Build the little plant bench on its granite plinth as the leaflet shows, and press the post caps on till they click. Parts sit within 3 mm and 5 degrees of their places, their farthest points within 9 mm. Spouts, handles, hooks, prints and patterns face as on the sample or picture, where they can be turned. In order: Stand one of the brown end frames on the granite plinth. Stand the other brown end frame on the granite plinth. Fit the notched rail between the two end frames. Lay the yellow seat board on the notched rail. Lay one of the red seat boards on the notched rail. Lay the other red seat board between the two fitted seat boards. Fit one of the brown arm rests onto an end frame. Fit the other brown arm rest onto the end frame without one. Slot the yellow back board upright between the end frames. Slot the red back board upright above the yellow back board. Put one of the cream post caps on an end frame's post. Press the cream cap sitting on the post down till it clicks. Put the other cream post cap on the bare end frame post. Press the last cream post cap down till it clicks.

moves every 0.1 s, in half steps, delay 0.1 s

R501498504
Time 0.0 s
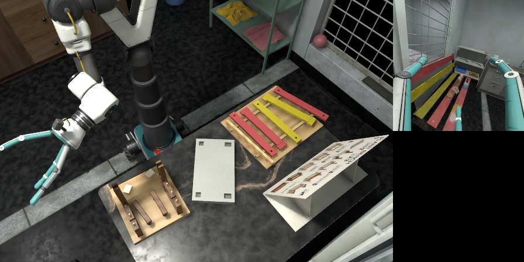C557 R379692334434518427432529568175t500404700i583548700m417548700e398747441

R501504504e511506504
R501516504e529520513
R503534503e542536520
R503546503e545548523
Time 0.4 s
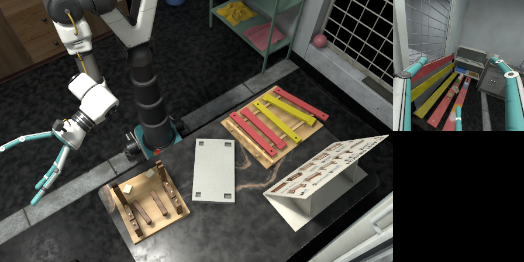C557 R379694334434518427432529568175t500404700i583548700m417548700e399748442

R503550503e541552518
R500542503e539546512
Re532528507
hold
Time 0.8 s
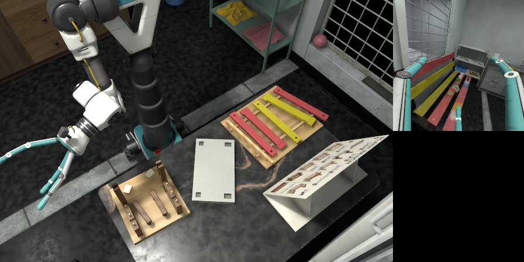C557 R379702334434518427432529568175t500404700i583548700m417548700e406756446

hold
hold
Rt500502500i498499500m502499500
Rt500504500i495497501m505497501
Rt500522506i481489506m519489506
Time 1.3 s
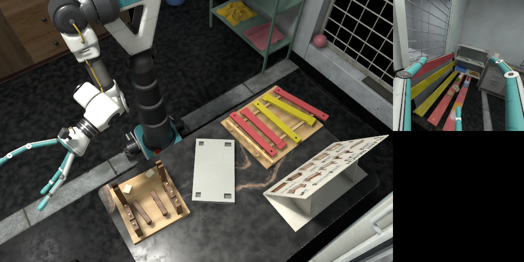C557 R379702334434518427432529568175t500404700i583548700m417548700e409757446

Rt500522505i481489505m519489505
Rt500522505i481489505m519489505
Rt500523503i486492502m514492502
Rt500521502i489494501m511494501
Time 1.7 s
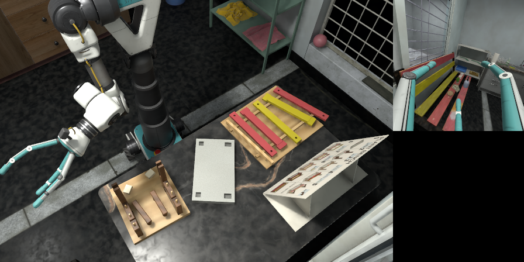C557 R379703334434518427432529568131t500428705i562536705m438536705e409758446

Rt500515500i492496499m508496499
Rt500509499i494496499m506496499
Rt500508498i494496499m506496499
Rt500508498i494496499m506496499
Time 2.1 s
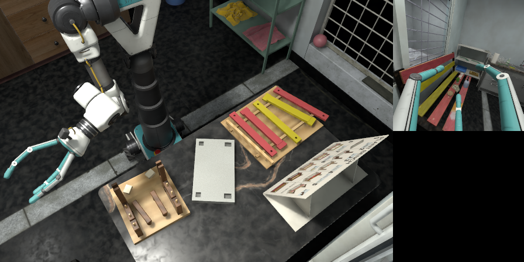C557 R379703334434518427432529568097t500451706i550529705m450529705e409758446

Rt500508497i494497498m506497498
Rt500508497i494497498m506497498
Rt500508497i494497498m506497498
Rt500509497i494497498m506497498
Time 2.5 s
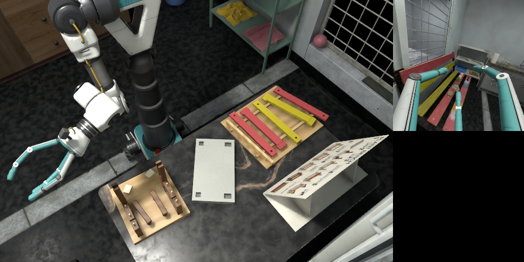C557 R379703334434518427432529568077t500462703i542524703m458524703e409758446

Ri494497497m506497497
Ri494497497m506497497
R502494506
R504494507
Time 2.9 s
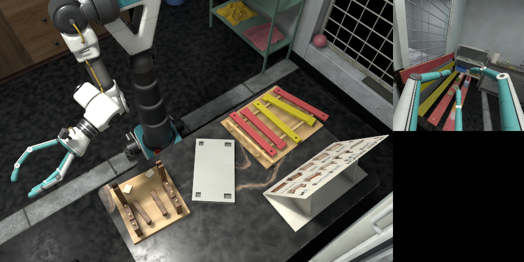C557 R379703334434518427432529568060t500470700i534520700m466520700e409758446

hold
hold
hold
hold
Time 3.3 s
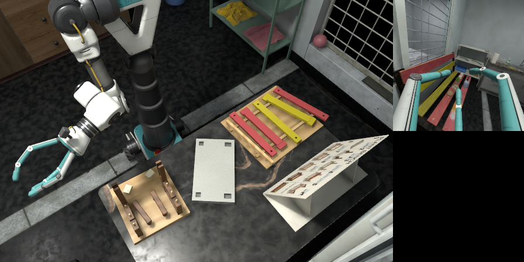C557 R379702334434518427432529568057t500470700i533519699m467519699e409757446

B500505503
B500515509
B500528516
B500540522
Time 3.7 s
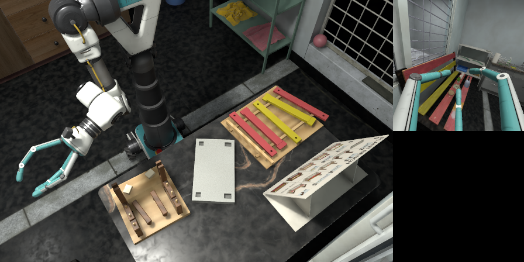C557 R383703334436519426431529567057t500470700i532519699m468519699e412757447

B500551528
B500558532
B500563536
B500565537
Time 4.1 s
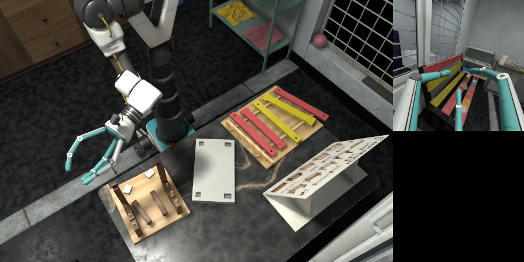C557 R419702343442518420426529560057t500470700i532519699m468519699e435757457

B500565537
B499562536
B499557534
B500549529
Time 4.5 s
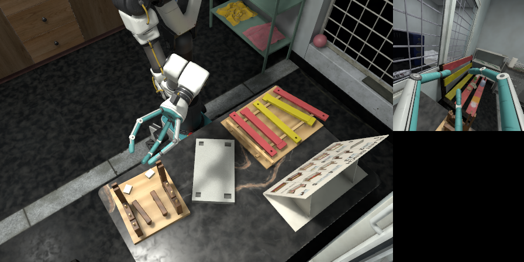C557 R460702357451518415420529552057t500470700i532519699m468519699e462757471

B500540523
B500529517
B500517510
hold
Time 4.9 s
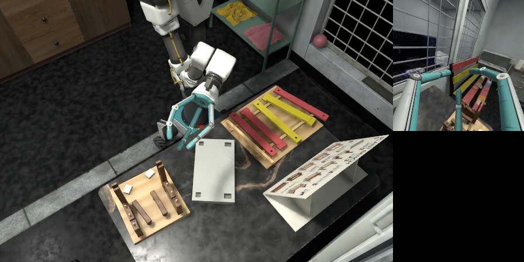C557 R483701367457518412416529547057t500470700i532519699m468519699e479758481

hold
hold
hold
hold
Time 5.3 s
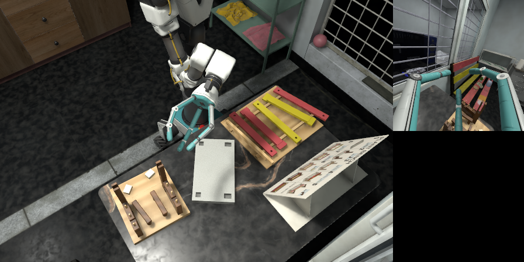C557 R481702366457518412416529547057t500470700i532519699m468519699e480758482

hold
hold
hold
hold
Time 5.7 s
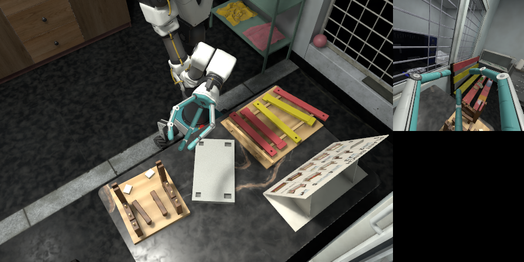C557 R482702367457518412416529547057t500470700i532519699m468519699e481757483

hold
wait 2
R498496501498502501500
R493492498495504504500
R489488493492506506500e483502486
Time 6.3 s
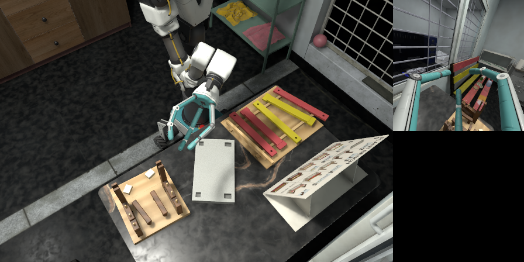C557 R482702366457518412417529547057t500470700i532519699m468519699e481757483

R484486490489508509500e475502479
R481480487486512511500e467502473
R477476485483514514500e462502469
R475468482478516518500e455500464
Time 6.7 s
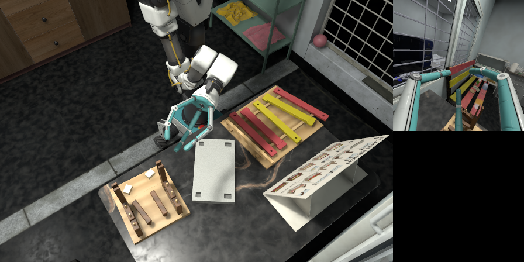C557 R479699364451510413418528549057t500470700i532519699m468519699e478758480

R474462480474516522500e449500459
R474454480471518524500e443498456
R475446482466518528500e437494451
R478436482460516533500e428490448
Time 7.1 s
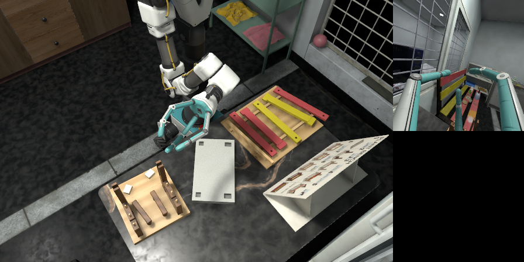C557 R474692361443492418419525553057t500470700i532519699m468519699e470758474

R484428484455514537500e422486445
R494420489450512543500e416482442
R506414495446510547500e412476437
R521412501442506553500e408468436
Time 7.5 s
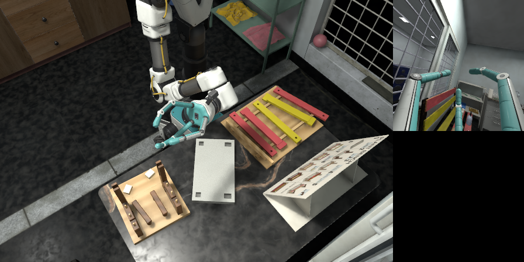C557 R472679359442461429419522554057t500470700i532519699m468519699e459756465

R538410505439500558500
R554416512437496565500
R575426519436490573500
R593442525437484580500e396436433
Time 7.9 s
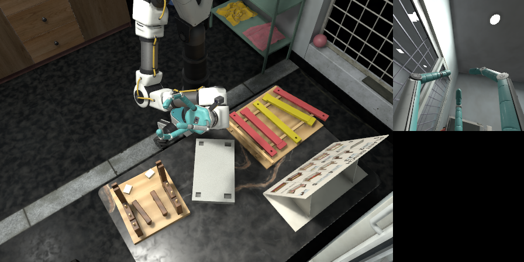C557 R479663360460423449414513549057t500470700i532519699m468519699e444750455

R609464529440478588500e394428434
R621492530444474595500e397418437
R629526528449472604500e397406437
R625562526454474611500e399396440
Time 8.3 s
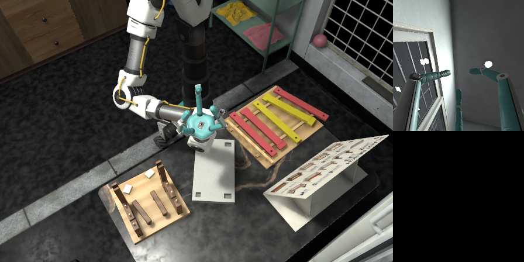C557 R500656366508403478409484538057t500470700i532519699m468519699e428740444

R612588529452486615500e403386442
R590600540435506613500
R564598559404528600500e414366449
R538588575374540580500e426366454
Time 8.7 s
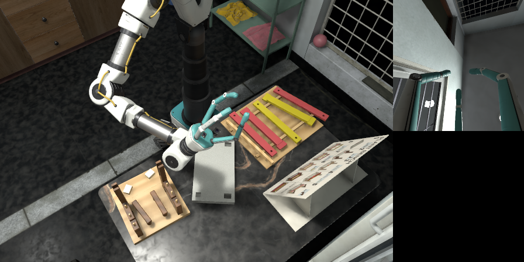C557 R521671373565424506430445546057t500470700i532519699m468519699e412723435

R521582579353538561500e437368461
R518584563344530556500e450364464
R526588522343530561500e460354463
R535578464357536568500e472354466
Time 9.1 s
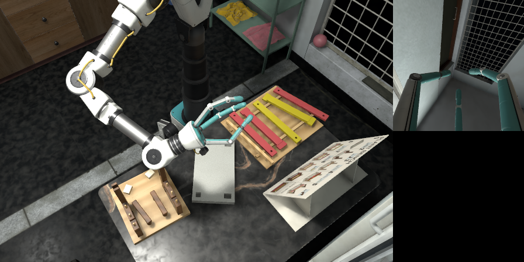C557 R528688386590470533461481590057t500470700i532519699m468519699e401702429

R532556419366542566500e478366477
R520528424374528554500e487390485
R506516469385500540500e497422487
R493520524400470530500
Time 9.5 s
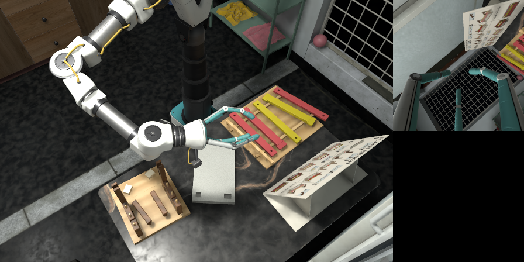C557 R533701375596523517475541587057t500470700i532519699m468519699e397680424

R483534558416450527500
R473546568428440528500e512498490
R463554562434438531500e514498489
R455558550439440532500e515496487
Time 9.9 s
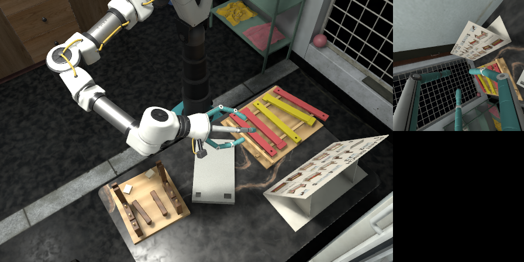C557 R529709383586546524449570550057t500470700i532519699m468519699e397675423

R447558536444442533500e515496487
R441556523448446535500
R435554509452450537500
R429550496455454537500e512494490
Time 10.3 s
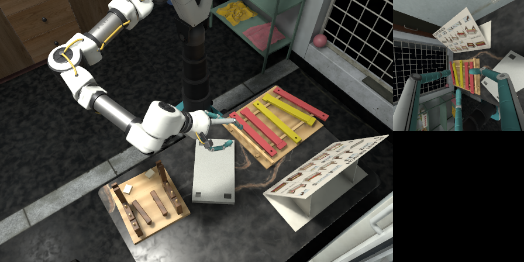C557 R520720388567568530427568507057t500470700i532519699m468519699e399674421

R418550482458458540500e509492492
R405548467459462541500e503484495
R394546453460466543500
R386542443463472543500
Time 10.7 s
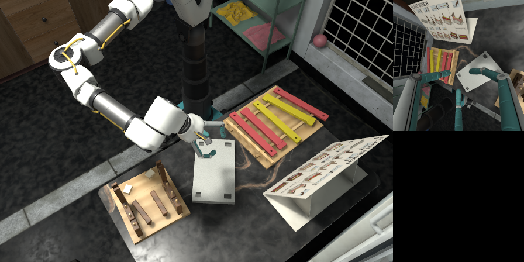C557 R505730384544587524417549474057t500470700i532519699m468519699e401672420

R385534439467478542500
R389528444471484540500
R396520446475488536500
R405516454480490532500
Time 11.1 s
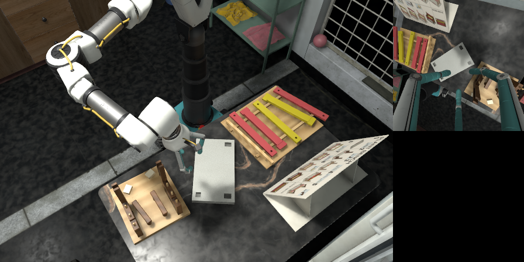C557 R485737373521597511413523457057t500470700i532519699m468519699e400670420

R416510460484492528500
R428506469486494524500
R444502476490496519500
R459500485493498514500
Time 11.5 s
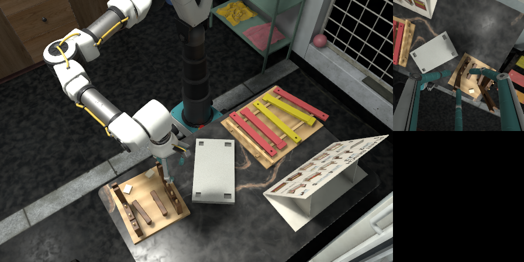C557 R470739366505600503413506452057t500470700i532519699m468519699e398669421

R474498490495498509500
hold
hold
hold
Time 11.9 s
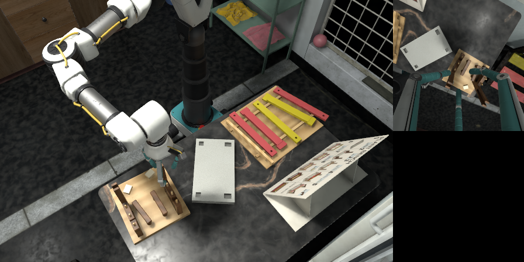C557 R466740363500600500413500451057t500470700i532519699m468519699e398668422

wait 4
R501498504
hold
hold
R501508507
R500522510
R500550516
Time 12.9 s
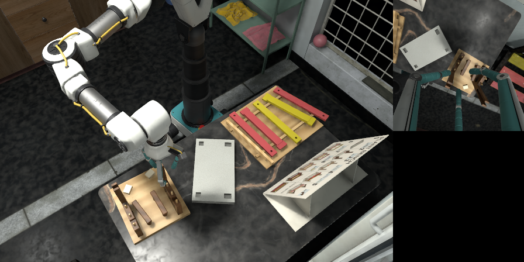C557 R466740363500600500413500451057t500470700i532519699m468519699e398668422

R500576518
R498600520
R498616517
R499620511500500500500e511520491
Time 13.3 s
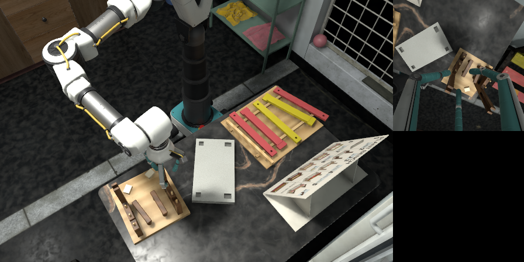C557 R466751365500600500413500451057t500470700i532519699m468519699e397669422

R499618508e515524490
R501602504e518522488
R501586504
R500560503
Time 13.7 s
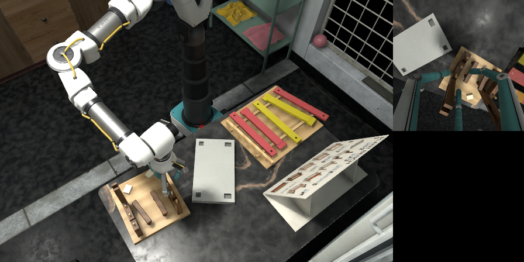C557 R465770367500600501413500451057t500470700i532519699m468519699e399672421

R500540503
R500520503
hold
hold
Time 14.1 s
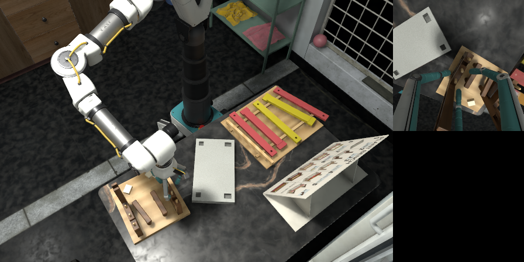C557 R465779366500600500413500451057t500470700i532519699m468519699e401675420

hold
hold
R500502503
R500510503
R500524503
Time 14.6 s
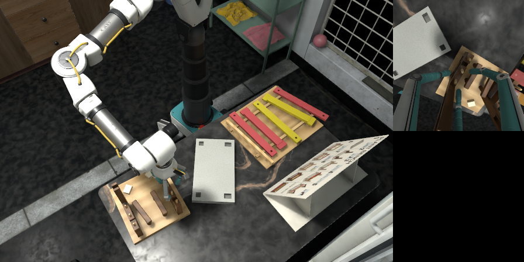C557 R465779366500600500413500451057t500470700i532519699m468519699e401675420

R500536503
R500540503
R500536503
R501528504
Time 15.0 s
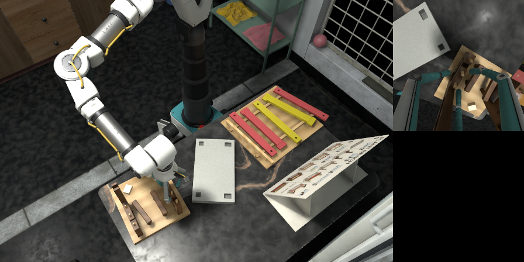C557 R465785366500600500413500451057t500470700i532519699m468519699e402677419

R500518503
hold
R501502502
hold
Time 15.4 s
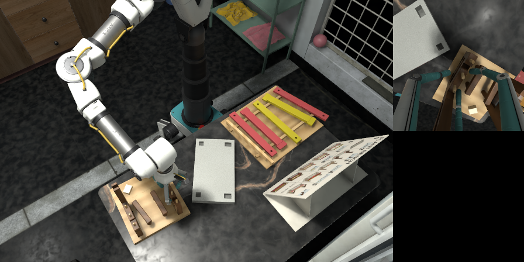C557 R465789366500600500413500451057t500470700i532519699m468519699e403678419

hold
hold
Rt500513499i491494500m509494500
Rt500512500
Rt500512500i492495500
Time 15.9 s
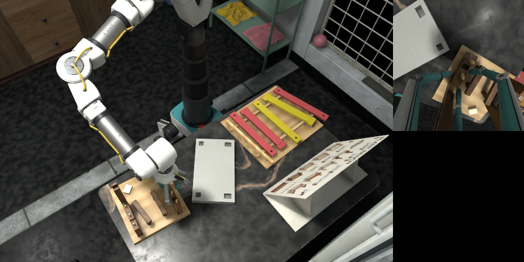C557 R465789366500600500413500451045t500478700i528517699m472517699e403678419

Rt500512499
Rt500513498
Rt500514497i498498500m502498500
Rt500515497i498495500m503494500
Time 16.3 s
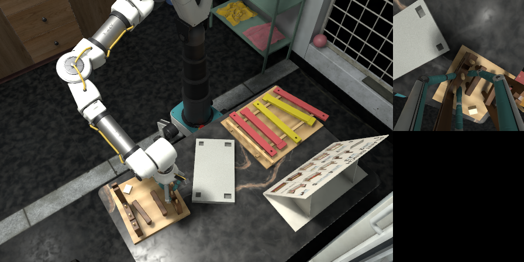C557 R465789366500600500413500451034t500488700i524517700m476517700e403678419

Rt500516495i497491499m504491499
Rt500518494i496487499m505486499
Rt500520492i496483497m506483497
Ri495480496m507480496
hold
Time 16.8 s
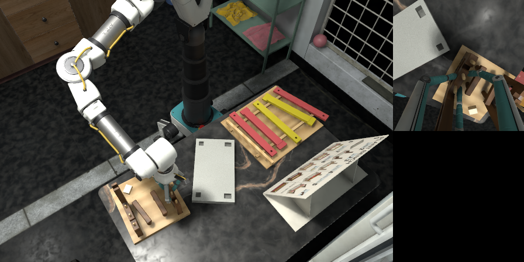C557 R465789366500600500413500451033t500489700i524516700m476516701e403678419

hold
R501484504t500514495i499498499m500498499
R501468504t500519493i498498499m500496498
R503440503500508500500t500520492i497496498m501494497
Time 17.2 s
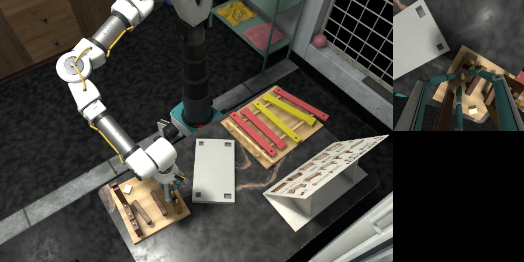C557 R465788366500600500413500451033t500489700i524516700m476517700e403678419

R505420503500520500500t500520492i497490498m502489497
R508418504500534500500t500520492i497484497m504483497
R514428504500542500500i495481497m506480498
R517442504500548500500
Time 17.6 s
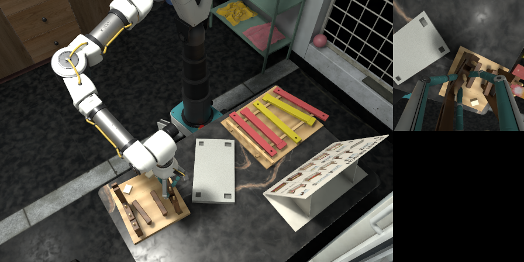C557 R466777366500600500408500461033t500491699i523519699m475518699e401675420

R519450505500550500500
R524454504500550500500
R528456506500550500500
R531462506500550500500
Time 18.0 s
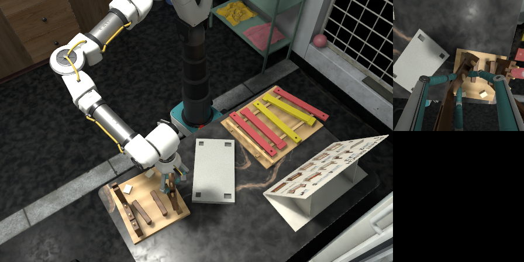C557 R470769367500600500401500488032t500490700i523517699m476516700e401673420

R535466505500552500500
R538468505499552498500
R541472505499552498500
R542476507500550500500
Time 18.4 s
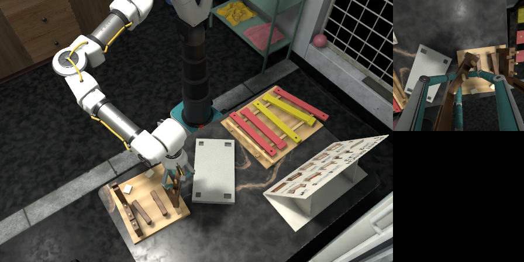C557 R475764367501600500401501517032t500490700i523517699m476516700e403674419

R545480507500550500500
R546484506500550500500
R546486506499550498500
R546490506499552498500
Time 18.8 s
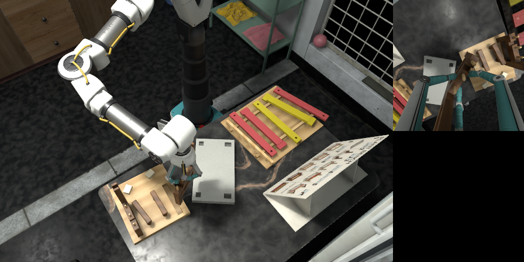C557 R482762368501600500410501543032t500490700i523517699m476516700e407676416

R546492506499552498500
R549494506500552500500e533510483
R549496506500550500500
R546500506500550500500
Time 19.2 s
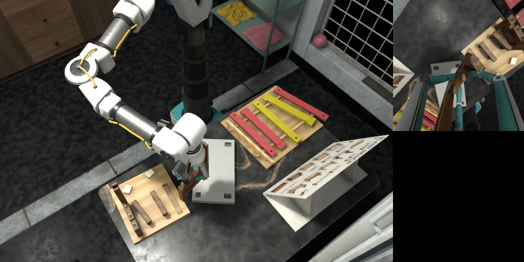C557 R490761368501600499426501567032t500490700i523517699m476516700e412678414

R546504506499550498500
R545510507499550498500
R543514506499550498500
R541520505500550500500
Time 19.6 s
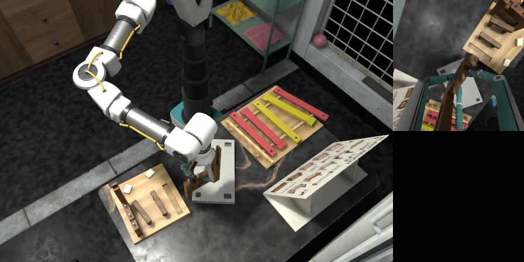C557 R497762369501600498448502585032t500490700i523517699m476516700e417680411

R536526506500552500500
R531530506500552500500
R528534506499552498500
R522540505499550498500
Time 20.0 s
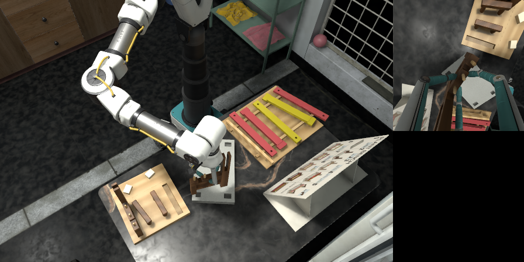C557 R503767369501600498474502597032t500490700i523517699m476516700e423684410

R517544504499548498500
R514552504499540498500
R509556505499532498500
R505550503500520500500
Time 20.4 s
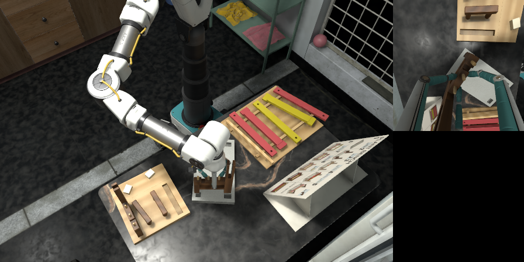C557 R506775369501600498500502600032t500490700i523517699m476516700e426687409

R503538503
R503520503500504500500
hold
hold
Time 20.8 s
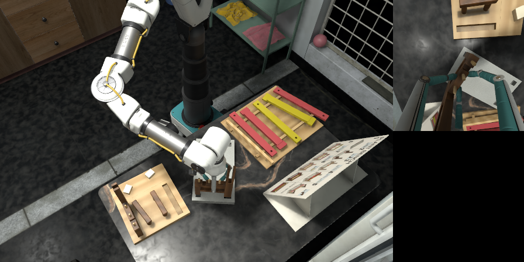C557 R507781369500600498506502600032t500490700i523517699m476516700e428690410

hold
R499504498503496497500
R498512494506494498500
R498514494506494498500
R500510497
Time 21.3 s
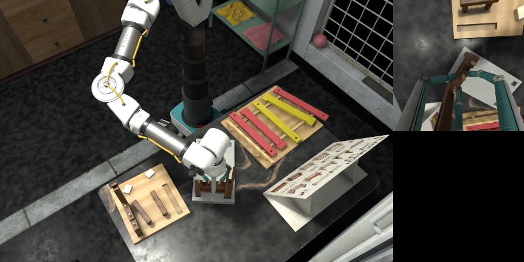C557 R506783369501600499505501600032t500490700i523517699m476516700e428691410

R501504502
R500502503
R500504503
R500506503
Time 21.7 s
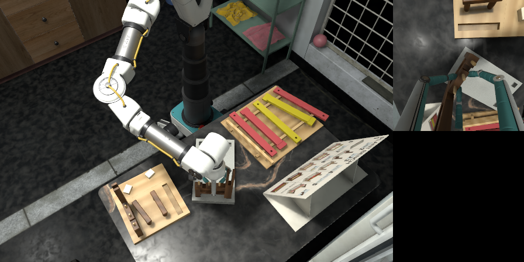C557 R506784368502600501503499600032t500490700i523517699m476516700e429692410

R501508504
R500512503
R500516503
R500518503
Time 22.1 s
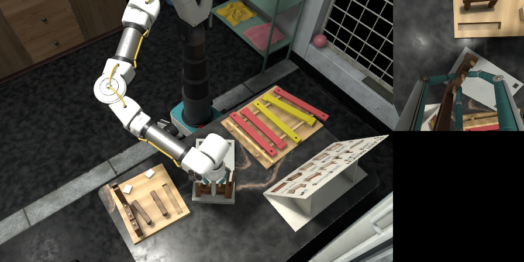C557 R506786368502600501503499600031t500489700i521517699m477515700e429692410

R500514503
hold
hold
hold
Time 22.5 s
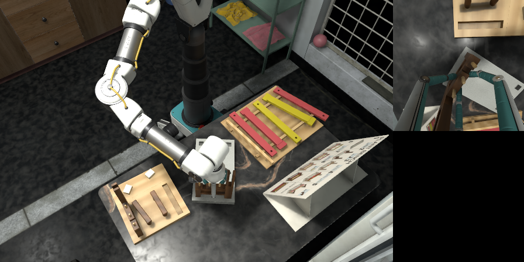C557 R506789368502600501503499600031t500489700i521517699m477515700e430694410

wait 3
R501498502
hold
hold
Rt500489500i509505500m491505500
Rt500493498i513507500m487508500
Rt500494497i514508500m486508500
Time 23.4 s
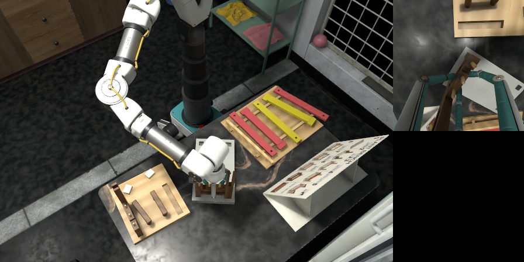C557 R506789368502600501503499600037t500485699i524518699m474516700e430694410

Rt500490499i509505500m491506500
Rt500488501i501499500m500499499
Rt500491502i498496500m503497500
Rm504496500
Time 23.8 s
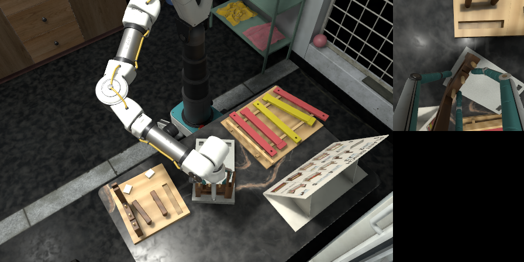C557 R507789368502600501503499600062t500472698i535523699m464522699e430694410

Ri498497500
hold
hold
R500462503t500502500i498498500m502498499
R500430503t500504500i496497500m504497499
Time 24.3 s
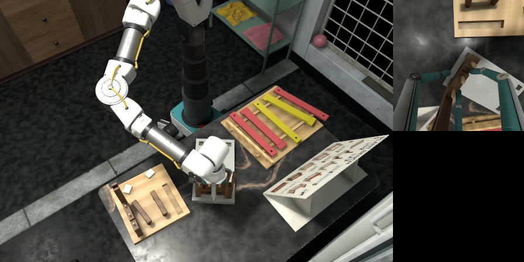C557 R507789368502600501503499600057t500471699i533519699m467519700e430694410

R500412503t500504500m504497500
R499424506t500504500i496498500m504498500
R501450507t500504500i496498500m504498500
Rt500504500i496498500m504498500
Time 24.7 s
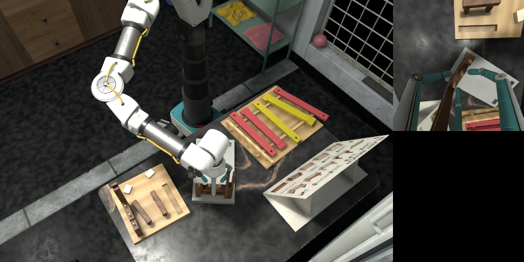C557 R506778368502600501503499600047t500476699i529517699m471516699e428690409

R502488506t500504500i496498500m504498500
Rt500504500i496498500m504498500
R504498505498500501500t500504500i496498500m504498500
R504500505t500504500i496498500m503498500
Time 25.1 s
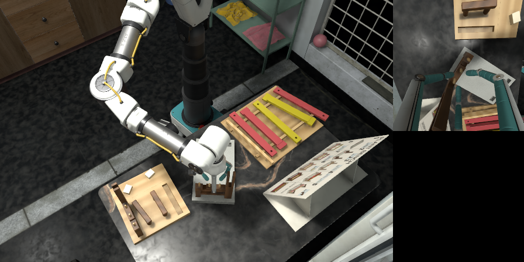C557 R507775368502600501503499600037t500481699i524514699m476514699e427689409

R504500505500500503500t500504500i496498500m503498500
R502500506t500504500i496498500m503498500
R502502506t500504500i497497500m503498500
R501504504498500501500t500504500i497497500m503498500
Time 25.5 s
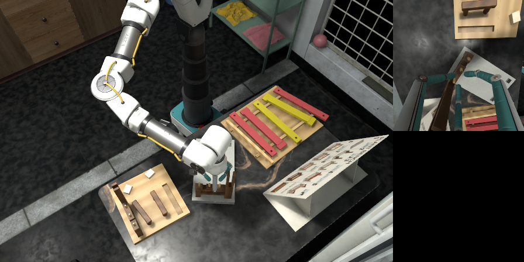C557 R507776369501600501503499600026t500486699i519512699m480511699e428689409

R501506504t500504500i497498500m503498500
R500506503i496498500m503498500
R500508503i496498500m503498500
R500508503i496498500m503498500
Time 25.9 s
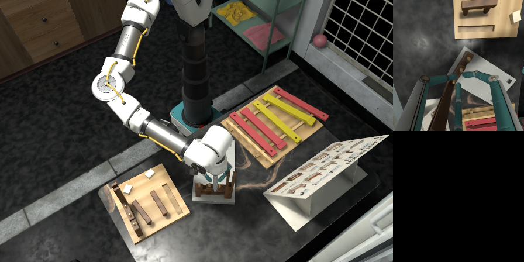C557 R507777369500600500503500600017t500491699i515509699m484509699e429690409

R500510503i496498500m503498500
R500512503i496498500m503498500
R500514503i496498500m503498500
R501516504m503498500
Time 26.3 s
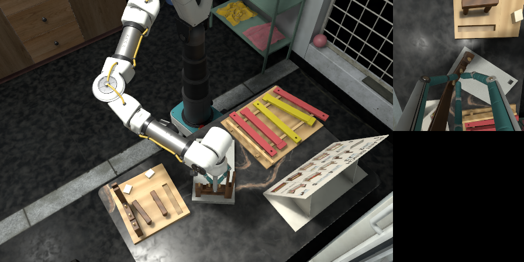C557 R507779369500600500503500600010t500491699i510506699m488507699e429690409

R499522506m503498500
R499528506t500499500i501500500m500501500
R498534507t500505498i494496498m506497498
R497544505t500513496i485491494m515492494
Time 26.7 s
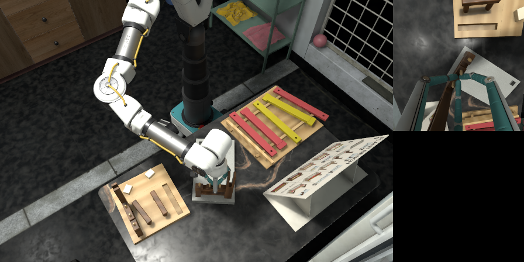C557 R507782369500600500504500600005t500491699i507504698m490505699e429691409

R495542507t500521492i475485488m525486488
Rt500525489i469481483m530482483
Rt500521490i472482484m528484484
Rt500519491i474483486m525485486
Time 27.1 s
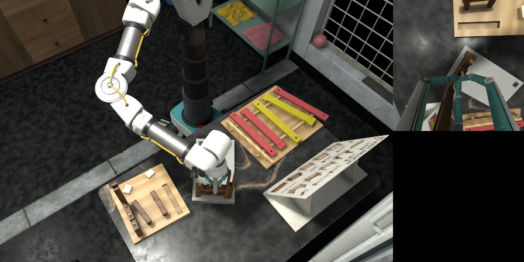C557 R508785369501600499504501600000t500497696i503504696m495503697e430693410

Rt500519492i475484487m525486487
Rt500494503i505501503m496502503
R495514504t500486503i512505503m490506503
R497504505t500481503i517508503m485509503
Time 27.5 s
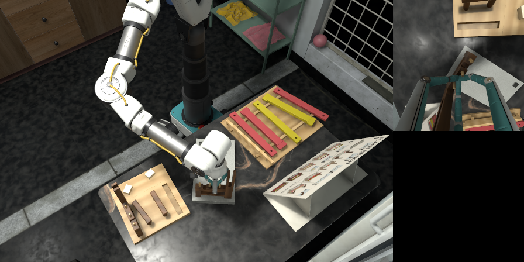C557 R507785369501600499504501600000t500495697i504503697m494502697e430693410

R497490503t500473503i523513503m479513503
R497476503t500470502i529517502m473517502
R493452504500496500500t500484500i530517501m472517501
R486422501500490500500t500495500i516509500m488507500
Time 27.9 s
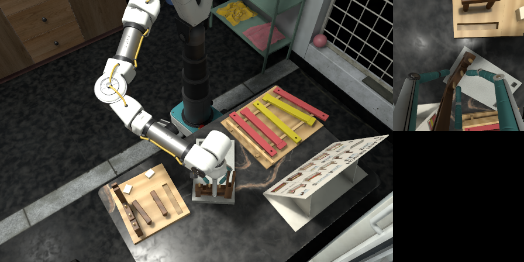C557 R507784369500600500503500600057t500463699i530518699m470517699e429692410

R475406498500480500500t500502500i500500501m501499500
R460406492500468500500i492495501
R446418488500458500500m505497500
R439432485500452500500
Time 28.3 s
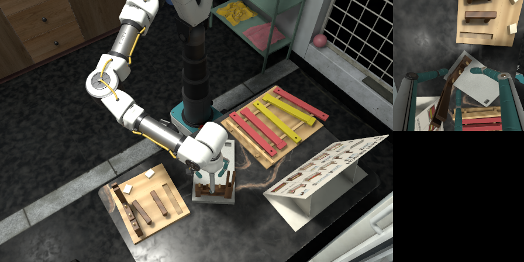C557 R502770368500600500491500600064t500463699i534520700m466520699e425687410

R435446484500450500500
R434454482500450500500
R431460482500448500500
R428464482500448500500
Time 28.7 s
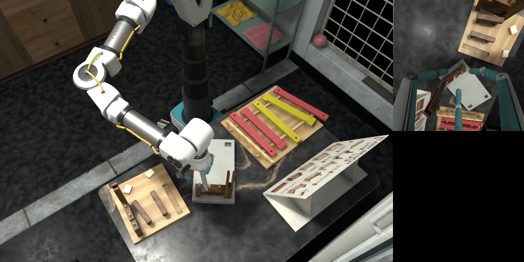C557 R492761365501600500464500593061t500463699i532519700m467519699e417681412

R425470481500448500500
R425474481498448501500
R425476481498448501500
R424478480498448501500
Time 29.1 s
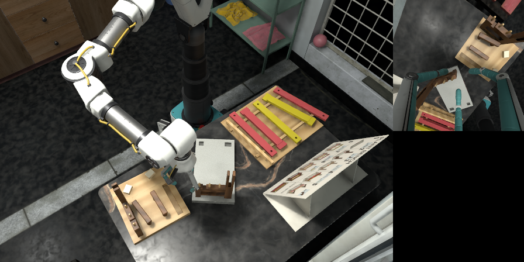C557 R480757361501600500439500579061t500463699i532519700m468519699e410677415

R424480480501448502500
R424482480501448502500
R424484480500448500500
R424484480500448500500
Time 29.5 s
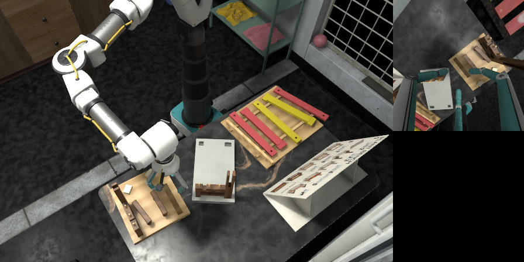C557 R468754357500600500419500558061t500463699i532519700m468519699e404673418

R422486481500448500500
R421488479500450500500
R422492481500448500500
R421494479500448500500
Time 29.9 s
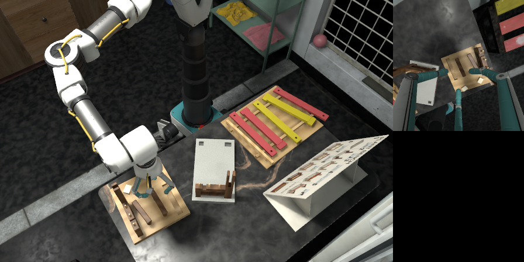C557 R455753353500600501406500533061t500463699i532519700m468519699e399670421

R422498481498448501500
R423504478498448501500
R424512480498448501500
R425518481500448500500
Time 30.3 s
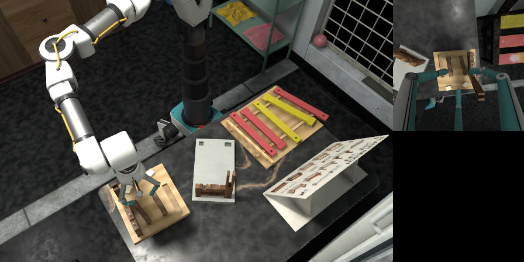C557 R443753349500600500400500504061t500463699i532519700m468519699e395667424

R432528483500448500500
R439542485500448500500
R454558488499448498500
R468576495500450500500
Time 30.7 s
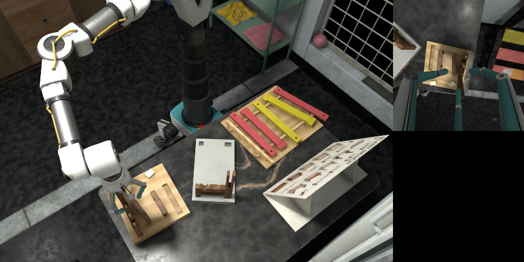C557 R432758346500600501403500475061t500463699i532519700m468519699e394666425

R483586498498456501500
R493590501498466501500
R498578504497478500500
R498558504499488498500
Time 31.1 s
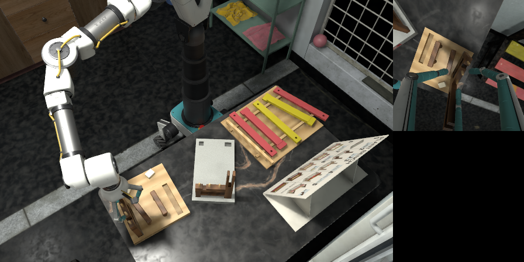C557 R429772345500600501412500453061t500463699i532519700m468519699e395669424

R499536506
hold
hold
hold
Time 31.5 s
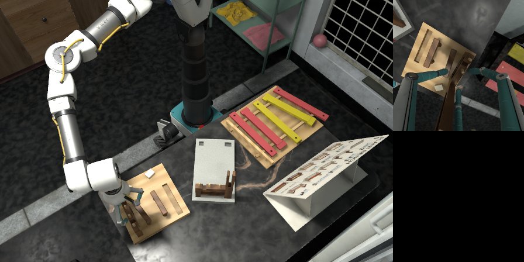C557 R428779345500600500413500450061t500463699i532519700m468519699e397672423

hold
hold
hold
R501502502
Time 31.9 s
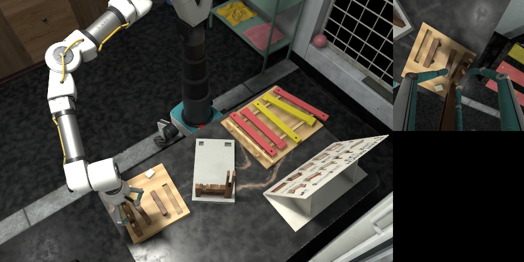C557 R429779345500600500413500450061t500463699i532519700m468519699e397672423

R501510502
R500524503498500501500
R500536503
R501540504
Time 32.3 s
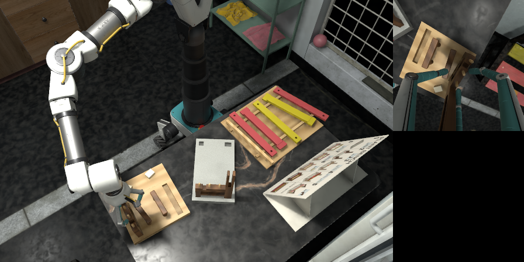C557 R428782345500600500413500450061t500463699i532519700m468519699e397673423

R501536504
R500528503
R501518504
hold
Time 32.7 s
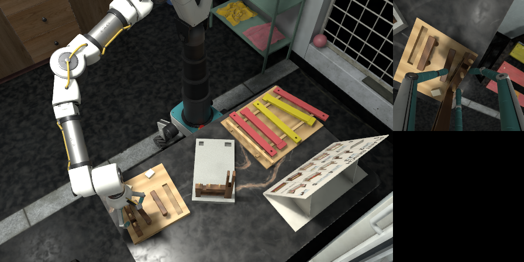C557 R428788345500600500413500450061t500463699i532519700m468519699e399676422

hold
R500498503
hold
hold
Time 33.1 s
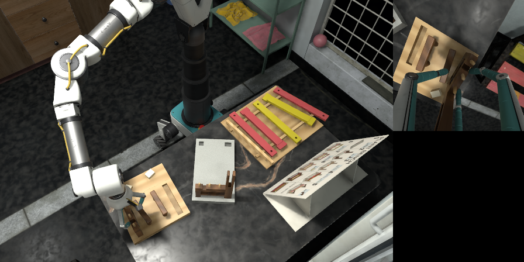C557 R428789345500600500413500450061t500463699i532519700m468519699e399677422

hold
Rt500512501i491495500m509495501
Rt500510501m509495500
Rt500511501
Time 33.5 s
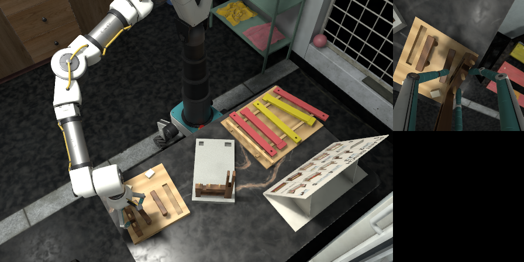C557 R428789345500600500413500450050t500470700i528516700m472516700e399677422

Rt500512500
Rt500513499
Rt500514498
Rt500514498i499499500
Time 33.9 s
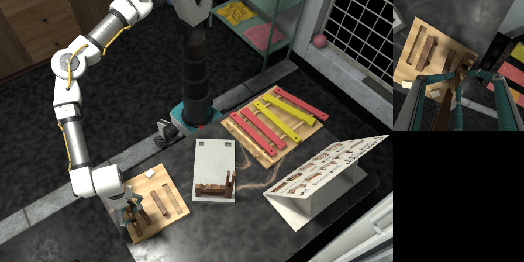C557 R428789345500600500413500450034t500484700i524514700m477514699e399677422

Rt500514497i499497499m500497500
Rt500515496i498494499m501494500
Rt500518494i498490498m501490500
Rt500519493i497487498m502487500
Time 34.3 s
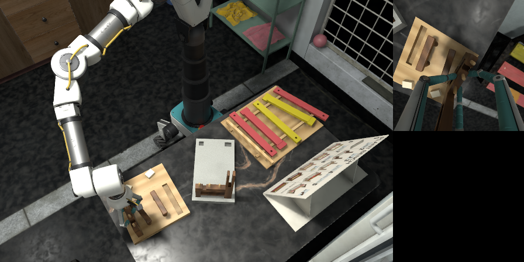C557 R428789345500600500413500450033t500489700i524517700m476517700e399677422

Rt500520492i497483497m502483499
Ri496481496m503482497
hold
R501490504
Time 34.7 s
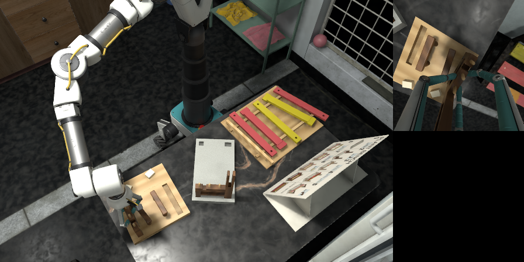C557 R428789345500600500413500450032t500488700i524515700m477515701e399677421

R501476504
R501448504500502500500
R501414502500504500500
R505384506500512500500
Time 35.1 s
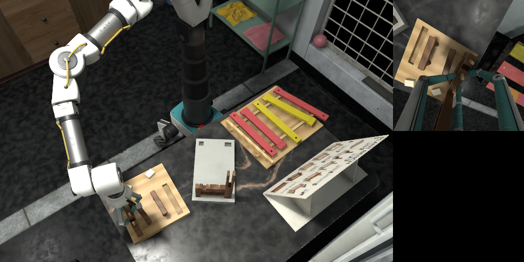C557 R428785345500600500413500451032t500487700i524514699m477515700e398675422

R510366512499524498500
R522366526499536498500
R535380539499544498500
R549402553500548500500
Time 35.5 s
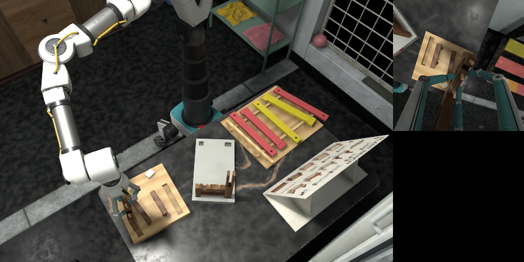C557 R430765347500600499407500463032t500487700i524514699m477515700e394667425

R561422564502550499500
R568436573502552499500
R572448578502552499500
R577458581500552500500e488498510
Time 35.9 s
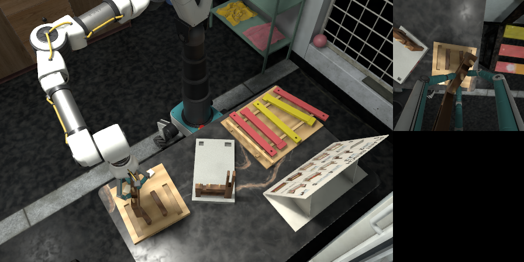C557 R440753357500600499400500490032t500487700i524514699m477515700e389661429

R579466583500552500500e492508506
R579470583500552500500
R579474583500552497500
R580476585500552497500
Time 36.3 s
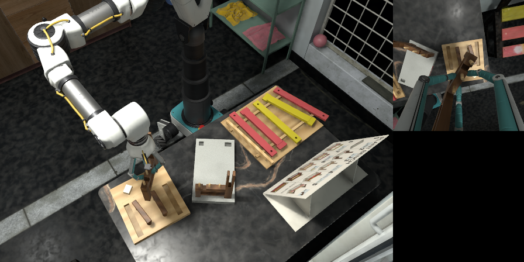C557 R452747369500600498402500519032t500487700i524514699m477515700e388660431

R581478586500552497500
R581482586502552499500
R581484583502552499500
R581488586502552499500
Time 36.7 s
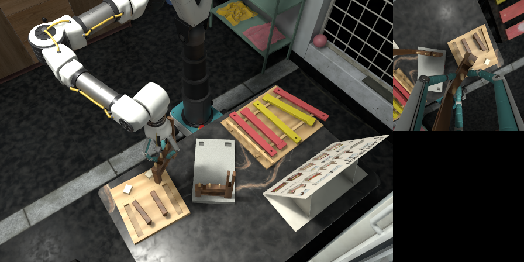C557 R465744383500600498411501546032t500487700i524514699m477515700e389661430

R583490585502552499500
R581494586502554499500
R581498586502554499500
R581504586502552499500
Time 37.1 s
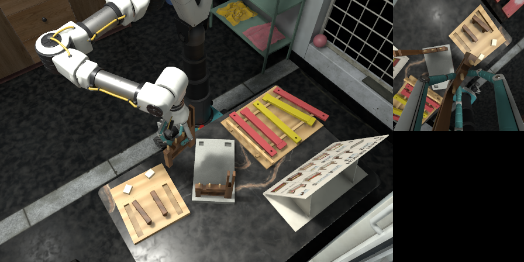C557 R478744396500600498428502570032t500487700i524514699m477515700e393665426

R580510585500552500500
R579518583500552500500
R579526583500552500500
R576536580499552498500
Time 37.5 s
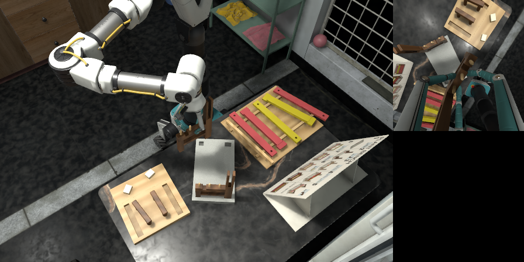C557 R491746409500600498451502587032t500487700i524514699m477515700e402671419

R573546577499552498500e566546467
R567558572500552497500
R561572564502552499500
R551588556502548499500
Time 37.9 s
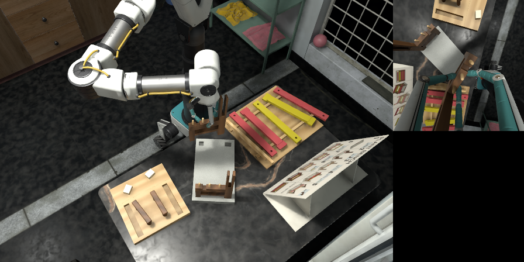C557 R502754421500600498478502598032t500487700i524514699m477515700e414680413

R541606547500544500500
R532610536499534498500
R520606525499524498500
R510586515499514498500
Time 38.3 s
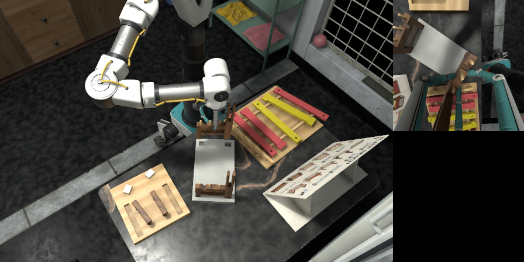C557 R509771428499600498501502600032t500487700i524514699m477515700e423690411

R504562507
R501536504
R501516504
hold
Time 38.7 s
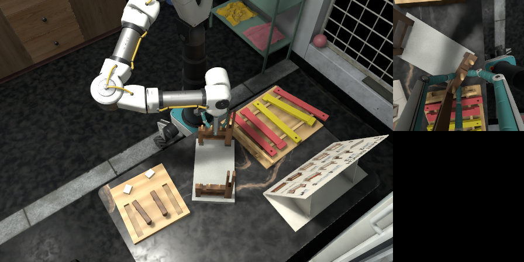C557 R510781429500600498506502600032t500487700i524514699m477515700e425695412

hold
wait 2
R498504501500500497500
R497510500500502497500
R497512500500502497500
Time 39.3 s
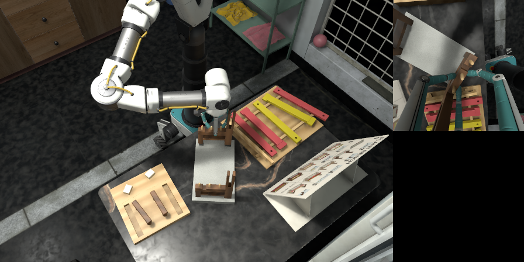C557 R510782429500600498506502600032t500487700i524514699m477515700e424695412

R498510501
R501506502
R501504504
R501504504
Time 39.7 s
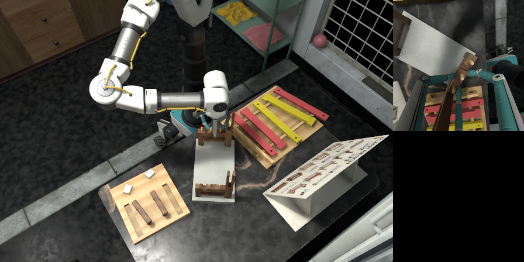C557 R510784428501600498507502600032t500487700i524514699m477515700e423696413

R501506504
R500508503
R500512503
R500518503
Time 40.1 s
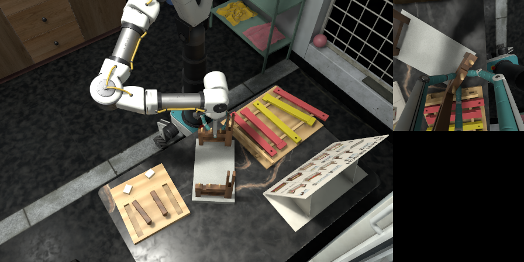C557 R510785429501600498507502600032t500487700i523514699m477514700e424696413

R500520503
R497518503
Rt500516495i500499501m501498499
Rt500518494i500498502m501497498
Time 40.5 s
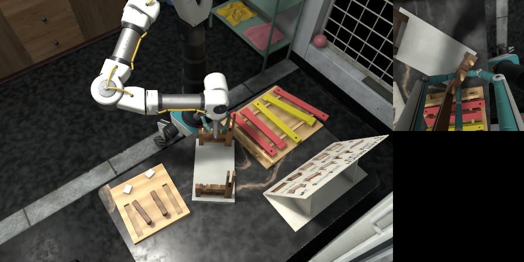C557 R510787429502600498507502600032t500487700i523514699m477514700e424697413

Rt500519494i500496503m501495498
Rt500518493i500489501m501488497
Rt500518493i499483499m502482498
R497508503i497481496m505481498
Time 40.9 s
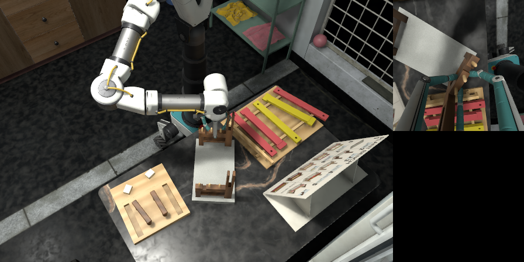C557 R510788429502600498506502600033t500492699i524519702m476519699e424697413

R498512501
R498516501
R498518501t500511498i499495499m500494501
Rt500513498i499491498m500491501
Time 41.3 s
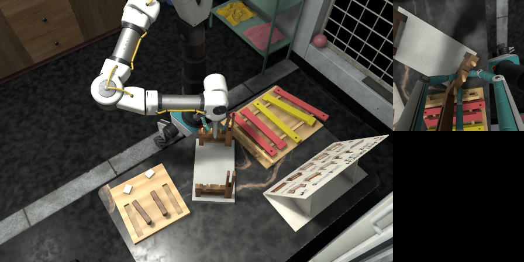C557 R510788429502600498506502600032t500490699i524517700m477517699e424697413

R497514503t500514497i498488496m500487500
R497508503t500517495i499483496m501482499
R497502503t500520492i498482496m504481498
R497498503i497481497m505480496
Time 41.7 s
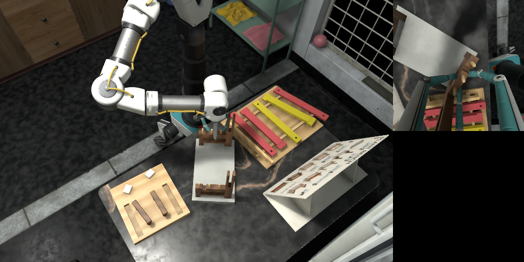C557 R510789429502600498506502600033t500490701i523517699m476517700e424698413

hold
hold
R497498503
hold
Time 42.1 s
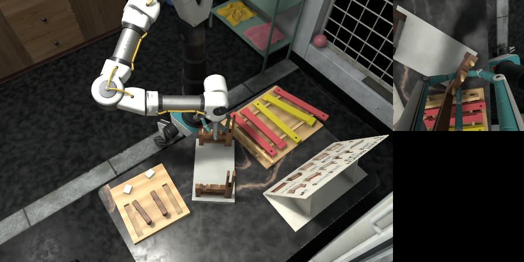C557 R510789429502600498506502600032t500488701i523515699m476515700e424698413

hold
Rt500491499i510506500m490506500
Rt500494498i513507500m487507500
Rt500494497i513507500m487508500
Rt500491499i505504500m494504500
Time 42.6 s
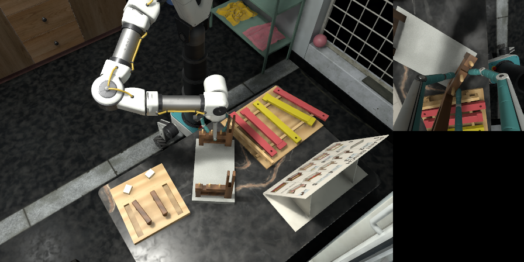C557 R510789429501600498506502600050t500482699i533520699m467520700e424698413

Rt500496501i498499501m502499500
Rt500499502i496497501m505496500
Rt500503501i496497501
R500498503t500503500
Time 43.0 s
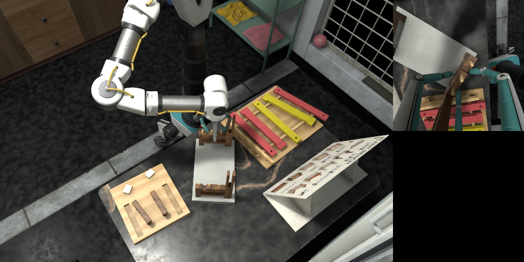C557 R510789429501600498507502600052t500478700i533519700m467519700e424698413

Ri499499500
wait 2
R500470503t500505500i495497500m505497500
R500442503
R501428502t500505500m505497500
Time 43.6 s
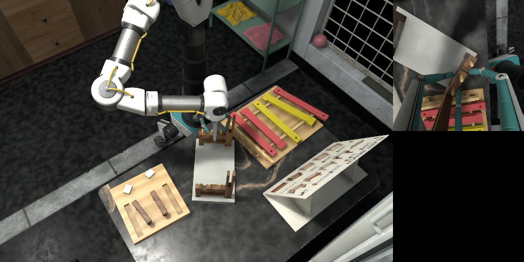C557 R510789429501600498506502600047t500481700i530518700m469518700e424697413

R500436503t500505500i495497500m505497500e492468494
R501458504t500505500i495497500m505497500
R504478505t500505500i495497500m505497500
R504492505501500502500i495497500m506497500
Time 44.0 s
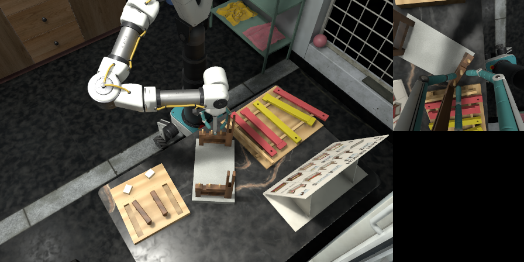C557 R510779428501600498507502600031t500489700i524514700m476514700e423693412

R505498503i495497500m505497500
R505500503503500500500i495497500m505497500
R504502505503500500500i495497500m505497500
R504502505i495497500m505497500
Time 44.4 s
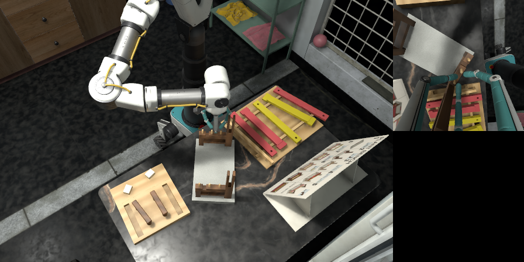C557 R510778429501600499507501600020t500491700i517510700m482510700e424693412

R504504505501500502500i495497500m505497500
R504506505i495497500m505497500
R501506504i495497500m505497500
R500508503t500502499i498498499m503498499
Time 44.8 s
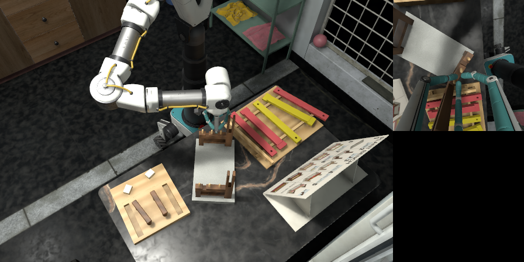C557 R511779429500600500507500600010t500491700i511507700m489507700e425694412

R500510503t500508497i492495496m509495496
R500512503t500499500i499499500m501499500
R501514504t500497501i500500501
R500514503
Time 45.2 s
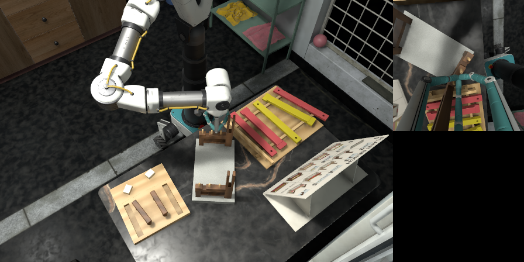C557 R511781429500600500507500600000t500495698i506504698m494504698e425695412

R500516503
R500518503
R500520503
R500520503
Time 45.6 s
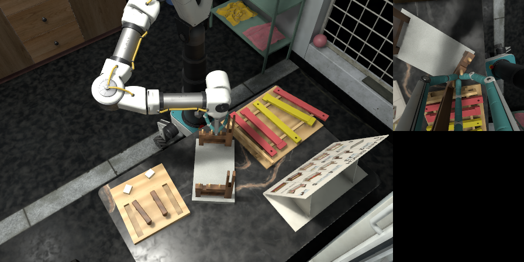C557 R511784429500600500507500600004t500491699i507504699m492504700e425696412

R497524503
R497524500
Rt500502499i497499499m503498499
R498522501t500507498i491496497m509495497
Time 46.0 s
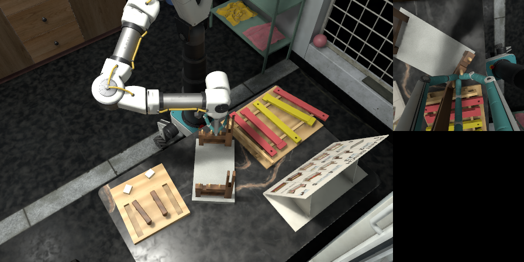C557 R511785429501600500507500600003t500492699i507504699m493504699e425696412

Rt500512496i484491494m516491494
Rt500518493i477487489m523486489
Rt500519492i475486487m525485487
R497514503t500515494i480489490m520488490
R497502503t500498499i497499497m503498497
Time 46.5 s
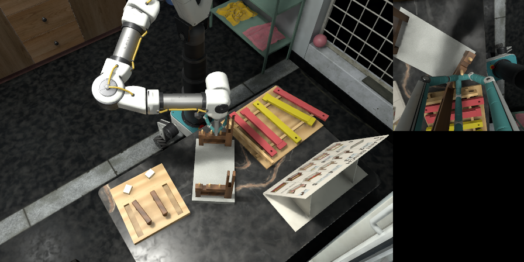C557 R511785429501600499507501600000t500495697i504502697m497502697e425696412

R497490503t500479502i517511502m482510502
R497476503t500472503i524515503m475515503
R500448503500494500500t500473503
R503416503500486500500t500489501m488507501
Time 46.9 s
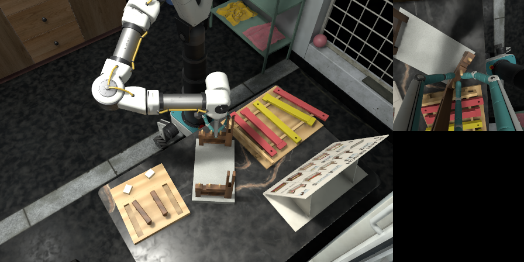C557 R511784429500600500507500600029t500477699i518510698m483510698e425696412

R504398505500474500500t500498500
R505398503500464500500
R507408505500454500500t500501500
R510418502500450500500
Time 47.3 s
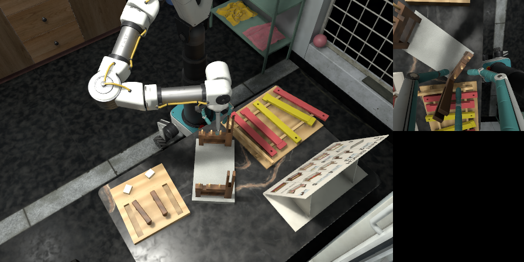C557 R511771429501600500495500600054t500466699i528516699m471517699e424691411

R513424503498448501500
R515428503500448503500
R519430505500448503500
R524432504500448500500
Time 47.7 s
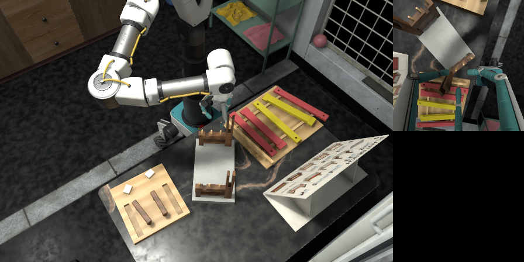C557 R513758429500600500467500594054t500466699i528516699m471517699e427688409

R531436503500448500500
R537440504500448500500e537482485
R547448503500448500500
R555460504500448500500
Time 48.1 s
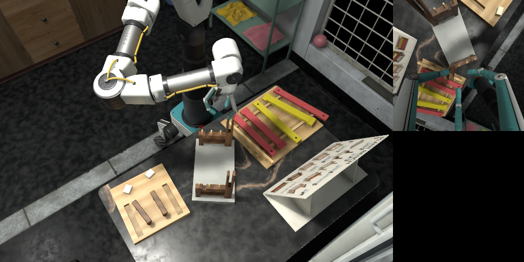C557 R517748429500600500441500581054t500466699i528516699m471517699e433686407

R562476503500448500500
R566492505500448500500
R566506505500448500500
R563520505500448500500
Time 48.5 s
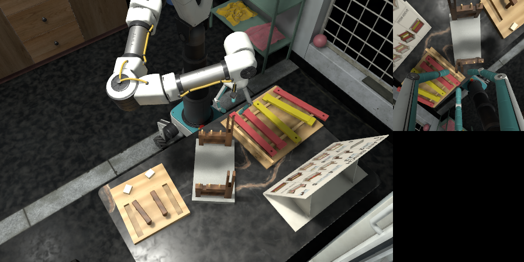C557 R526743429500600500420500560054t500466699i528516699m471517699e443685405

R558532504499450498500
R552542504499450498500
R544550503499448498500
R538556502499448498500
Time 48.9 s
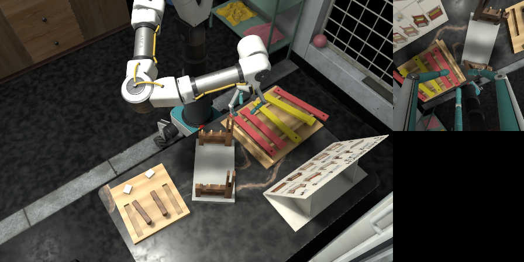C557 R536748430500600500406500535054t500466699i528516699m471517699e453688404

R534558503499448498500
R527562504499448498500
R524564504500448500500
R518566503500448500500
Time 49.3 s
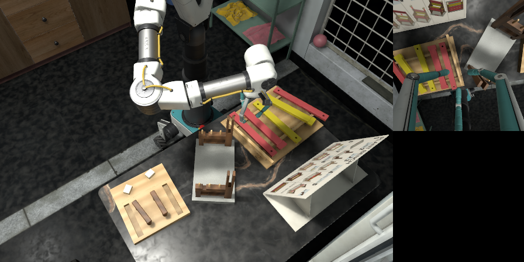C557 R542757430500600500400500507054t500466699i528516699m471517699e457692405

R515566503500448500500
R513566503499448498500
R511566504499448498500
R511566504499448498500
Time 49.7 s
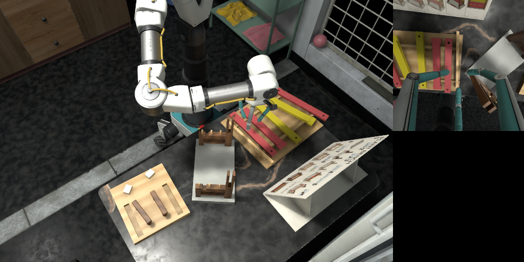C557 R545768430500600500403500478054t500466699i528516699m471517699e460695406

R508570504499450498500
R507576502500450500500
R504580502500456500500
R504584502500464500500
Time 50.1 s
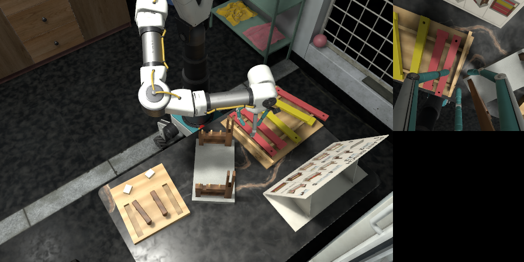C557 R546780430500600500413500451054t500466699i528516699m471517699e461699408

R503576503499474498500
R501558504
R500536503
hold
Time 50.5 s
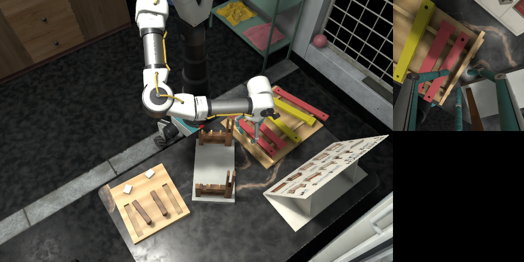C557 R547792430500600500423500437054t500466699i528516699m471517699e462703410

hold
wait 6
R500498500
hold
hold
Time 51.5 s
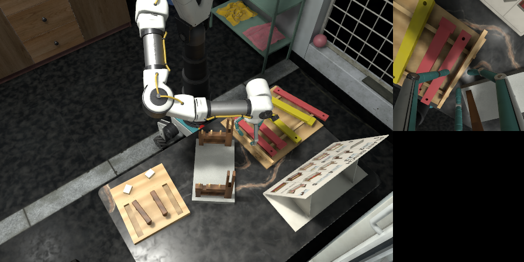C557 R547795430500600500423500436054t500466699i528516699m471517699e462704410

R500498503
hold
Rt500512500i503501500m498501500
hold
Rt500511500i502501500
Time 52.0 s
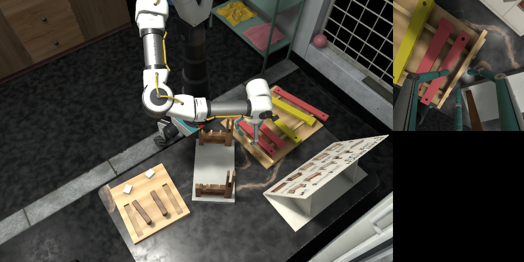C557 R547795430500600500423500436052t500469699i529517699m470517699e462704410

hold
hold
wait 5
R500502503
R503510503
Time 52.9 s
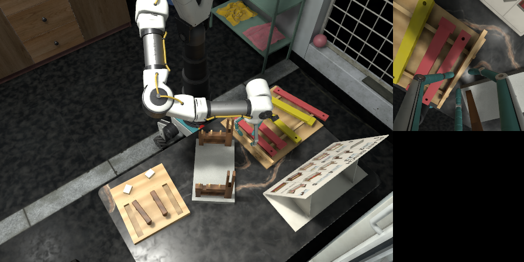C557 R547795430500600500423500436047t500480699i531517699m469518699e462704410

R503524503
R503534503500500503500
R500538503
R501536504
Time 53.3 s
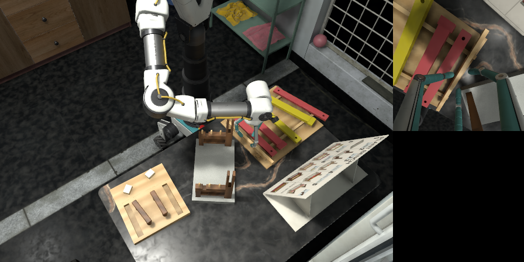C557 R547798430500600500423500436047t500480699i531517699m469518699e463706411

R500526503
R500518503
hold
hold
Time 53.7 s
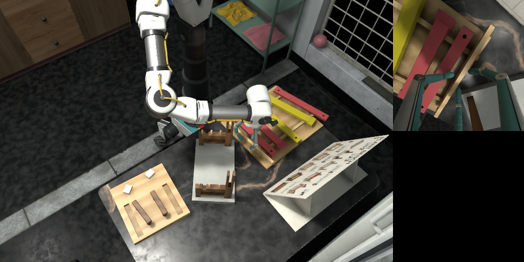C557 R547803430499600500423499436047t500480699i531517699m469518699e464708412

hold
hold
Rt500509501i489494500m512493500
Rt500512499
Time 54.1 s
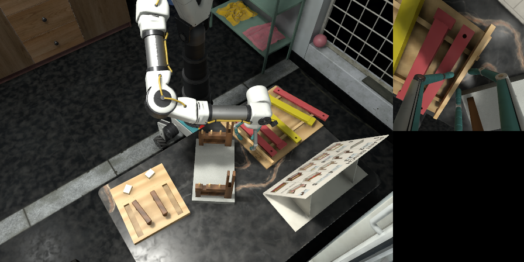C557 R547804430499600500423499436047t500480699i530517699m469518699e464708412

Rt500514498
Rt500513497
Rt500516496i497497500m503498500
Rt500517494i495495499m504495499
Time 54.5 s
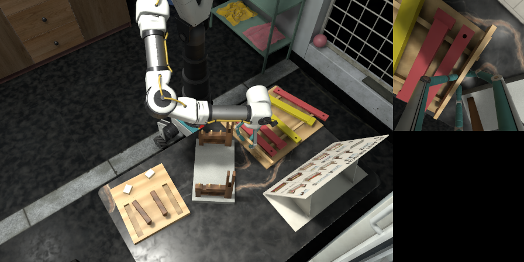C557 R547804430499600500423499436025t500493699i521514700m480514700e464708412

Rt500519492i494491499m505492499
Rt500520491i493486497m505487497
Ri492481496m506482496
Rt500519491i490478494m508479495
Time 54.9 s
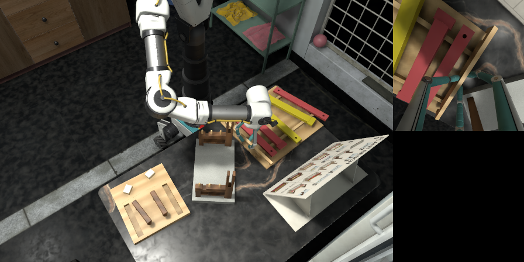C557 R547804430499600500423499436023t500497698i520516701m480516700e464708412

hold
hold
R501484502
R501466502
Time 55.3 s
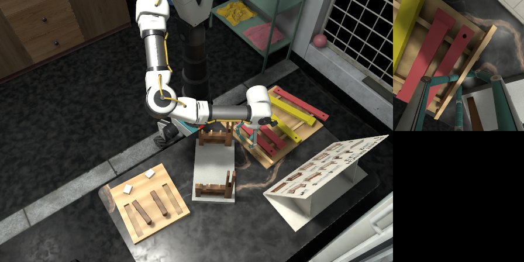C557 R547804430499600500423499436023t500494698i520513700m480513700e464708412

R500430500499508498500
R498400501499516498500
R494372499500528497500
R489360499502540499500
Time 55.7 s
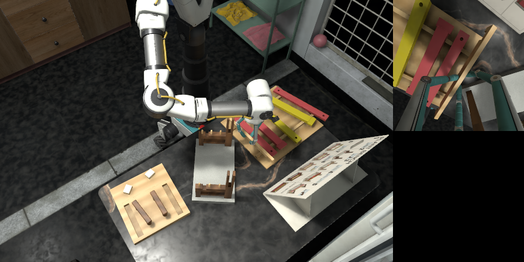C557 R547793429500600500420500440023t500494698i520513700m480513700e462705410

R484352493502548499500
R477352491502550499500
R469356484500550500500e462438479
R459362479500550500500
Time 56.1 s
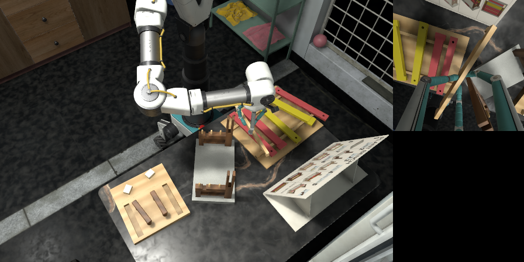C557 R545770428502600500407502463023t500494698i520513700m480513700e458697407

R447378471500548500500
R438394466502544499500
R427420459502540499500
R421442454502536499500
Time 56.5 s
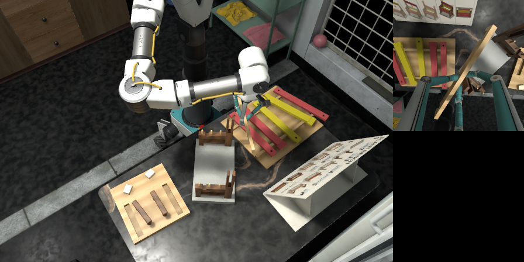C557 R536751423502600500401502488023t500494698i520513700m480513700e450687404

R414468449500530500500
R407490444500522500500
R398514439
R390534435
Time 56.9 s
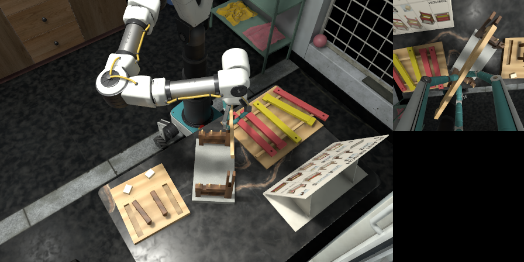C557 R522746414503600500400503504023t500494698i520513700m480513700e434682406

R394558437
R403580442
R425602456
R445616468
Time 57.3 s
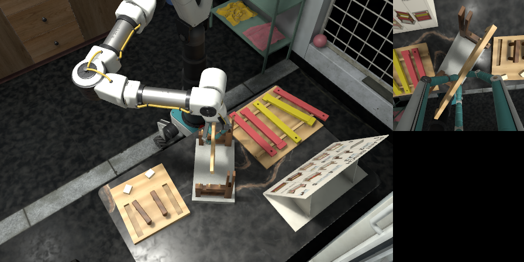C557 R506756403503600500400503506023t500494698i520513700m480513700e417679411

R465614482
R480600491498500501500
R492574499
R497550503
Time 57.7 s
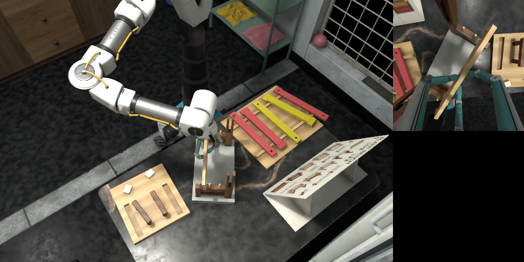C557 R500774399502600500400502505023t500494698i520513700m480513700e412682414

R500526503
hold
hold
hold
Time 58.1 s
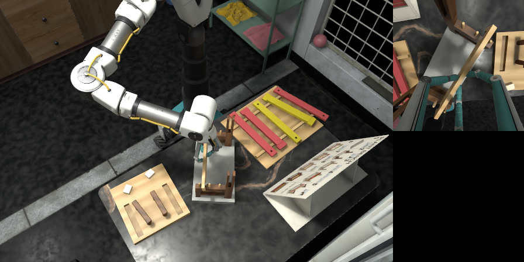C557 R500779399502600500400502506023t500494698i520513700m480513700e413684414

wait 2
R503500503501500504500
R505502503500500510500e525506490
R508504504500500516500
R508506504501500517500
R508506504501500517500
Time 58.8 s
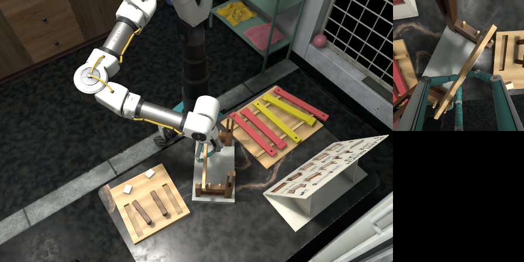C557 R500780399498600500400498506023t500494698i520513700m480513700e416685413

R505506503501500517500
R504504502500500513500
R503504503
R501506502
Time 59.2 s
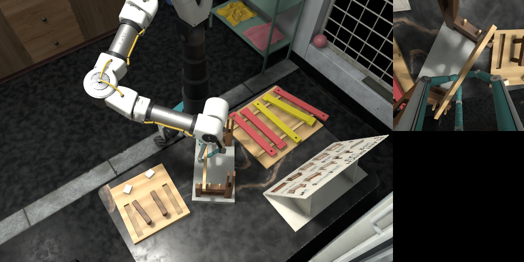C557 R500781400489599501401489505023t500494698i520513700m480513700e423688411

R500510503
R500514503
R500516503
R500514503
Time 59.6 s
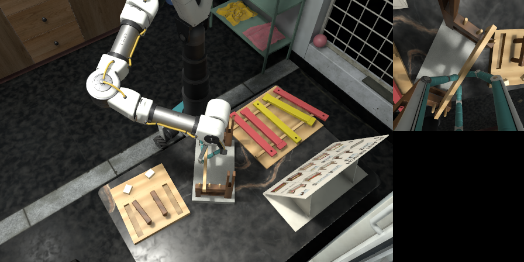C557 R500783399488599501401488506023t500494698i520513700m480513700e424689410

R500510503
R501508504
R500506503
R500508503
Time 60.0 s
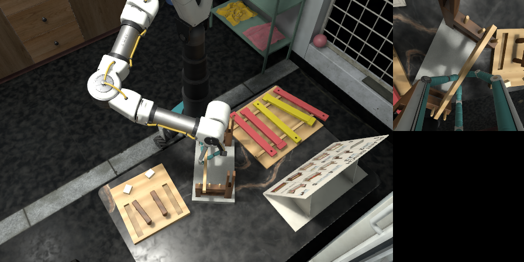C557 R500786399488599501401488505022t500494698i520513700m480513700e424689411

R501508502
hold
R500500503
hold
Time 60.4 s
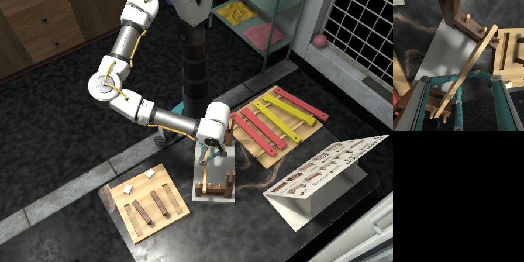C557 R500787400488599501401488505022t500494698i520513700m480513700e425690411

hold
R501502502
R501508502
R501512502
R501516502
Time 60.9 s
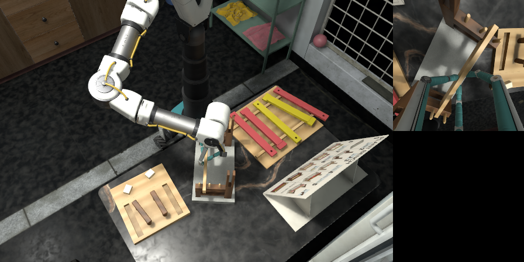C557 R500788400488599501401488505022t500494698i519513700m480513700e425690411

R498520501t500509498i500497500m501497499
R498520501t500514496i500495499m502496498
R500514503t500515496i499493499m503493498
R497512503t500516495i498488499m504488498
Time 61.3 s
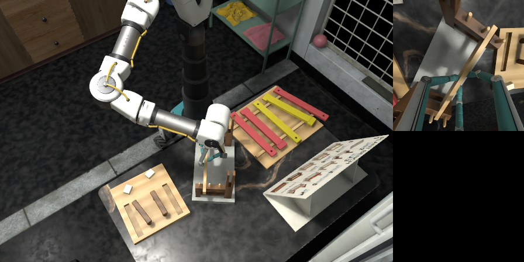C557 R501789399488599501401488505024t500495698i520515700m480515700e425691411

R496506501t500517494i497483498m504484498
R494502502t500519492i495481497m506480498
hold
hold
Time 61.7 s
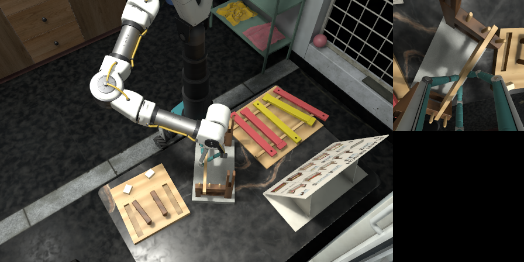C557 R501789399488599501401488505023t500496699i520515700m480515700e425691411

R497504503
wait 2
Rt500490500i513507500m487507500
Rt500493498
Rt500494497i513508500m487508500
Rt500490500i508505500m492506500
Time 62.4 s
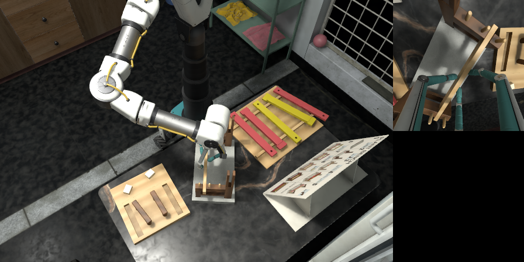C557 R500790399488599501401488505042t500489697i531520700m470519701e425691411

Rt500485502i502500499m498500499
Rt500483503i499498499m500498499
Rt500484502i498497500m502497499
Rt500488501m501498500
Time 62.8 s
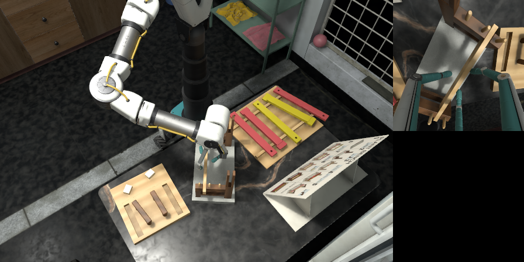C557 R500790399488599501401488505058t500472699i534521699m466521700e425691411

hold
hold
hold
R500484503
R501466504
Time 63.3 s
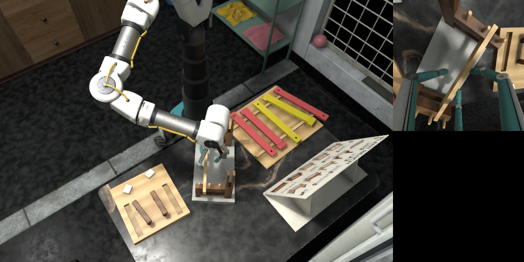C557 R500790399488599501401488505063t500463700i533519700m467519700e425691411

R504434505
R506404508
R515380511
R524370519
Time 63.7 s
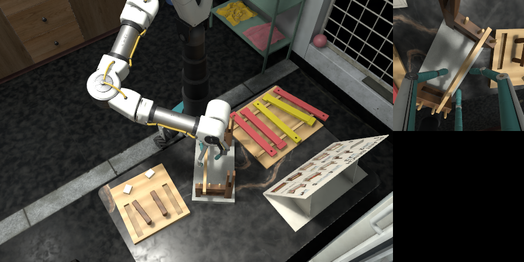C557 R501782400488599501401488506063t500463700i533519700m467519700e424688410

R538372531
R553382539500498500500
R568402551500492500500
R579420559502486499500e572492477
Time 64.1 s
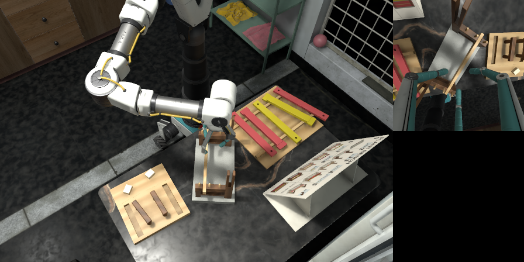C557 R506762403488599500401488505063t500463700i533519700m467519700e426684409

R590442568502482499500
R601458575502478499500
R609476582502474496500
R614492585502472496500
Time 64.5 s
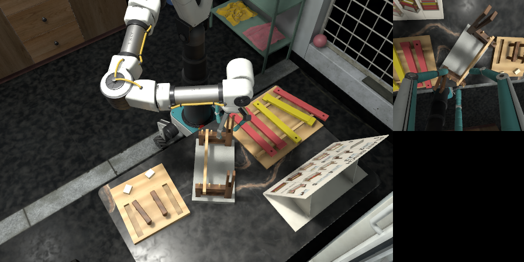C557 R520751413489599500401489497063t500463700i533519700m467519700e440684405

R616506588501470494500
R616516588501470494500
R615526587502470493500
R614534585502470493500
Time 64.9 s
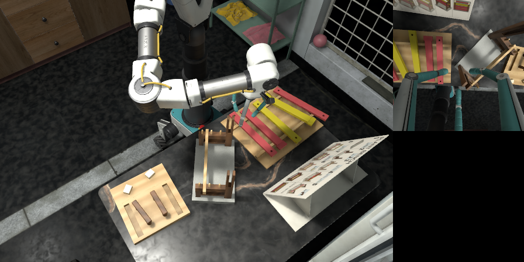C557 R538751427491600499402491480063t500463700i533519700m467519700e460688404

R611544585502470493500
R610552583501470494500
R606562581501470494500
R601572575502470493500
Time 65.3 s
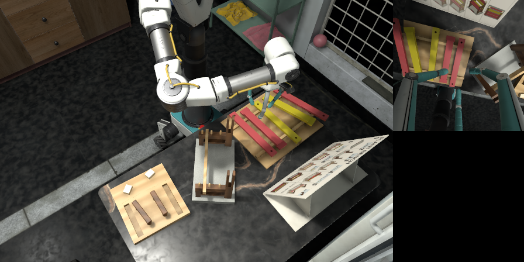C557 R557758440494600499407495464063t500463700i533519700m467519700e479693408

R590588568502470493500
R579600562502470493500
R565612550501474494500
R550618539501476494500
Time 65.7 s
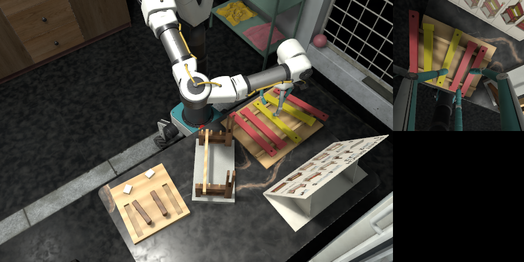C557 R572772451497600500414497449063t500463700i533519700m467519700e493700416

R533612527501482494500
R520596518
R509570508
R502548506
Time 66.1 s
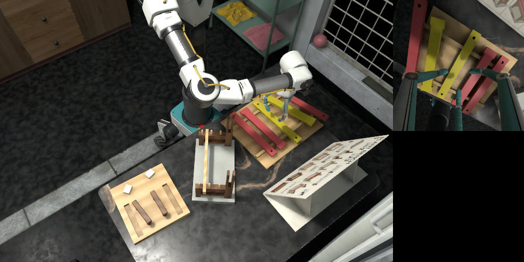C557 R579790456499600500420499440063t500463700i533519700m467519700e498707422

R503526503
R500512503
hold
R500498503500498500500
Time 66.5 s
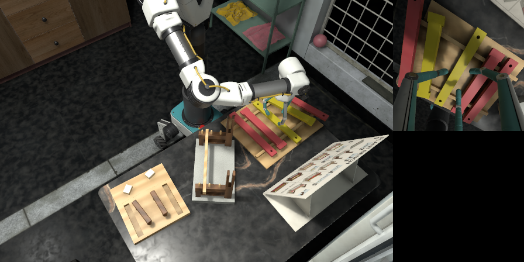C557 R580796457500600500421500439063t500463700i533519700m467519700e498710423

hold
hold
R500498503
R500502503
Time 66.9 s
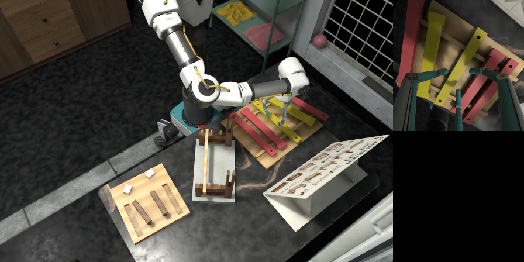C557 R580796457500600500421500439063t500463700i533519700m467519700e498710423

R500506503
R500518503
R501528502
R501538502
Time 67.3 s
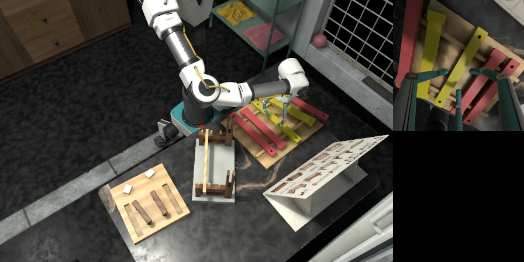C557 R580798457500600500421500438063t500463700i533519700m467519700e498711424

R501538502
R500534503
R500524503
R500514503
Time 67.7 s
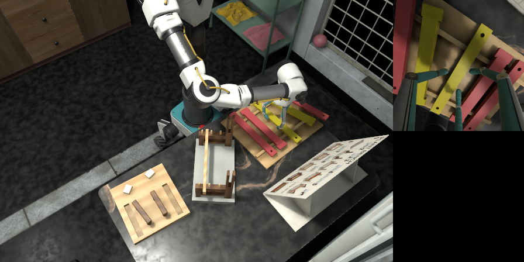C557 R580804457500600500421500439063t500463700i533519700m467519700e498713425

hold
hold
hold
R500498503t500513500i490494500m510494500
Rt500512501
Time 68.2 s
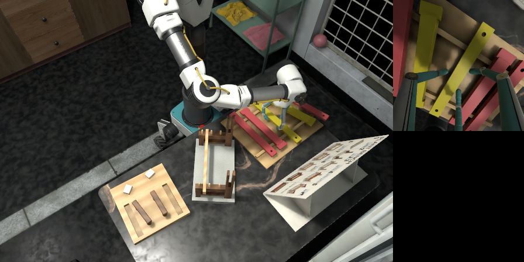C557 R580806457500600500421500438063t500463700i533519700m467519700e498714426

Rt500512501
Rt500513500
Rt500515498i496496499m504497499
Rt500518496i495494498m505495498
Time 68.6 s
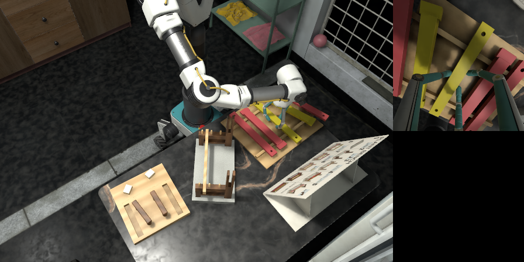C557 R580806457500600500421500438043t500474701i525516700m475516700e498714426

Rt500521494i493490497m506490497
Ri492486496m507486497
Rt500521494i492483496m507482496
Ri492479495m508479495
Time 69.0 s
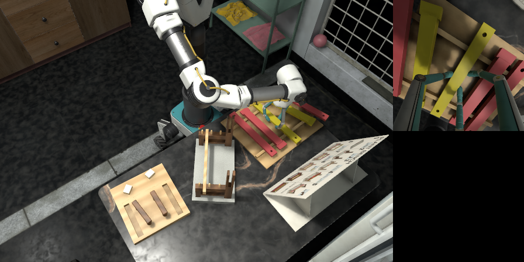C557 R580806457500600500421500438041t500478701i524518700m476518700e498714426

hold
hold
R500486503
R498468501
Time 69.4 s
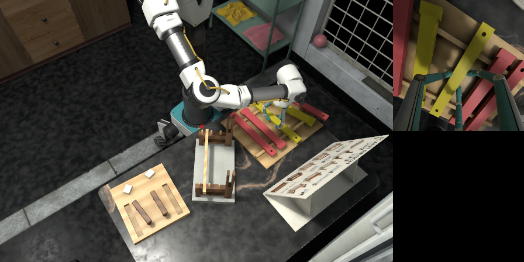C557 R580806457500600500421500438040t500476702i524515699m476515699e498714426

R495438497500502500500
R484410490500506500500
R467390475500512500500
R450382461500518500500
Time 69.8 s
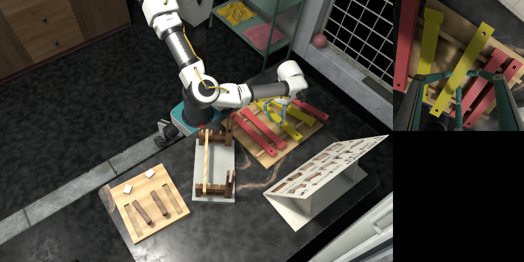C557 R579798456500600500421500439040t500475702i524514699m476514699e497711423

R435384450500524500500
R426392442500528500500
R418398435500530500500
R414406431500532500500
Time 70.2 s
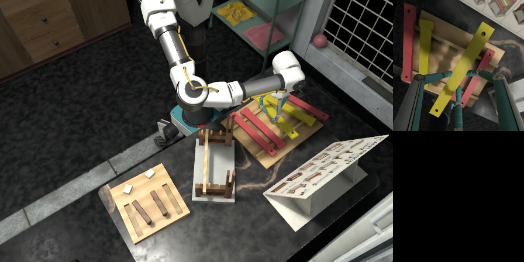C557 R570780448501600500414501449040t500475702i524514699m476514699e487703414

R409412427500532500500
R408416426500530500500
R405420423500530500500
R405422423500530500500
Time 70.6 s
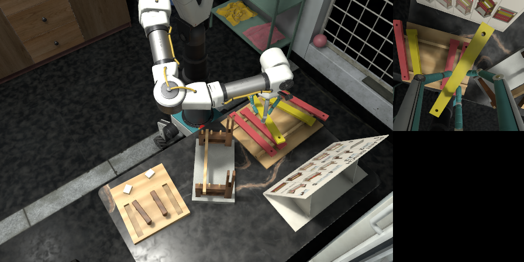C557 R556766436502600500406502465040t500475702i524514699m476514699e471695407

R402426422500530500500
R401428421500530500500
R401432421502530499500
R399438418502532499500
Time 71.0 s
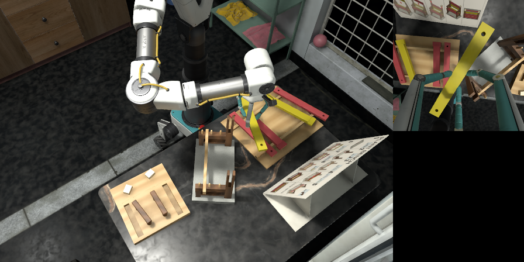C557 R540754423503600500402503481040t500475702i524514699m476514699e452688404

R396446417500530500500
R396458417500528500500
R404480424500522500500
R417508434500516500500
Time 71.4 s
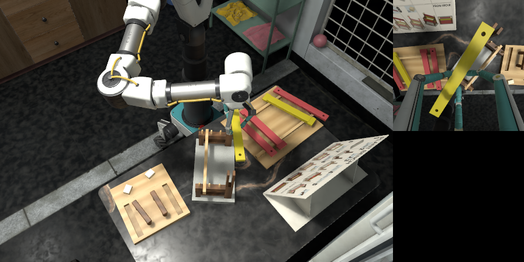C557 R524745409504600500400504498040t500475702i524514699m476514699e433681406

R441546453
R464578472
R484606490498502501500
R495618497
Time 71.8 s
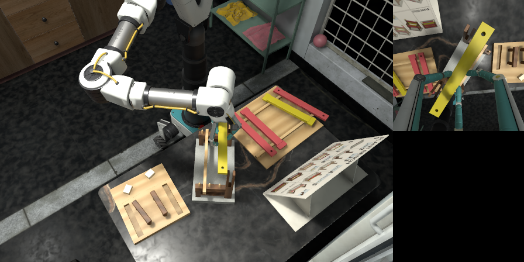C557 R513750399504600500400504505040t500475702i524514699m476514699e422680409

R498612501
R500598503
R500570503
R501548504
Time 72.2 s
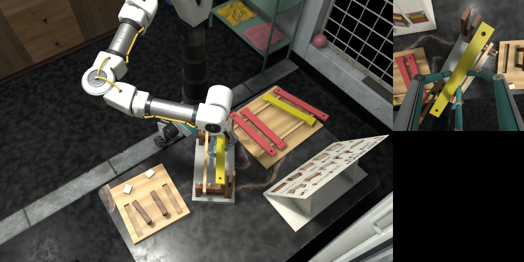C557 R512768398503600500400503506040t500475702i524514699m476514699e422685410

hold
R500510503
hold
hold
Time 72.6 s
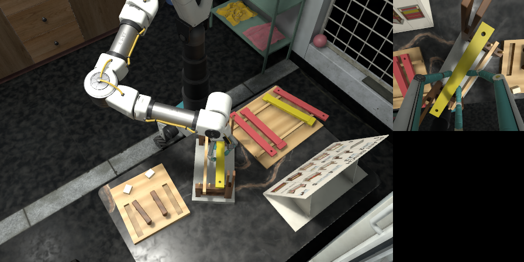C557 R512775398503600500400503506040t500475702i524514699m476514699e423687410

hold
R499502506502500496500
R499506506504502492500
R498510504504502492500
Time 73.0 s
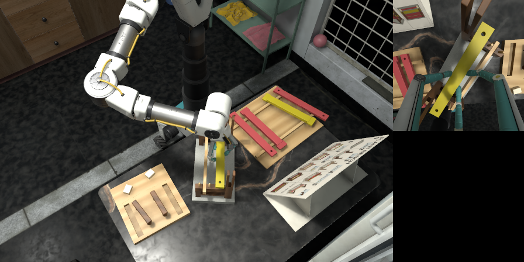C557 R512775399504600500400504506040t500475702i524514699m476514699e423687411

R498508504
R500506503
R500504503502500499500
R500504500
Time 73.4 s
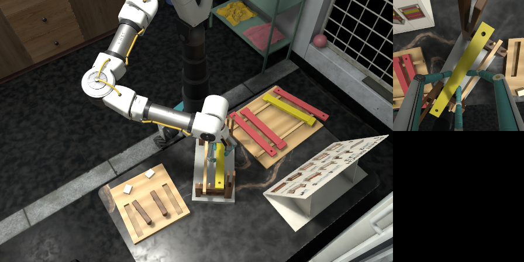C557 R512777399507600502400507507040t500475702i524514699m476514699e421687411

R499502498
R502502499
R501502502498500501500
R501504502496500501500
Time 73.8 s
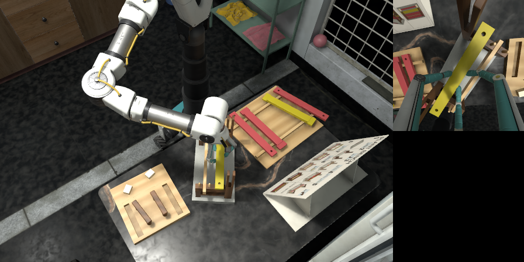C557 R512778398507600502400507506040t500475702i524514699m476514699e421688411

R500504503
R500504503
R500502503497500500500
hold
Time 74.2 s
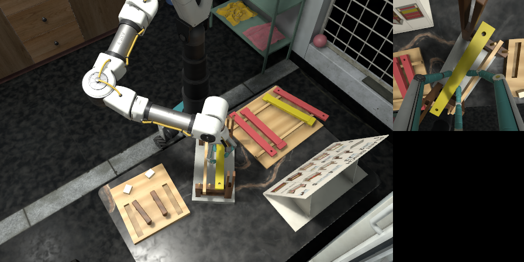C557 R512779398507600500400507506040t500475702i523514699m476514699e421688411

hold
hold
R500500503
R500504503
R501510504
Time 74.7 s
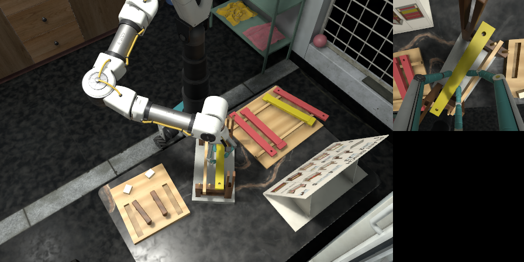C557 R512779398507600500400507506040t500475702i523514699m476514699e421688411

R501516504
R501520504
R501518504
R501514504
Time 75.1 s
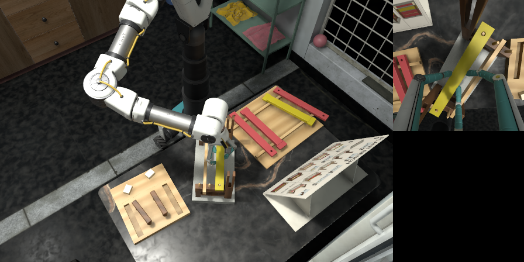C557 R512782399507600500400507506040t500475702i524514699m476514699e421689412

R500508503
hold
hold
hold
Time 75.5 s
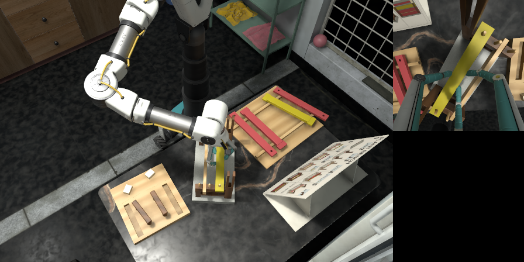C557 R512784399507600500400507506040t500475702i524514699m476514699e422690412

Rt500488499i513507500m487507500
Rt500489499
Rt500490499i513508500m486508500
Rt500492499i506505500
Rt500500499i499500500m501500500
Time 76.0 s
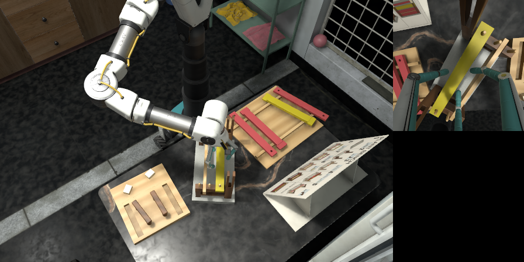C557 R512784399507600500400507506067t500464701i536521699m463521699e422690412

Rt500504500i496498501m504498501
Rt500506500m505498501
Rt500504500
Ri499499500m501499500
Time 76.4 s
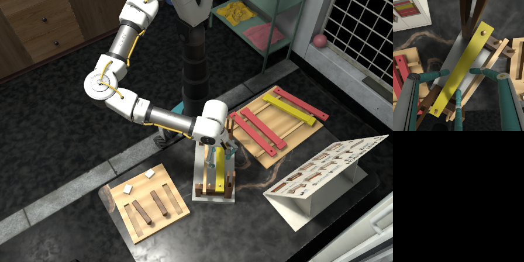C557 R512784399507600500400507506061t500467700i533520700m467520700e422690412

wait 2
R501486504t500501500
R501470504
R502438506498496501500
R506410508498492501500
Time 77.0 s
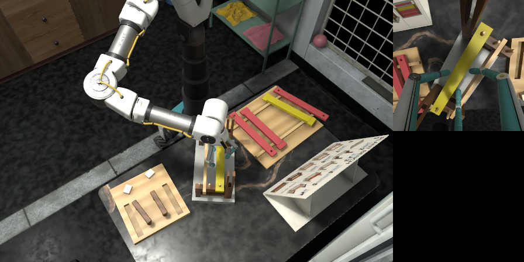C557 R512782399507600500400507506058t500469700i533519700m467519700e421689412

R515388519498482501500e501464492
R525378531500472503500
R542382548500466503500
R558394564499462506500
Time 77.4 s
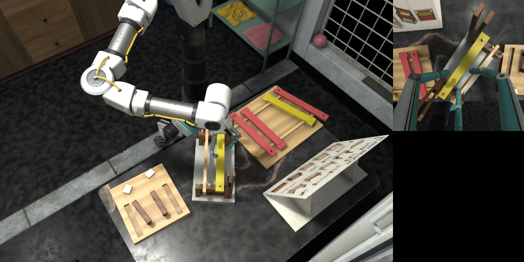C557 R515765401506600500400506496058t500469700i533519700m467519700e421685410

R575416578498460504500
R584434589498460504500
R587456594500460503500
R586474595501462504500
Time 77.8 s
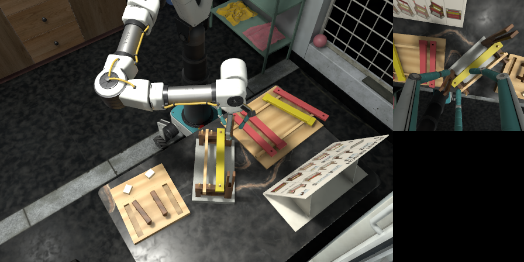C557 R526751414504600500404504474058t500469700i533519700m467519700e433684407

R581496589501466504500
R576514583498468504500
R567536575497470503500
R560554567498470501500
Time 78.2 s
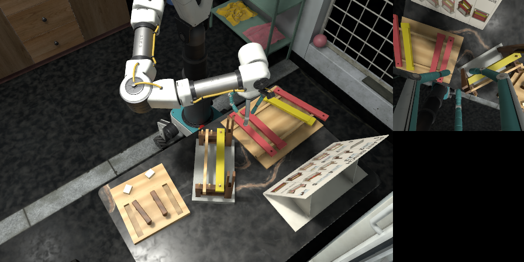C557 R539751427502600500410502456058t500469700i533519700m467519700e451688404

R551576559500470503500e560536510
R543596550500472503500e550540513
R536612540
R528624534500488500500
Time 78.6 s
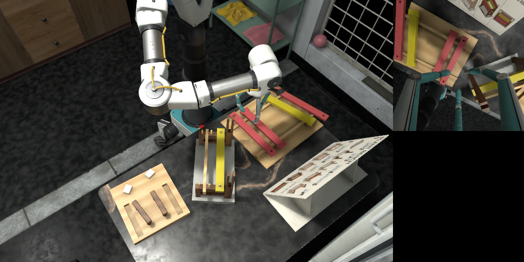C557 R547764436500600500419500442058t500469700i533519700m467519700e463693406

R520626525
R512624518
R507610512
R504592507
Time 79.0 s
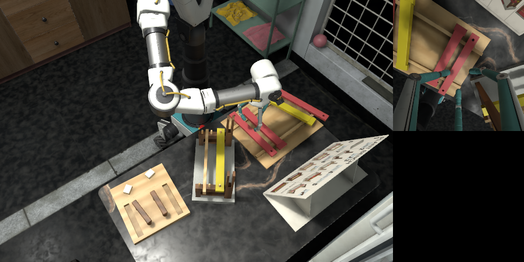C557 R550784440500600500421500439058t500469700i533519700m467519700e467702410

R502566506
R501544504
R500524503
hold
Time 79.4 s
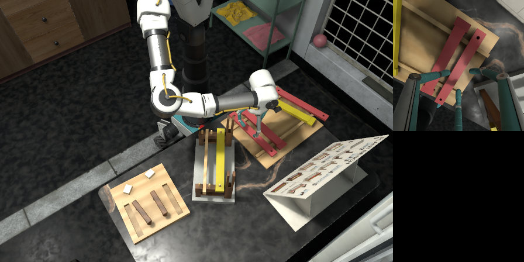C557 R551795441500600500421500439058t500469700i533519700m467519700e468707412

hold
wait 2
R501504502
R501512502
R500524503
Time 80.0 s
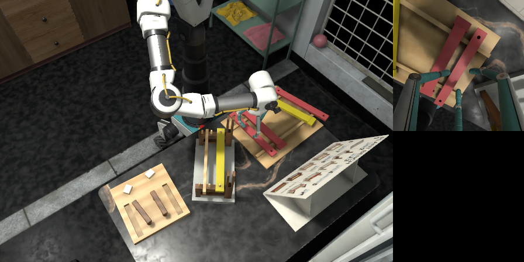C557 R551797441500600500421500439058t500469700i533519700m467519700e468708412

R500536503
R500540503
R500538503
R500530503
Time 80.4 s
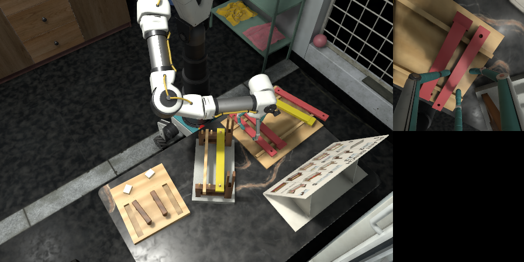C557 R551802441500600500421500439058t500469700i533519700m467519700e468710413

R500520503
hold
hold
hold
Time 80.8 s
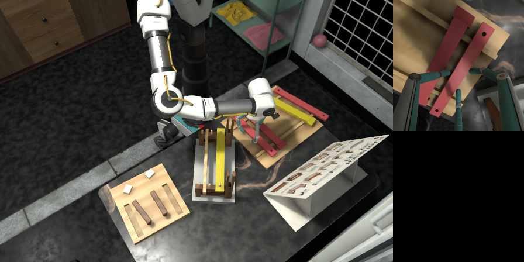C557 R551806441500600500421500439058t500469700i533519700m467519700e468712414

hold
Rt500513500i490494500m510495500
R501498502
Rt500511499
Rt500513497i492494499m508494499
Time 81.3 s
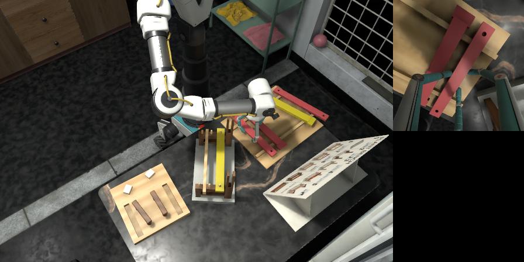C557 R551806441500600500421500439046t500476701i527517700m473517700e468712414

Rt500518496i489490498m510490498
R500498503t500519495i486487497m513486497
Rt500521494i486484496m513483496
Ri487481495m513480495
Ri489480495m511479495
hold
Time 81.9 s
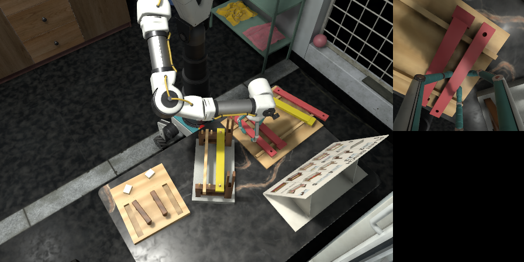C557 R551806441500600500421500439041t500477701i524516701m475516700e468712414

hold
R500486503
R500468503
R498434501
R497404500498502501500
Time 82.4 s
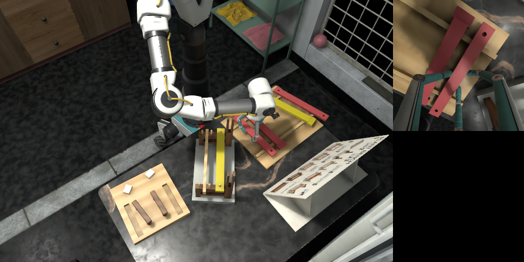C557 R551805441500600500421500439041t500476701i524515700m475515700e468711414

R496378498500508500500
R492364496500516500500
R484356493500528500500
R477354488500538497500
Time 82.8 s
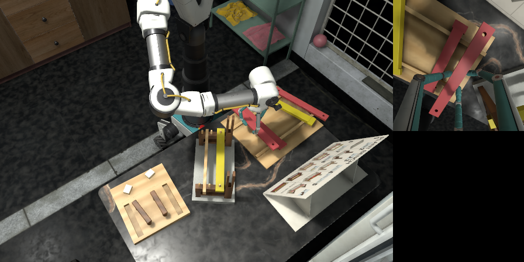C557 R550788440500600500419500442041t500476701i524515700m475514700e467705411

R466360481502544499500
R458368475502544499500
R448378468502544499500
R440390461500542500500
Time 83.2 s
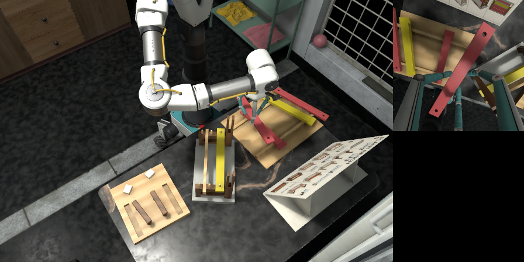C557 R546765437502600500408502461041t500476701i524515700m475514700e461696407

R429406455500540500500
R422424450500540500500
R412444443502540499500
R403460435500538497500
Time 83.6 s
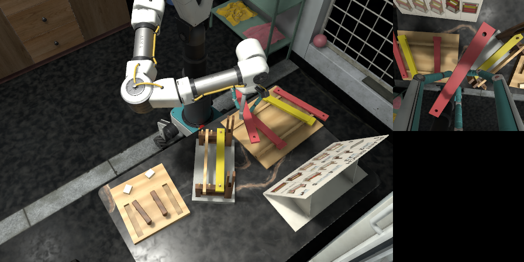C557 R535749429503600500401503484041t500476701i524515700m475514700e449688405

R393480430500532497500
R387496425500524500500
R385512423
R385528423
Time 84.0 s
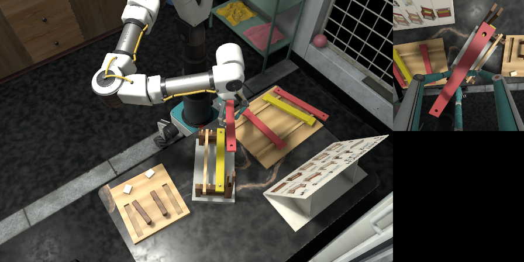C557 R519745418505600500400505503041t500476701i524515700m475514700e428682407

R392548428
R403568435
R422592450
R443606462
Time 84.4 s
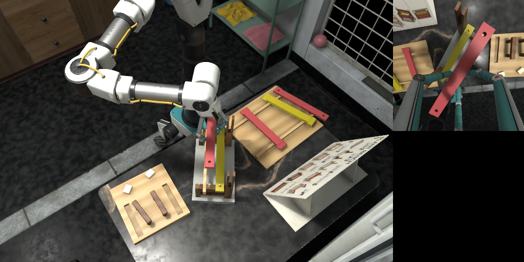C557 R501752405504600500400504505041t500476701i524515700m475514700e410677414

R464606478
R480592488
R490570498
R496546501
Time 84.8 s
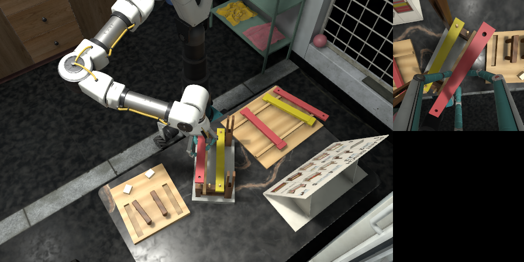C557 R494769400504600500400504505041t500476701i524515700m475514700e406678417

R501524504
hold
R501502504
hold
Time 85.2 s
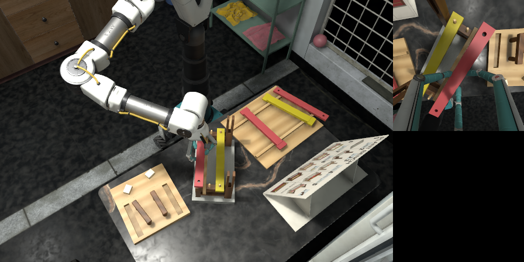C557 R493775400504600500400504505041t500476701i524515700m475514700e406680417

hold
hold
R500502503499500498500
R501508502
R500510503
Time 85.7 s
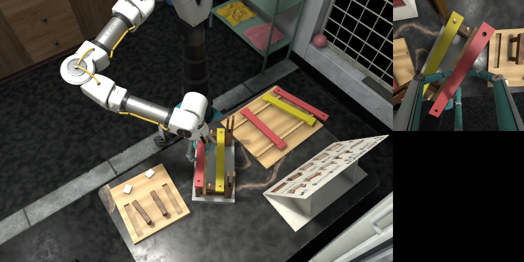C557 R493776400504600500400504505041t500476701i524515700m475514700e406680417

R501508502
R500506503
R500506503
R500508503
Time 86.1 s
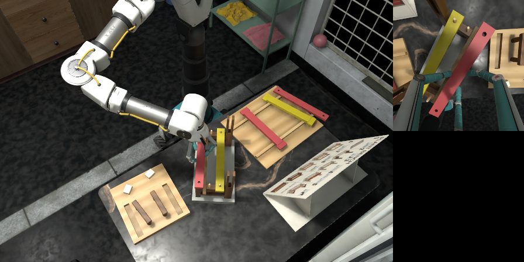C557 R493778399504600500400504505041t500476701i524515700m475514700e407680417

R500508503
hold
hold
hold
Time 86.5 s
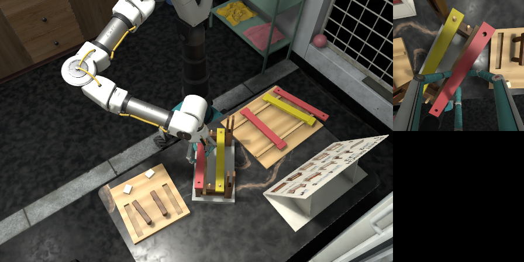C557 R493779400504600500400504505041t500476701i524515700m475514701e407681417

hold
R501500502
R501504502
R500512503
R500518503
R500520503
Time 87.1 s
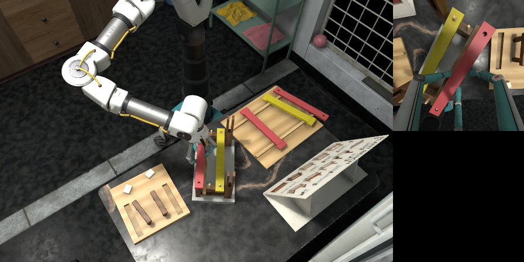C557 R493780400504600499400504505041t500476701i524515700m475514700e407681417

R501518502
R501514502
hold
R500504503
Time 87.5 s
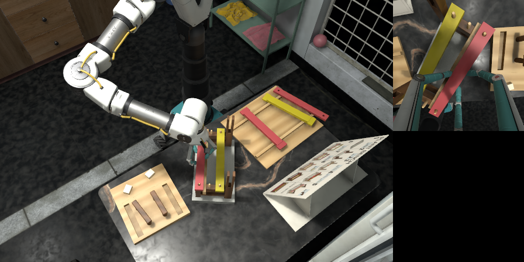C557 R493783400504600500400504505041t500475701i524515700m475514700e408682417

hold
hold
hold
Rt500488500i513507500m490506500
Rt500489499i513508500m487508500
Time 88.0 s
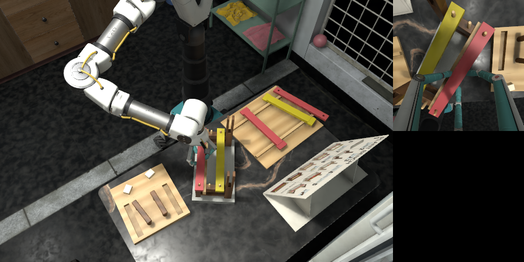C557 R493784400504600500400504505041t500475701i524515700m475514700e408683417

Rt500489499i513508500m486508500
Rt500488499m494504500
R501498504t500494499i499499499m502499499
Rt500499499i496497499m505497499
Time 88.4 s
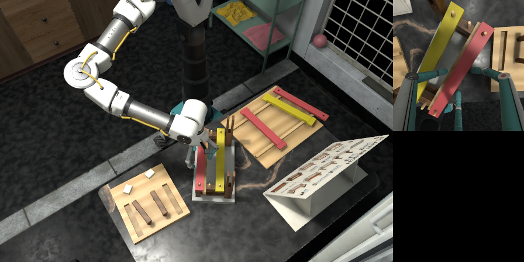C557 R493784399504600499400504505072t500459700i537522700m462522700e408683417

Rt500503500
Rt500503500i498498500
Rm501500500
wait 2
R500484503
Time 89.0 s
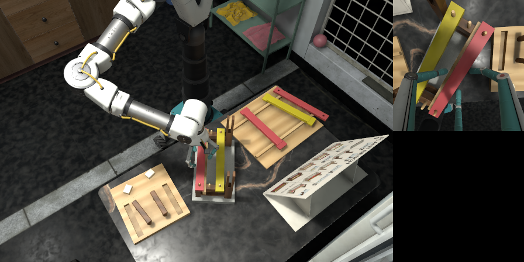C557 R493784400504600500400504505063t500462700i533519699m467519699e408683417

R501466504
R504434505499498498500
R509406508499496498500
R519384513500494500500e493464498
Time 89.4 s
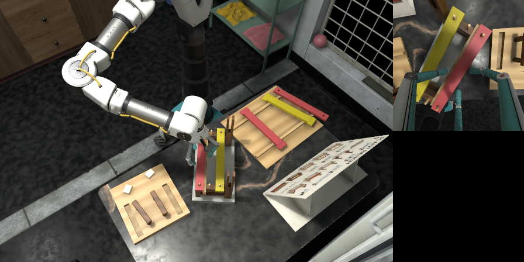C557 R494779400505600499400505505063t500462700i533519699m467519699e407681417

R529378523500490500500
R546384534501486502500
R560396544501482502500
R574414553500480503500
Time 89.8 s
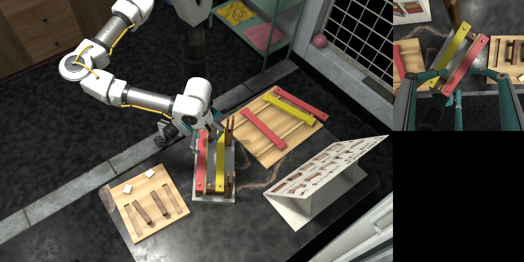C557 R499760403505600499400505499063t500462700i533519699m467519699e407677416

R585432559500480503500
R598452569498478501500
R608466577498476501500
R616480581498476501500
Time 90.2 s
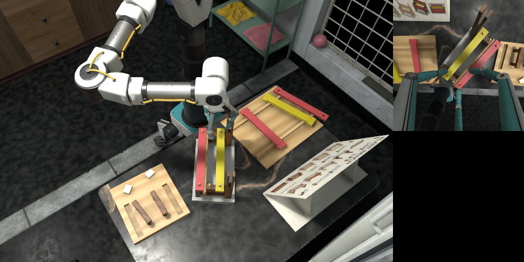C557 R512750413504600500401504487063t500462700i533519699m467519699e419680411

R620492583501476502500
R621506584501474502500
R620514586500474500500
R620520586498474501500
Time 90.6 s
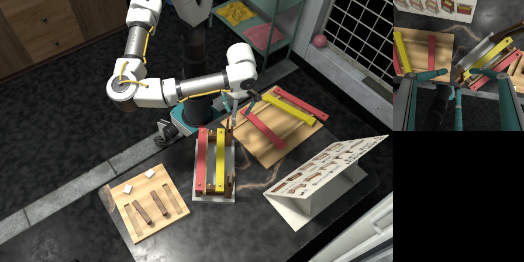C557 R531749426503600501404503473063t500462700i533519699m467519699e441687405

R618526584498474501500
R618532584498474501500e635526513
R618536584500474500500
R617540582499474498500
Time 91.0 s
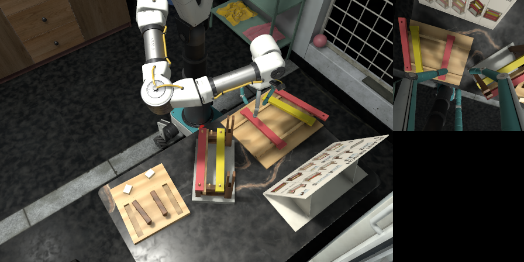C557 R550754439502600501408502460063t500462700i533519699m467519699e465692406

R617542582499476498500
R616544581499476498500
R613548581500474500500
R613550581500474500500
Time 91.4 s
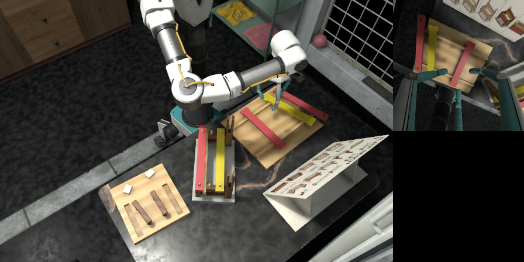C557 R569761452501600501415501447063t500462700i533519699m467519699e487696412

R613552581500474500500
R613552581499474498500
R610556578497474500500
R609562576499476498500
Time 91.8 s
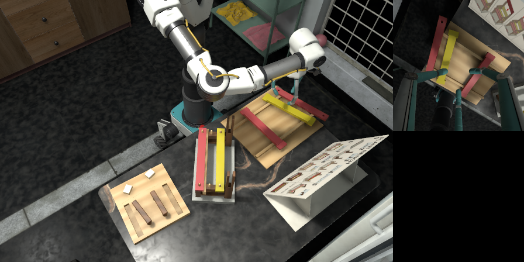C557 R588770464500600501424501435063t500462700i533519699m467519699e506699422

R605568574499478498500
R597578568499480498500
R585586562499484498500
R564588546499488498500
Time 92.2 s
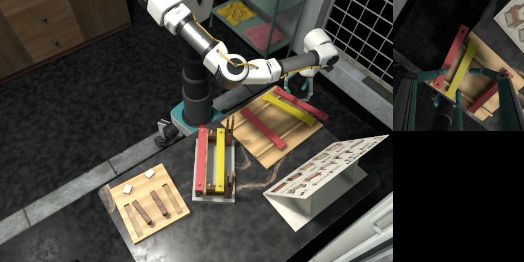C557 R604781476499600500432500426063t500462700i533519699m467519699e522702437

R542582533
R522564518
R510544510
R504524505
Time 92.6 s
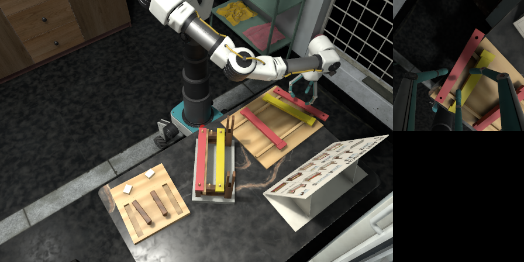C557 R611794481500600500435500424063t500462700i533519699m467519699e529706449

hold
hold
hold
hold
R498504501
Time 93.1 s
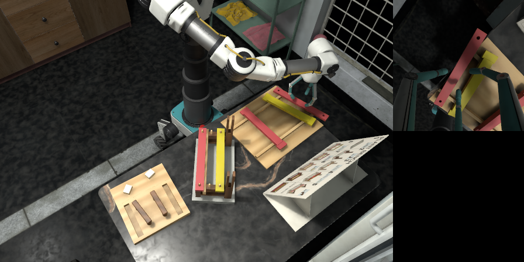C557 R612796481500600500435500424063t500462700i533519699m467519699e529707450

R500512503
R500526503
R498538504
R498542504
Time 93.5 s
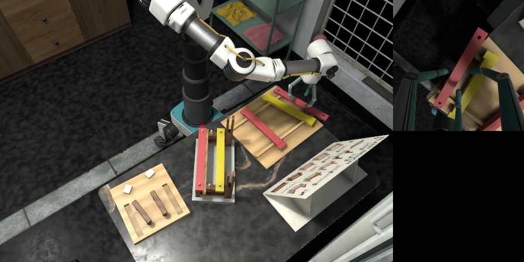C557 R612799481500600500435500424063t500462700i533519699m467519699e529708451

R498540501
R501530502
R500522503
hold
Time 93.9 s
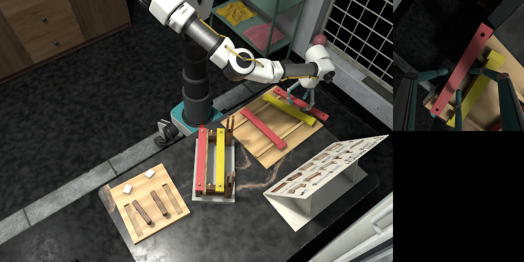C557 R612805481500600500435500424063t500462700i533519699m467519699e529710453

R500504503
hold
hold
Rt500512500i490494500m510494500
hold
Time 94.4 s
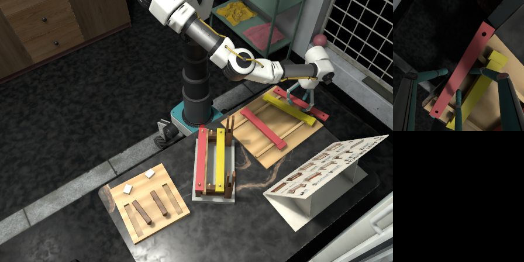C557 R612806481500600500435500424063t500462700i533519699m467519699e529711454

Rt500512500
Rt500512500
Rt500512500i497498500m503498500
Rt500513499i495496499m505495499
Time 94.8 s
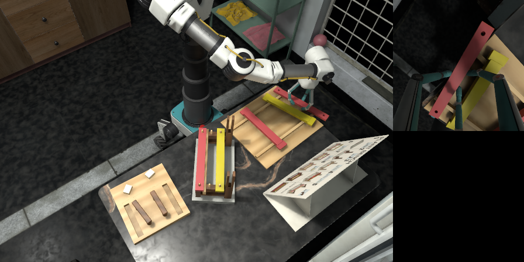C557 R612806481500600500435500424043t500475701i525516700m475516700e529711454

Rt500516497i494493499m506492499
Rt500519495i493490499m507489498
Rt500521494i493487498m508486497
Ri492484497m509482496
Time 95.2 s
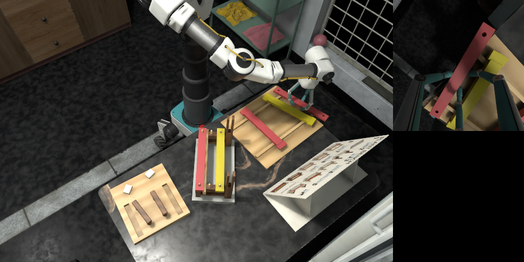C557 R612806481500600500435500424041t500477701i524517701m476517700e529711454

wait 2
R500486503
R497470500t500510496i499495498m501496498
R486442493t500514495i499493497m502494498
R471420480500504500500t500517494i500491496m503491497e473482445
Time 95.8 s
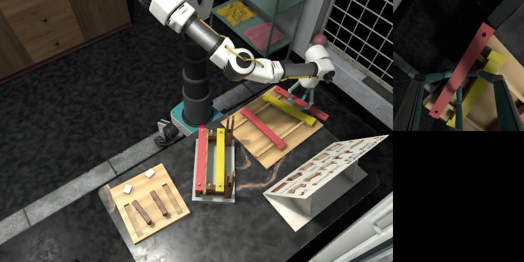C557 R611804481500600500435500424041t500476701i524516700m476516700e529710453

R445408462500510500500t500521493i498488496m504488497
R426406447500516500500t500520494i497485497m505484497
R411414436500522500500i495482499m505481497
R403420432500526500500
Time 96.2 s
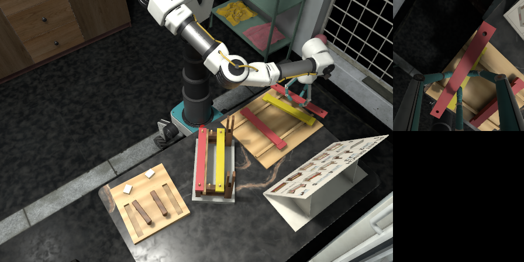C557 R603790475501600500431501428041t500477700i525516698m476517699e522707441

R402424431501530502500
R400426429501532502500
R400426429501532502500
R398428429500530500500
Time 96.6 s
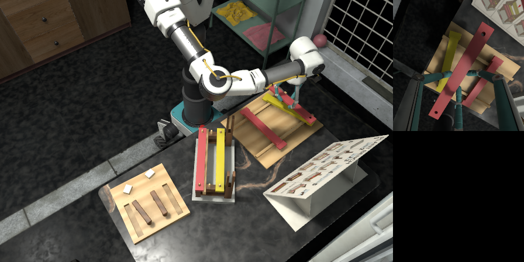C557 R587778463502600500420502440041t500475700i524514700m476515699e508704426

R398430429500530500500
R398432429500530500500
R398434426501532502500
R396436427501532502500
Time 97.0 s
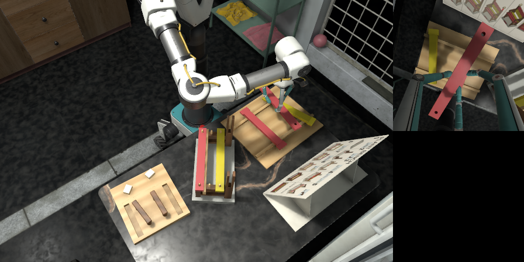C557 R571767451503600500411503454041t500475700i524514700m476515699e491699414

R395438426500532500500
R395440426500530500500
R394442424500530500500
R394446424500530500500
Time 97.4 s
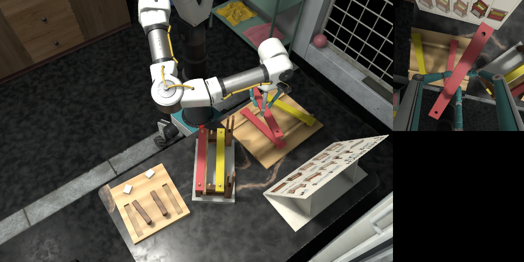C557 R554757438503600500404503471041t500475700i524514700m476515699e472694407

R391450424500530500500
R390456422500530500500
R390464422500530500500
R390472422500530500500
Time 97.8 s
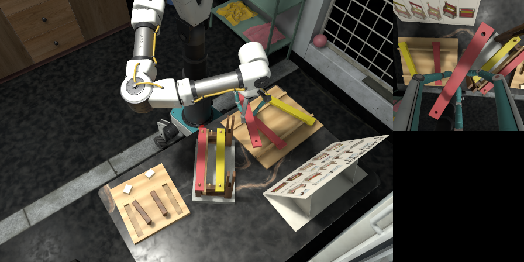C557 R537750424504600500401504487041t500475700i524514700m476515699e451688405

R392482423500528500500
R395494426501524502500
R403510432500516503500
R412528437498510501500
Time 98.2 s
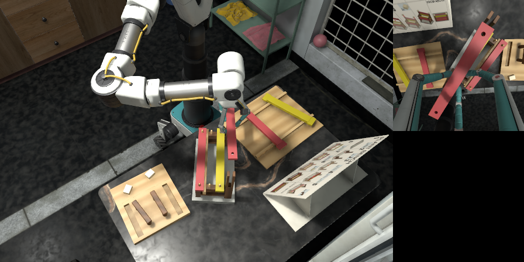C557 R520748411504600500400504503041t500475700i524514700m476515699e431683407

R423548447498506501500
R436564454
R448582465
R460596473
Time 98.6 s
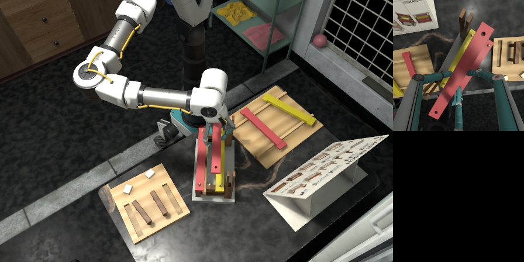C557 R507756402504600499400504506041t500475700i524514700m476515699e418680411

R473596483
R485586491
R493564498
R497544503
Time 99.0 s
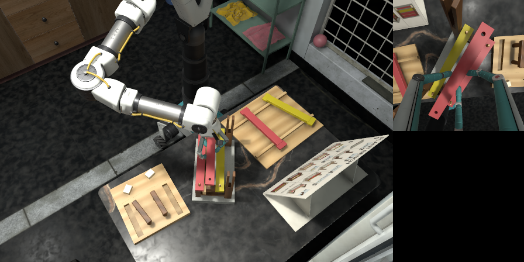C557 R503771399503600499400503506041t500475700i524514700m476515699e414682413

R500524503
hold
hold
hold
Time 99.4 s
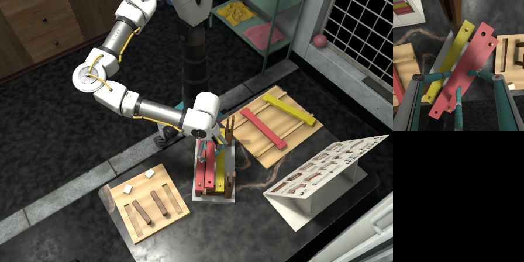C557 R503776399503600499400503506041t500475700i524514700m476515699e415684413

hold
R498504504497500497500
R499510506495500494500
R498512507495500494500
R499510506
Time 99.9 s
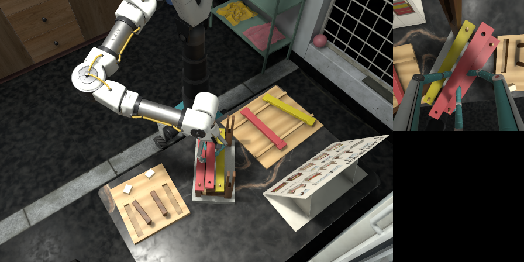C557 R503777399505600498400505506041t500475700i524514700m476515699e414684414

R500508503
R501506502
R500506503
R500506503
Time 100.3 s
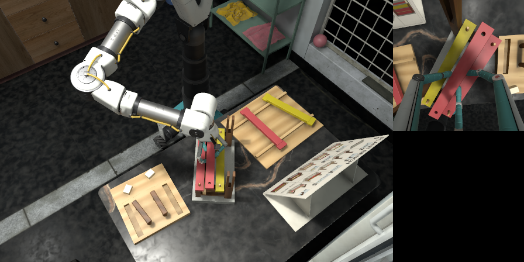C557 R503779399506600497400507506041t500475700i524514700m476515699e413684414

R501504504
R501502504
hold
hold
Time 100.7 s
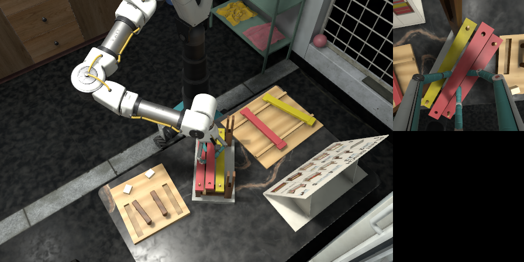C557 R503780399506600497400507506041t500475700i524514700m476515699e413685414

hold
R500500503
R500502503
R500504503
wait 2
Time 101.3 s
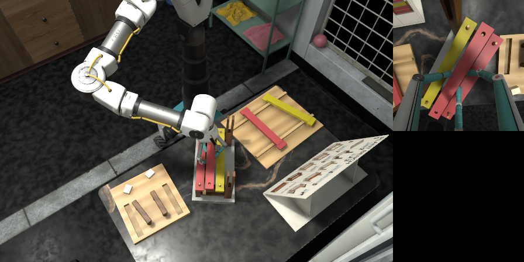C557 R503780399506600497400507506041t500475700i524514700m476515699e413685414

hold
R500498503
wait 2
Rt500488500i513507500m487507500
Rt500488499
Rt500489499i513508500m487508500
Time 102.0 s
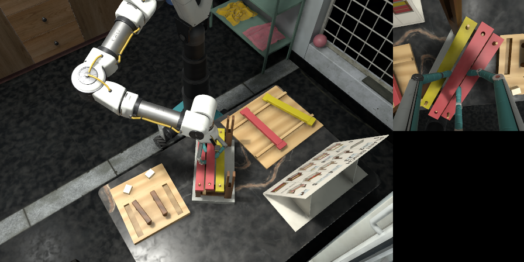C557 R503781399506600497400507506049t500471700i529516700m472516699e413685414

Rt500494500m487509500
Rt500501500i498499500m492507500
Rt500503501i495498500m498503501
Ri495497500m508497502
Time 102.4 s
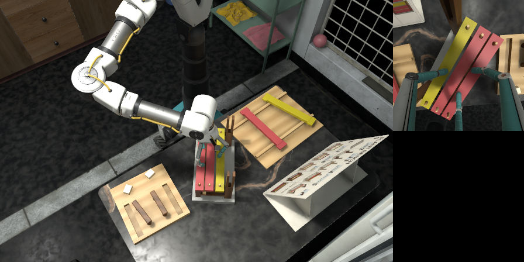C557 R503781399506600497400507506071t500464700i536521700m459525699e413685414

Rm511495502
hold
hold
hold
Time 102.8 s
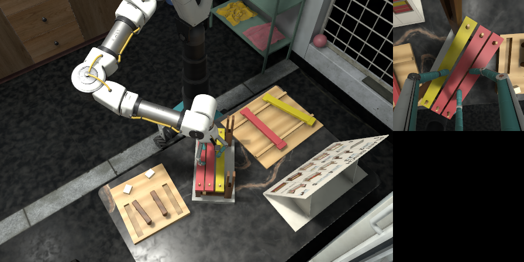C557 R503780399506600497400506506060t500466701i532519700m467521700e413685414

hold
R501488502
R498474501
R489456493497498500500t500501500
R475446482498492501500t500502499
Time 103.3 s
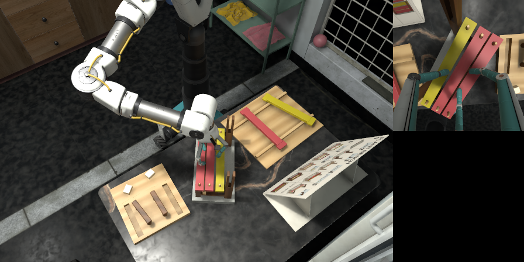C557 R503779399506600497400506506058t500466701i532519700m470520701e413685414

R450454461500480503500
R428470440500468503500
R408490426501460504500t500501500i501500500
R397504416501454504500
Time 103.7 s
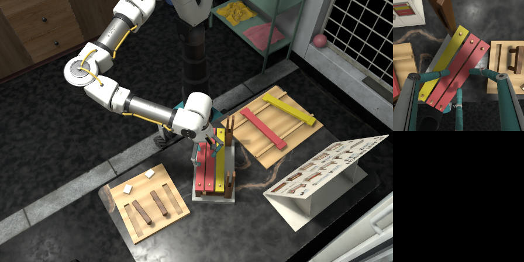C557 R496773394506600497400505497057t500468700i532519700m470520701e408680416

R392512413501452504500
R391516411499450506500
R391518411499450506500
R392518413501450507500
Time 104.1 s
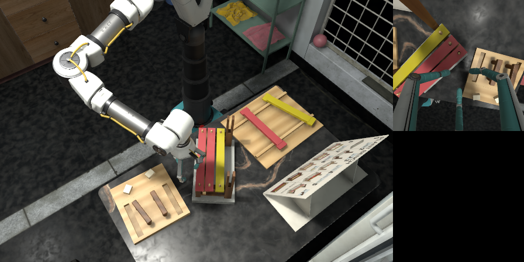C557 R480774379504600499404503472057t500469700i533519700m470520701e401675420

R395524416499458506500
R400530422501468504500
R415540435500480503500
R437548451
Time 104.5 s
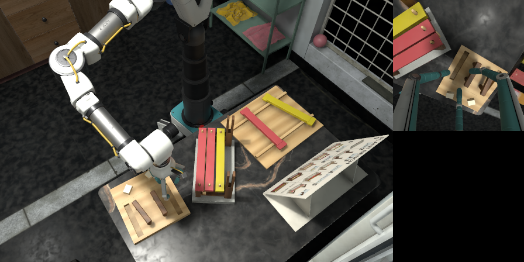C557 R462778365501600500414501450057t500469700i533519700m470520701e399674421

R460546471
R480536485
R492520496
hold
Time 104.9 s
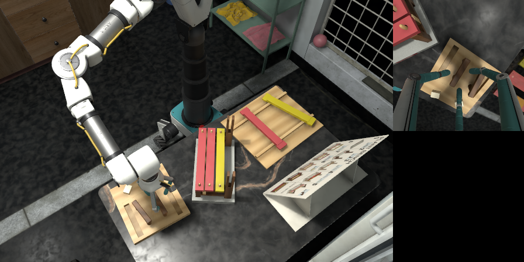C557 R454786358500600501416501446057t500469700i533519700m470520701e401677421

hold
hold
hold
hold
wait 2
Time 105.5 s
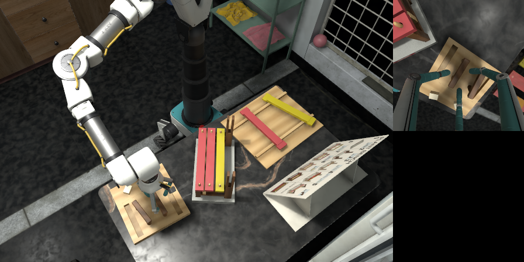C557 R454787358500600500416500446057t500469700i533519700m470520701e401677420

R503496503
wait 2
R501502504
R501508504
R499522506
R500532503
R500538503
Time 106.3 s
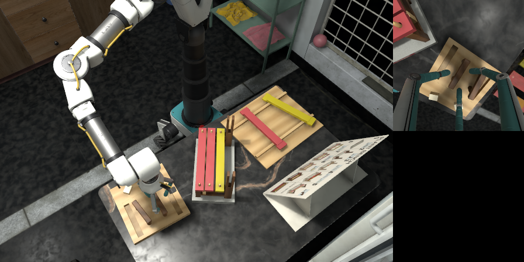C557 R454789358500600500416500446057t500469700i533519700m470520701e401678420

R500536503
R500528503
R501518504
hold
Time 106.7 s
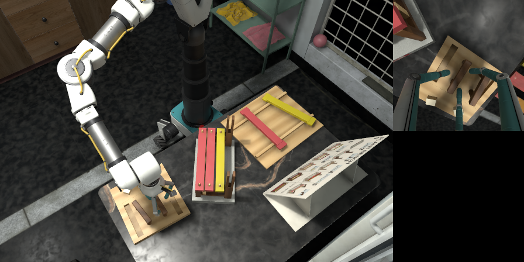C557 R454795358500600500416500446057t500469700i533519700m470520701e403681420

hold
hold
hold
Rt500510501i490494499m508494499
Ri490494500m507494499
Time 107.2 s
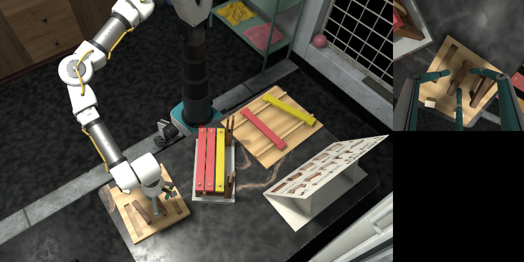C557 R454796358500600500416500446057t500469700i533519700m470520701e403681419

Rt500511501
Rt500513499
Rt500513499m500499500
Rt500514498
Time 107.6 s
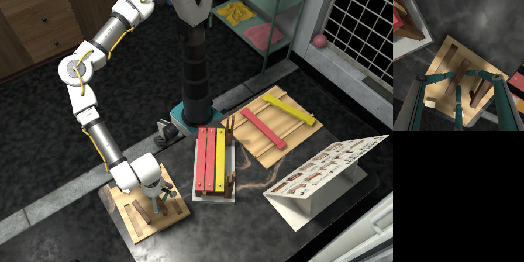C557 R454796358500600500416500446034t500483701i523513700m477514700e403681419

Rt500515496i500498499m500497499
Rt500518495i500495499m500493499
Rt500520492i499491497m500489498
Rt500520492i499486497m501485498
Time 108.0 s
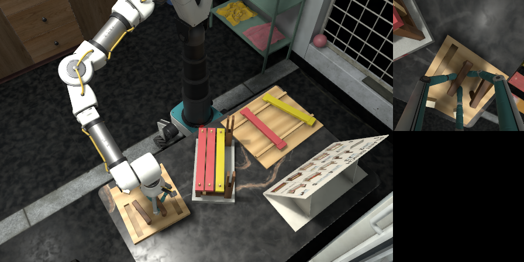C557 R454796358500600500416500446033t500490701i523518700m476518700e403681419

Rt500520492i499483497m502482497
Ri497482498m504481497
hold
hold
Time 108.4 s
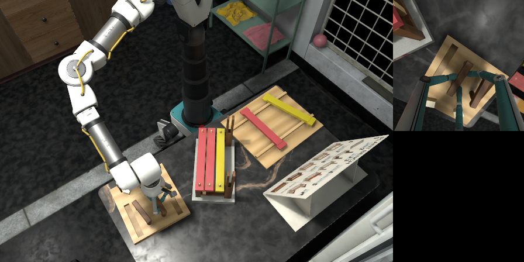C557 R454796358500600500416500446032t500489700i523517699m476516699e403681419

R500484503
R501470504499498498500
R504444505499494498500
R511422507500488500500
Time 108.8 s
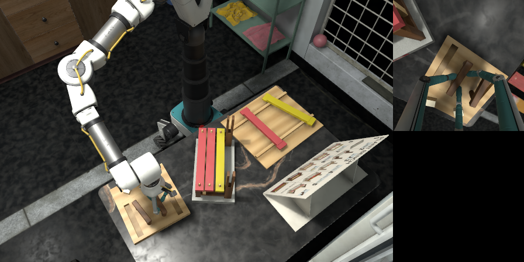C557 R454795358500600500416500446032t500489701i523516699m476515699e403680420

R522406508500478500500
R536402509500468500500
R550406513503460500500
R562408516503456500500
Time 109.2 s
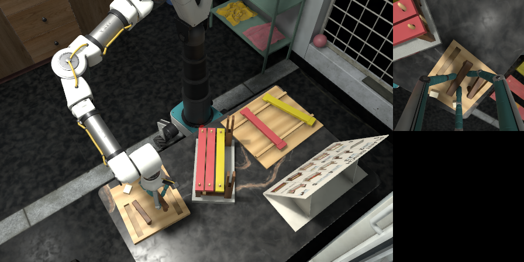C557 R457782359501600500422500437032t500489701i523516699m476515699e400676421

R573416520503452500500
R582422521502452499500e528500480
R589430523502452499500
R594436523502452499500
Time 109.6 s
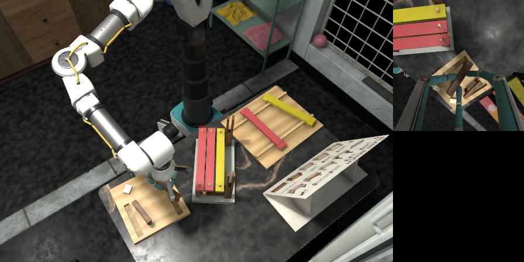C557 R467769361501600501441501420032t500489701i523516699m476515699e402675419

R597444524503452500500
R600450527504452499500
R598458525503454500500
R598470525502456499500
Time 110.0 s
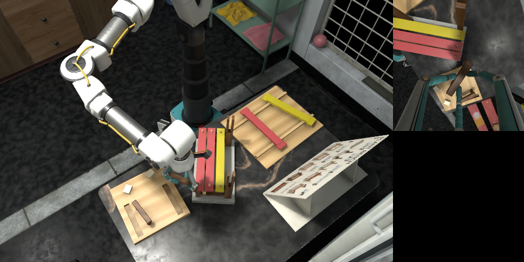C557 R483760365501600503464503407032t500489701i523516699m476515699e410677414

R589490523502460499500
R576510520502466499500
R557532516502476499500
R537546514500484500500
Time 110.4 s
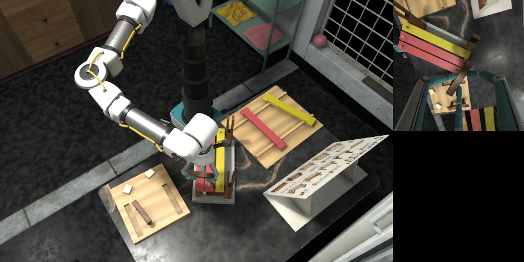C557 R498757368500600504487504401032t500489701i523516699m476515699e420680410

R519546508
R509536505499496498500
R503520503
hold
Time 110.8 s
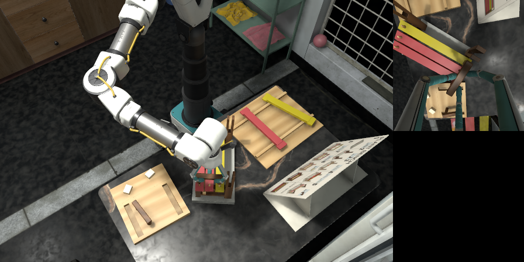C557 R502764370500600504494504400032t500489701i523516699m476515699e424683409

hold
hold
hold
R503504503501498502500
R504512502503496503500
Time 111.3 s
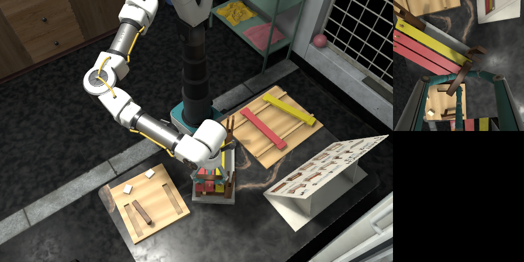C557 R503766370501600504494504400032t500489701i523516699m476515699e424684409

R504514502
R503510503
R501506504
R501504504498500501500
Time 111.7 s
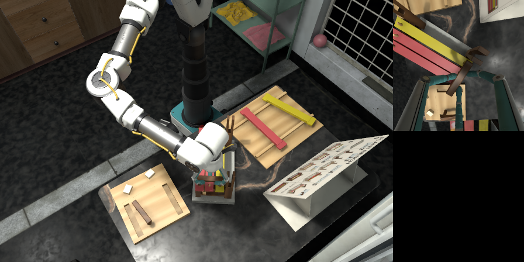C557 R503768370499600506495506400032t500489701i523516699m476515699e426685409

R501506504
R500506503
R500504503
hold
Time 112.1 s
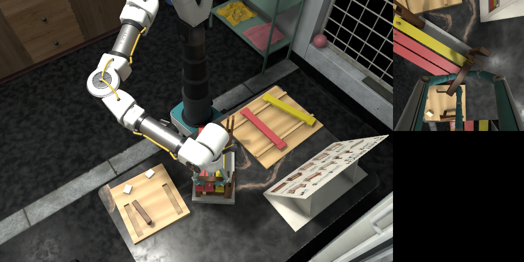C557 R503770370499600505495505400032t500489701i523516699m476515699e426685409

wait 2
R500500503
R500502503
R500508503
R500512503
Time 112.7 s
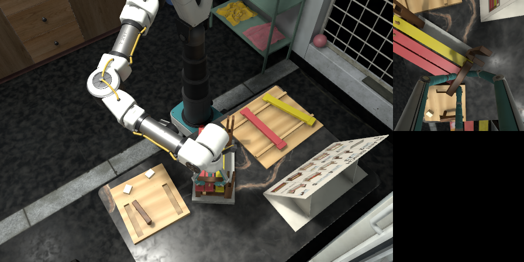C557 R503770370499600505495505400032t500489701i523516699m476515699e426686409

R500512503
R500508503
hold
hold
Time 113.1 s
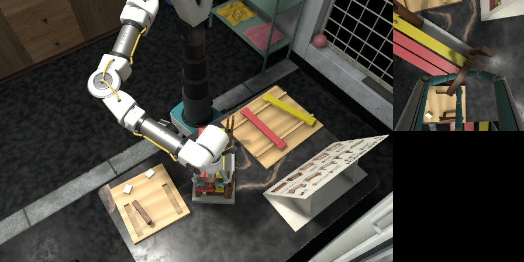C557 R503772369499600505495505400032t500489701i523516699m476515699e427686409

Rt500492499i513507500m487507500
Rt500494497
Rt500494497i514508500m486508500
Rt500490499i507504500m494504500
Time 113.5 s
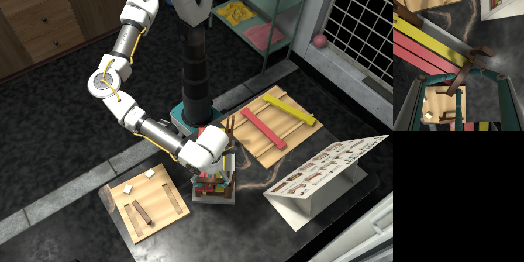C557 R503773369499600505495505400051t500483698i534521699m466521699e427686409

Rt500486501i499499500m501499500
Rt500490502i496496500m504497500
R500498503m504497500
Rt500500501m503498500
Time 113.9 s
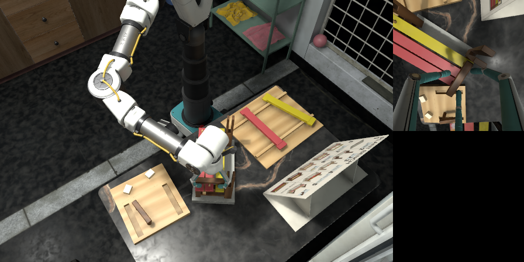C557 R503773370499600505495505400060t500470699i534521699m465521699e427686409

Rt500501500i499499500
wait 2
R501484504
R498470504
R487452500500502500500
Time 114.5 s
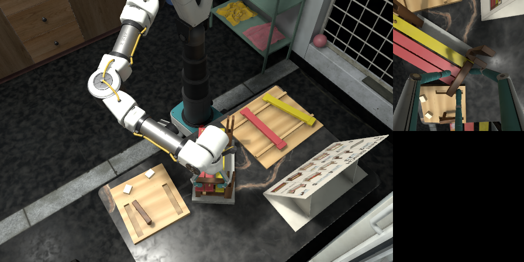C557 R503772370498600505495505400057t500471699i533520699m467519699e427686409

R469446494500506500500
R438454484500516500500
R409472474497528500500
R385492467497538500500
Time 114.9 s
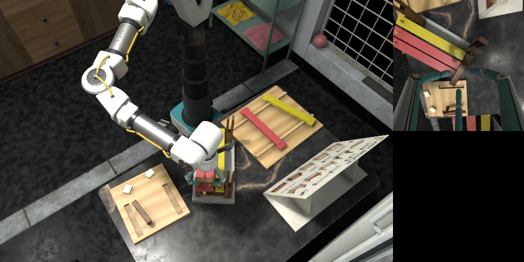C557 R497765368499600505490505401057t500471699i533520699m467519699e423683410

R374506466497544500500
R370514465497548500500
R369518463496550501500
R369520463496550501500
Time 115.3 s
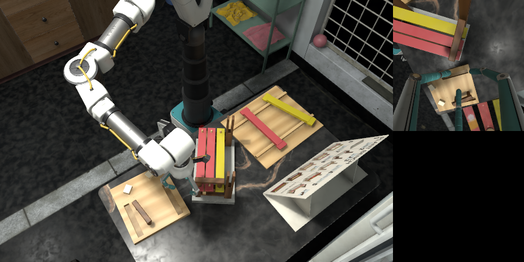C557 R477766361500600504467503406057t500471699i533520699m467519699e410679415

R370524465497548503500
R373530465496548501500
R377538467497548500500
R385548470496546501500
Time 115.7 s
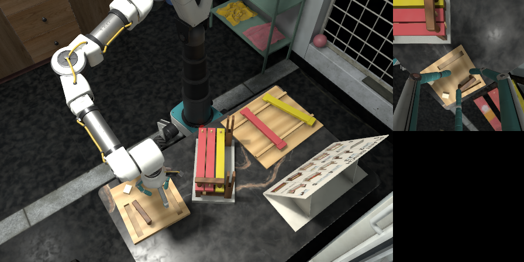C557 R456771355500600502442502418057t500471699i533520699m467519699e402674420

R397556473496540501500
R424562480497530503500
R447564486498522501500
R471554493
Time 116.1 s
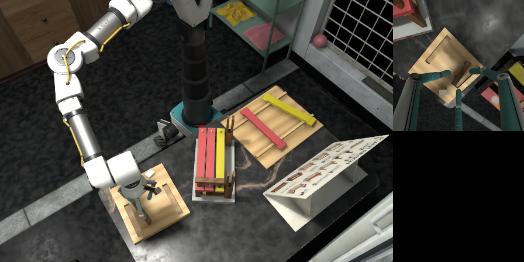C557 R441780350500600501426500432057t500471699i533520699m467519699e398673422

R486538499
R494520502
hold
hold
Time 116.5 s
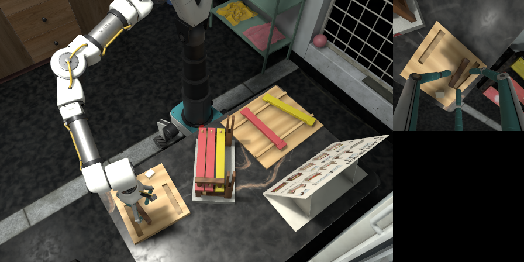C557 R438787349500600500424500435057t500471699i533520699m467519699e399676421

R501498504
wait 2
R501502504
R501510504
R501524504
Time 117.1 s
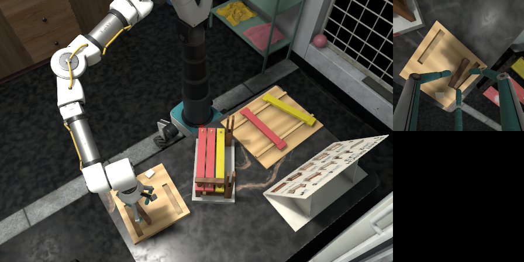C557 R438787349500600500424500435057t500471699i533520699m467519699e399676421

R501534504
R501538504
R501536504
R501528504
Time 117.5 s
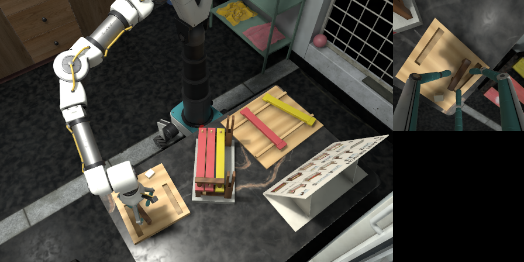C557 R438792349500600500424500435057t500471699i533520699m467519699e401679421

R500518503
hold
hold
hold
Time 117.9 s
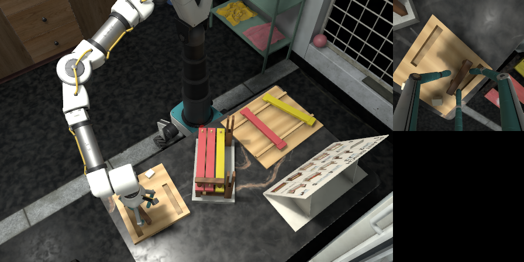C557 R438797349500600500424500435057t500471699i533520699m467519699e402681420

hold
Rt500509501i490494500m510494500
hold
Rt500510501
Rt500512499
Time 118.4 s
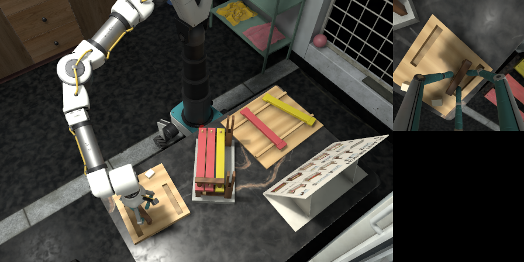C557 R438797349500600500424500435038t500479700i524515699m476514700e402681420

Rt500513499
Rt500513498m500499500
Rt500514497i500496500m500497500
Rt500517495i500493500m500493499
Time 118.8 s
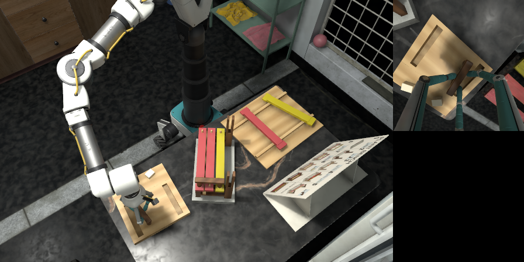C557 R438797349500600500424500435033t500488701i523517700m477517700e402681420

Rt500518494i500489500m500489499
Rt500520492i499485499m500485498
Rt500520492i498482498m501483497
Ri497481497m503482497
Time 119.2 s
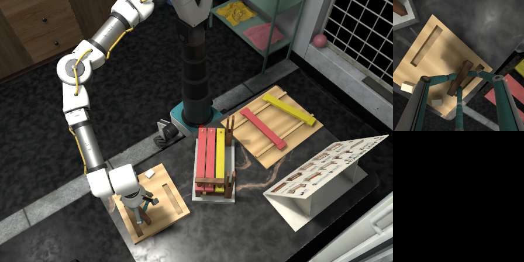C557 R438797349500600500424500435032t500489701i523517700m476517700e402681420

hold
hold
R501484504
R504470505
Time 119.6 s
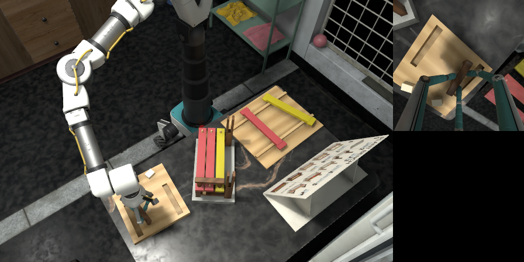C557 R438797349500600500424500435032t500488701i523515700m477515700e402681420

R510444512499498498500
R519424523499496498500
R538412546500488500500
R556414568502482499500
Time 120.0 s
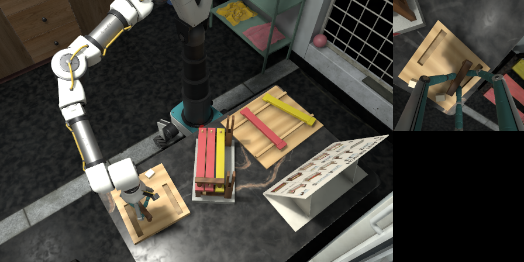C557 R440788351500600500425500434032t500488701i523515700m477515700e399677421

R571424587503474500500
R582434596503470500500
R587448602503468500500
R588456604503466500500
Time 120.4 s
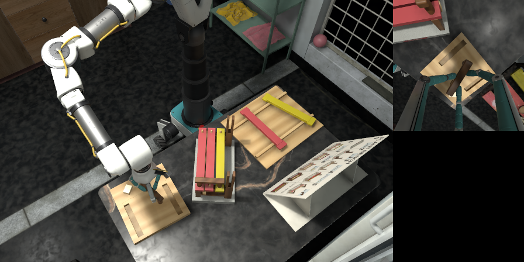C557 R451777364500600500435500424032t500488701i523515700m477515700e395670424

R589462605503466497500
R590464607503466497500
R590466607504466499500
R592466608504468499500
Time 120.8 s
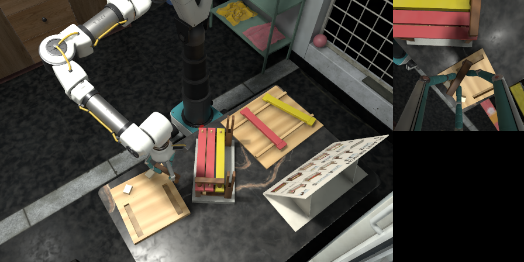C557 R465771381501600501450501413032t500488701i523515700m477515700e394668425

R590468607504466499500
R590468607502468499500
R590468607502466499500e535524474
R590468607503466500500
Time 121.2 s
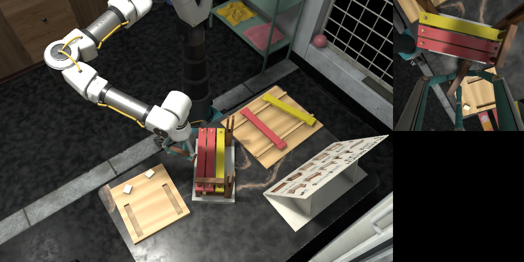C557 R480766398500600503467503406032t500488701i523515700m477515700e397671423

R590468607503466500500
R589470605504468499500
R588476604504472499500
R583486598502476499500
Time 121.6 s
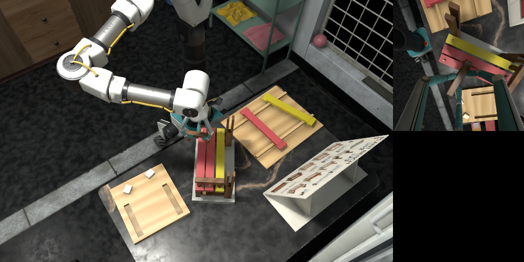C557 R494762415500600504485504401032t500488701i523515700m477515700e405676417

R567506582502482499500
R551524562
R529532538
R514530520
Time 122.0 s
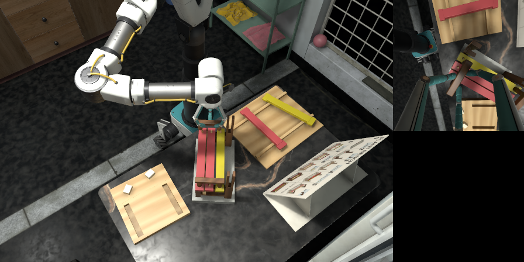C557 R505763427500600505495505400032t500488701i523515700m477515700e417684412

R504518507
hold
hold
R500500503
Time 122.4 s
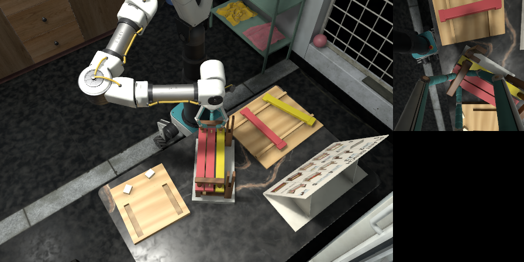C557 R506766429500600505495505400032t500488701i523515700m477515700e419686412

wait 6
R499504506497502500500
R499510508493502498500
R499510508
R501508507
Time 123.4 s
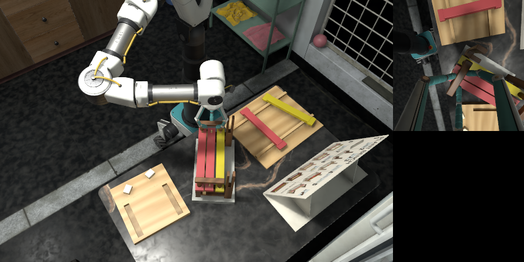C557 R506767429500600504494504400032t500488701i523515700m477515700e419687412

R501506504
R501506502
R501506502
R500506503
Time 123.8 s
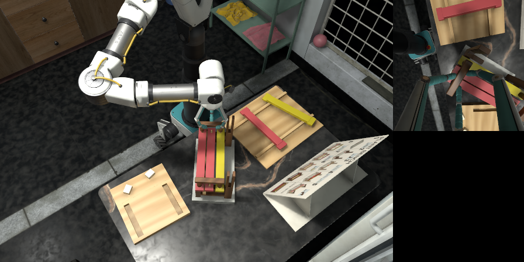C557 R506769429501600503494503400032t500488701i523515700m477515700e418687412

hold
hold
hold
hold
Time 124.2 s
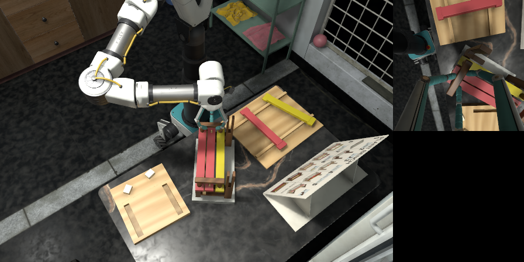C557 R506770429501600503494503400032t500488701i523515700m477515700e418687412

R501502502
R501504502
R501510504
R501512504
R500512503
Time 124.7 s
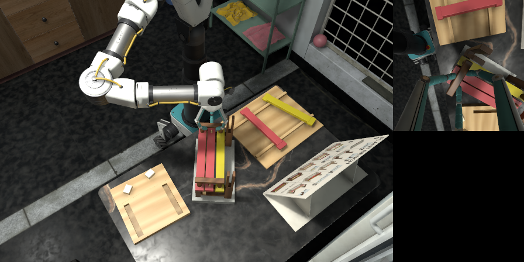C557 R506771429501600503494503400032t500488701i523515700m477515700e419688412

R500508503
R500504503
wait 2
Rt500490499i513507500m487507500
Rt500494497
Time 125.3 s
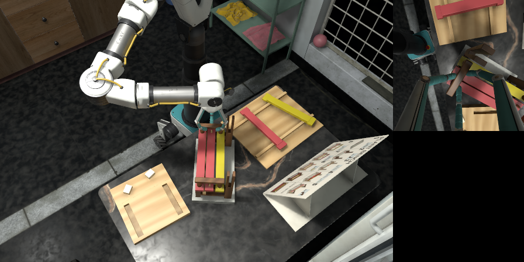C557 R506772429501600503494503400032t500488701i523515700m477515699e419688413

Rt500494497i514508500m486508500
Rt500489499
Rt500485501i499499499m501499500
Rt500483502i496497500m504497501
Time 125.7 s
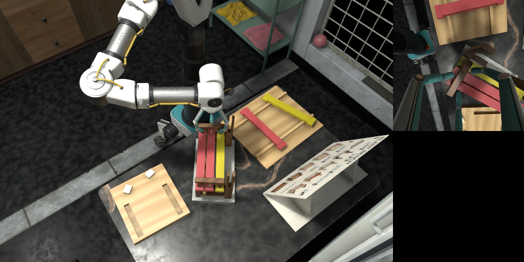C557 R506773429501600503494503400059t500479698i537522700m463523699e419688413

Rm504497500
Rm502498500
hold
hold
R500484503
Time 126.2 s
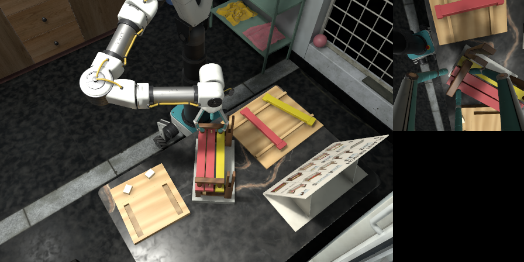C557 R506773429501600503494503400063t500462700i533519700m467519700e419688413

R500466503
R500432503498502501500
R501404504498504501500
R509390508498508501500
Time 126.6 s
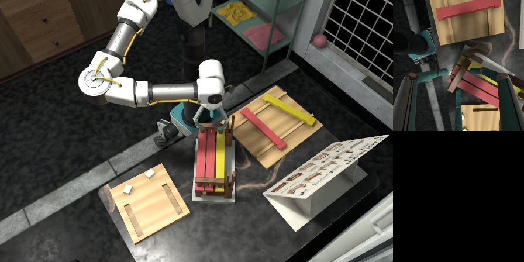C557 R506767429501600502493502400063t500462700i533519700m467519700e418687412

R519392513497510503500
R544416526497512503500
R570444538494514502500
R598478554493518504500e628534467
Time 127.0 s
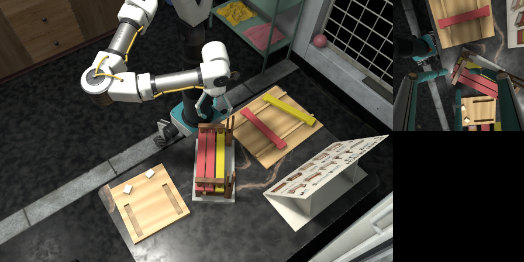C557 R509751431500600501488501401063t500462700i533519700m467519700e422684410

R618506561493520504500
R626528568491522505500
R628542568491522505500
R627552569490522503500e661532507
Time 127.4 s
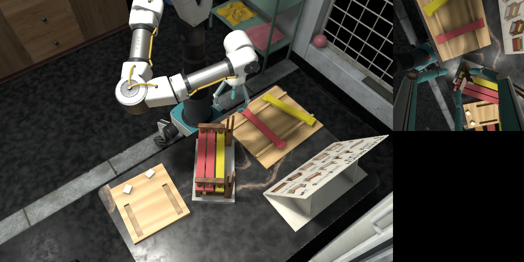C557 R528752440498600497477496403063t500462700i533519700m467519700e447691406

R626558568491522502500e652524518
R624560566490522500500
R623562567491522502500e643520538
R621562566491522502500e641512545
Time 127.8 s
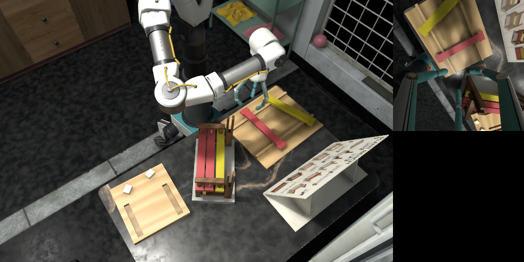C557 R548762450495600492465491407063t500462700i533519700m467519700e474697408

R623562565491522502500e635514554
R623564565491522502500
R623562565491522502500
R623562565490522500500
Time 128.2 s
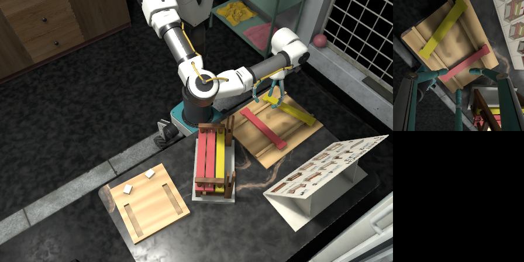C557 R567772460491599489454486412063t500462700i533519700m467519700e497700418

R620564564490522500500
R618568561492520499500
R609572558493518501500
R589574546494512499500
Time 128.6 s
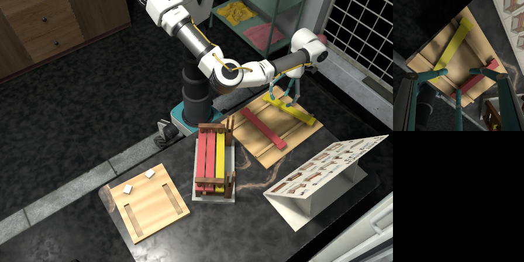C557 R587783470488598485444481419063t500462700i533519700m467519700e517703433

R565572532496508498500
R535560518
R515544506
R504524502
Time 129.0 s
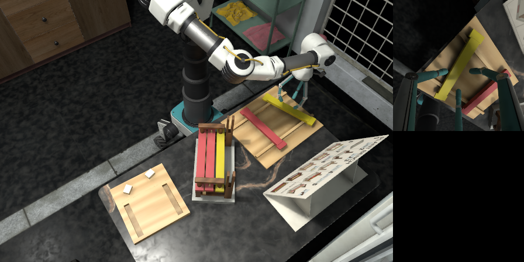C557 R597794475487598484440479423063t500462700i533519700m467519700e527707447

hold
R500504503
R500500503500500500500
hold
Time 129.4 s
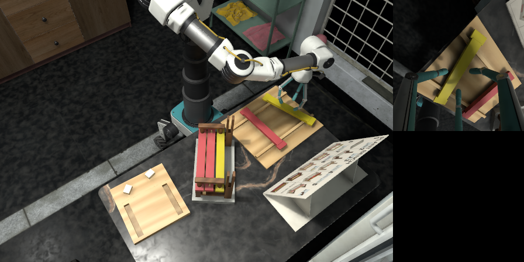C557 R597797475488598484440479423063t500462700i533519700m467519700e527708448

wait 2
R500504500
R499510498
R496524495
R495532494498500501500
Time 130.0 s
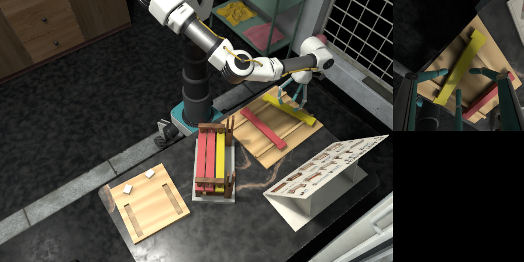C557 R597798474487598484440480423063t500462700i533519700m467519700e527708448

R494538492
R493534495
R495528497
R497518500
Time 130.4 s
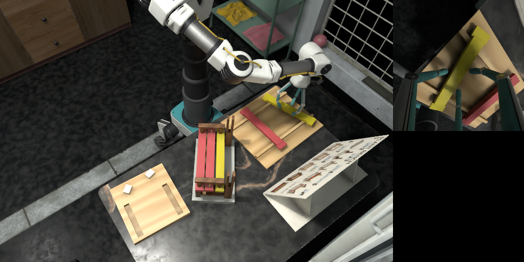C557 R596804473487598483440479423063t500462700i533519700m467519700e527710449

R498510501
hold
hold
hold
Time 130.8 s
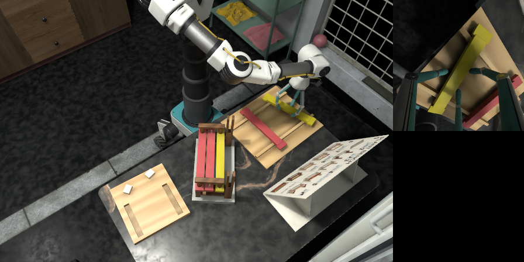C557 R596806473487598483440479423063t500462700i533519700m467519700e527711450

Rt500513500i490494500m510494500
hold
Rt500513500
Rt500513499i495496499m505496499
Rt500514499i493494498m507494499
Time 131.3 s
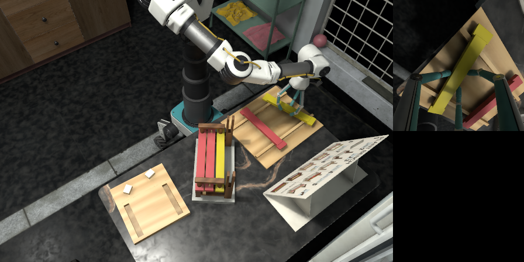C557 R596806473487598483440479423047t500471700i526516700m474516700e527711450

Rt500515498i490490497m509491498
Rt500518496i489487496m511487497
Rt500521494i488484495m512484496
Ri487481495m512481495
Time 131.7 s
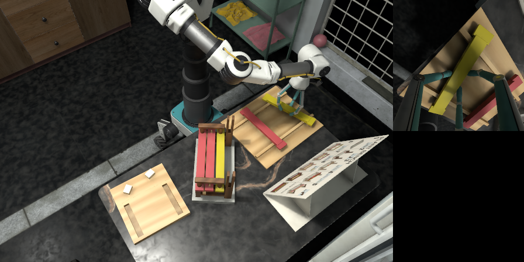C557 R596806473487598483440479423044t500474702i525517700m476517700e527711450

hold
hold
R500486503
R498468501
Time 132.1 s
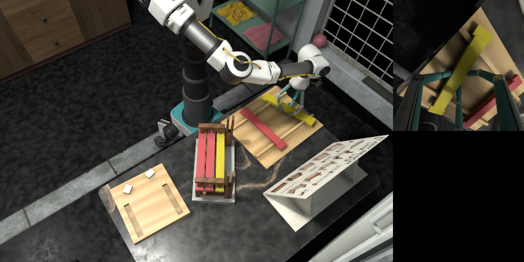C557 R596805473487598483440479423042t500473701i524515700m476515700e527711450

R491436495502502496500e484484464
R480406485504506492500e465476438
R462390466508512481500e431476404
R447386451511518473500e399478384
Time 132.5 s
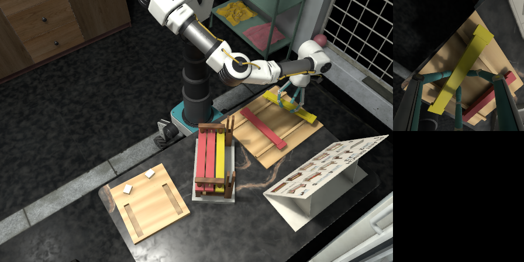C557 R595798472488598484439481423042t500473702i524515700m476514700e524709445

R432394439516522466500
R424404433516524463500
R419414430518526462500
R416424429518526462500
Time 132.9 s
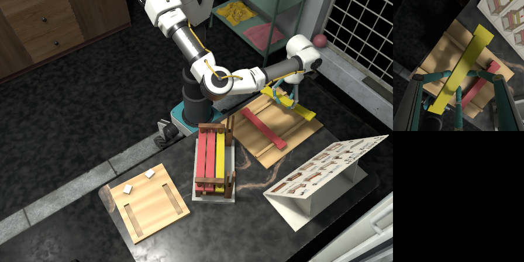C557 R587781463505600492429498430042t500473702i524515700m476514700e506706425

R415430428519526461500
R413436426519526461500
R412440425517526460500
R411444426517526460500
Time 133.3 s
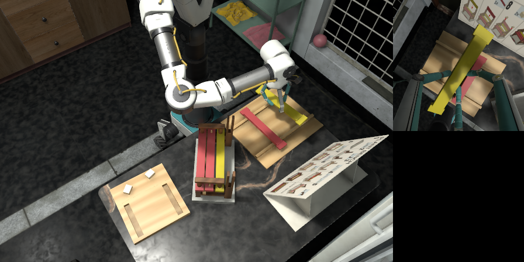C557 R575769451526597501422522442042t500473702i524515700m476514700e476705412

R411446423517526460500
R411448423518526459500
R411450423518524459500
R411450423518524459500
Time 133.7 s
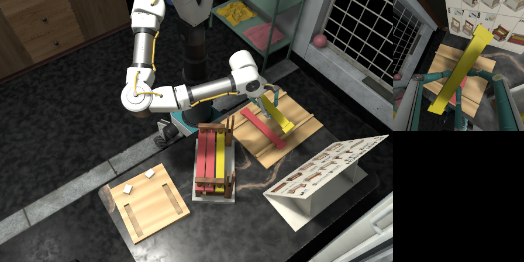C557 R562760439547588504422544457042t500473702i524515700m476514700e443700409

R411452423518524459500
R412452425518526459500
R415454428517526460500
R419454430515524462500
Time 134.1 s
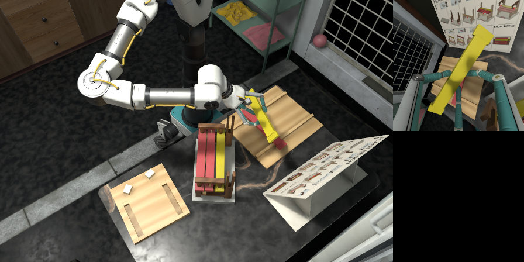C557 R549752426566575506429565473042t500473702i524515700m476514700e413689415

R436464441511520470500
R458476455508516478500
R476486471504512486500
R484490484504508489500
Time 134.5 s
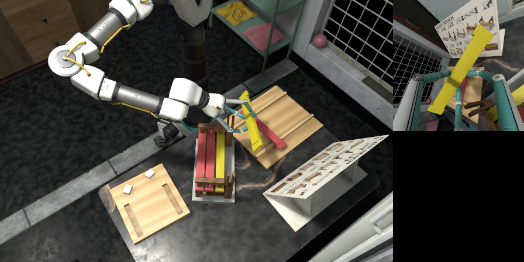C557 R538745416579561503440579486042t500473702i524515700m476514700e397674423

R487490490504506492500
R489488493504504492500
R492486494502504490500
R491490489501504492500
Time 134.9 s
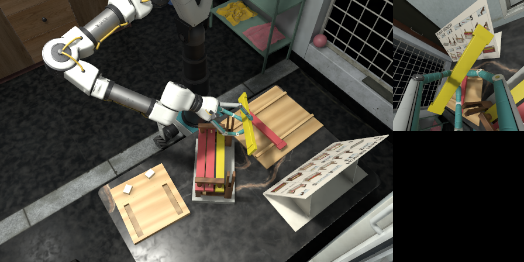C557 R535744412582557501444582491042t500473702i524515700m476514700e394670425

R490490485502506493500
R490490482502506493500
R490492485502506493500
R484498484502506493500
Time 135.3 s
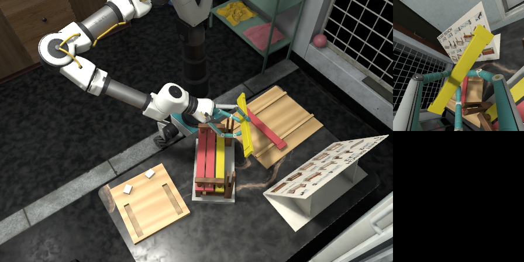C557 R533742410585553500447584493042t500473702i524515700m476514700e391667427

R482500484502506493500
R480498482502506493500
R478498482502506493500
R476498481502506493500
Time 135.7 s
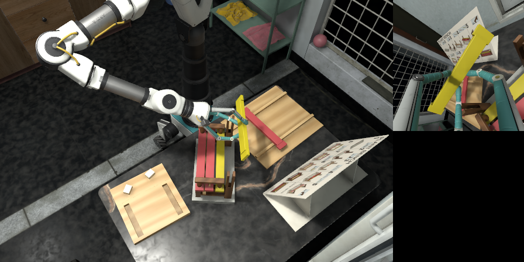C557 R530743407586550499450586496042t500473702i524515700m476514700e389667430

R476498481502506493500
R478496482502506493500
R478498482502506493500
R475510479502504493500
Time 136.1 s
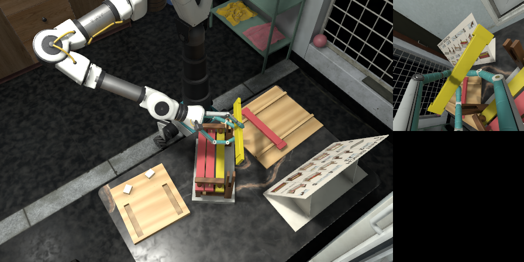C557 R526742403588547497453588499042t500473702i524515700m476514700e386668433

R473532476502504493500
R476542481
R485542489
R493530498
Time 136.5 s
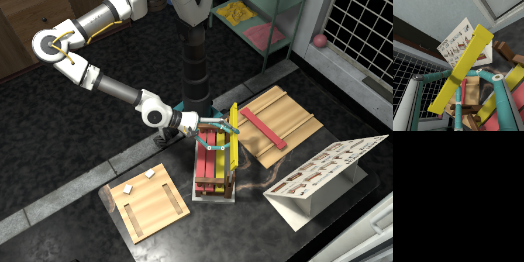C557 R522746399590544496456590501042t500473702i524515700m476514700e384669435

hold
R501506504
hold
hold
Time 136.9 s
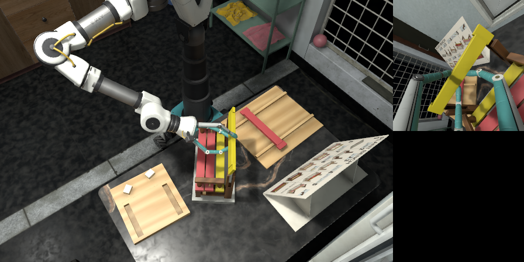C557 R521750398590543495457590501042t500473702i524515700m476514700e385670434

hold
hold
hold
R504498505
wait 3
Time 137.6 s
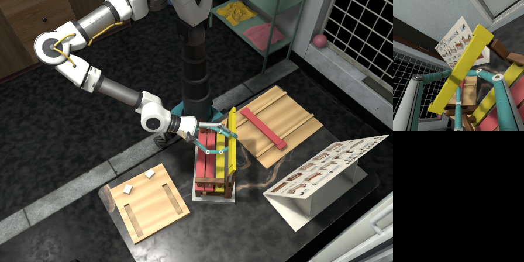C557 R522750398590544495456590502042t500473702i524515700m476514700e385670434

R504500505499500506500
R505500506499500511500
R507502505
R504504505
R503506503
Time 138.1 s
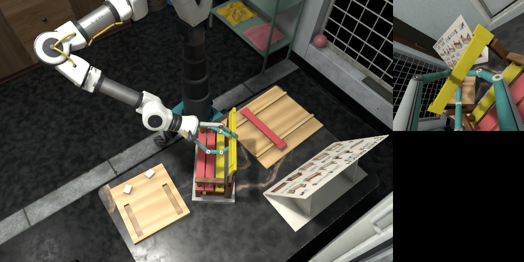C557 R522750398588547495453588501042t500473702i524515700m476514700e386670433

R503508503
R505508503497500497500
R507510505498500491500
R504512505498500481500
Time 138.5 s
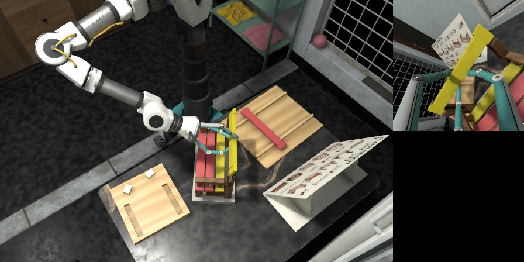C557 R522752398588548495452588501042t500473702i524515700m476514700e386670433

R497512503498500473500
R494508502501500476500
R496504501500500484500
hold
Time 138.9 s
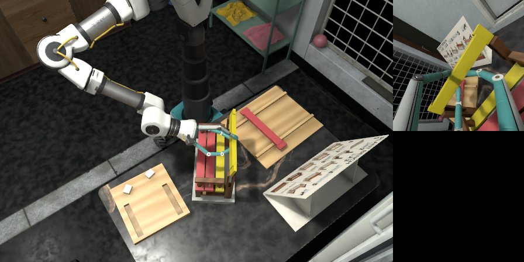C557 R522753398593537495463593500042t500473702i524515700m476514700e387672432

hold
hold
hold
R502492506499500508500
R502486506500502516500
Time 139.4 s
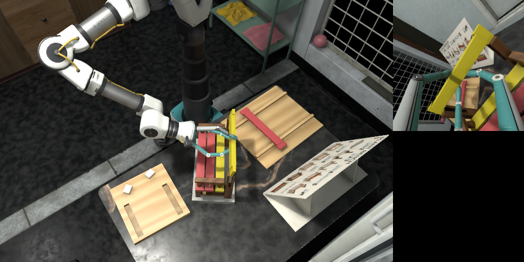C557 R522753398594534496466594501042t500473702i524515700m476514700e387672432

R502478506499502521500
R501476504499502524500
R503480503499500521500
hold
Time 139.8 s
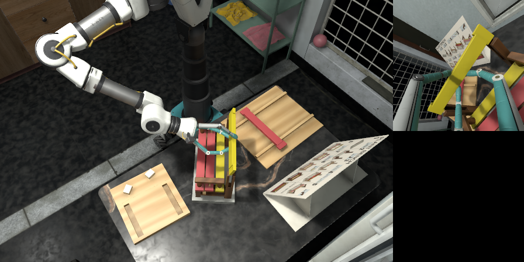C557 R522751398590543495457590501042t500473702i524515700m476514700e385672434

hold
R501498504500500500500
hold
R500498503
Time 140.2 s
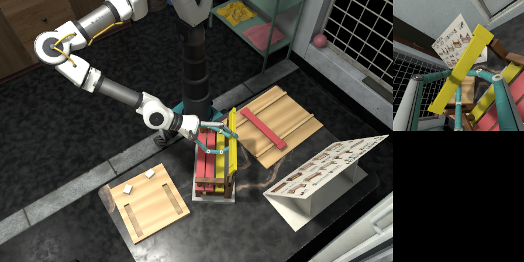C557 R522750398587549495451587501042t500473702i524515700m476514700e386669433

hold
hold
R501496504
R501496504e497502503
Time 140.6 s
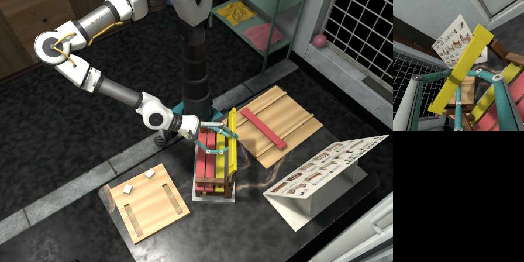C557 R522750398587548495452588501042t500473702i524515700m476514700e386670433

Re495506504
Re495510504
Re494514505
Re492516506
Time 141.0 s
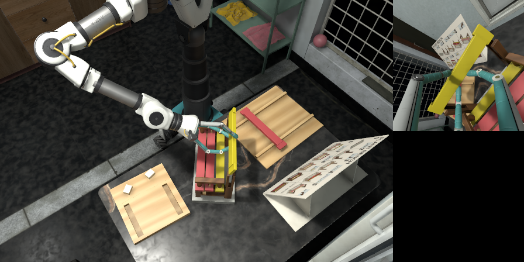C557 R522750398587548495452588501042t500473702i524515700m476514700e385670434

Re492518506
R501496504e492516506
Re494514508
Re494512508
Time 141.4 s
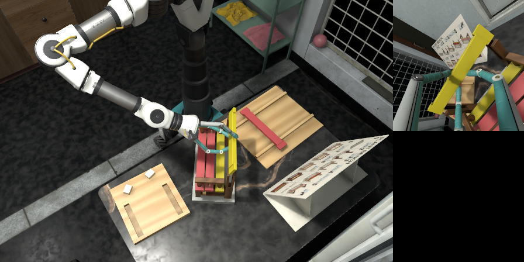C557 R522750398587548495452588501042t500473702i524515700m476514700e384673434

Re496510508
Re494514508
Re495514509
Re493518511
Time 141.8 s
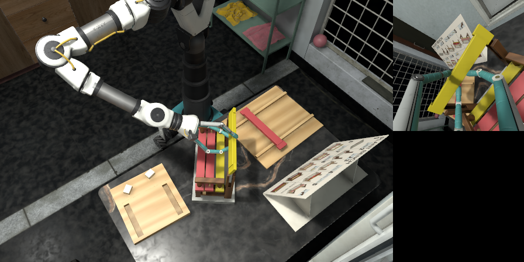C557 R522750398587548495452588501042t500473702i524515700m476514700e384675435

Re495518512
Re495520512
Re496518514
Re496518514
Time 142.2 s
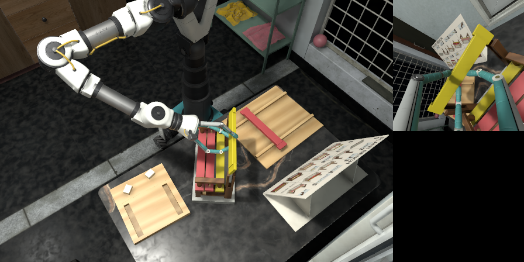C557 R522750398587548495452588501042t500473702i524515700m476514700e383678437

Re497518515
Re497518515
Re498518517
Re498518517
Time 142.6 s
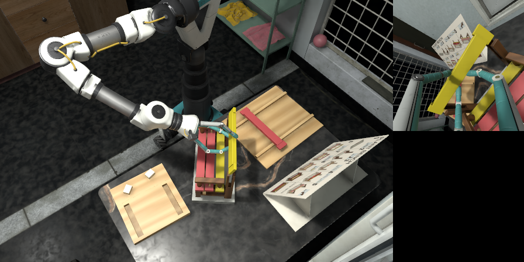C557 R522750398587548495452588501042t500473702i524515700m476514700e383681439

Re500516516
R501498502e500514516
Re497512513
hold
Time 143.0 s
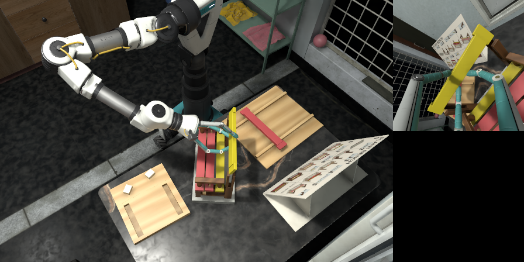C557 R522750398587548495452588501042t500473702i524515700m476514700e383683441

Re498510507
hold
R501500504
hold
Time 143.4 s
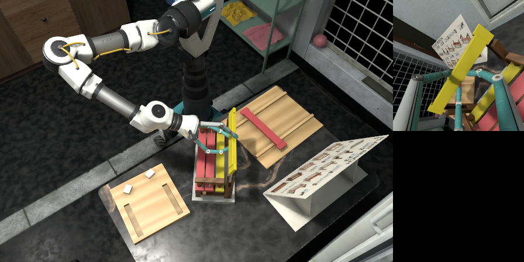C557 R522750398587548495452588501042t500473702i524515700m476514700e383684442

hold
hold
hold
R500500503
R500504503
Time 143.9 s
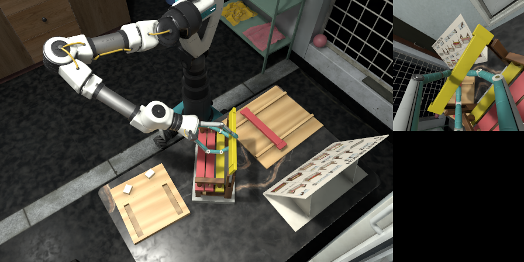C557 R522750398588548495452588501042t500473702i524515700m476514700e383684442

R500506503
R501510502
R503508500500500497500
R504508502499500493500
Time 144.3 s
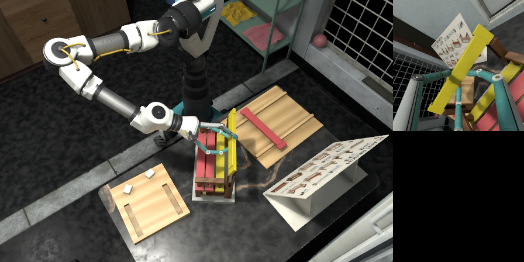C557 R522752398588548495452588501042t500473702i524515700m476514700e383685442

R501510502499502483500
R498512504498500473500e471584518
R495514504497500468500
R494518505498500466500
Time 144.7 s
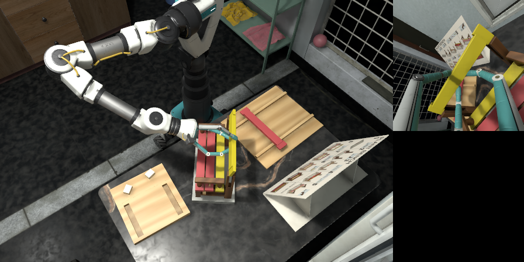C557 R522753398592539495461592501042t500473702i524514700m476514700e381692443

R495516504497500474500
hold
Rt500514497i500501500m500500499
Rt500521495
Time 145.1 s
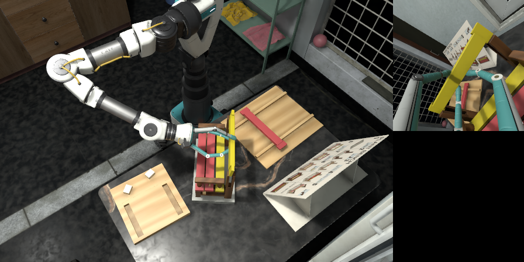C557 R521754398596526495474597499041t500471702i523513700m477513700e378705446

hold
Ri500499499m501497499
R498504501t500521494i499496499m502494500
R498500501i499493499m502491500
R498496501
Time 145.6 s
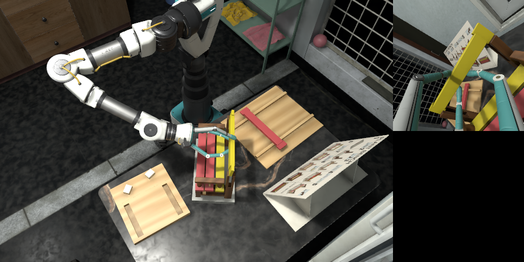C557 R522754398597525495475597499043t500473701i524516699m476516699e378705446

R498492501
R498488501t500515497i499495500m501494499
R500484503t500519496i498492500m502491498
R500484503t500520495i497488500m503486497
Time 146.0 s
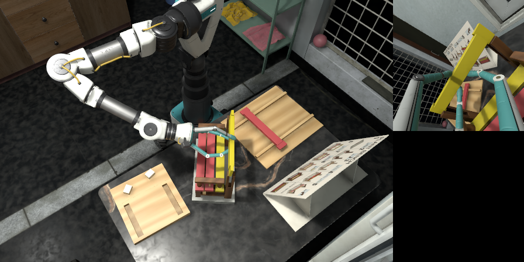C557 R522753398596526495474597499043t500476701i524518700m476518700e377705446

R500482503t500521494i497483498m504481496
R500486503i495480497m506480496
Ri494480495m508479495
hold
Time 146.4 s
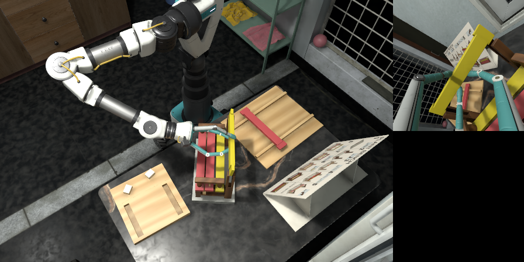C557 R521751398596526494474597499042t500476701i524517701m476517700e377703446

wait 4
R500496503
hold
hold
hold
R500496503502500506500
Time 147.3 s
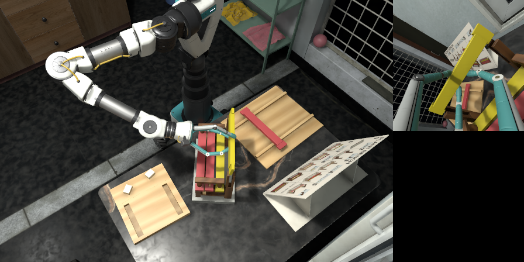C557 R521750398596526495474597499041t500474701i523515700m477515699e377703446

R500494503504500515500
R501492502504500520500
R503490503503500523500
R503490503503500523500
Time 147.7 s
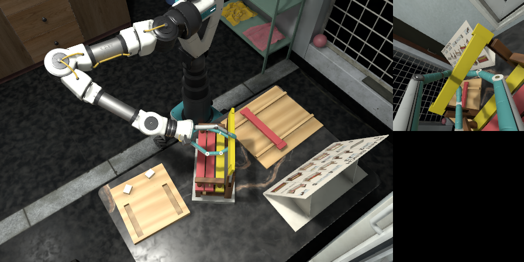C557 R521750398594533495467594501041t500474701i523515700m477515699e378699446

R504492505503500523500
hold
R505500503502500509500
R503502503
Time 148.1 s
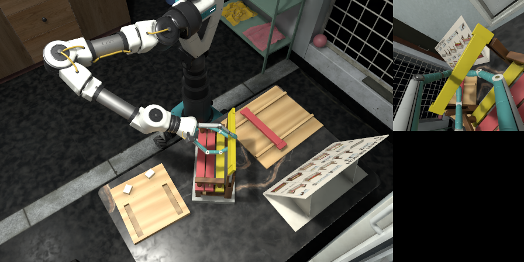C557 R521750398590544496456590503041t500474701i523515700m477515699e381688443

R503506503
R504508502499500496500
R504508502498500491500
R501510502499500480500
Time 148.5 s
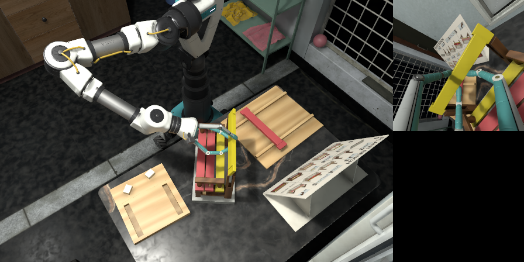C557 R522752398590544496456590503041t500474701i523515700m477515699e382689442

R497512503497500471500
R494516505498500466500
R494516505496500467500
R497514505498500476500
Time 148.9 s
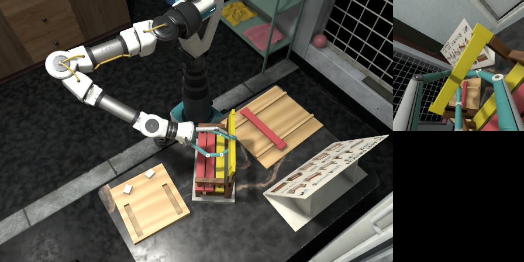C557 R522753398595529496471596502041t500472702i523513699m477514699e379700444

hold
hold
hold
hold
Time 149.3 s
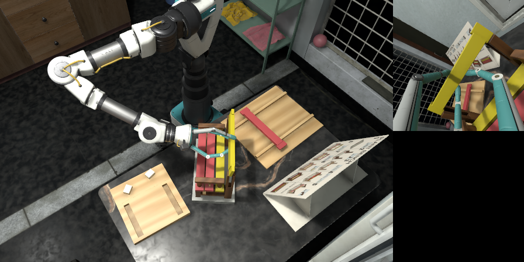C557 R521754398598521495479598502041t500470702i523511699m477512698e377708446

hold
R503496503
R505492503500500503500
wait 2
R500498503500500497500
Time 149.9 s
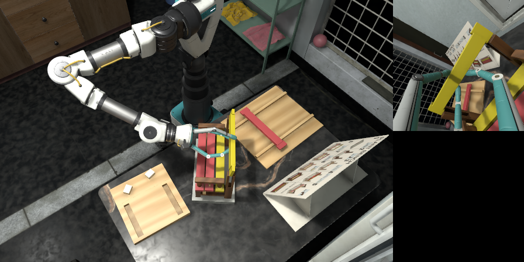C557 R522753398597522495478598502041t500471702i523512699m477512698e377707446

R498504504499502493500
R497510503498502488500
R497512503497500487500
R497508503
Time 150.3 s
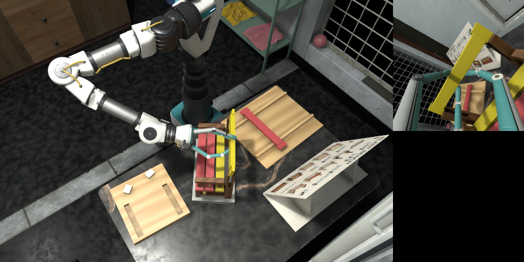C557 R522754398598519495481598502041t500471702i523512699m477512698e377709446

hold
R500500503500500497500
hold
hold
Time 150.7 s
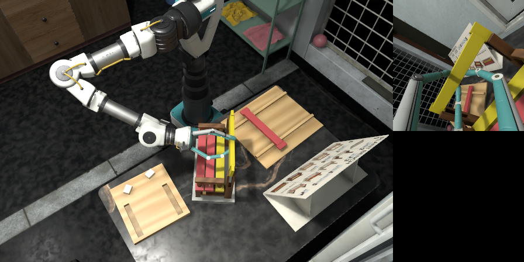C557 R522755398599515495485599500041t500471702i524511699m477513698e377712446

hold
hold
R503496503
R503496503500498500500
hold
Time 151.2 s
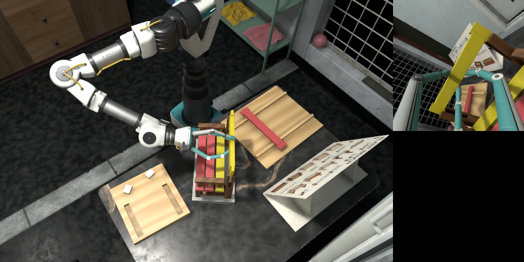C557 R522755398599514495486599501041t500471702i524512699m477513698e377712446

R503498503
R503500503
R500500503
R500502503
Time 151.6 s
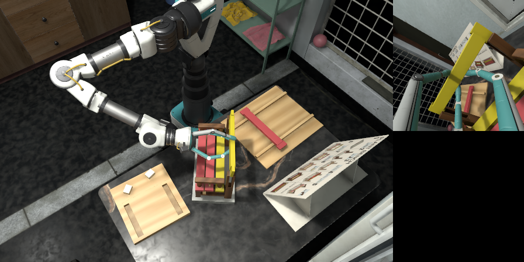C557 R522755398599514496486599501041t500471702i523512699m477513698e378712446

hold
hold
hold
R499498506502500499500
R499502506503502497500
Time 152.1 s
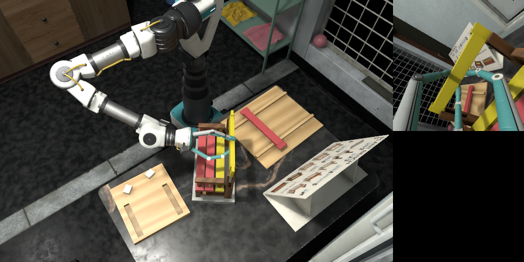C557 R522755398599514496486599501041t500471702i523512699m477513698e378712446

R498512504503502495500
R498522504502500493500
R500532503
R500538503500500500500
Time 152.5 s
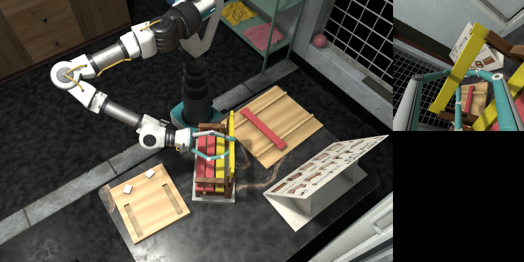C557 R522757398599512496488599502041t500471702i523512699m477513698e378713446

R500548503499500506500
R500554503499500508500
R500558503499500511500
R500556503499500511500
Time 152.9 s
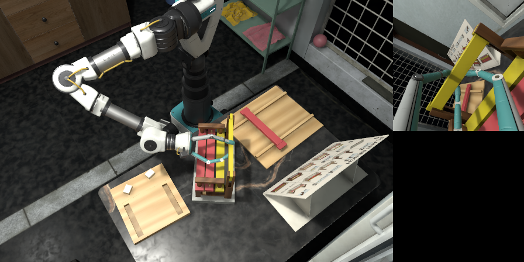C557 R522764398599512496488599503041t500471702i522514699m476511699e379715443

R500548503
R501540504499500508500t500521495i510495501m506510501
R500534503499500508500t500521495i517494501m507513502
R501522502t500521494i518493500m508513501
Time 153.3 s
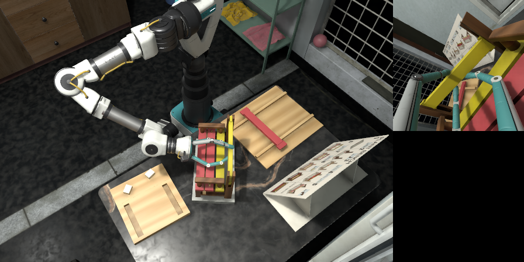C557 R521772398599516496484599503041t500471702i519516700m475511699e381715441

Rt500521493i510489499m503500500
Ri503485498m499490499
Ri494480497m497485498
hold
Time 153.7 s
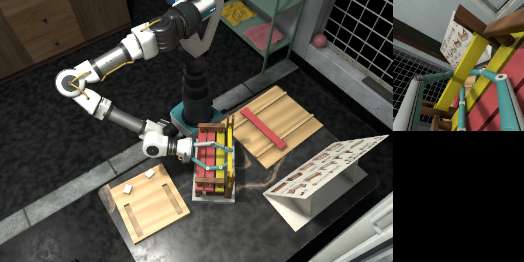C557 R522775398598518496482598503044t500479700i530520700m481523700e381715440

Rt500507499m494486498
Rt500512499m495486498
Rt500507499i498493499m499495499
Rt500504499i500503500m501503501
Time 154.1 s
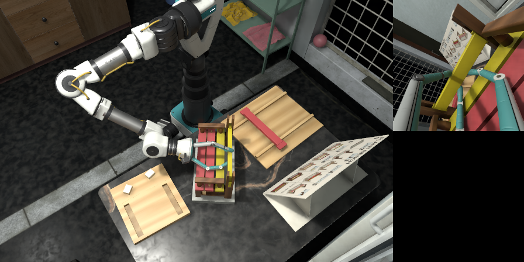C557 R521776398598519496481598503044t500474701i528515700m478517699e381715440

Rt500503498i501504500m500503501
Rt500501499i502502500
R500498503t500499499i503501500m498501500
R497496503t500498500i503501500m497501500
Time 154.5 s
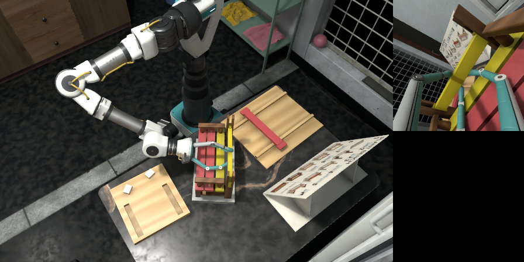C557 R521776398598519496482598503047t500475700i528520700m479521700e381715440

R490496503t500490499i507501499m492500499
R483494504t500492499i507500499m492498499
R473492504m494497499
R465490505i501499500m497495500
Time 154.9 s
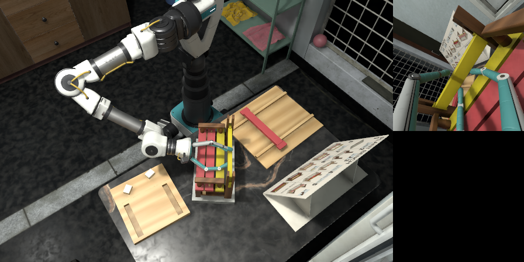C557 R520775398598519496481598503060t500467699i535521700m472522699e381715441

R463490505i498499500m500497500
R470492504i496498500m502498500
R478494505i496498500
Ri495498500
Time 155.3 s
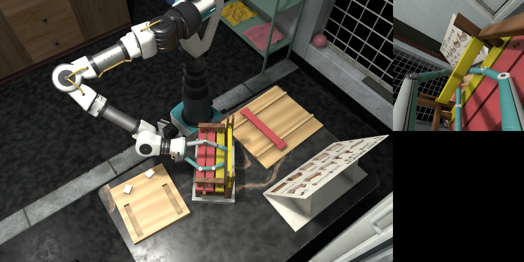C557 R515774398598519496481598503059t500466699i535520699m470517699e378713445

R495496504i496498500
Ri497498500
hold
hold
R500494503
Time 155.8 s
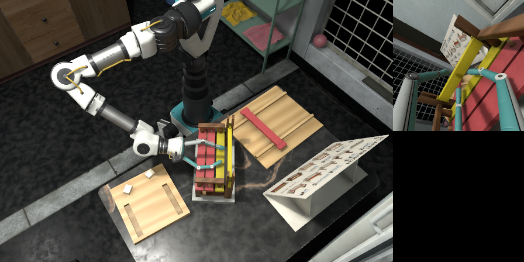C557 R513774399598519496481598503054t500466699i530517700m471517699e378712446

R500484503e503484495
R500468503e501466494
R501452504e501448492
R501438504497500500500e501436492
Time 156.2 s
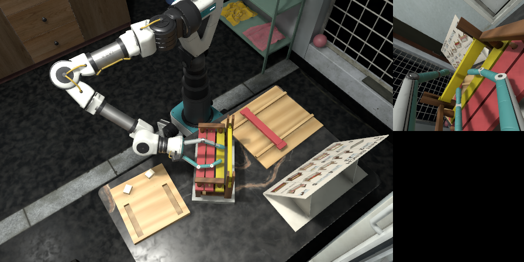C557 R513771399598519496481598503054t500466699i529517700m471517699e377710446

R503426503e499428493
R501424502e499428496
R501426502e499428496
R500434503e501432494
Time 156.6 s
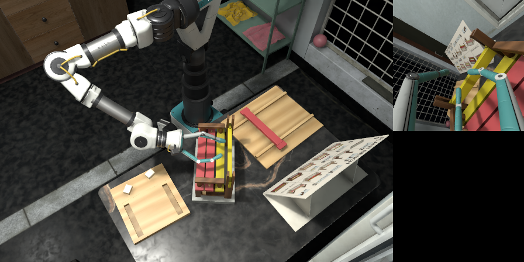C557 R513760399598518496482598502054t500466699i529517700m471517699e377700445

R500436503e502432493
R501438504e502432493
R503438503e502432493
R503444503e504436492
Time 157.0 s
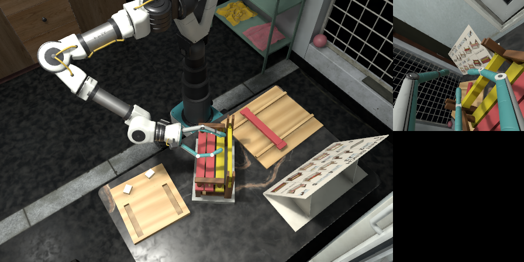C557 R513750399598518496482598502054t500466699i529517700m471517699e377689445

R501446502e504440492
R500446503501500502500e504436492
R500446503e505432491
R501456504e509434485
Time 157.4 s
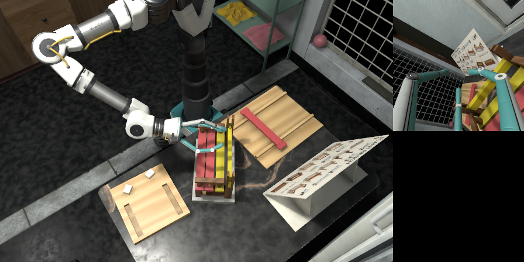C557 R513741399598519496481598502054t500466699i529517700m471517699e377678444

R503470503e510450487
Re510472490
hold
hold
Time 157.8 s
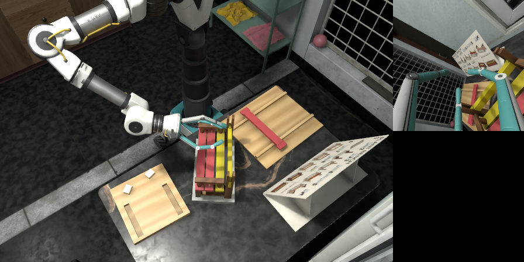C557 R513737399598519496481598502054t500466699i529517700m471517699e379670442

hold
hold
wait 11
R509500511t500496500i503502500m496502500
R522502521500500503500
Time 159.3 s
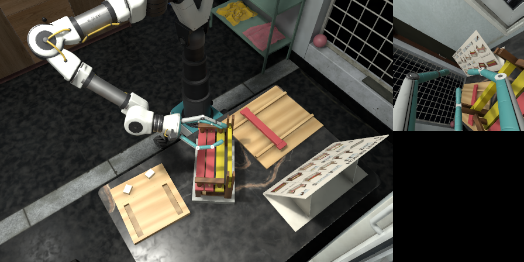C557 R513737399598519496481598502054t500466699i529517700m471517699e379669442

R544504541496496511500i503502500
R561506556494492521500
R569508562490488532500
R567508559488486539500
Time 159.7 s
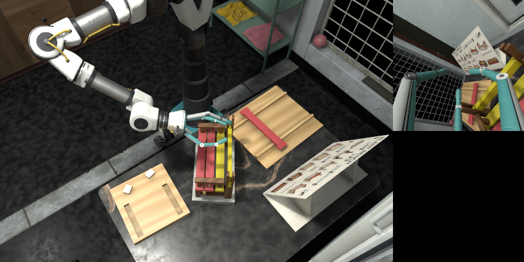C557 R518738403597524498476597501062t500463699i532519699m467519699e380670440

R556506550488488536500
R545504538489490530500e526500468
R537504532492492525500e526506468
R533504530492492522500e530508467
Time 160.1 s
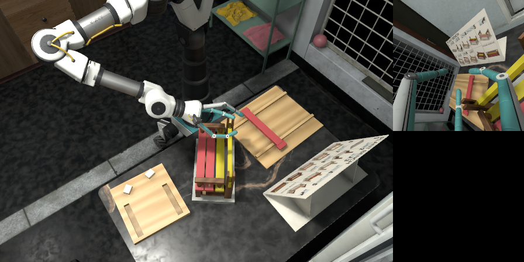C557 R527740412591542502458591492062t500462699i533519699m467519699e383670435

R531506534494492521500e530506467
R531508534495490522500
R529512533493492524500
R530510527493492524500
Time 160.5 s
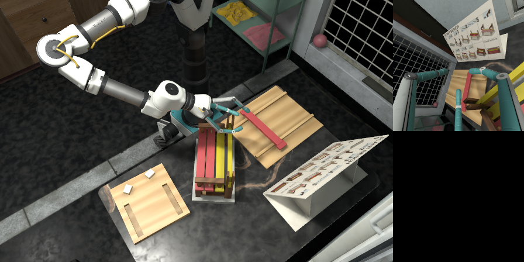C557 R532741417586551504450585487062t500462699i533519699m467519699e389671430

R535510530493492526500
R545512538491488533500
R555518545487486541500e581552438
R562522547486486545500e608560430
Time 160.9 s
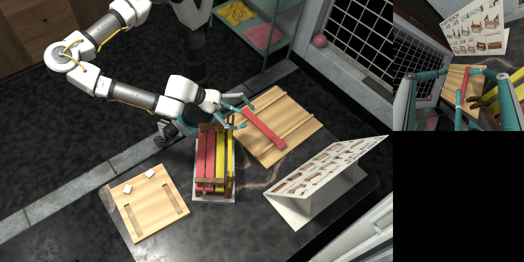C557 R537744422578563507439577480062t500462699i533519699m467519699e396674424

R564524546484488547500
R562524547484488547500
R561526549484486547500
R560530551484486547500
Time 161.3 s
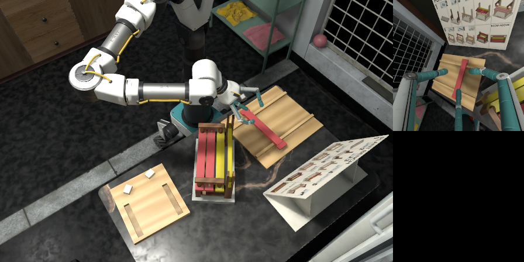C557 R546749429560580507425558469062t500462699i533519699m467519699e416684412

R560534551484484547500
R558538551484484547500
R556542550484484547500
R552548548484484547500
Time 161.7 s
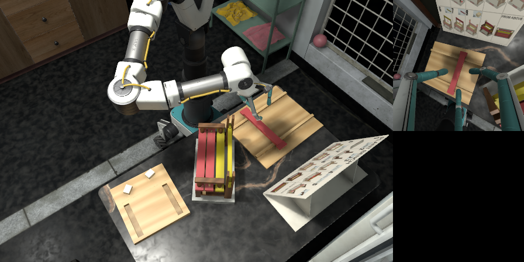C557 R554756437537593504416535458062t500462699i533519699m467519699e445691404

R550552545484484544500
R547558542484484544500
R543564540484484544500
R539572538486484545500
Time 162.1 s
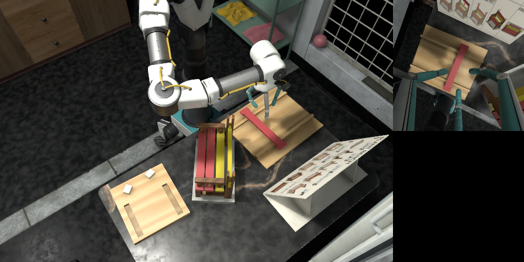C557 R561765443512599498415509449062t500462699i533519699m467519699e473693406

R534584532486484540500
R526602525488488533500
R515610519491492523500
R506604511
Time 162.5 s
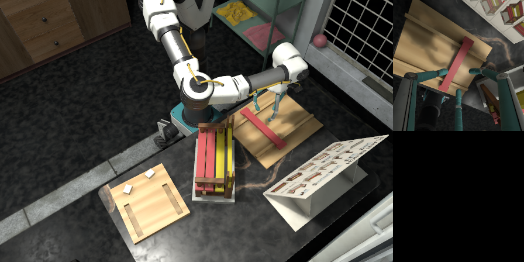C557 R565778448489599490420486442062t500462699i533519699m467519699e495697413

R498584504
R496560501
R494538499
hold
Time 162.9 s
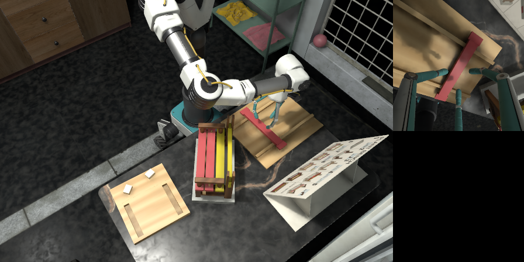C557 R565793449484598488422480441062t500462699i533519699m467519699e499704418

hold
hold
hold
R500504503
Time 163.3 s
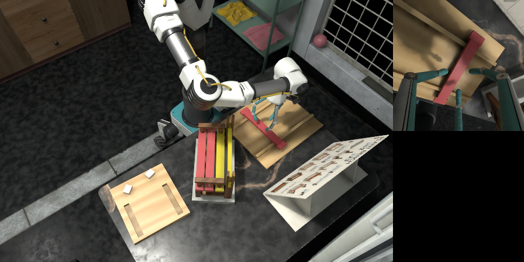C557 R565796448484598488422480441062t500462699i533519699m467519699e499705418

R498510501500498500500
R496524501
R493534498
R493538498498500501500
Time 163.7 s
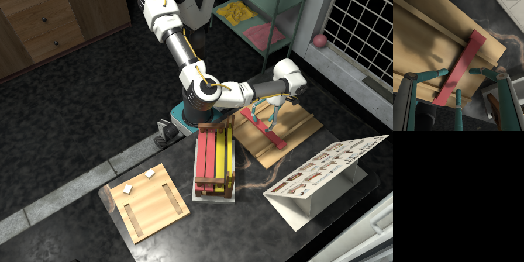C557 R565798448484598488422480440062t500462699i533519699m467519699e499706418

R493536498
R494528499
R496520501
R498510501
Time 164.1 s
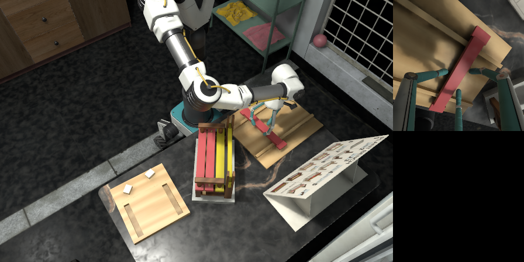C557 R563804447484598487422479441062t500462699i533519699m467519699e498708420

hold
hold
hold
Rt500512500i491495500m510494500
Rt500511501
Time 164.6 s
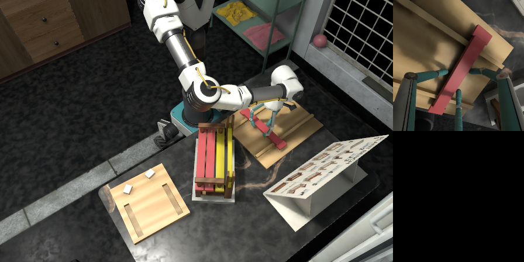C557 R563805447484598487422479440062t500462699i533519699m467519699e498709420

Rt500511501i492495500
Rt500511501i495497500m505497500
Rt500512500i493494499m506494500
Rt500515498i491492498m508492499
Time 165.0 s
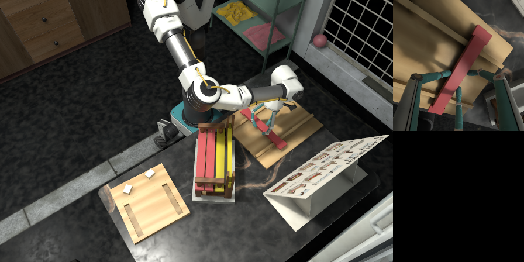C557 R563805447484598487422479440046t500472701i525516700m475516700e498709420

Rt500519495i490488497m509488498
R498500501t500521494i489485496m510486496
Ri488483495m510483495
hold
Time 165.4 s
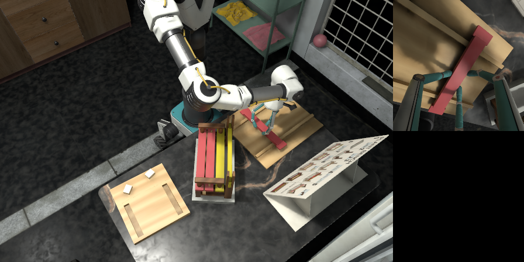C557 R563805447484598487422479440043t500474701i524516700m476516700e498709420

hold
Re494512502
Re483536511
R500500503e474562522
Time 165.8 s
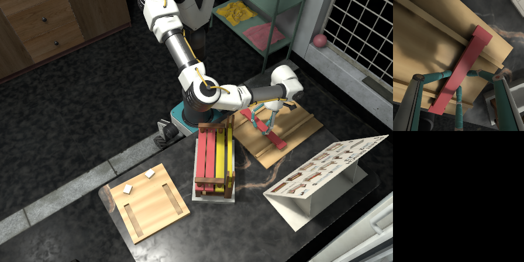C557 R563805447484598487422479440042t500474702i524516700m476515700e498709420

Re469578531
Re468584537
Re470582543
Re473582548
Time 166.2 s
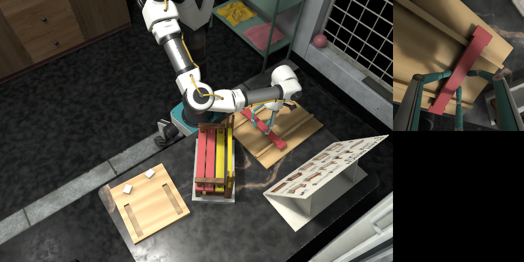C557 R563805447484598488422480440042t500473702i524516700m476515700e494720424

Re475578554
Re479576559
Re480574563
Re483572568
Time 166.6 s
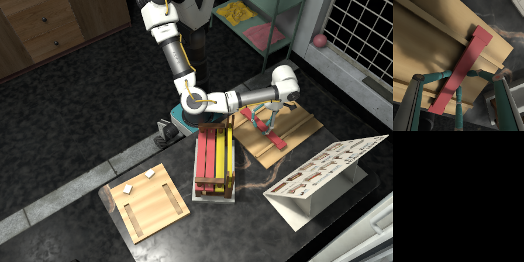C557 R563805447484598488422480440042t500473702i524515700m476515700e489732432

R498494501e489556559
R498482501e495524525
R496460498500502497500e496490485
R494426492502504490500e483456441
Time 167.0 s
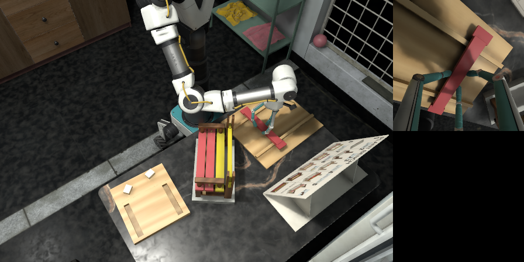C557 R563804447484598488422480440042t500473702i523515700m476515700e487742441

R484404487505508481500e461438418
R479396484509514470500e432434411
R472404482512518461500e406436414
R468412480514520457500e388448429
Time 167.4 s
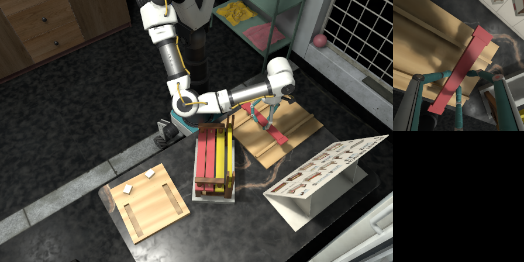C557 R562790445495599491418491444042t500473702i523515700m476515700e482734430

R467416475516520456500
R466420474516520456500
R463422471513520456500
R461426468513522456500
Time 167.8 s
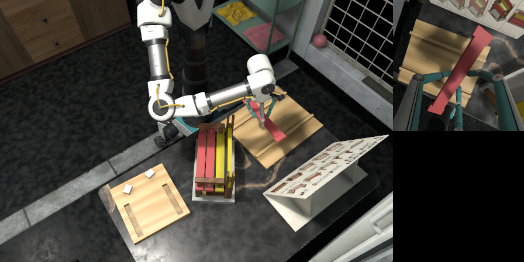C557 R558777441519598498413516454042t500473702i523515700m476515700e464727420

R459428466513522456500
R457432463514520455500
R455434462514520455500e342466519
R454438460513520456500e339460528
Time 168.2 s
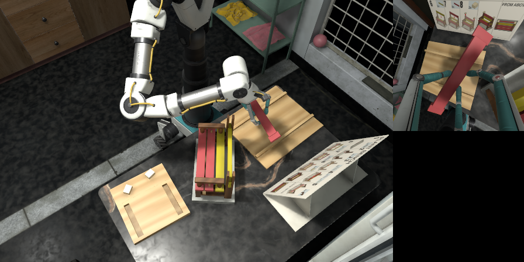C557 R553765435543590502415541467042t500473702i523515700m476515700e441723419

R451440460513520456500e343448536
R452442457513520456500
R450446455513520456500
R450450455513520456500
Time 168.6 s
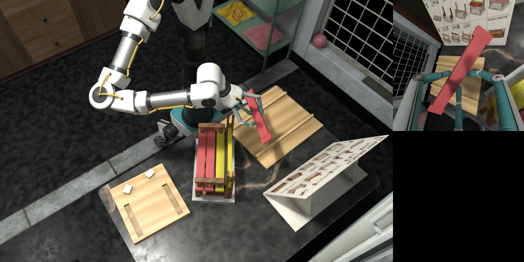C557 R547755428564577503425563480042t500473702i523515700m476515700e416716423

R454454457511520457500
R462460464509516464500
R469466469507514468500e433410526
R476472471506512472500e445466540
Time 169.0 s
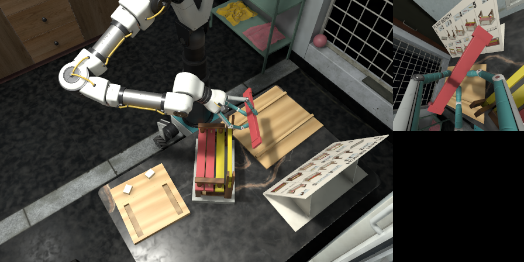C557 R540747421579561500439579492042t500473702i523515700m476515700e396698429

R470474463507514474500e446538573
R450470445507516471500e443602617
R428472425507514474500e450630637
R413484413505510481500e465616624
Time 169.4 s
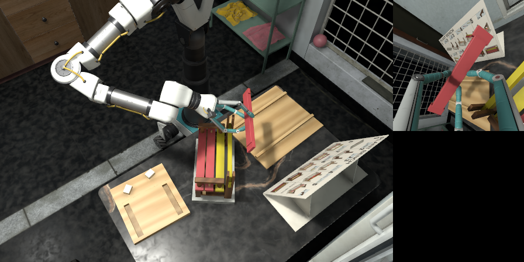C557 R535742413588548497452588500042t500473702i523515700m476515700e388698437

R419506417
R438534434
R461548459
R479546481
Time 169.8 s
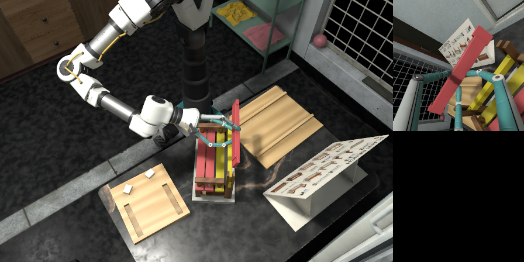C557 R523744400590543495458591503042t500473702i523515700m476515700e383713453

R492532494
hold
hold
hold
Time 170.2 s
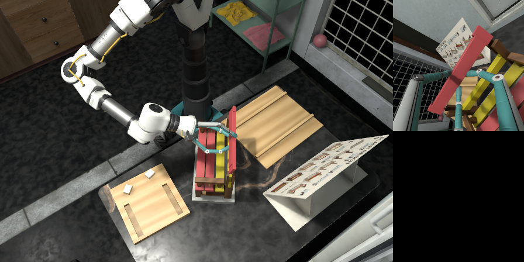C557 R521749398590542495458591502042t500473702i523515700m476515700e384718456

hold
R504500502498500507500
R507504502496498514500
R507504502496498514500
R504506502
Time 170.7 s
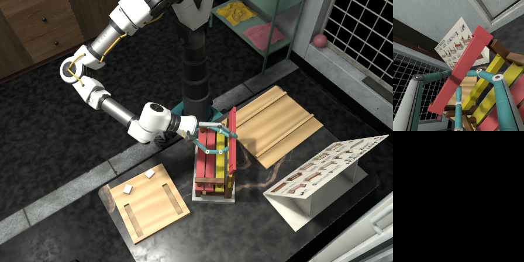C557 R522750398589545494455589502042t500473702i523515700m476515700e384716454

R503506503
R501508504
R503508503500500497500
R504508502501500492500
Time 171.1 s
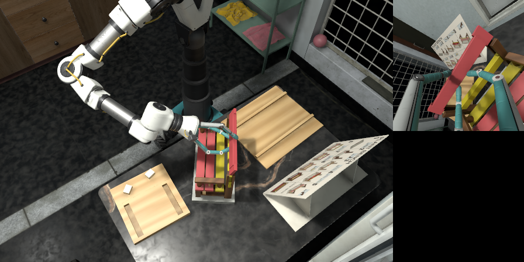C557 R522752398587548494452588500042t500473702i523515700m476515700e384713451

R501510502499500480500
R497512503497500468500
R494516505496500464500
R495518507496500467500
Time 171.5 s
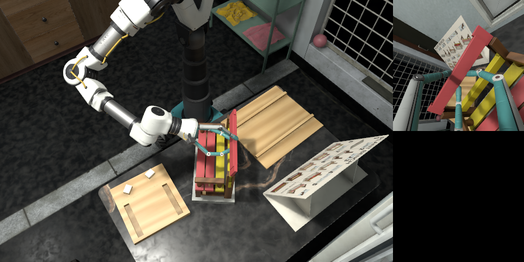C557 R522753398591540495459591500042t500473702i523515700m476515700e386722458

R498512504497500477500
R501506504
hold
hold
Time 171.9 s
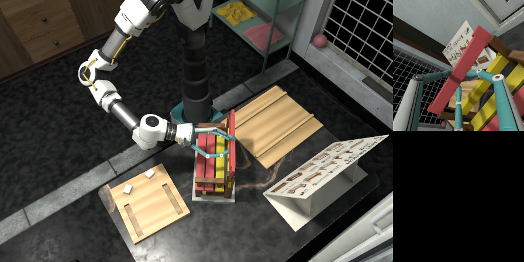C557 R522754398596526494474596499042t500473702i523515700m477514700e392736469

hold
R500512500499500493500
R497524500500500487500
R498534501501500486500
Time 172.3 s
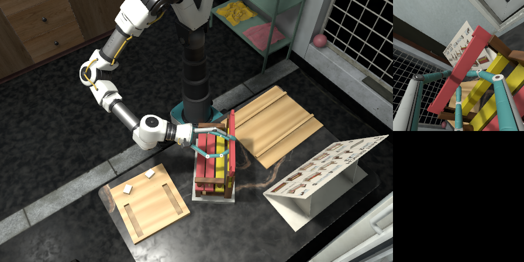C557 R522755398597525494475597499042t500473702i523515700m476514700e393737470

R500536503
R501536502
R503534503
R503528500
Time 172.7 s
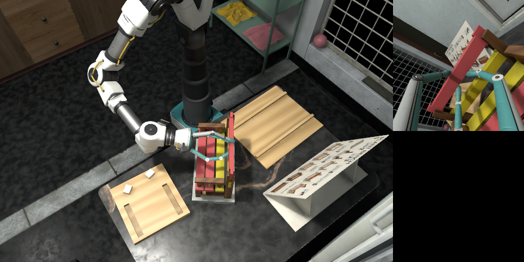C557 R521760398598519494481598499042t500472702i523515700m476513700e398743475

R503518500
R503510500
hold
hold
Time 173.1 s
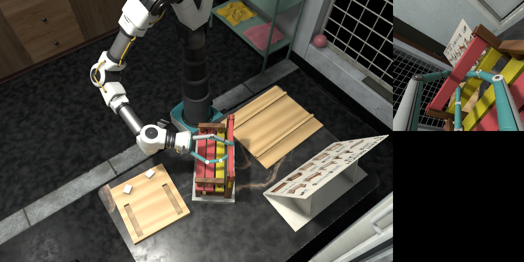C557 R521764398598518494482598500042t500472702i522516700m476513700e399744476

hold
Rt500508498i501498500m501501500
Rt500503500i500499500m501500500
Rt500499500i500499500m500499500
R503498503498500501500t500498500i501499500m499498500
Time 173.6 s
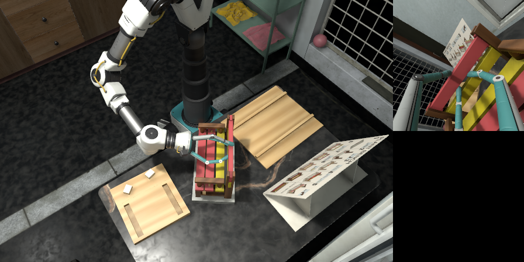C557 R521764398598519494481598500044t500472702i523518700m475516700e399744476

Rt500497500m498499500
Rt500498500i502500500m497500500
Rt500494499i506501499m495502499
Ri509501499m493503499
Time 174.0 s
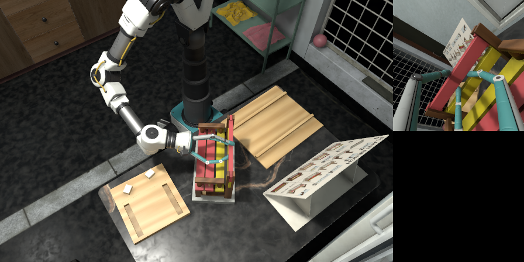C557 R521764398598519494481598499048t500469702i524518700m473515700e399744476

Rt500497498i509500499m494503499
Rt500501499i507499500m497502500
hold
Rm501500501
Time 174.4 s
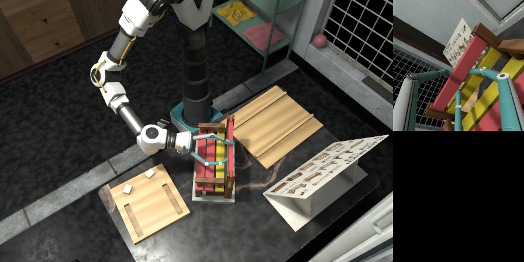C557 R521764398598519494481598499061t500465700i533519699m467519699e399744476

Ri501499500m501500500
R497496503i500499500
R494496502i499499501
R487494503i498499501
R477492503m501499500
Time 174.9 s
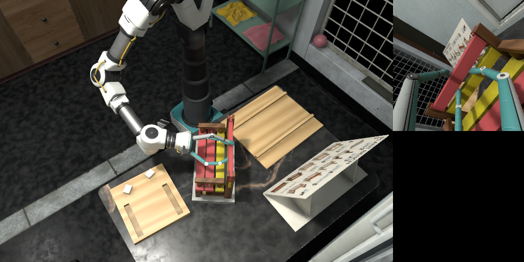C557 R521764398598519494481598499060t500466700i534518699m468519699e399744476

R468490505i497498500
R463490505
R465492505i498499499m501499500
R474492503i498500499m502499500
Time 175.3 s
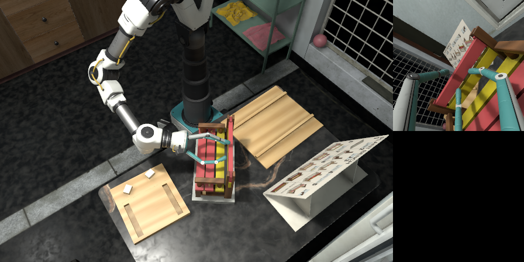C557 R517763398598519494481598499057t500466700i531517700m469518699e397743478

R484494503i498500500m502499500
hold
R497498503i499500500
R500498503
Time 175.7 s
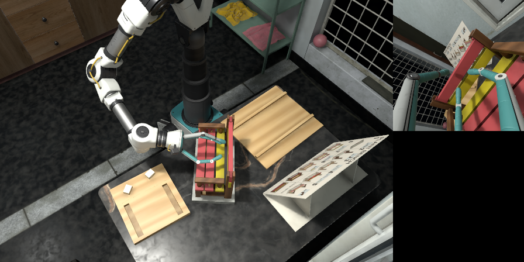C557 R513762398598519494481598499055t500466700i529517700m471517699e395742479

hold
hold
R501484502t500506500i496497500m504497500
R500468503
R493444501498498504500i496498500m504497500
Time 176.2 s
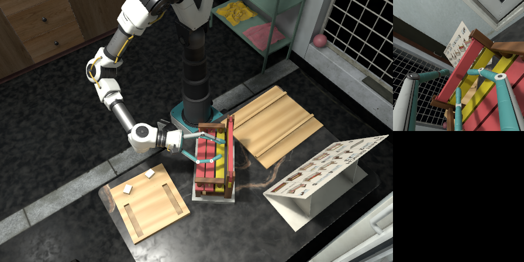C557 R513762398598519494481598499052t500467700i528516699m471517699e395742479

R483430501496496508500t500504499i495497499m505497499
R466432500494492515500t500501500i499500500m501500500
R449444498491488520500
R435464496487482529500
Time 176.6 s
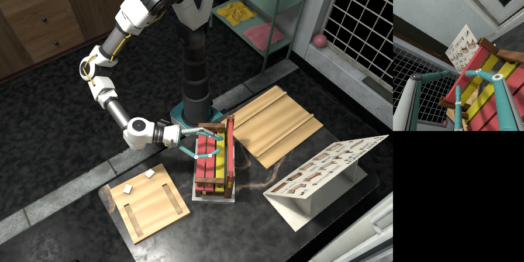C557 R510753398597523495477597497039t500474699i522513699m477513699e389735476

R425484494485480535500t500499500
R422498494485478541500
R421510492485476541500
R422518494485476541500
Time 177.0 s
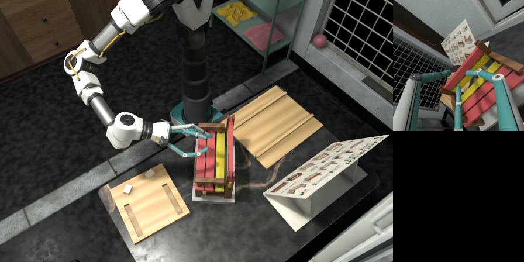C557 R499751397592540502461591487042t500472700i524514699m476514699e381722469

R425522494485476541500
R427526496483476542500
R427530496483476542500
R429532496484476544500e493456469
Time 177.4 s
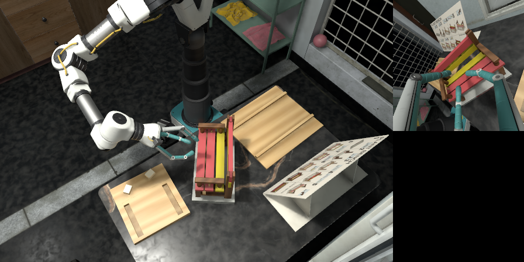C557 R485756397580560509444579473043t500472700i524514699m476514699e376710463

R431534497484476544500e498470473
R432536496484476544500e505490478
R432538496484476544500e505490481
R432538496483476542500
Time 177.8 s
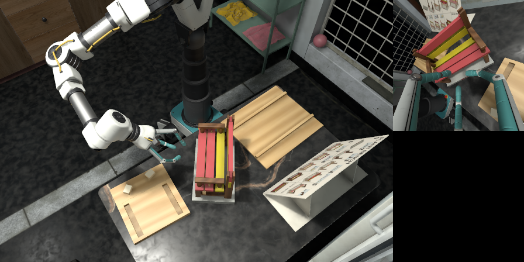C557 R472763396562578512432561458043t500472700i524514699m476514699e375705460

R435542496483476542500e502484483
R438546500483476542500e504494486
R440548500484476544500
R443550500484476544500e503486482
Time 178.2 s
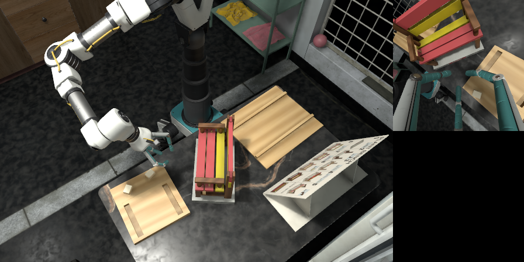C557 R460771395541591511427540444043t500472700i524514699m476514699e376703457

R443554500483476542500e506494485
R446562500483478542500e505498488
R450566502483480540500
R460572502487482534500
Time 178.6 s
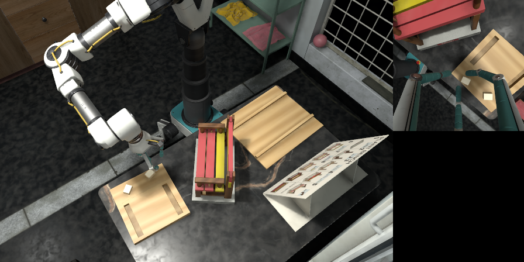C557 R449781394517598506429517432043t500472700i524514699m476514699e376702455

R470572501489486525500
R480562501
R488544502
R497524503
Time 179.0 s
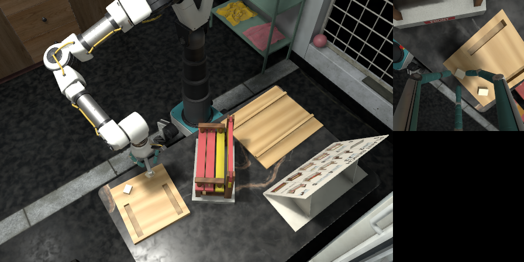C557 R442792393501600501434501425043t500472700i524514699m476514699e377700452

R500510503
hold
hold
hold
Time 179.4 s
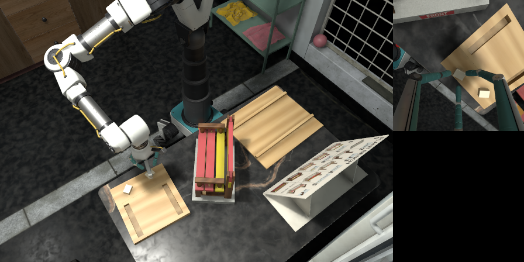C557 R442796393501600500434500425043t500472700i524514699m476514699e378700452

R500502503501498502500
R501510502
R501522502
R501534502500496500500
R500538503
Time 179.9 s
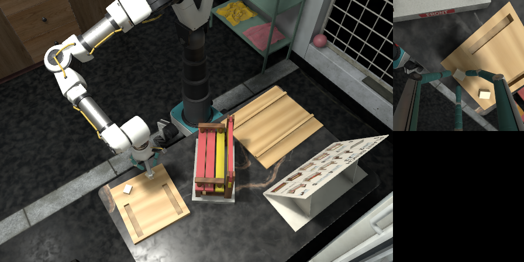C557 R442798393500600501435500424043t500472700i524514699m476514699e378700451

R500536503
R501526502
R503518503
R501508504
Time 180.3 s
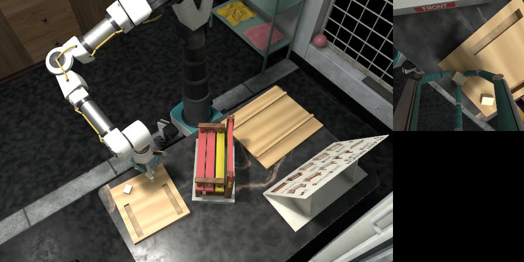C557 R442804393500600501436500423043t500472700i524514699m476514699e379702450

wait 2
R501498502
R501498502
hold
Rt500512500i492495500m509495500
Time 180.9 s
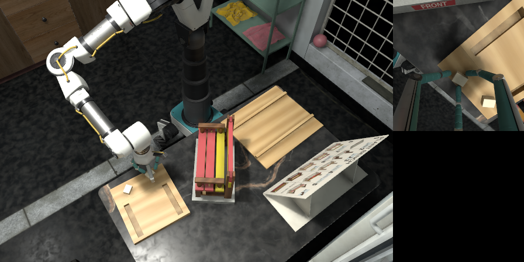C557 R442805393500600501436500423043t500472700i524514699m476514699e379702450

hold
Rt500510500
Rt500505500i495497500m505497500
Rt500507499i492495499m508495499
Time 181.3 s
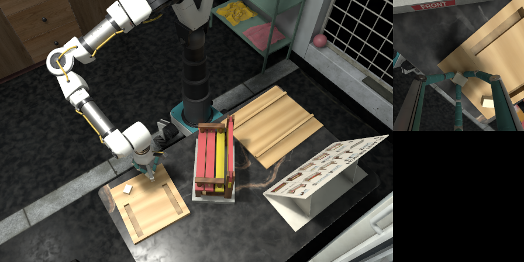C557 R442805393500600500436500423027t500482700i518511700m482511700e379702450

Rt500509498i489494498m511493498
Rt500510497i486492497m513492497
Rt500511496i484491495m515491495
Rt500512495i483491494m515491494
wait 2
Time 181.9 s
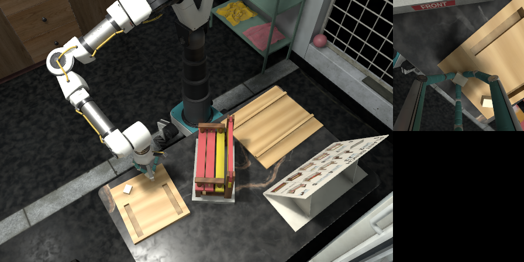C557 R442805393500600500436500423024t500484699i517510701m482510701e379702450

hold
R500486503
R501468502
R512440498498504501500
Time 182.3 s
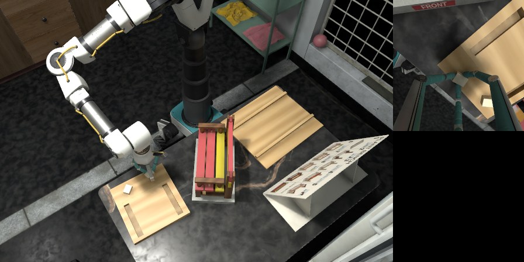C557 R442804393500600500436500423024t500484699i517510701m482510700e379702450

R527416496498510501500
R551400487498520501500
R573394479498532501500
R594398472501540502500
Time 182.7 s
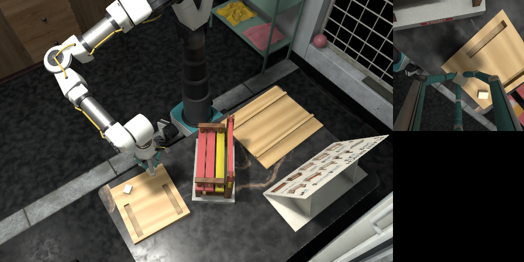C557 R446792392500600500431499428024t500484699i517510701m482510700e379699449

R602406470501542502500
R601420472501540502500
R592432473498536501500
R581440475498534501500e583324403
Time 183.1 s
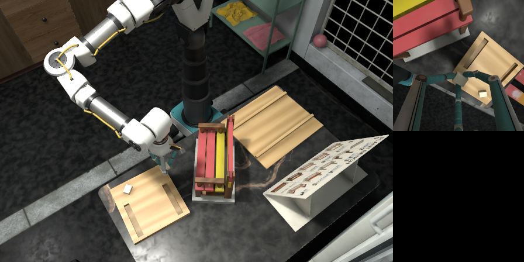C557 R463778387499600500417499445024t500484699i517510701m482510700e387688434

R588438472498538501500e610314410
R603434467498542501500e627336421
R619430465498544501500
R626430464500544500500
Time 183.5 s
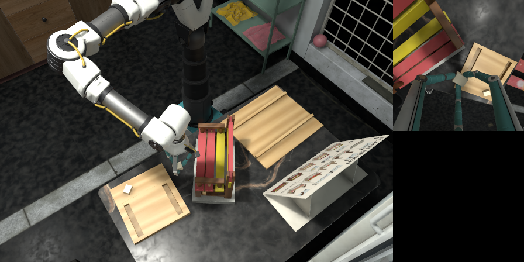C557 R477768382497600500407497464024t500484699i517510701m482510700e404658418

R625430467499544498500
R625428467499544498500
R624428468497542500500
R623430467498538501500
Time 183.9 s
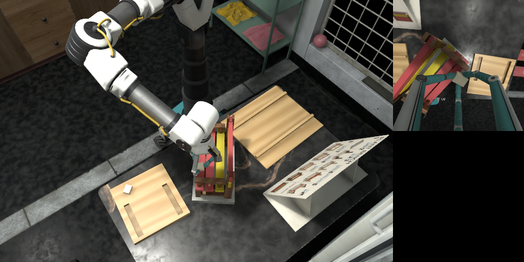C557 R497757376496600500401496488024t500484699i517510701m482510700e425644411

R618438468498526501500
R610452470499516498500
R589478476
R567502484
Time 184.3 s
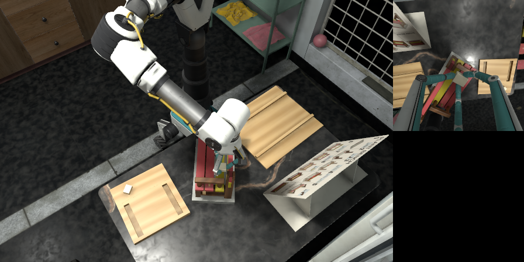C557 R516748370496600500400496503024t500484699i517510701m482510700e445637408

R539518491
R520522496
R506516501
hold
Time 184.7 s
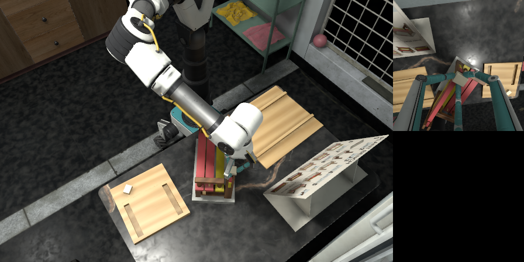C557 R523750368496600500400496504024t500484699i517510701m482510700e453639407

hold
hold
hold
R500502503497498505500
R501508504495496509500e523508497
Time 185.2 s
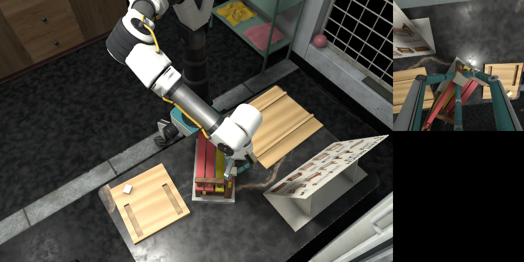C557 R523751368497600500400497504024t500484699i517510701m482510700e454639407

R501508504495496509500
R501508504
R500506503
R498506504
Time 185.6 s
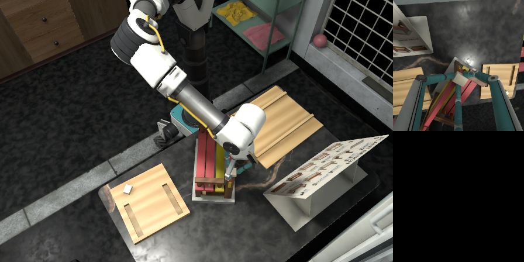C557 R523753368492600498400492502024t500484699i517510701m482510700e457639407

R500506503
R501506504
hold
hold
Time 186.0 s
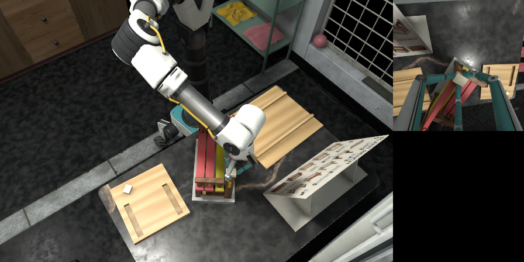C557 R522754368492600497400492502024t500484699i517510701m482510700e457640406

hold
hold
Rt500489500i512507500m488507500
Rt500490499i511507500
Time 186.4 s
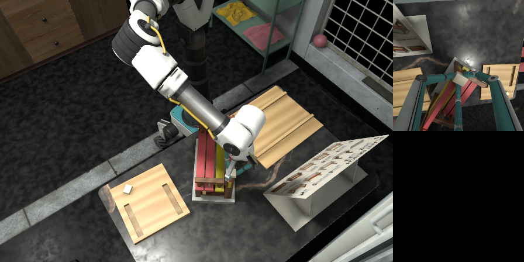C557 R523755368492600497400492502024t500484699i517510701m482510700e457640406

Rt500491499i512507500m488507500
Rt500490500i510506500m490506500
Rt500494501i504502499m497502499
Ri501500499
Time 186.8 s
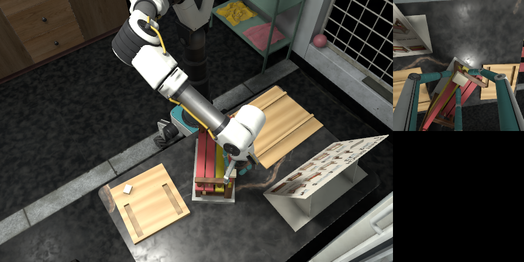C557 R522755368492600497400492502056t500470698i531519701m468518700e457640406

Rt500500501m502499499
Rm501500500
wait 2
R500482503t500502500i498498500m502499500
R500470503t500505500i496497500m504498500
R500464503i496497500m504498500
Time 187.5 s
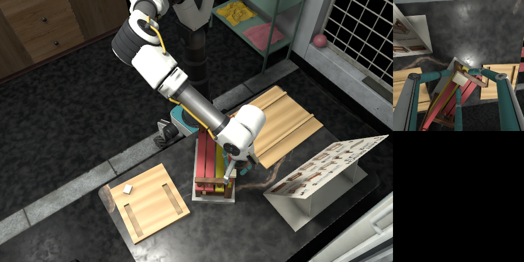C557 R522754368492600497400492502053t500470699i530517700m470518700e457640406

R498468504t500505500i495498500m504497500
R497478503502500499500t500505500i495498500m504497500
R494488502502500496500t500505500i495498500m504497500
R494494502502500493500t500505500i496497500m505498500
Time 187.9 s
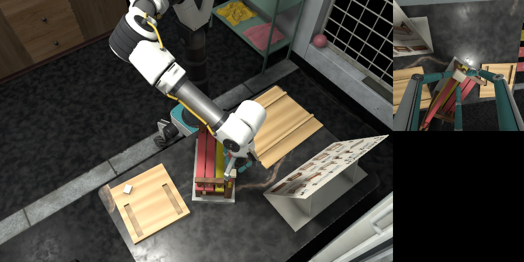C557 R522749368492600498400492502040t500477699i524514700m475514700e456638407

R493498504502500493500t500505500i496497500m505498500
R493498504501500492500t500505500i496497500m504498500
R494498502502500493500t500505500i495497500m504497500
R494500502502500493500t500505500i495498500m504497500
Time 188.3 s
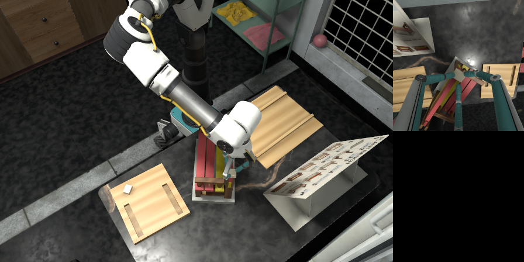C557 R521749368497600499400497502028t500483699i519511700m480512699e452638407

R495500504502498493500t500505500i495498500m504498500
R497502503t500505500i495497500m504498500
Rt500504500i496497500m504498500
R500502503500500500500i496497500m504498500
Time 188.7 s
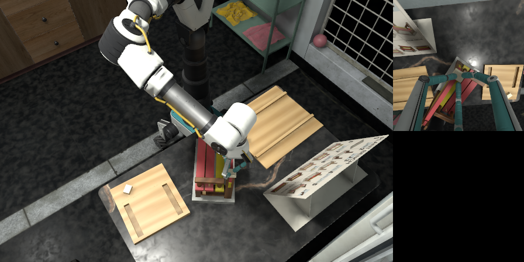C557 R521750368500600500400500501015t500490699i513508700m485509699e449639407

Ri496497500m504498500
R501502504i496498500m504498500
R501502504m504497500
R498508504t500502499i497498499m503498499
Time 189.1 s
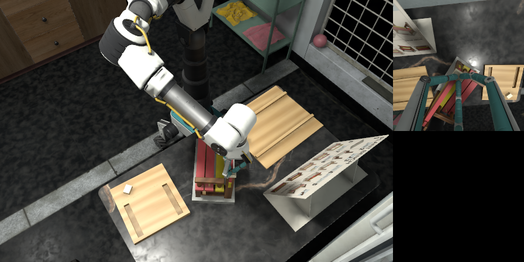C557 R521751368500600500400500501006t500491699i508504700m490506699e449640407

R498514504t500508497i491495496m508495496
R500518503t500500501i501500500m501500500
R500520503t500498501i502501501
R498518504t500501500i498499500m502499500
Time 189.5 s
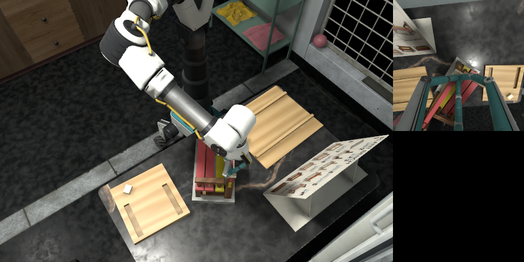C557 R521752368500600500400500501000t500495698i505504698m494504698e449640407

Rt500505498i492494497m508495497
Rt500507498i489493496m511493496
hold
Rt500507498i488492496m511493496
Ri489492496
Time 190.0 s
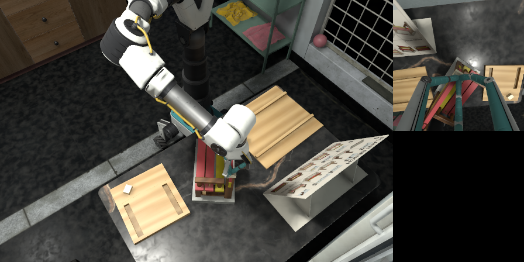C557 R521752368500600500400500501000t500496698i504504698m495504698e450641406

R497512503t500504498i492494497m508495497
R497504503t500493501i503501500m497501500
R497492503t500481502i515508502m485508502
R498480504t500478502i520511502m481511502
R494464505t500478502i519511502m482511502
R482452507t500491501i510505501m491505501
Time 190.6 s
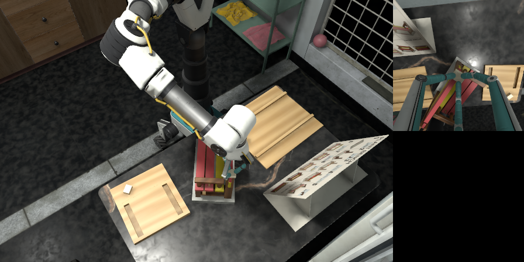C557 R521752368500600500400500501026t500479699i516510699m483510699e449640407

R456458510500494500500t500499500i502501500m498501500
R424482511500486500500e420510509
R399510513500474500500
R386532513500464500500
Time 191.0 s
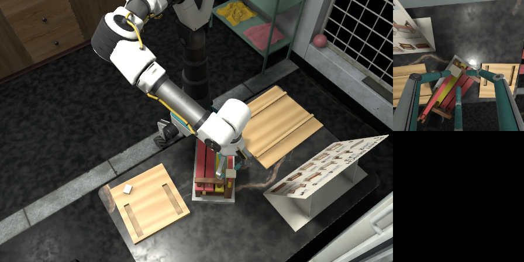C557 R515746369500600500400500498044t500471700i525514700m475514700e442638408

R382544514500456500500
R382550514500452500500
R383550516500452500500
R383550516501452502500
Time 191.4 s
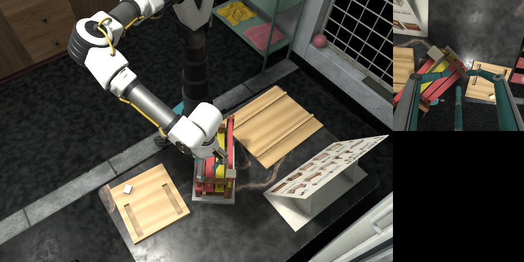C557 R497752370500600500403500477044t500472700i525514699m475514699e424644411

R383550516500452503500
R383550516500452503500
R383552516498450501500e394612556
R383552516500450500500e391652569
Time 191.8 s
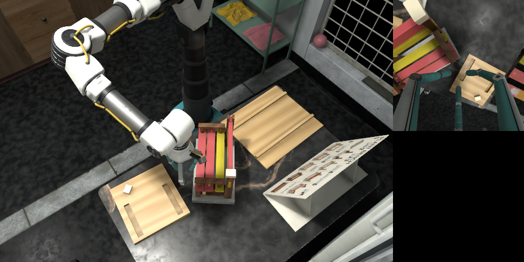C557 R477761371500600500413500452044t500472700i525514699m475514699e407655417

R386554516500450500500e404680582
R386554516501452502500
R382554517500452503500
R379552517500452503500
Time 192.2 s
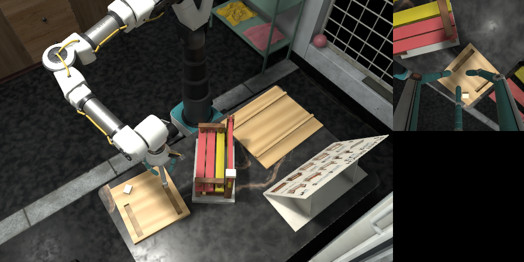C557 R459769373501600500429501429044t500472700i525514699m475514699e390682429

R379552517500452503500
R381552515500452503500
R385556514500454503500
R389560513500458503500
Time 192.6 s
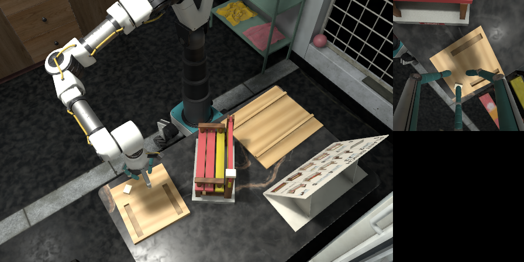C557 R440778375500600500451500413044t500472700i525514699m475514699e382697443

R404564512498466501500
R425566510498476501500
R449558508498486501500
R473546504
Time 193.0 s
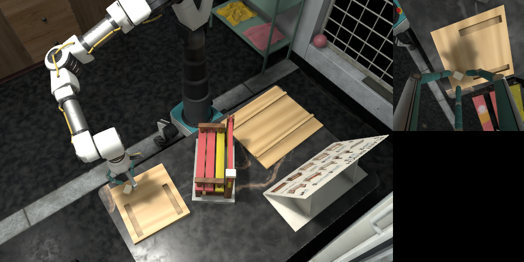C557 R423789376500600500469500405044t500472700i525514699m475514699e378702453

R488530505
R497514503
hold
hold
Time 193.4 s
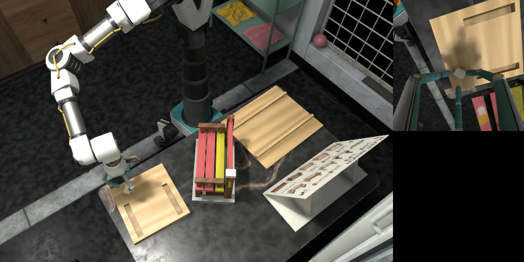C557 R420795377499600500472500404044t500472700i525514699m475514699e378703454

hold
hold
hold
R503496503
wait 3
R501504502
R503510500
R503524500
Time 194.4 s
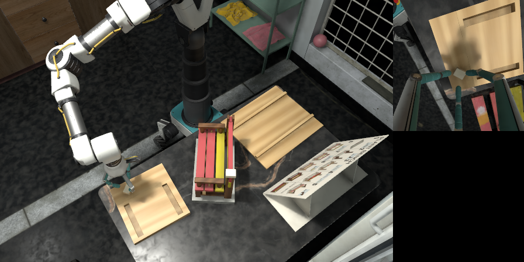C557 R420795376499600500472500404044t500472700i525514699m475514699e378703454

R504534502
R503538503
R501536502
R500528503
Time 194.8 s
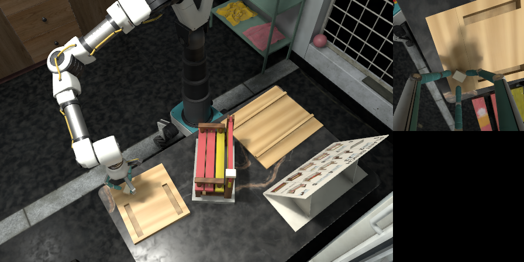C557 R420801376499600500472500404044t500472700i525514699m475514699e379704453

R500518503
hold
R501502504
hold
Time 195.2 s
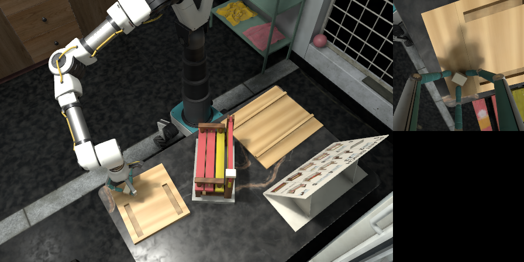C557 R420805376499600500472500404044t500472700i525514699m475514699e380705452

hold
hold
Rt500511500i491495500m509495500
hold
Rt500510500
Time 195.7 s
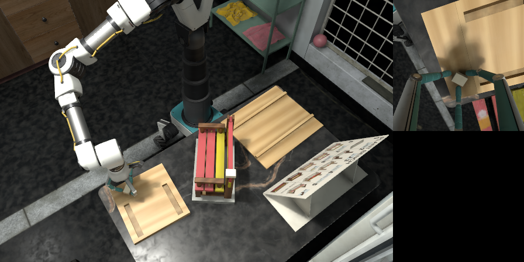C557 R420805376499600500472500404039t500474700i523513699m477513699e380706452

Rt500506500i495497500m505497500
Rt500508499i492496499m508496499
Rt500510498i489494498m511494498
Rt500512497i487492496m513492496
Rt500513497i485490495m515490495
R501498502502500499500t500513496i484489494m516489494
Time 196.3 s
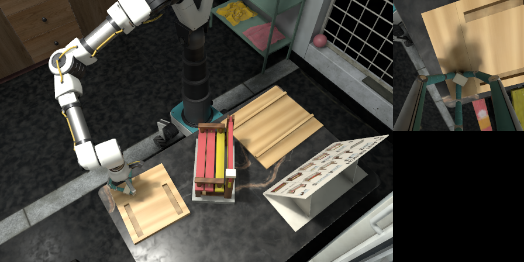C557 R420805376499600500472500404025t500484700i518511701m482511701e380706452

hold
hold
R500498503
hold
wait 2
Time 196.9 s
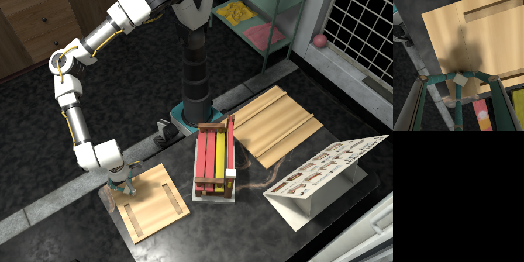C557 R420805376500600500472500404024t500484700i517510701m482510701e380706452

hold
R500500503
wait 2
R500484503
R504468505
R521440513
R546418524e491484505
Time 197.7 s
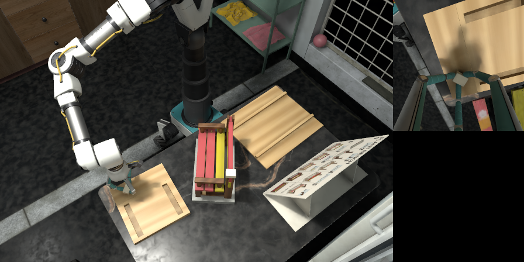C557 R420802377500600501472501404024t500484700i517510701m482510701e379705452

R575410537498506501500e494486499
R597414549498514501500
R613424555500528500500
R618430558500538500500
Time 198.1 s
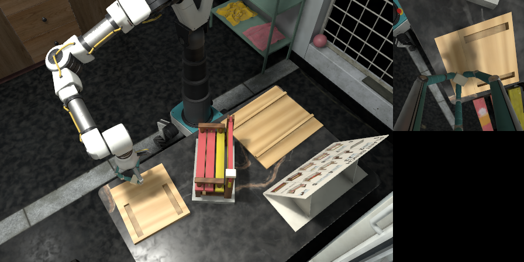C557 R432789382500600499468499405024t500484700i517510701m482510700e378703453

R619434560500546500500
R619438560500550500500
R619438560500552500500
R619440560500552500500
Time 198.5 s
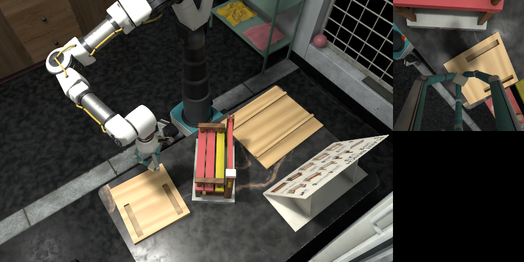C557 R451779392499600499446499416024t500484700i517510701m482510700e380701448

R619438560500552500500
R614440559500552500500
R591452547500542500500
R565464535500530500500e534432446
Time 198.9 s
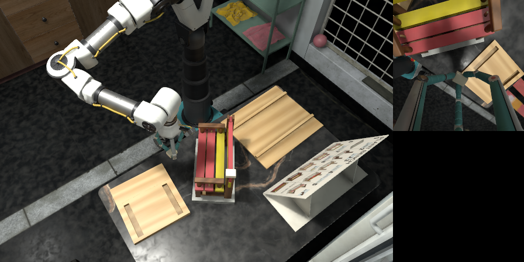C557 R470770401498600499424498435024t500484700i517510701m483510700e387693435

R546476524502522499500e524440463
R535480520502518499500e518462475
R534482519502516499500e517496483
R536482519502516499500e518536490
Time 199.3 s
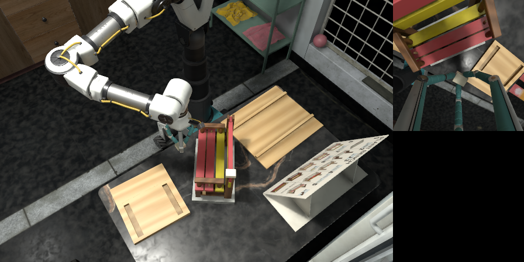C557 R477766405498600499416497445024t500484700i517510701m483510700e393680426

R542480520499516498500
R561470530500526500500
R583458541498534501500
R603448550498544501500
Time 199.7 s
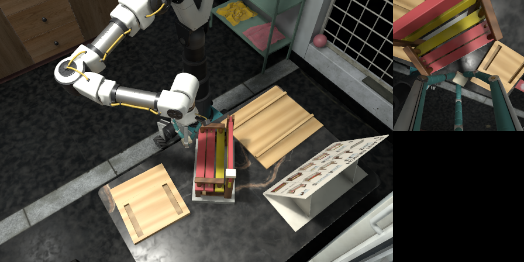C557 R484762409498600500411498455024t500484700i517510701m483510700e397690425

R615440555498548501500e627586453
R619438557498550501500e635544444
R619436560498550501500e637506439
R618442558498548501500e634486442
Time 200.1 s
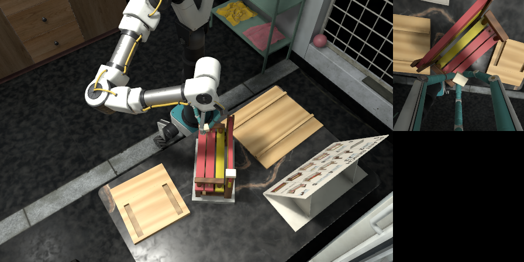C557 R502754417497600500402497480024t500484700i517510701m483510700e417707418

R615448558498542501500e629472449
R600472552498532501500e608470461
R581496542500520500500e578476475
R553516529e541482487
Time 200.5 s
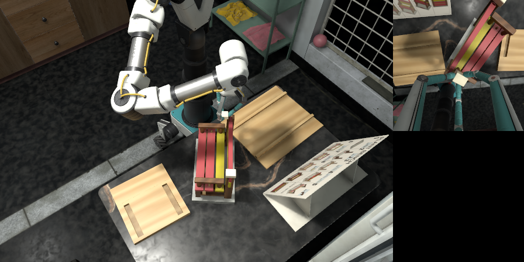C557 R520747426496600500400496502024t500484700i517510701m483510700e440705410

R527524517e508486494
R509520508
hold
hold
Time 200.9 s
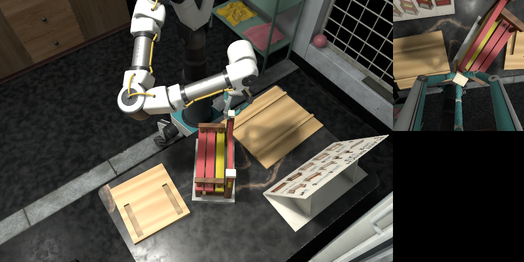C557 R525750428496600500400496505024t500484700i517510701m483510700e445703408

hold
hold
R505500506497502500500e496494498
R506504508494504499500e497492497
R506504508e498484494
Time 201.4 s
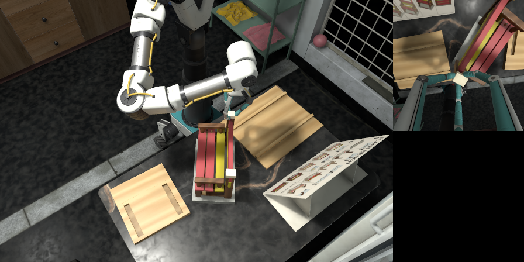C557 R525751428497600500400497505024t500484700i517510701m483510700e445703408

R505504506e492480494
R503504503e491480495
R500504503e486482496
R500506503e487484497
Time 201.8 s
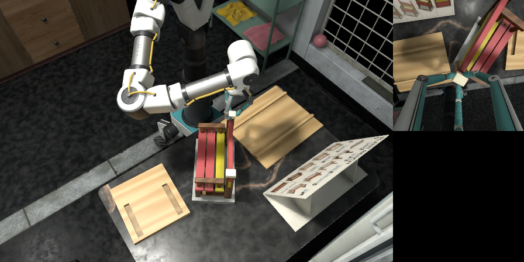C557 R526752429497600498400497506024t500484700i517510701m483510700e446700407

R500506503e487484497
R500506503
R500506503
hold
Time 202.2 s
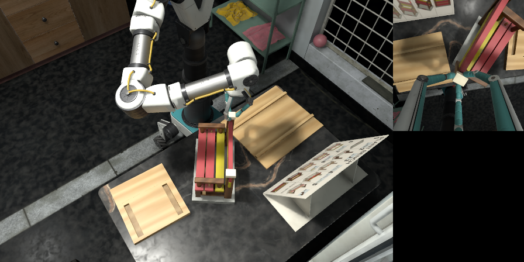C557 R526753429497600498400497507024t500484700i517510701m483510700e445698406

hold
hold
hold
Rt500490499i512507500m488507500
Rt500493498i511507500
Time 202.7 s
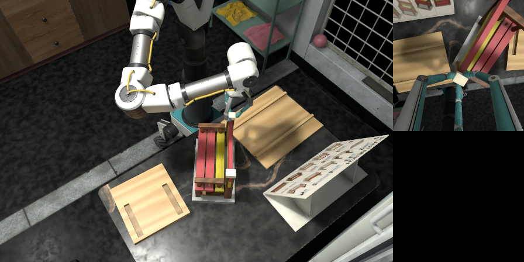C557 R526754429497600498400497507024t500484700i517510701m483510700e445698406

Rt500493498i511507500
Rt500488500i510506500m490506500
Rt500490501i504502499m496502499
Rt500494501m499501499
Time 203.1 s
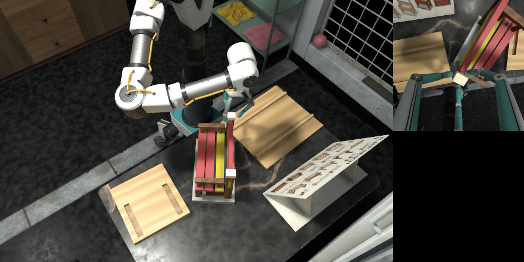C557 R526754429497600498400497507050t500474698i530518700m470517700e445698406

Ri499499499
Rt500501500i499499500m501499500
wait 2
R501486504t500504500i496497500m504498500
R501474504m505498500e495478494
R501466504t500504500i495497500m505498500e495470491
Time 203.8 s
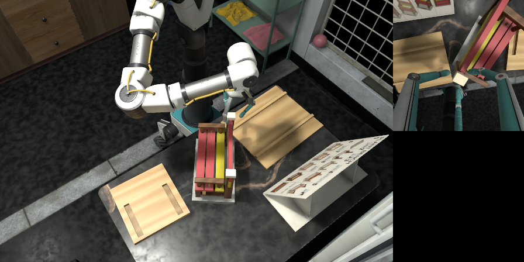C557 R526754429497600498400497507054t500469699i530517700m470517700e445698406

R500470503t500504500i495498500m504497500e494468492
R498480501t500504500i495498500m504497500e488478495
R496490501502500499500t500504500i495498500m504497500
R496496501502500496500t500504500i496497500m505498500
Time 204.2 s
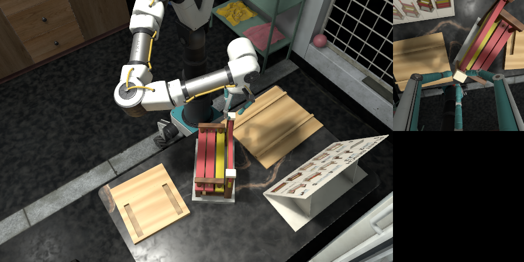C557 R526749429497600498400497506040t500475699i524514700m476514700e445693405

R494498502t500504500i496497500m505498500
R494500502502500496500t500504500i496497500m504497500
R495500504t500504500i496498500m504497500
R495502504t500504500i496498500m504497500
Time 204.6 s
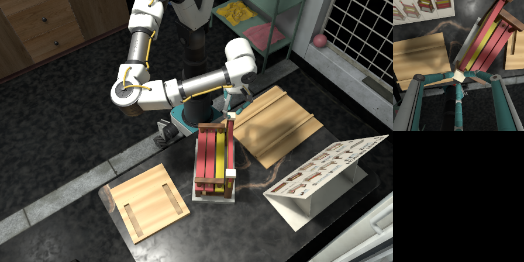C557 R525749428499600499400499507029t500480699i518510700m481511700e443692405

R495502504502500499500t500504500i496498500m505498500
Rt500504500i496497500m505498500
R500500503t500504500i496497500m504498500
R500500503t500504500i496498500m504497500
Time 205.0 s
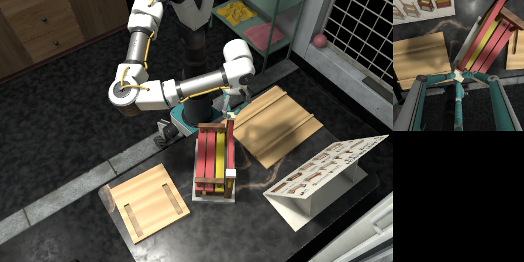C557 R524750429500600500400500506017t500485699i514508700m487508700e441693405

R500502503t500504500i495498500m504497500
R500502503t500502500i496498499m504498499
R500504503t500512495i484491493m516491493
R501508502t500502500i496498499m504498499
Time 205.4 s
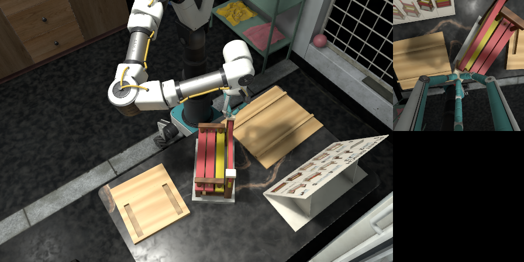C557 R524750429500600500400500506006t500490699i508505699m492505699e441693406

R501514502t500510497i487493495m513493495
R500518500t500497502i502502502m497502502
R499520498t500498501
hold
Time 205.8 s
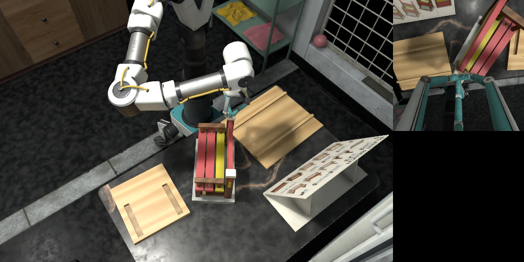C557 R524752428500600500400500506000t500494698i505502698m495503698e440693406

R497518500500500500500t500497502i503502502
R498518501m497502502
Rt500496502i504502502
Rm496502502
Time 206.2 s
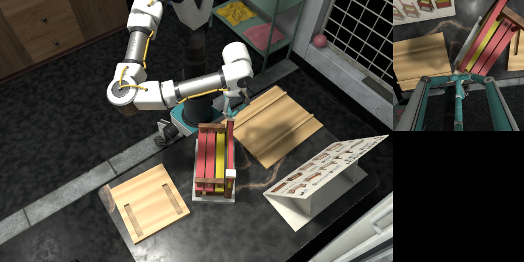C557 R524752428501600500400501506000t500494698i505503698m495503698e440693406

Rt500495503i504502503m496502503
R500512503t500487503i511506503m489506503
R500504503t500479503i518510503m482510503
R498492501t500471502i525515502m475514502
R497478503t500466501i530518501m470517501
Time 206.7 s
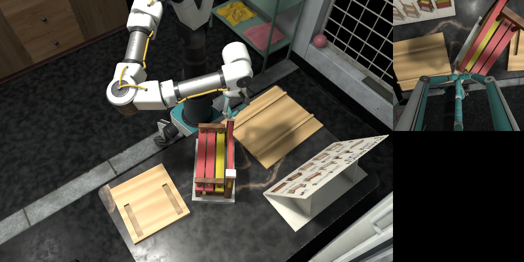C557 R524752428501600500400501506008t500489699i509505699m491505699e440693406

R485456494497500500500t500488499i515509499m475516500
R466430481492500494500t500502499i500500499m495503499
R440422461488500489500t500509500i493496500m508496500
R416432442484500484500t500506500i494496500m511494500
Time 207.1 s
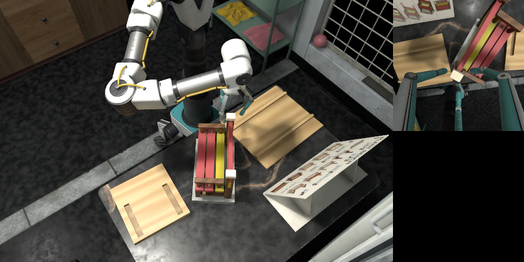C557 R523747426501600499400501506068t500462700i534520699m461522699e438691406

R405452435482500484500i497498500m507496500
R410470437482500484500
R427484452484500487500
R448490465490500490500
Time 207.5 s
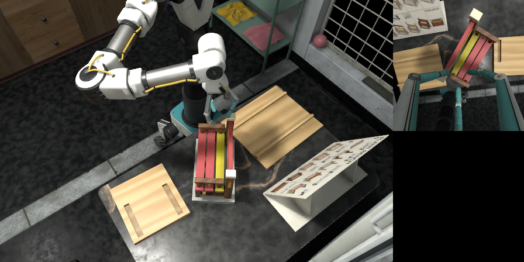C557 R510738416510599490401511506051t500468700i528516700m472516700e416681411

R471494480
R487496490
R496498498
hold
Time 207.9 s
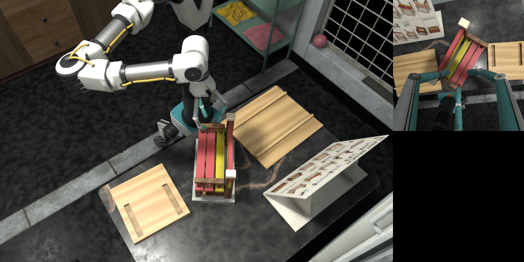C557 R503737410515598485401515505051t500468700i528516700m472516700e405676417

hold
hold
hold
hold
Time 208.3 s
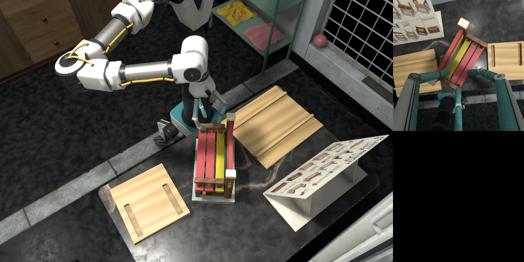C557 R503737410515598485401515505051t500468700i528516700m472516700e405676417

hold
hold
hold
hold
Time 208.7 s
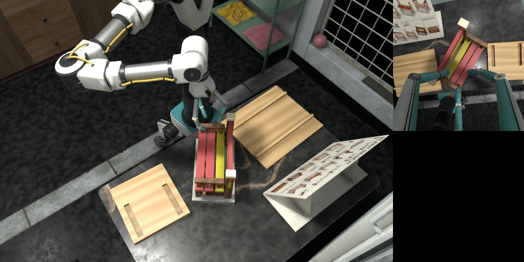C557 R503737410514598485401515505051t500468700i528516700m472516700e405676417

done
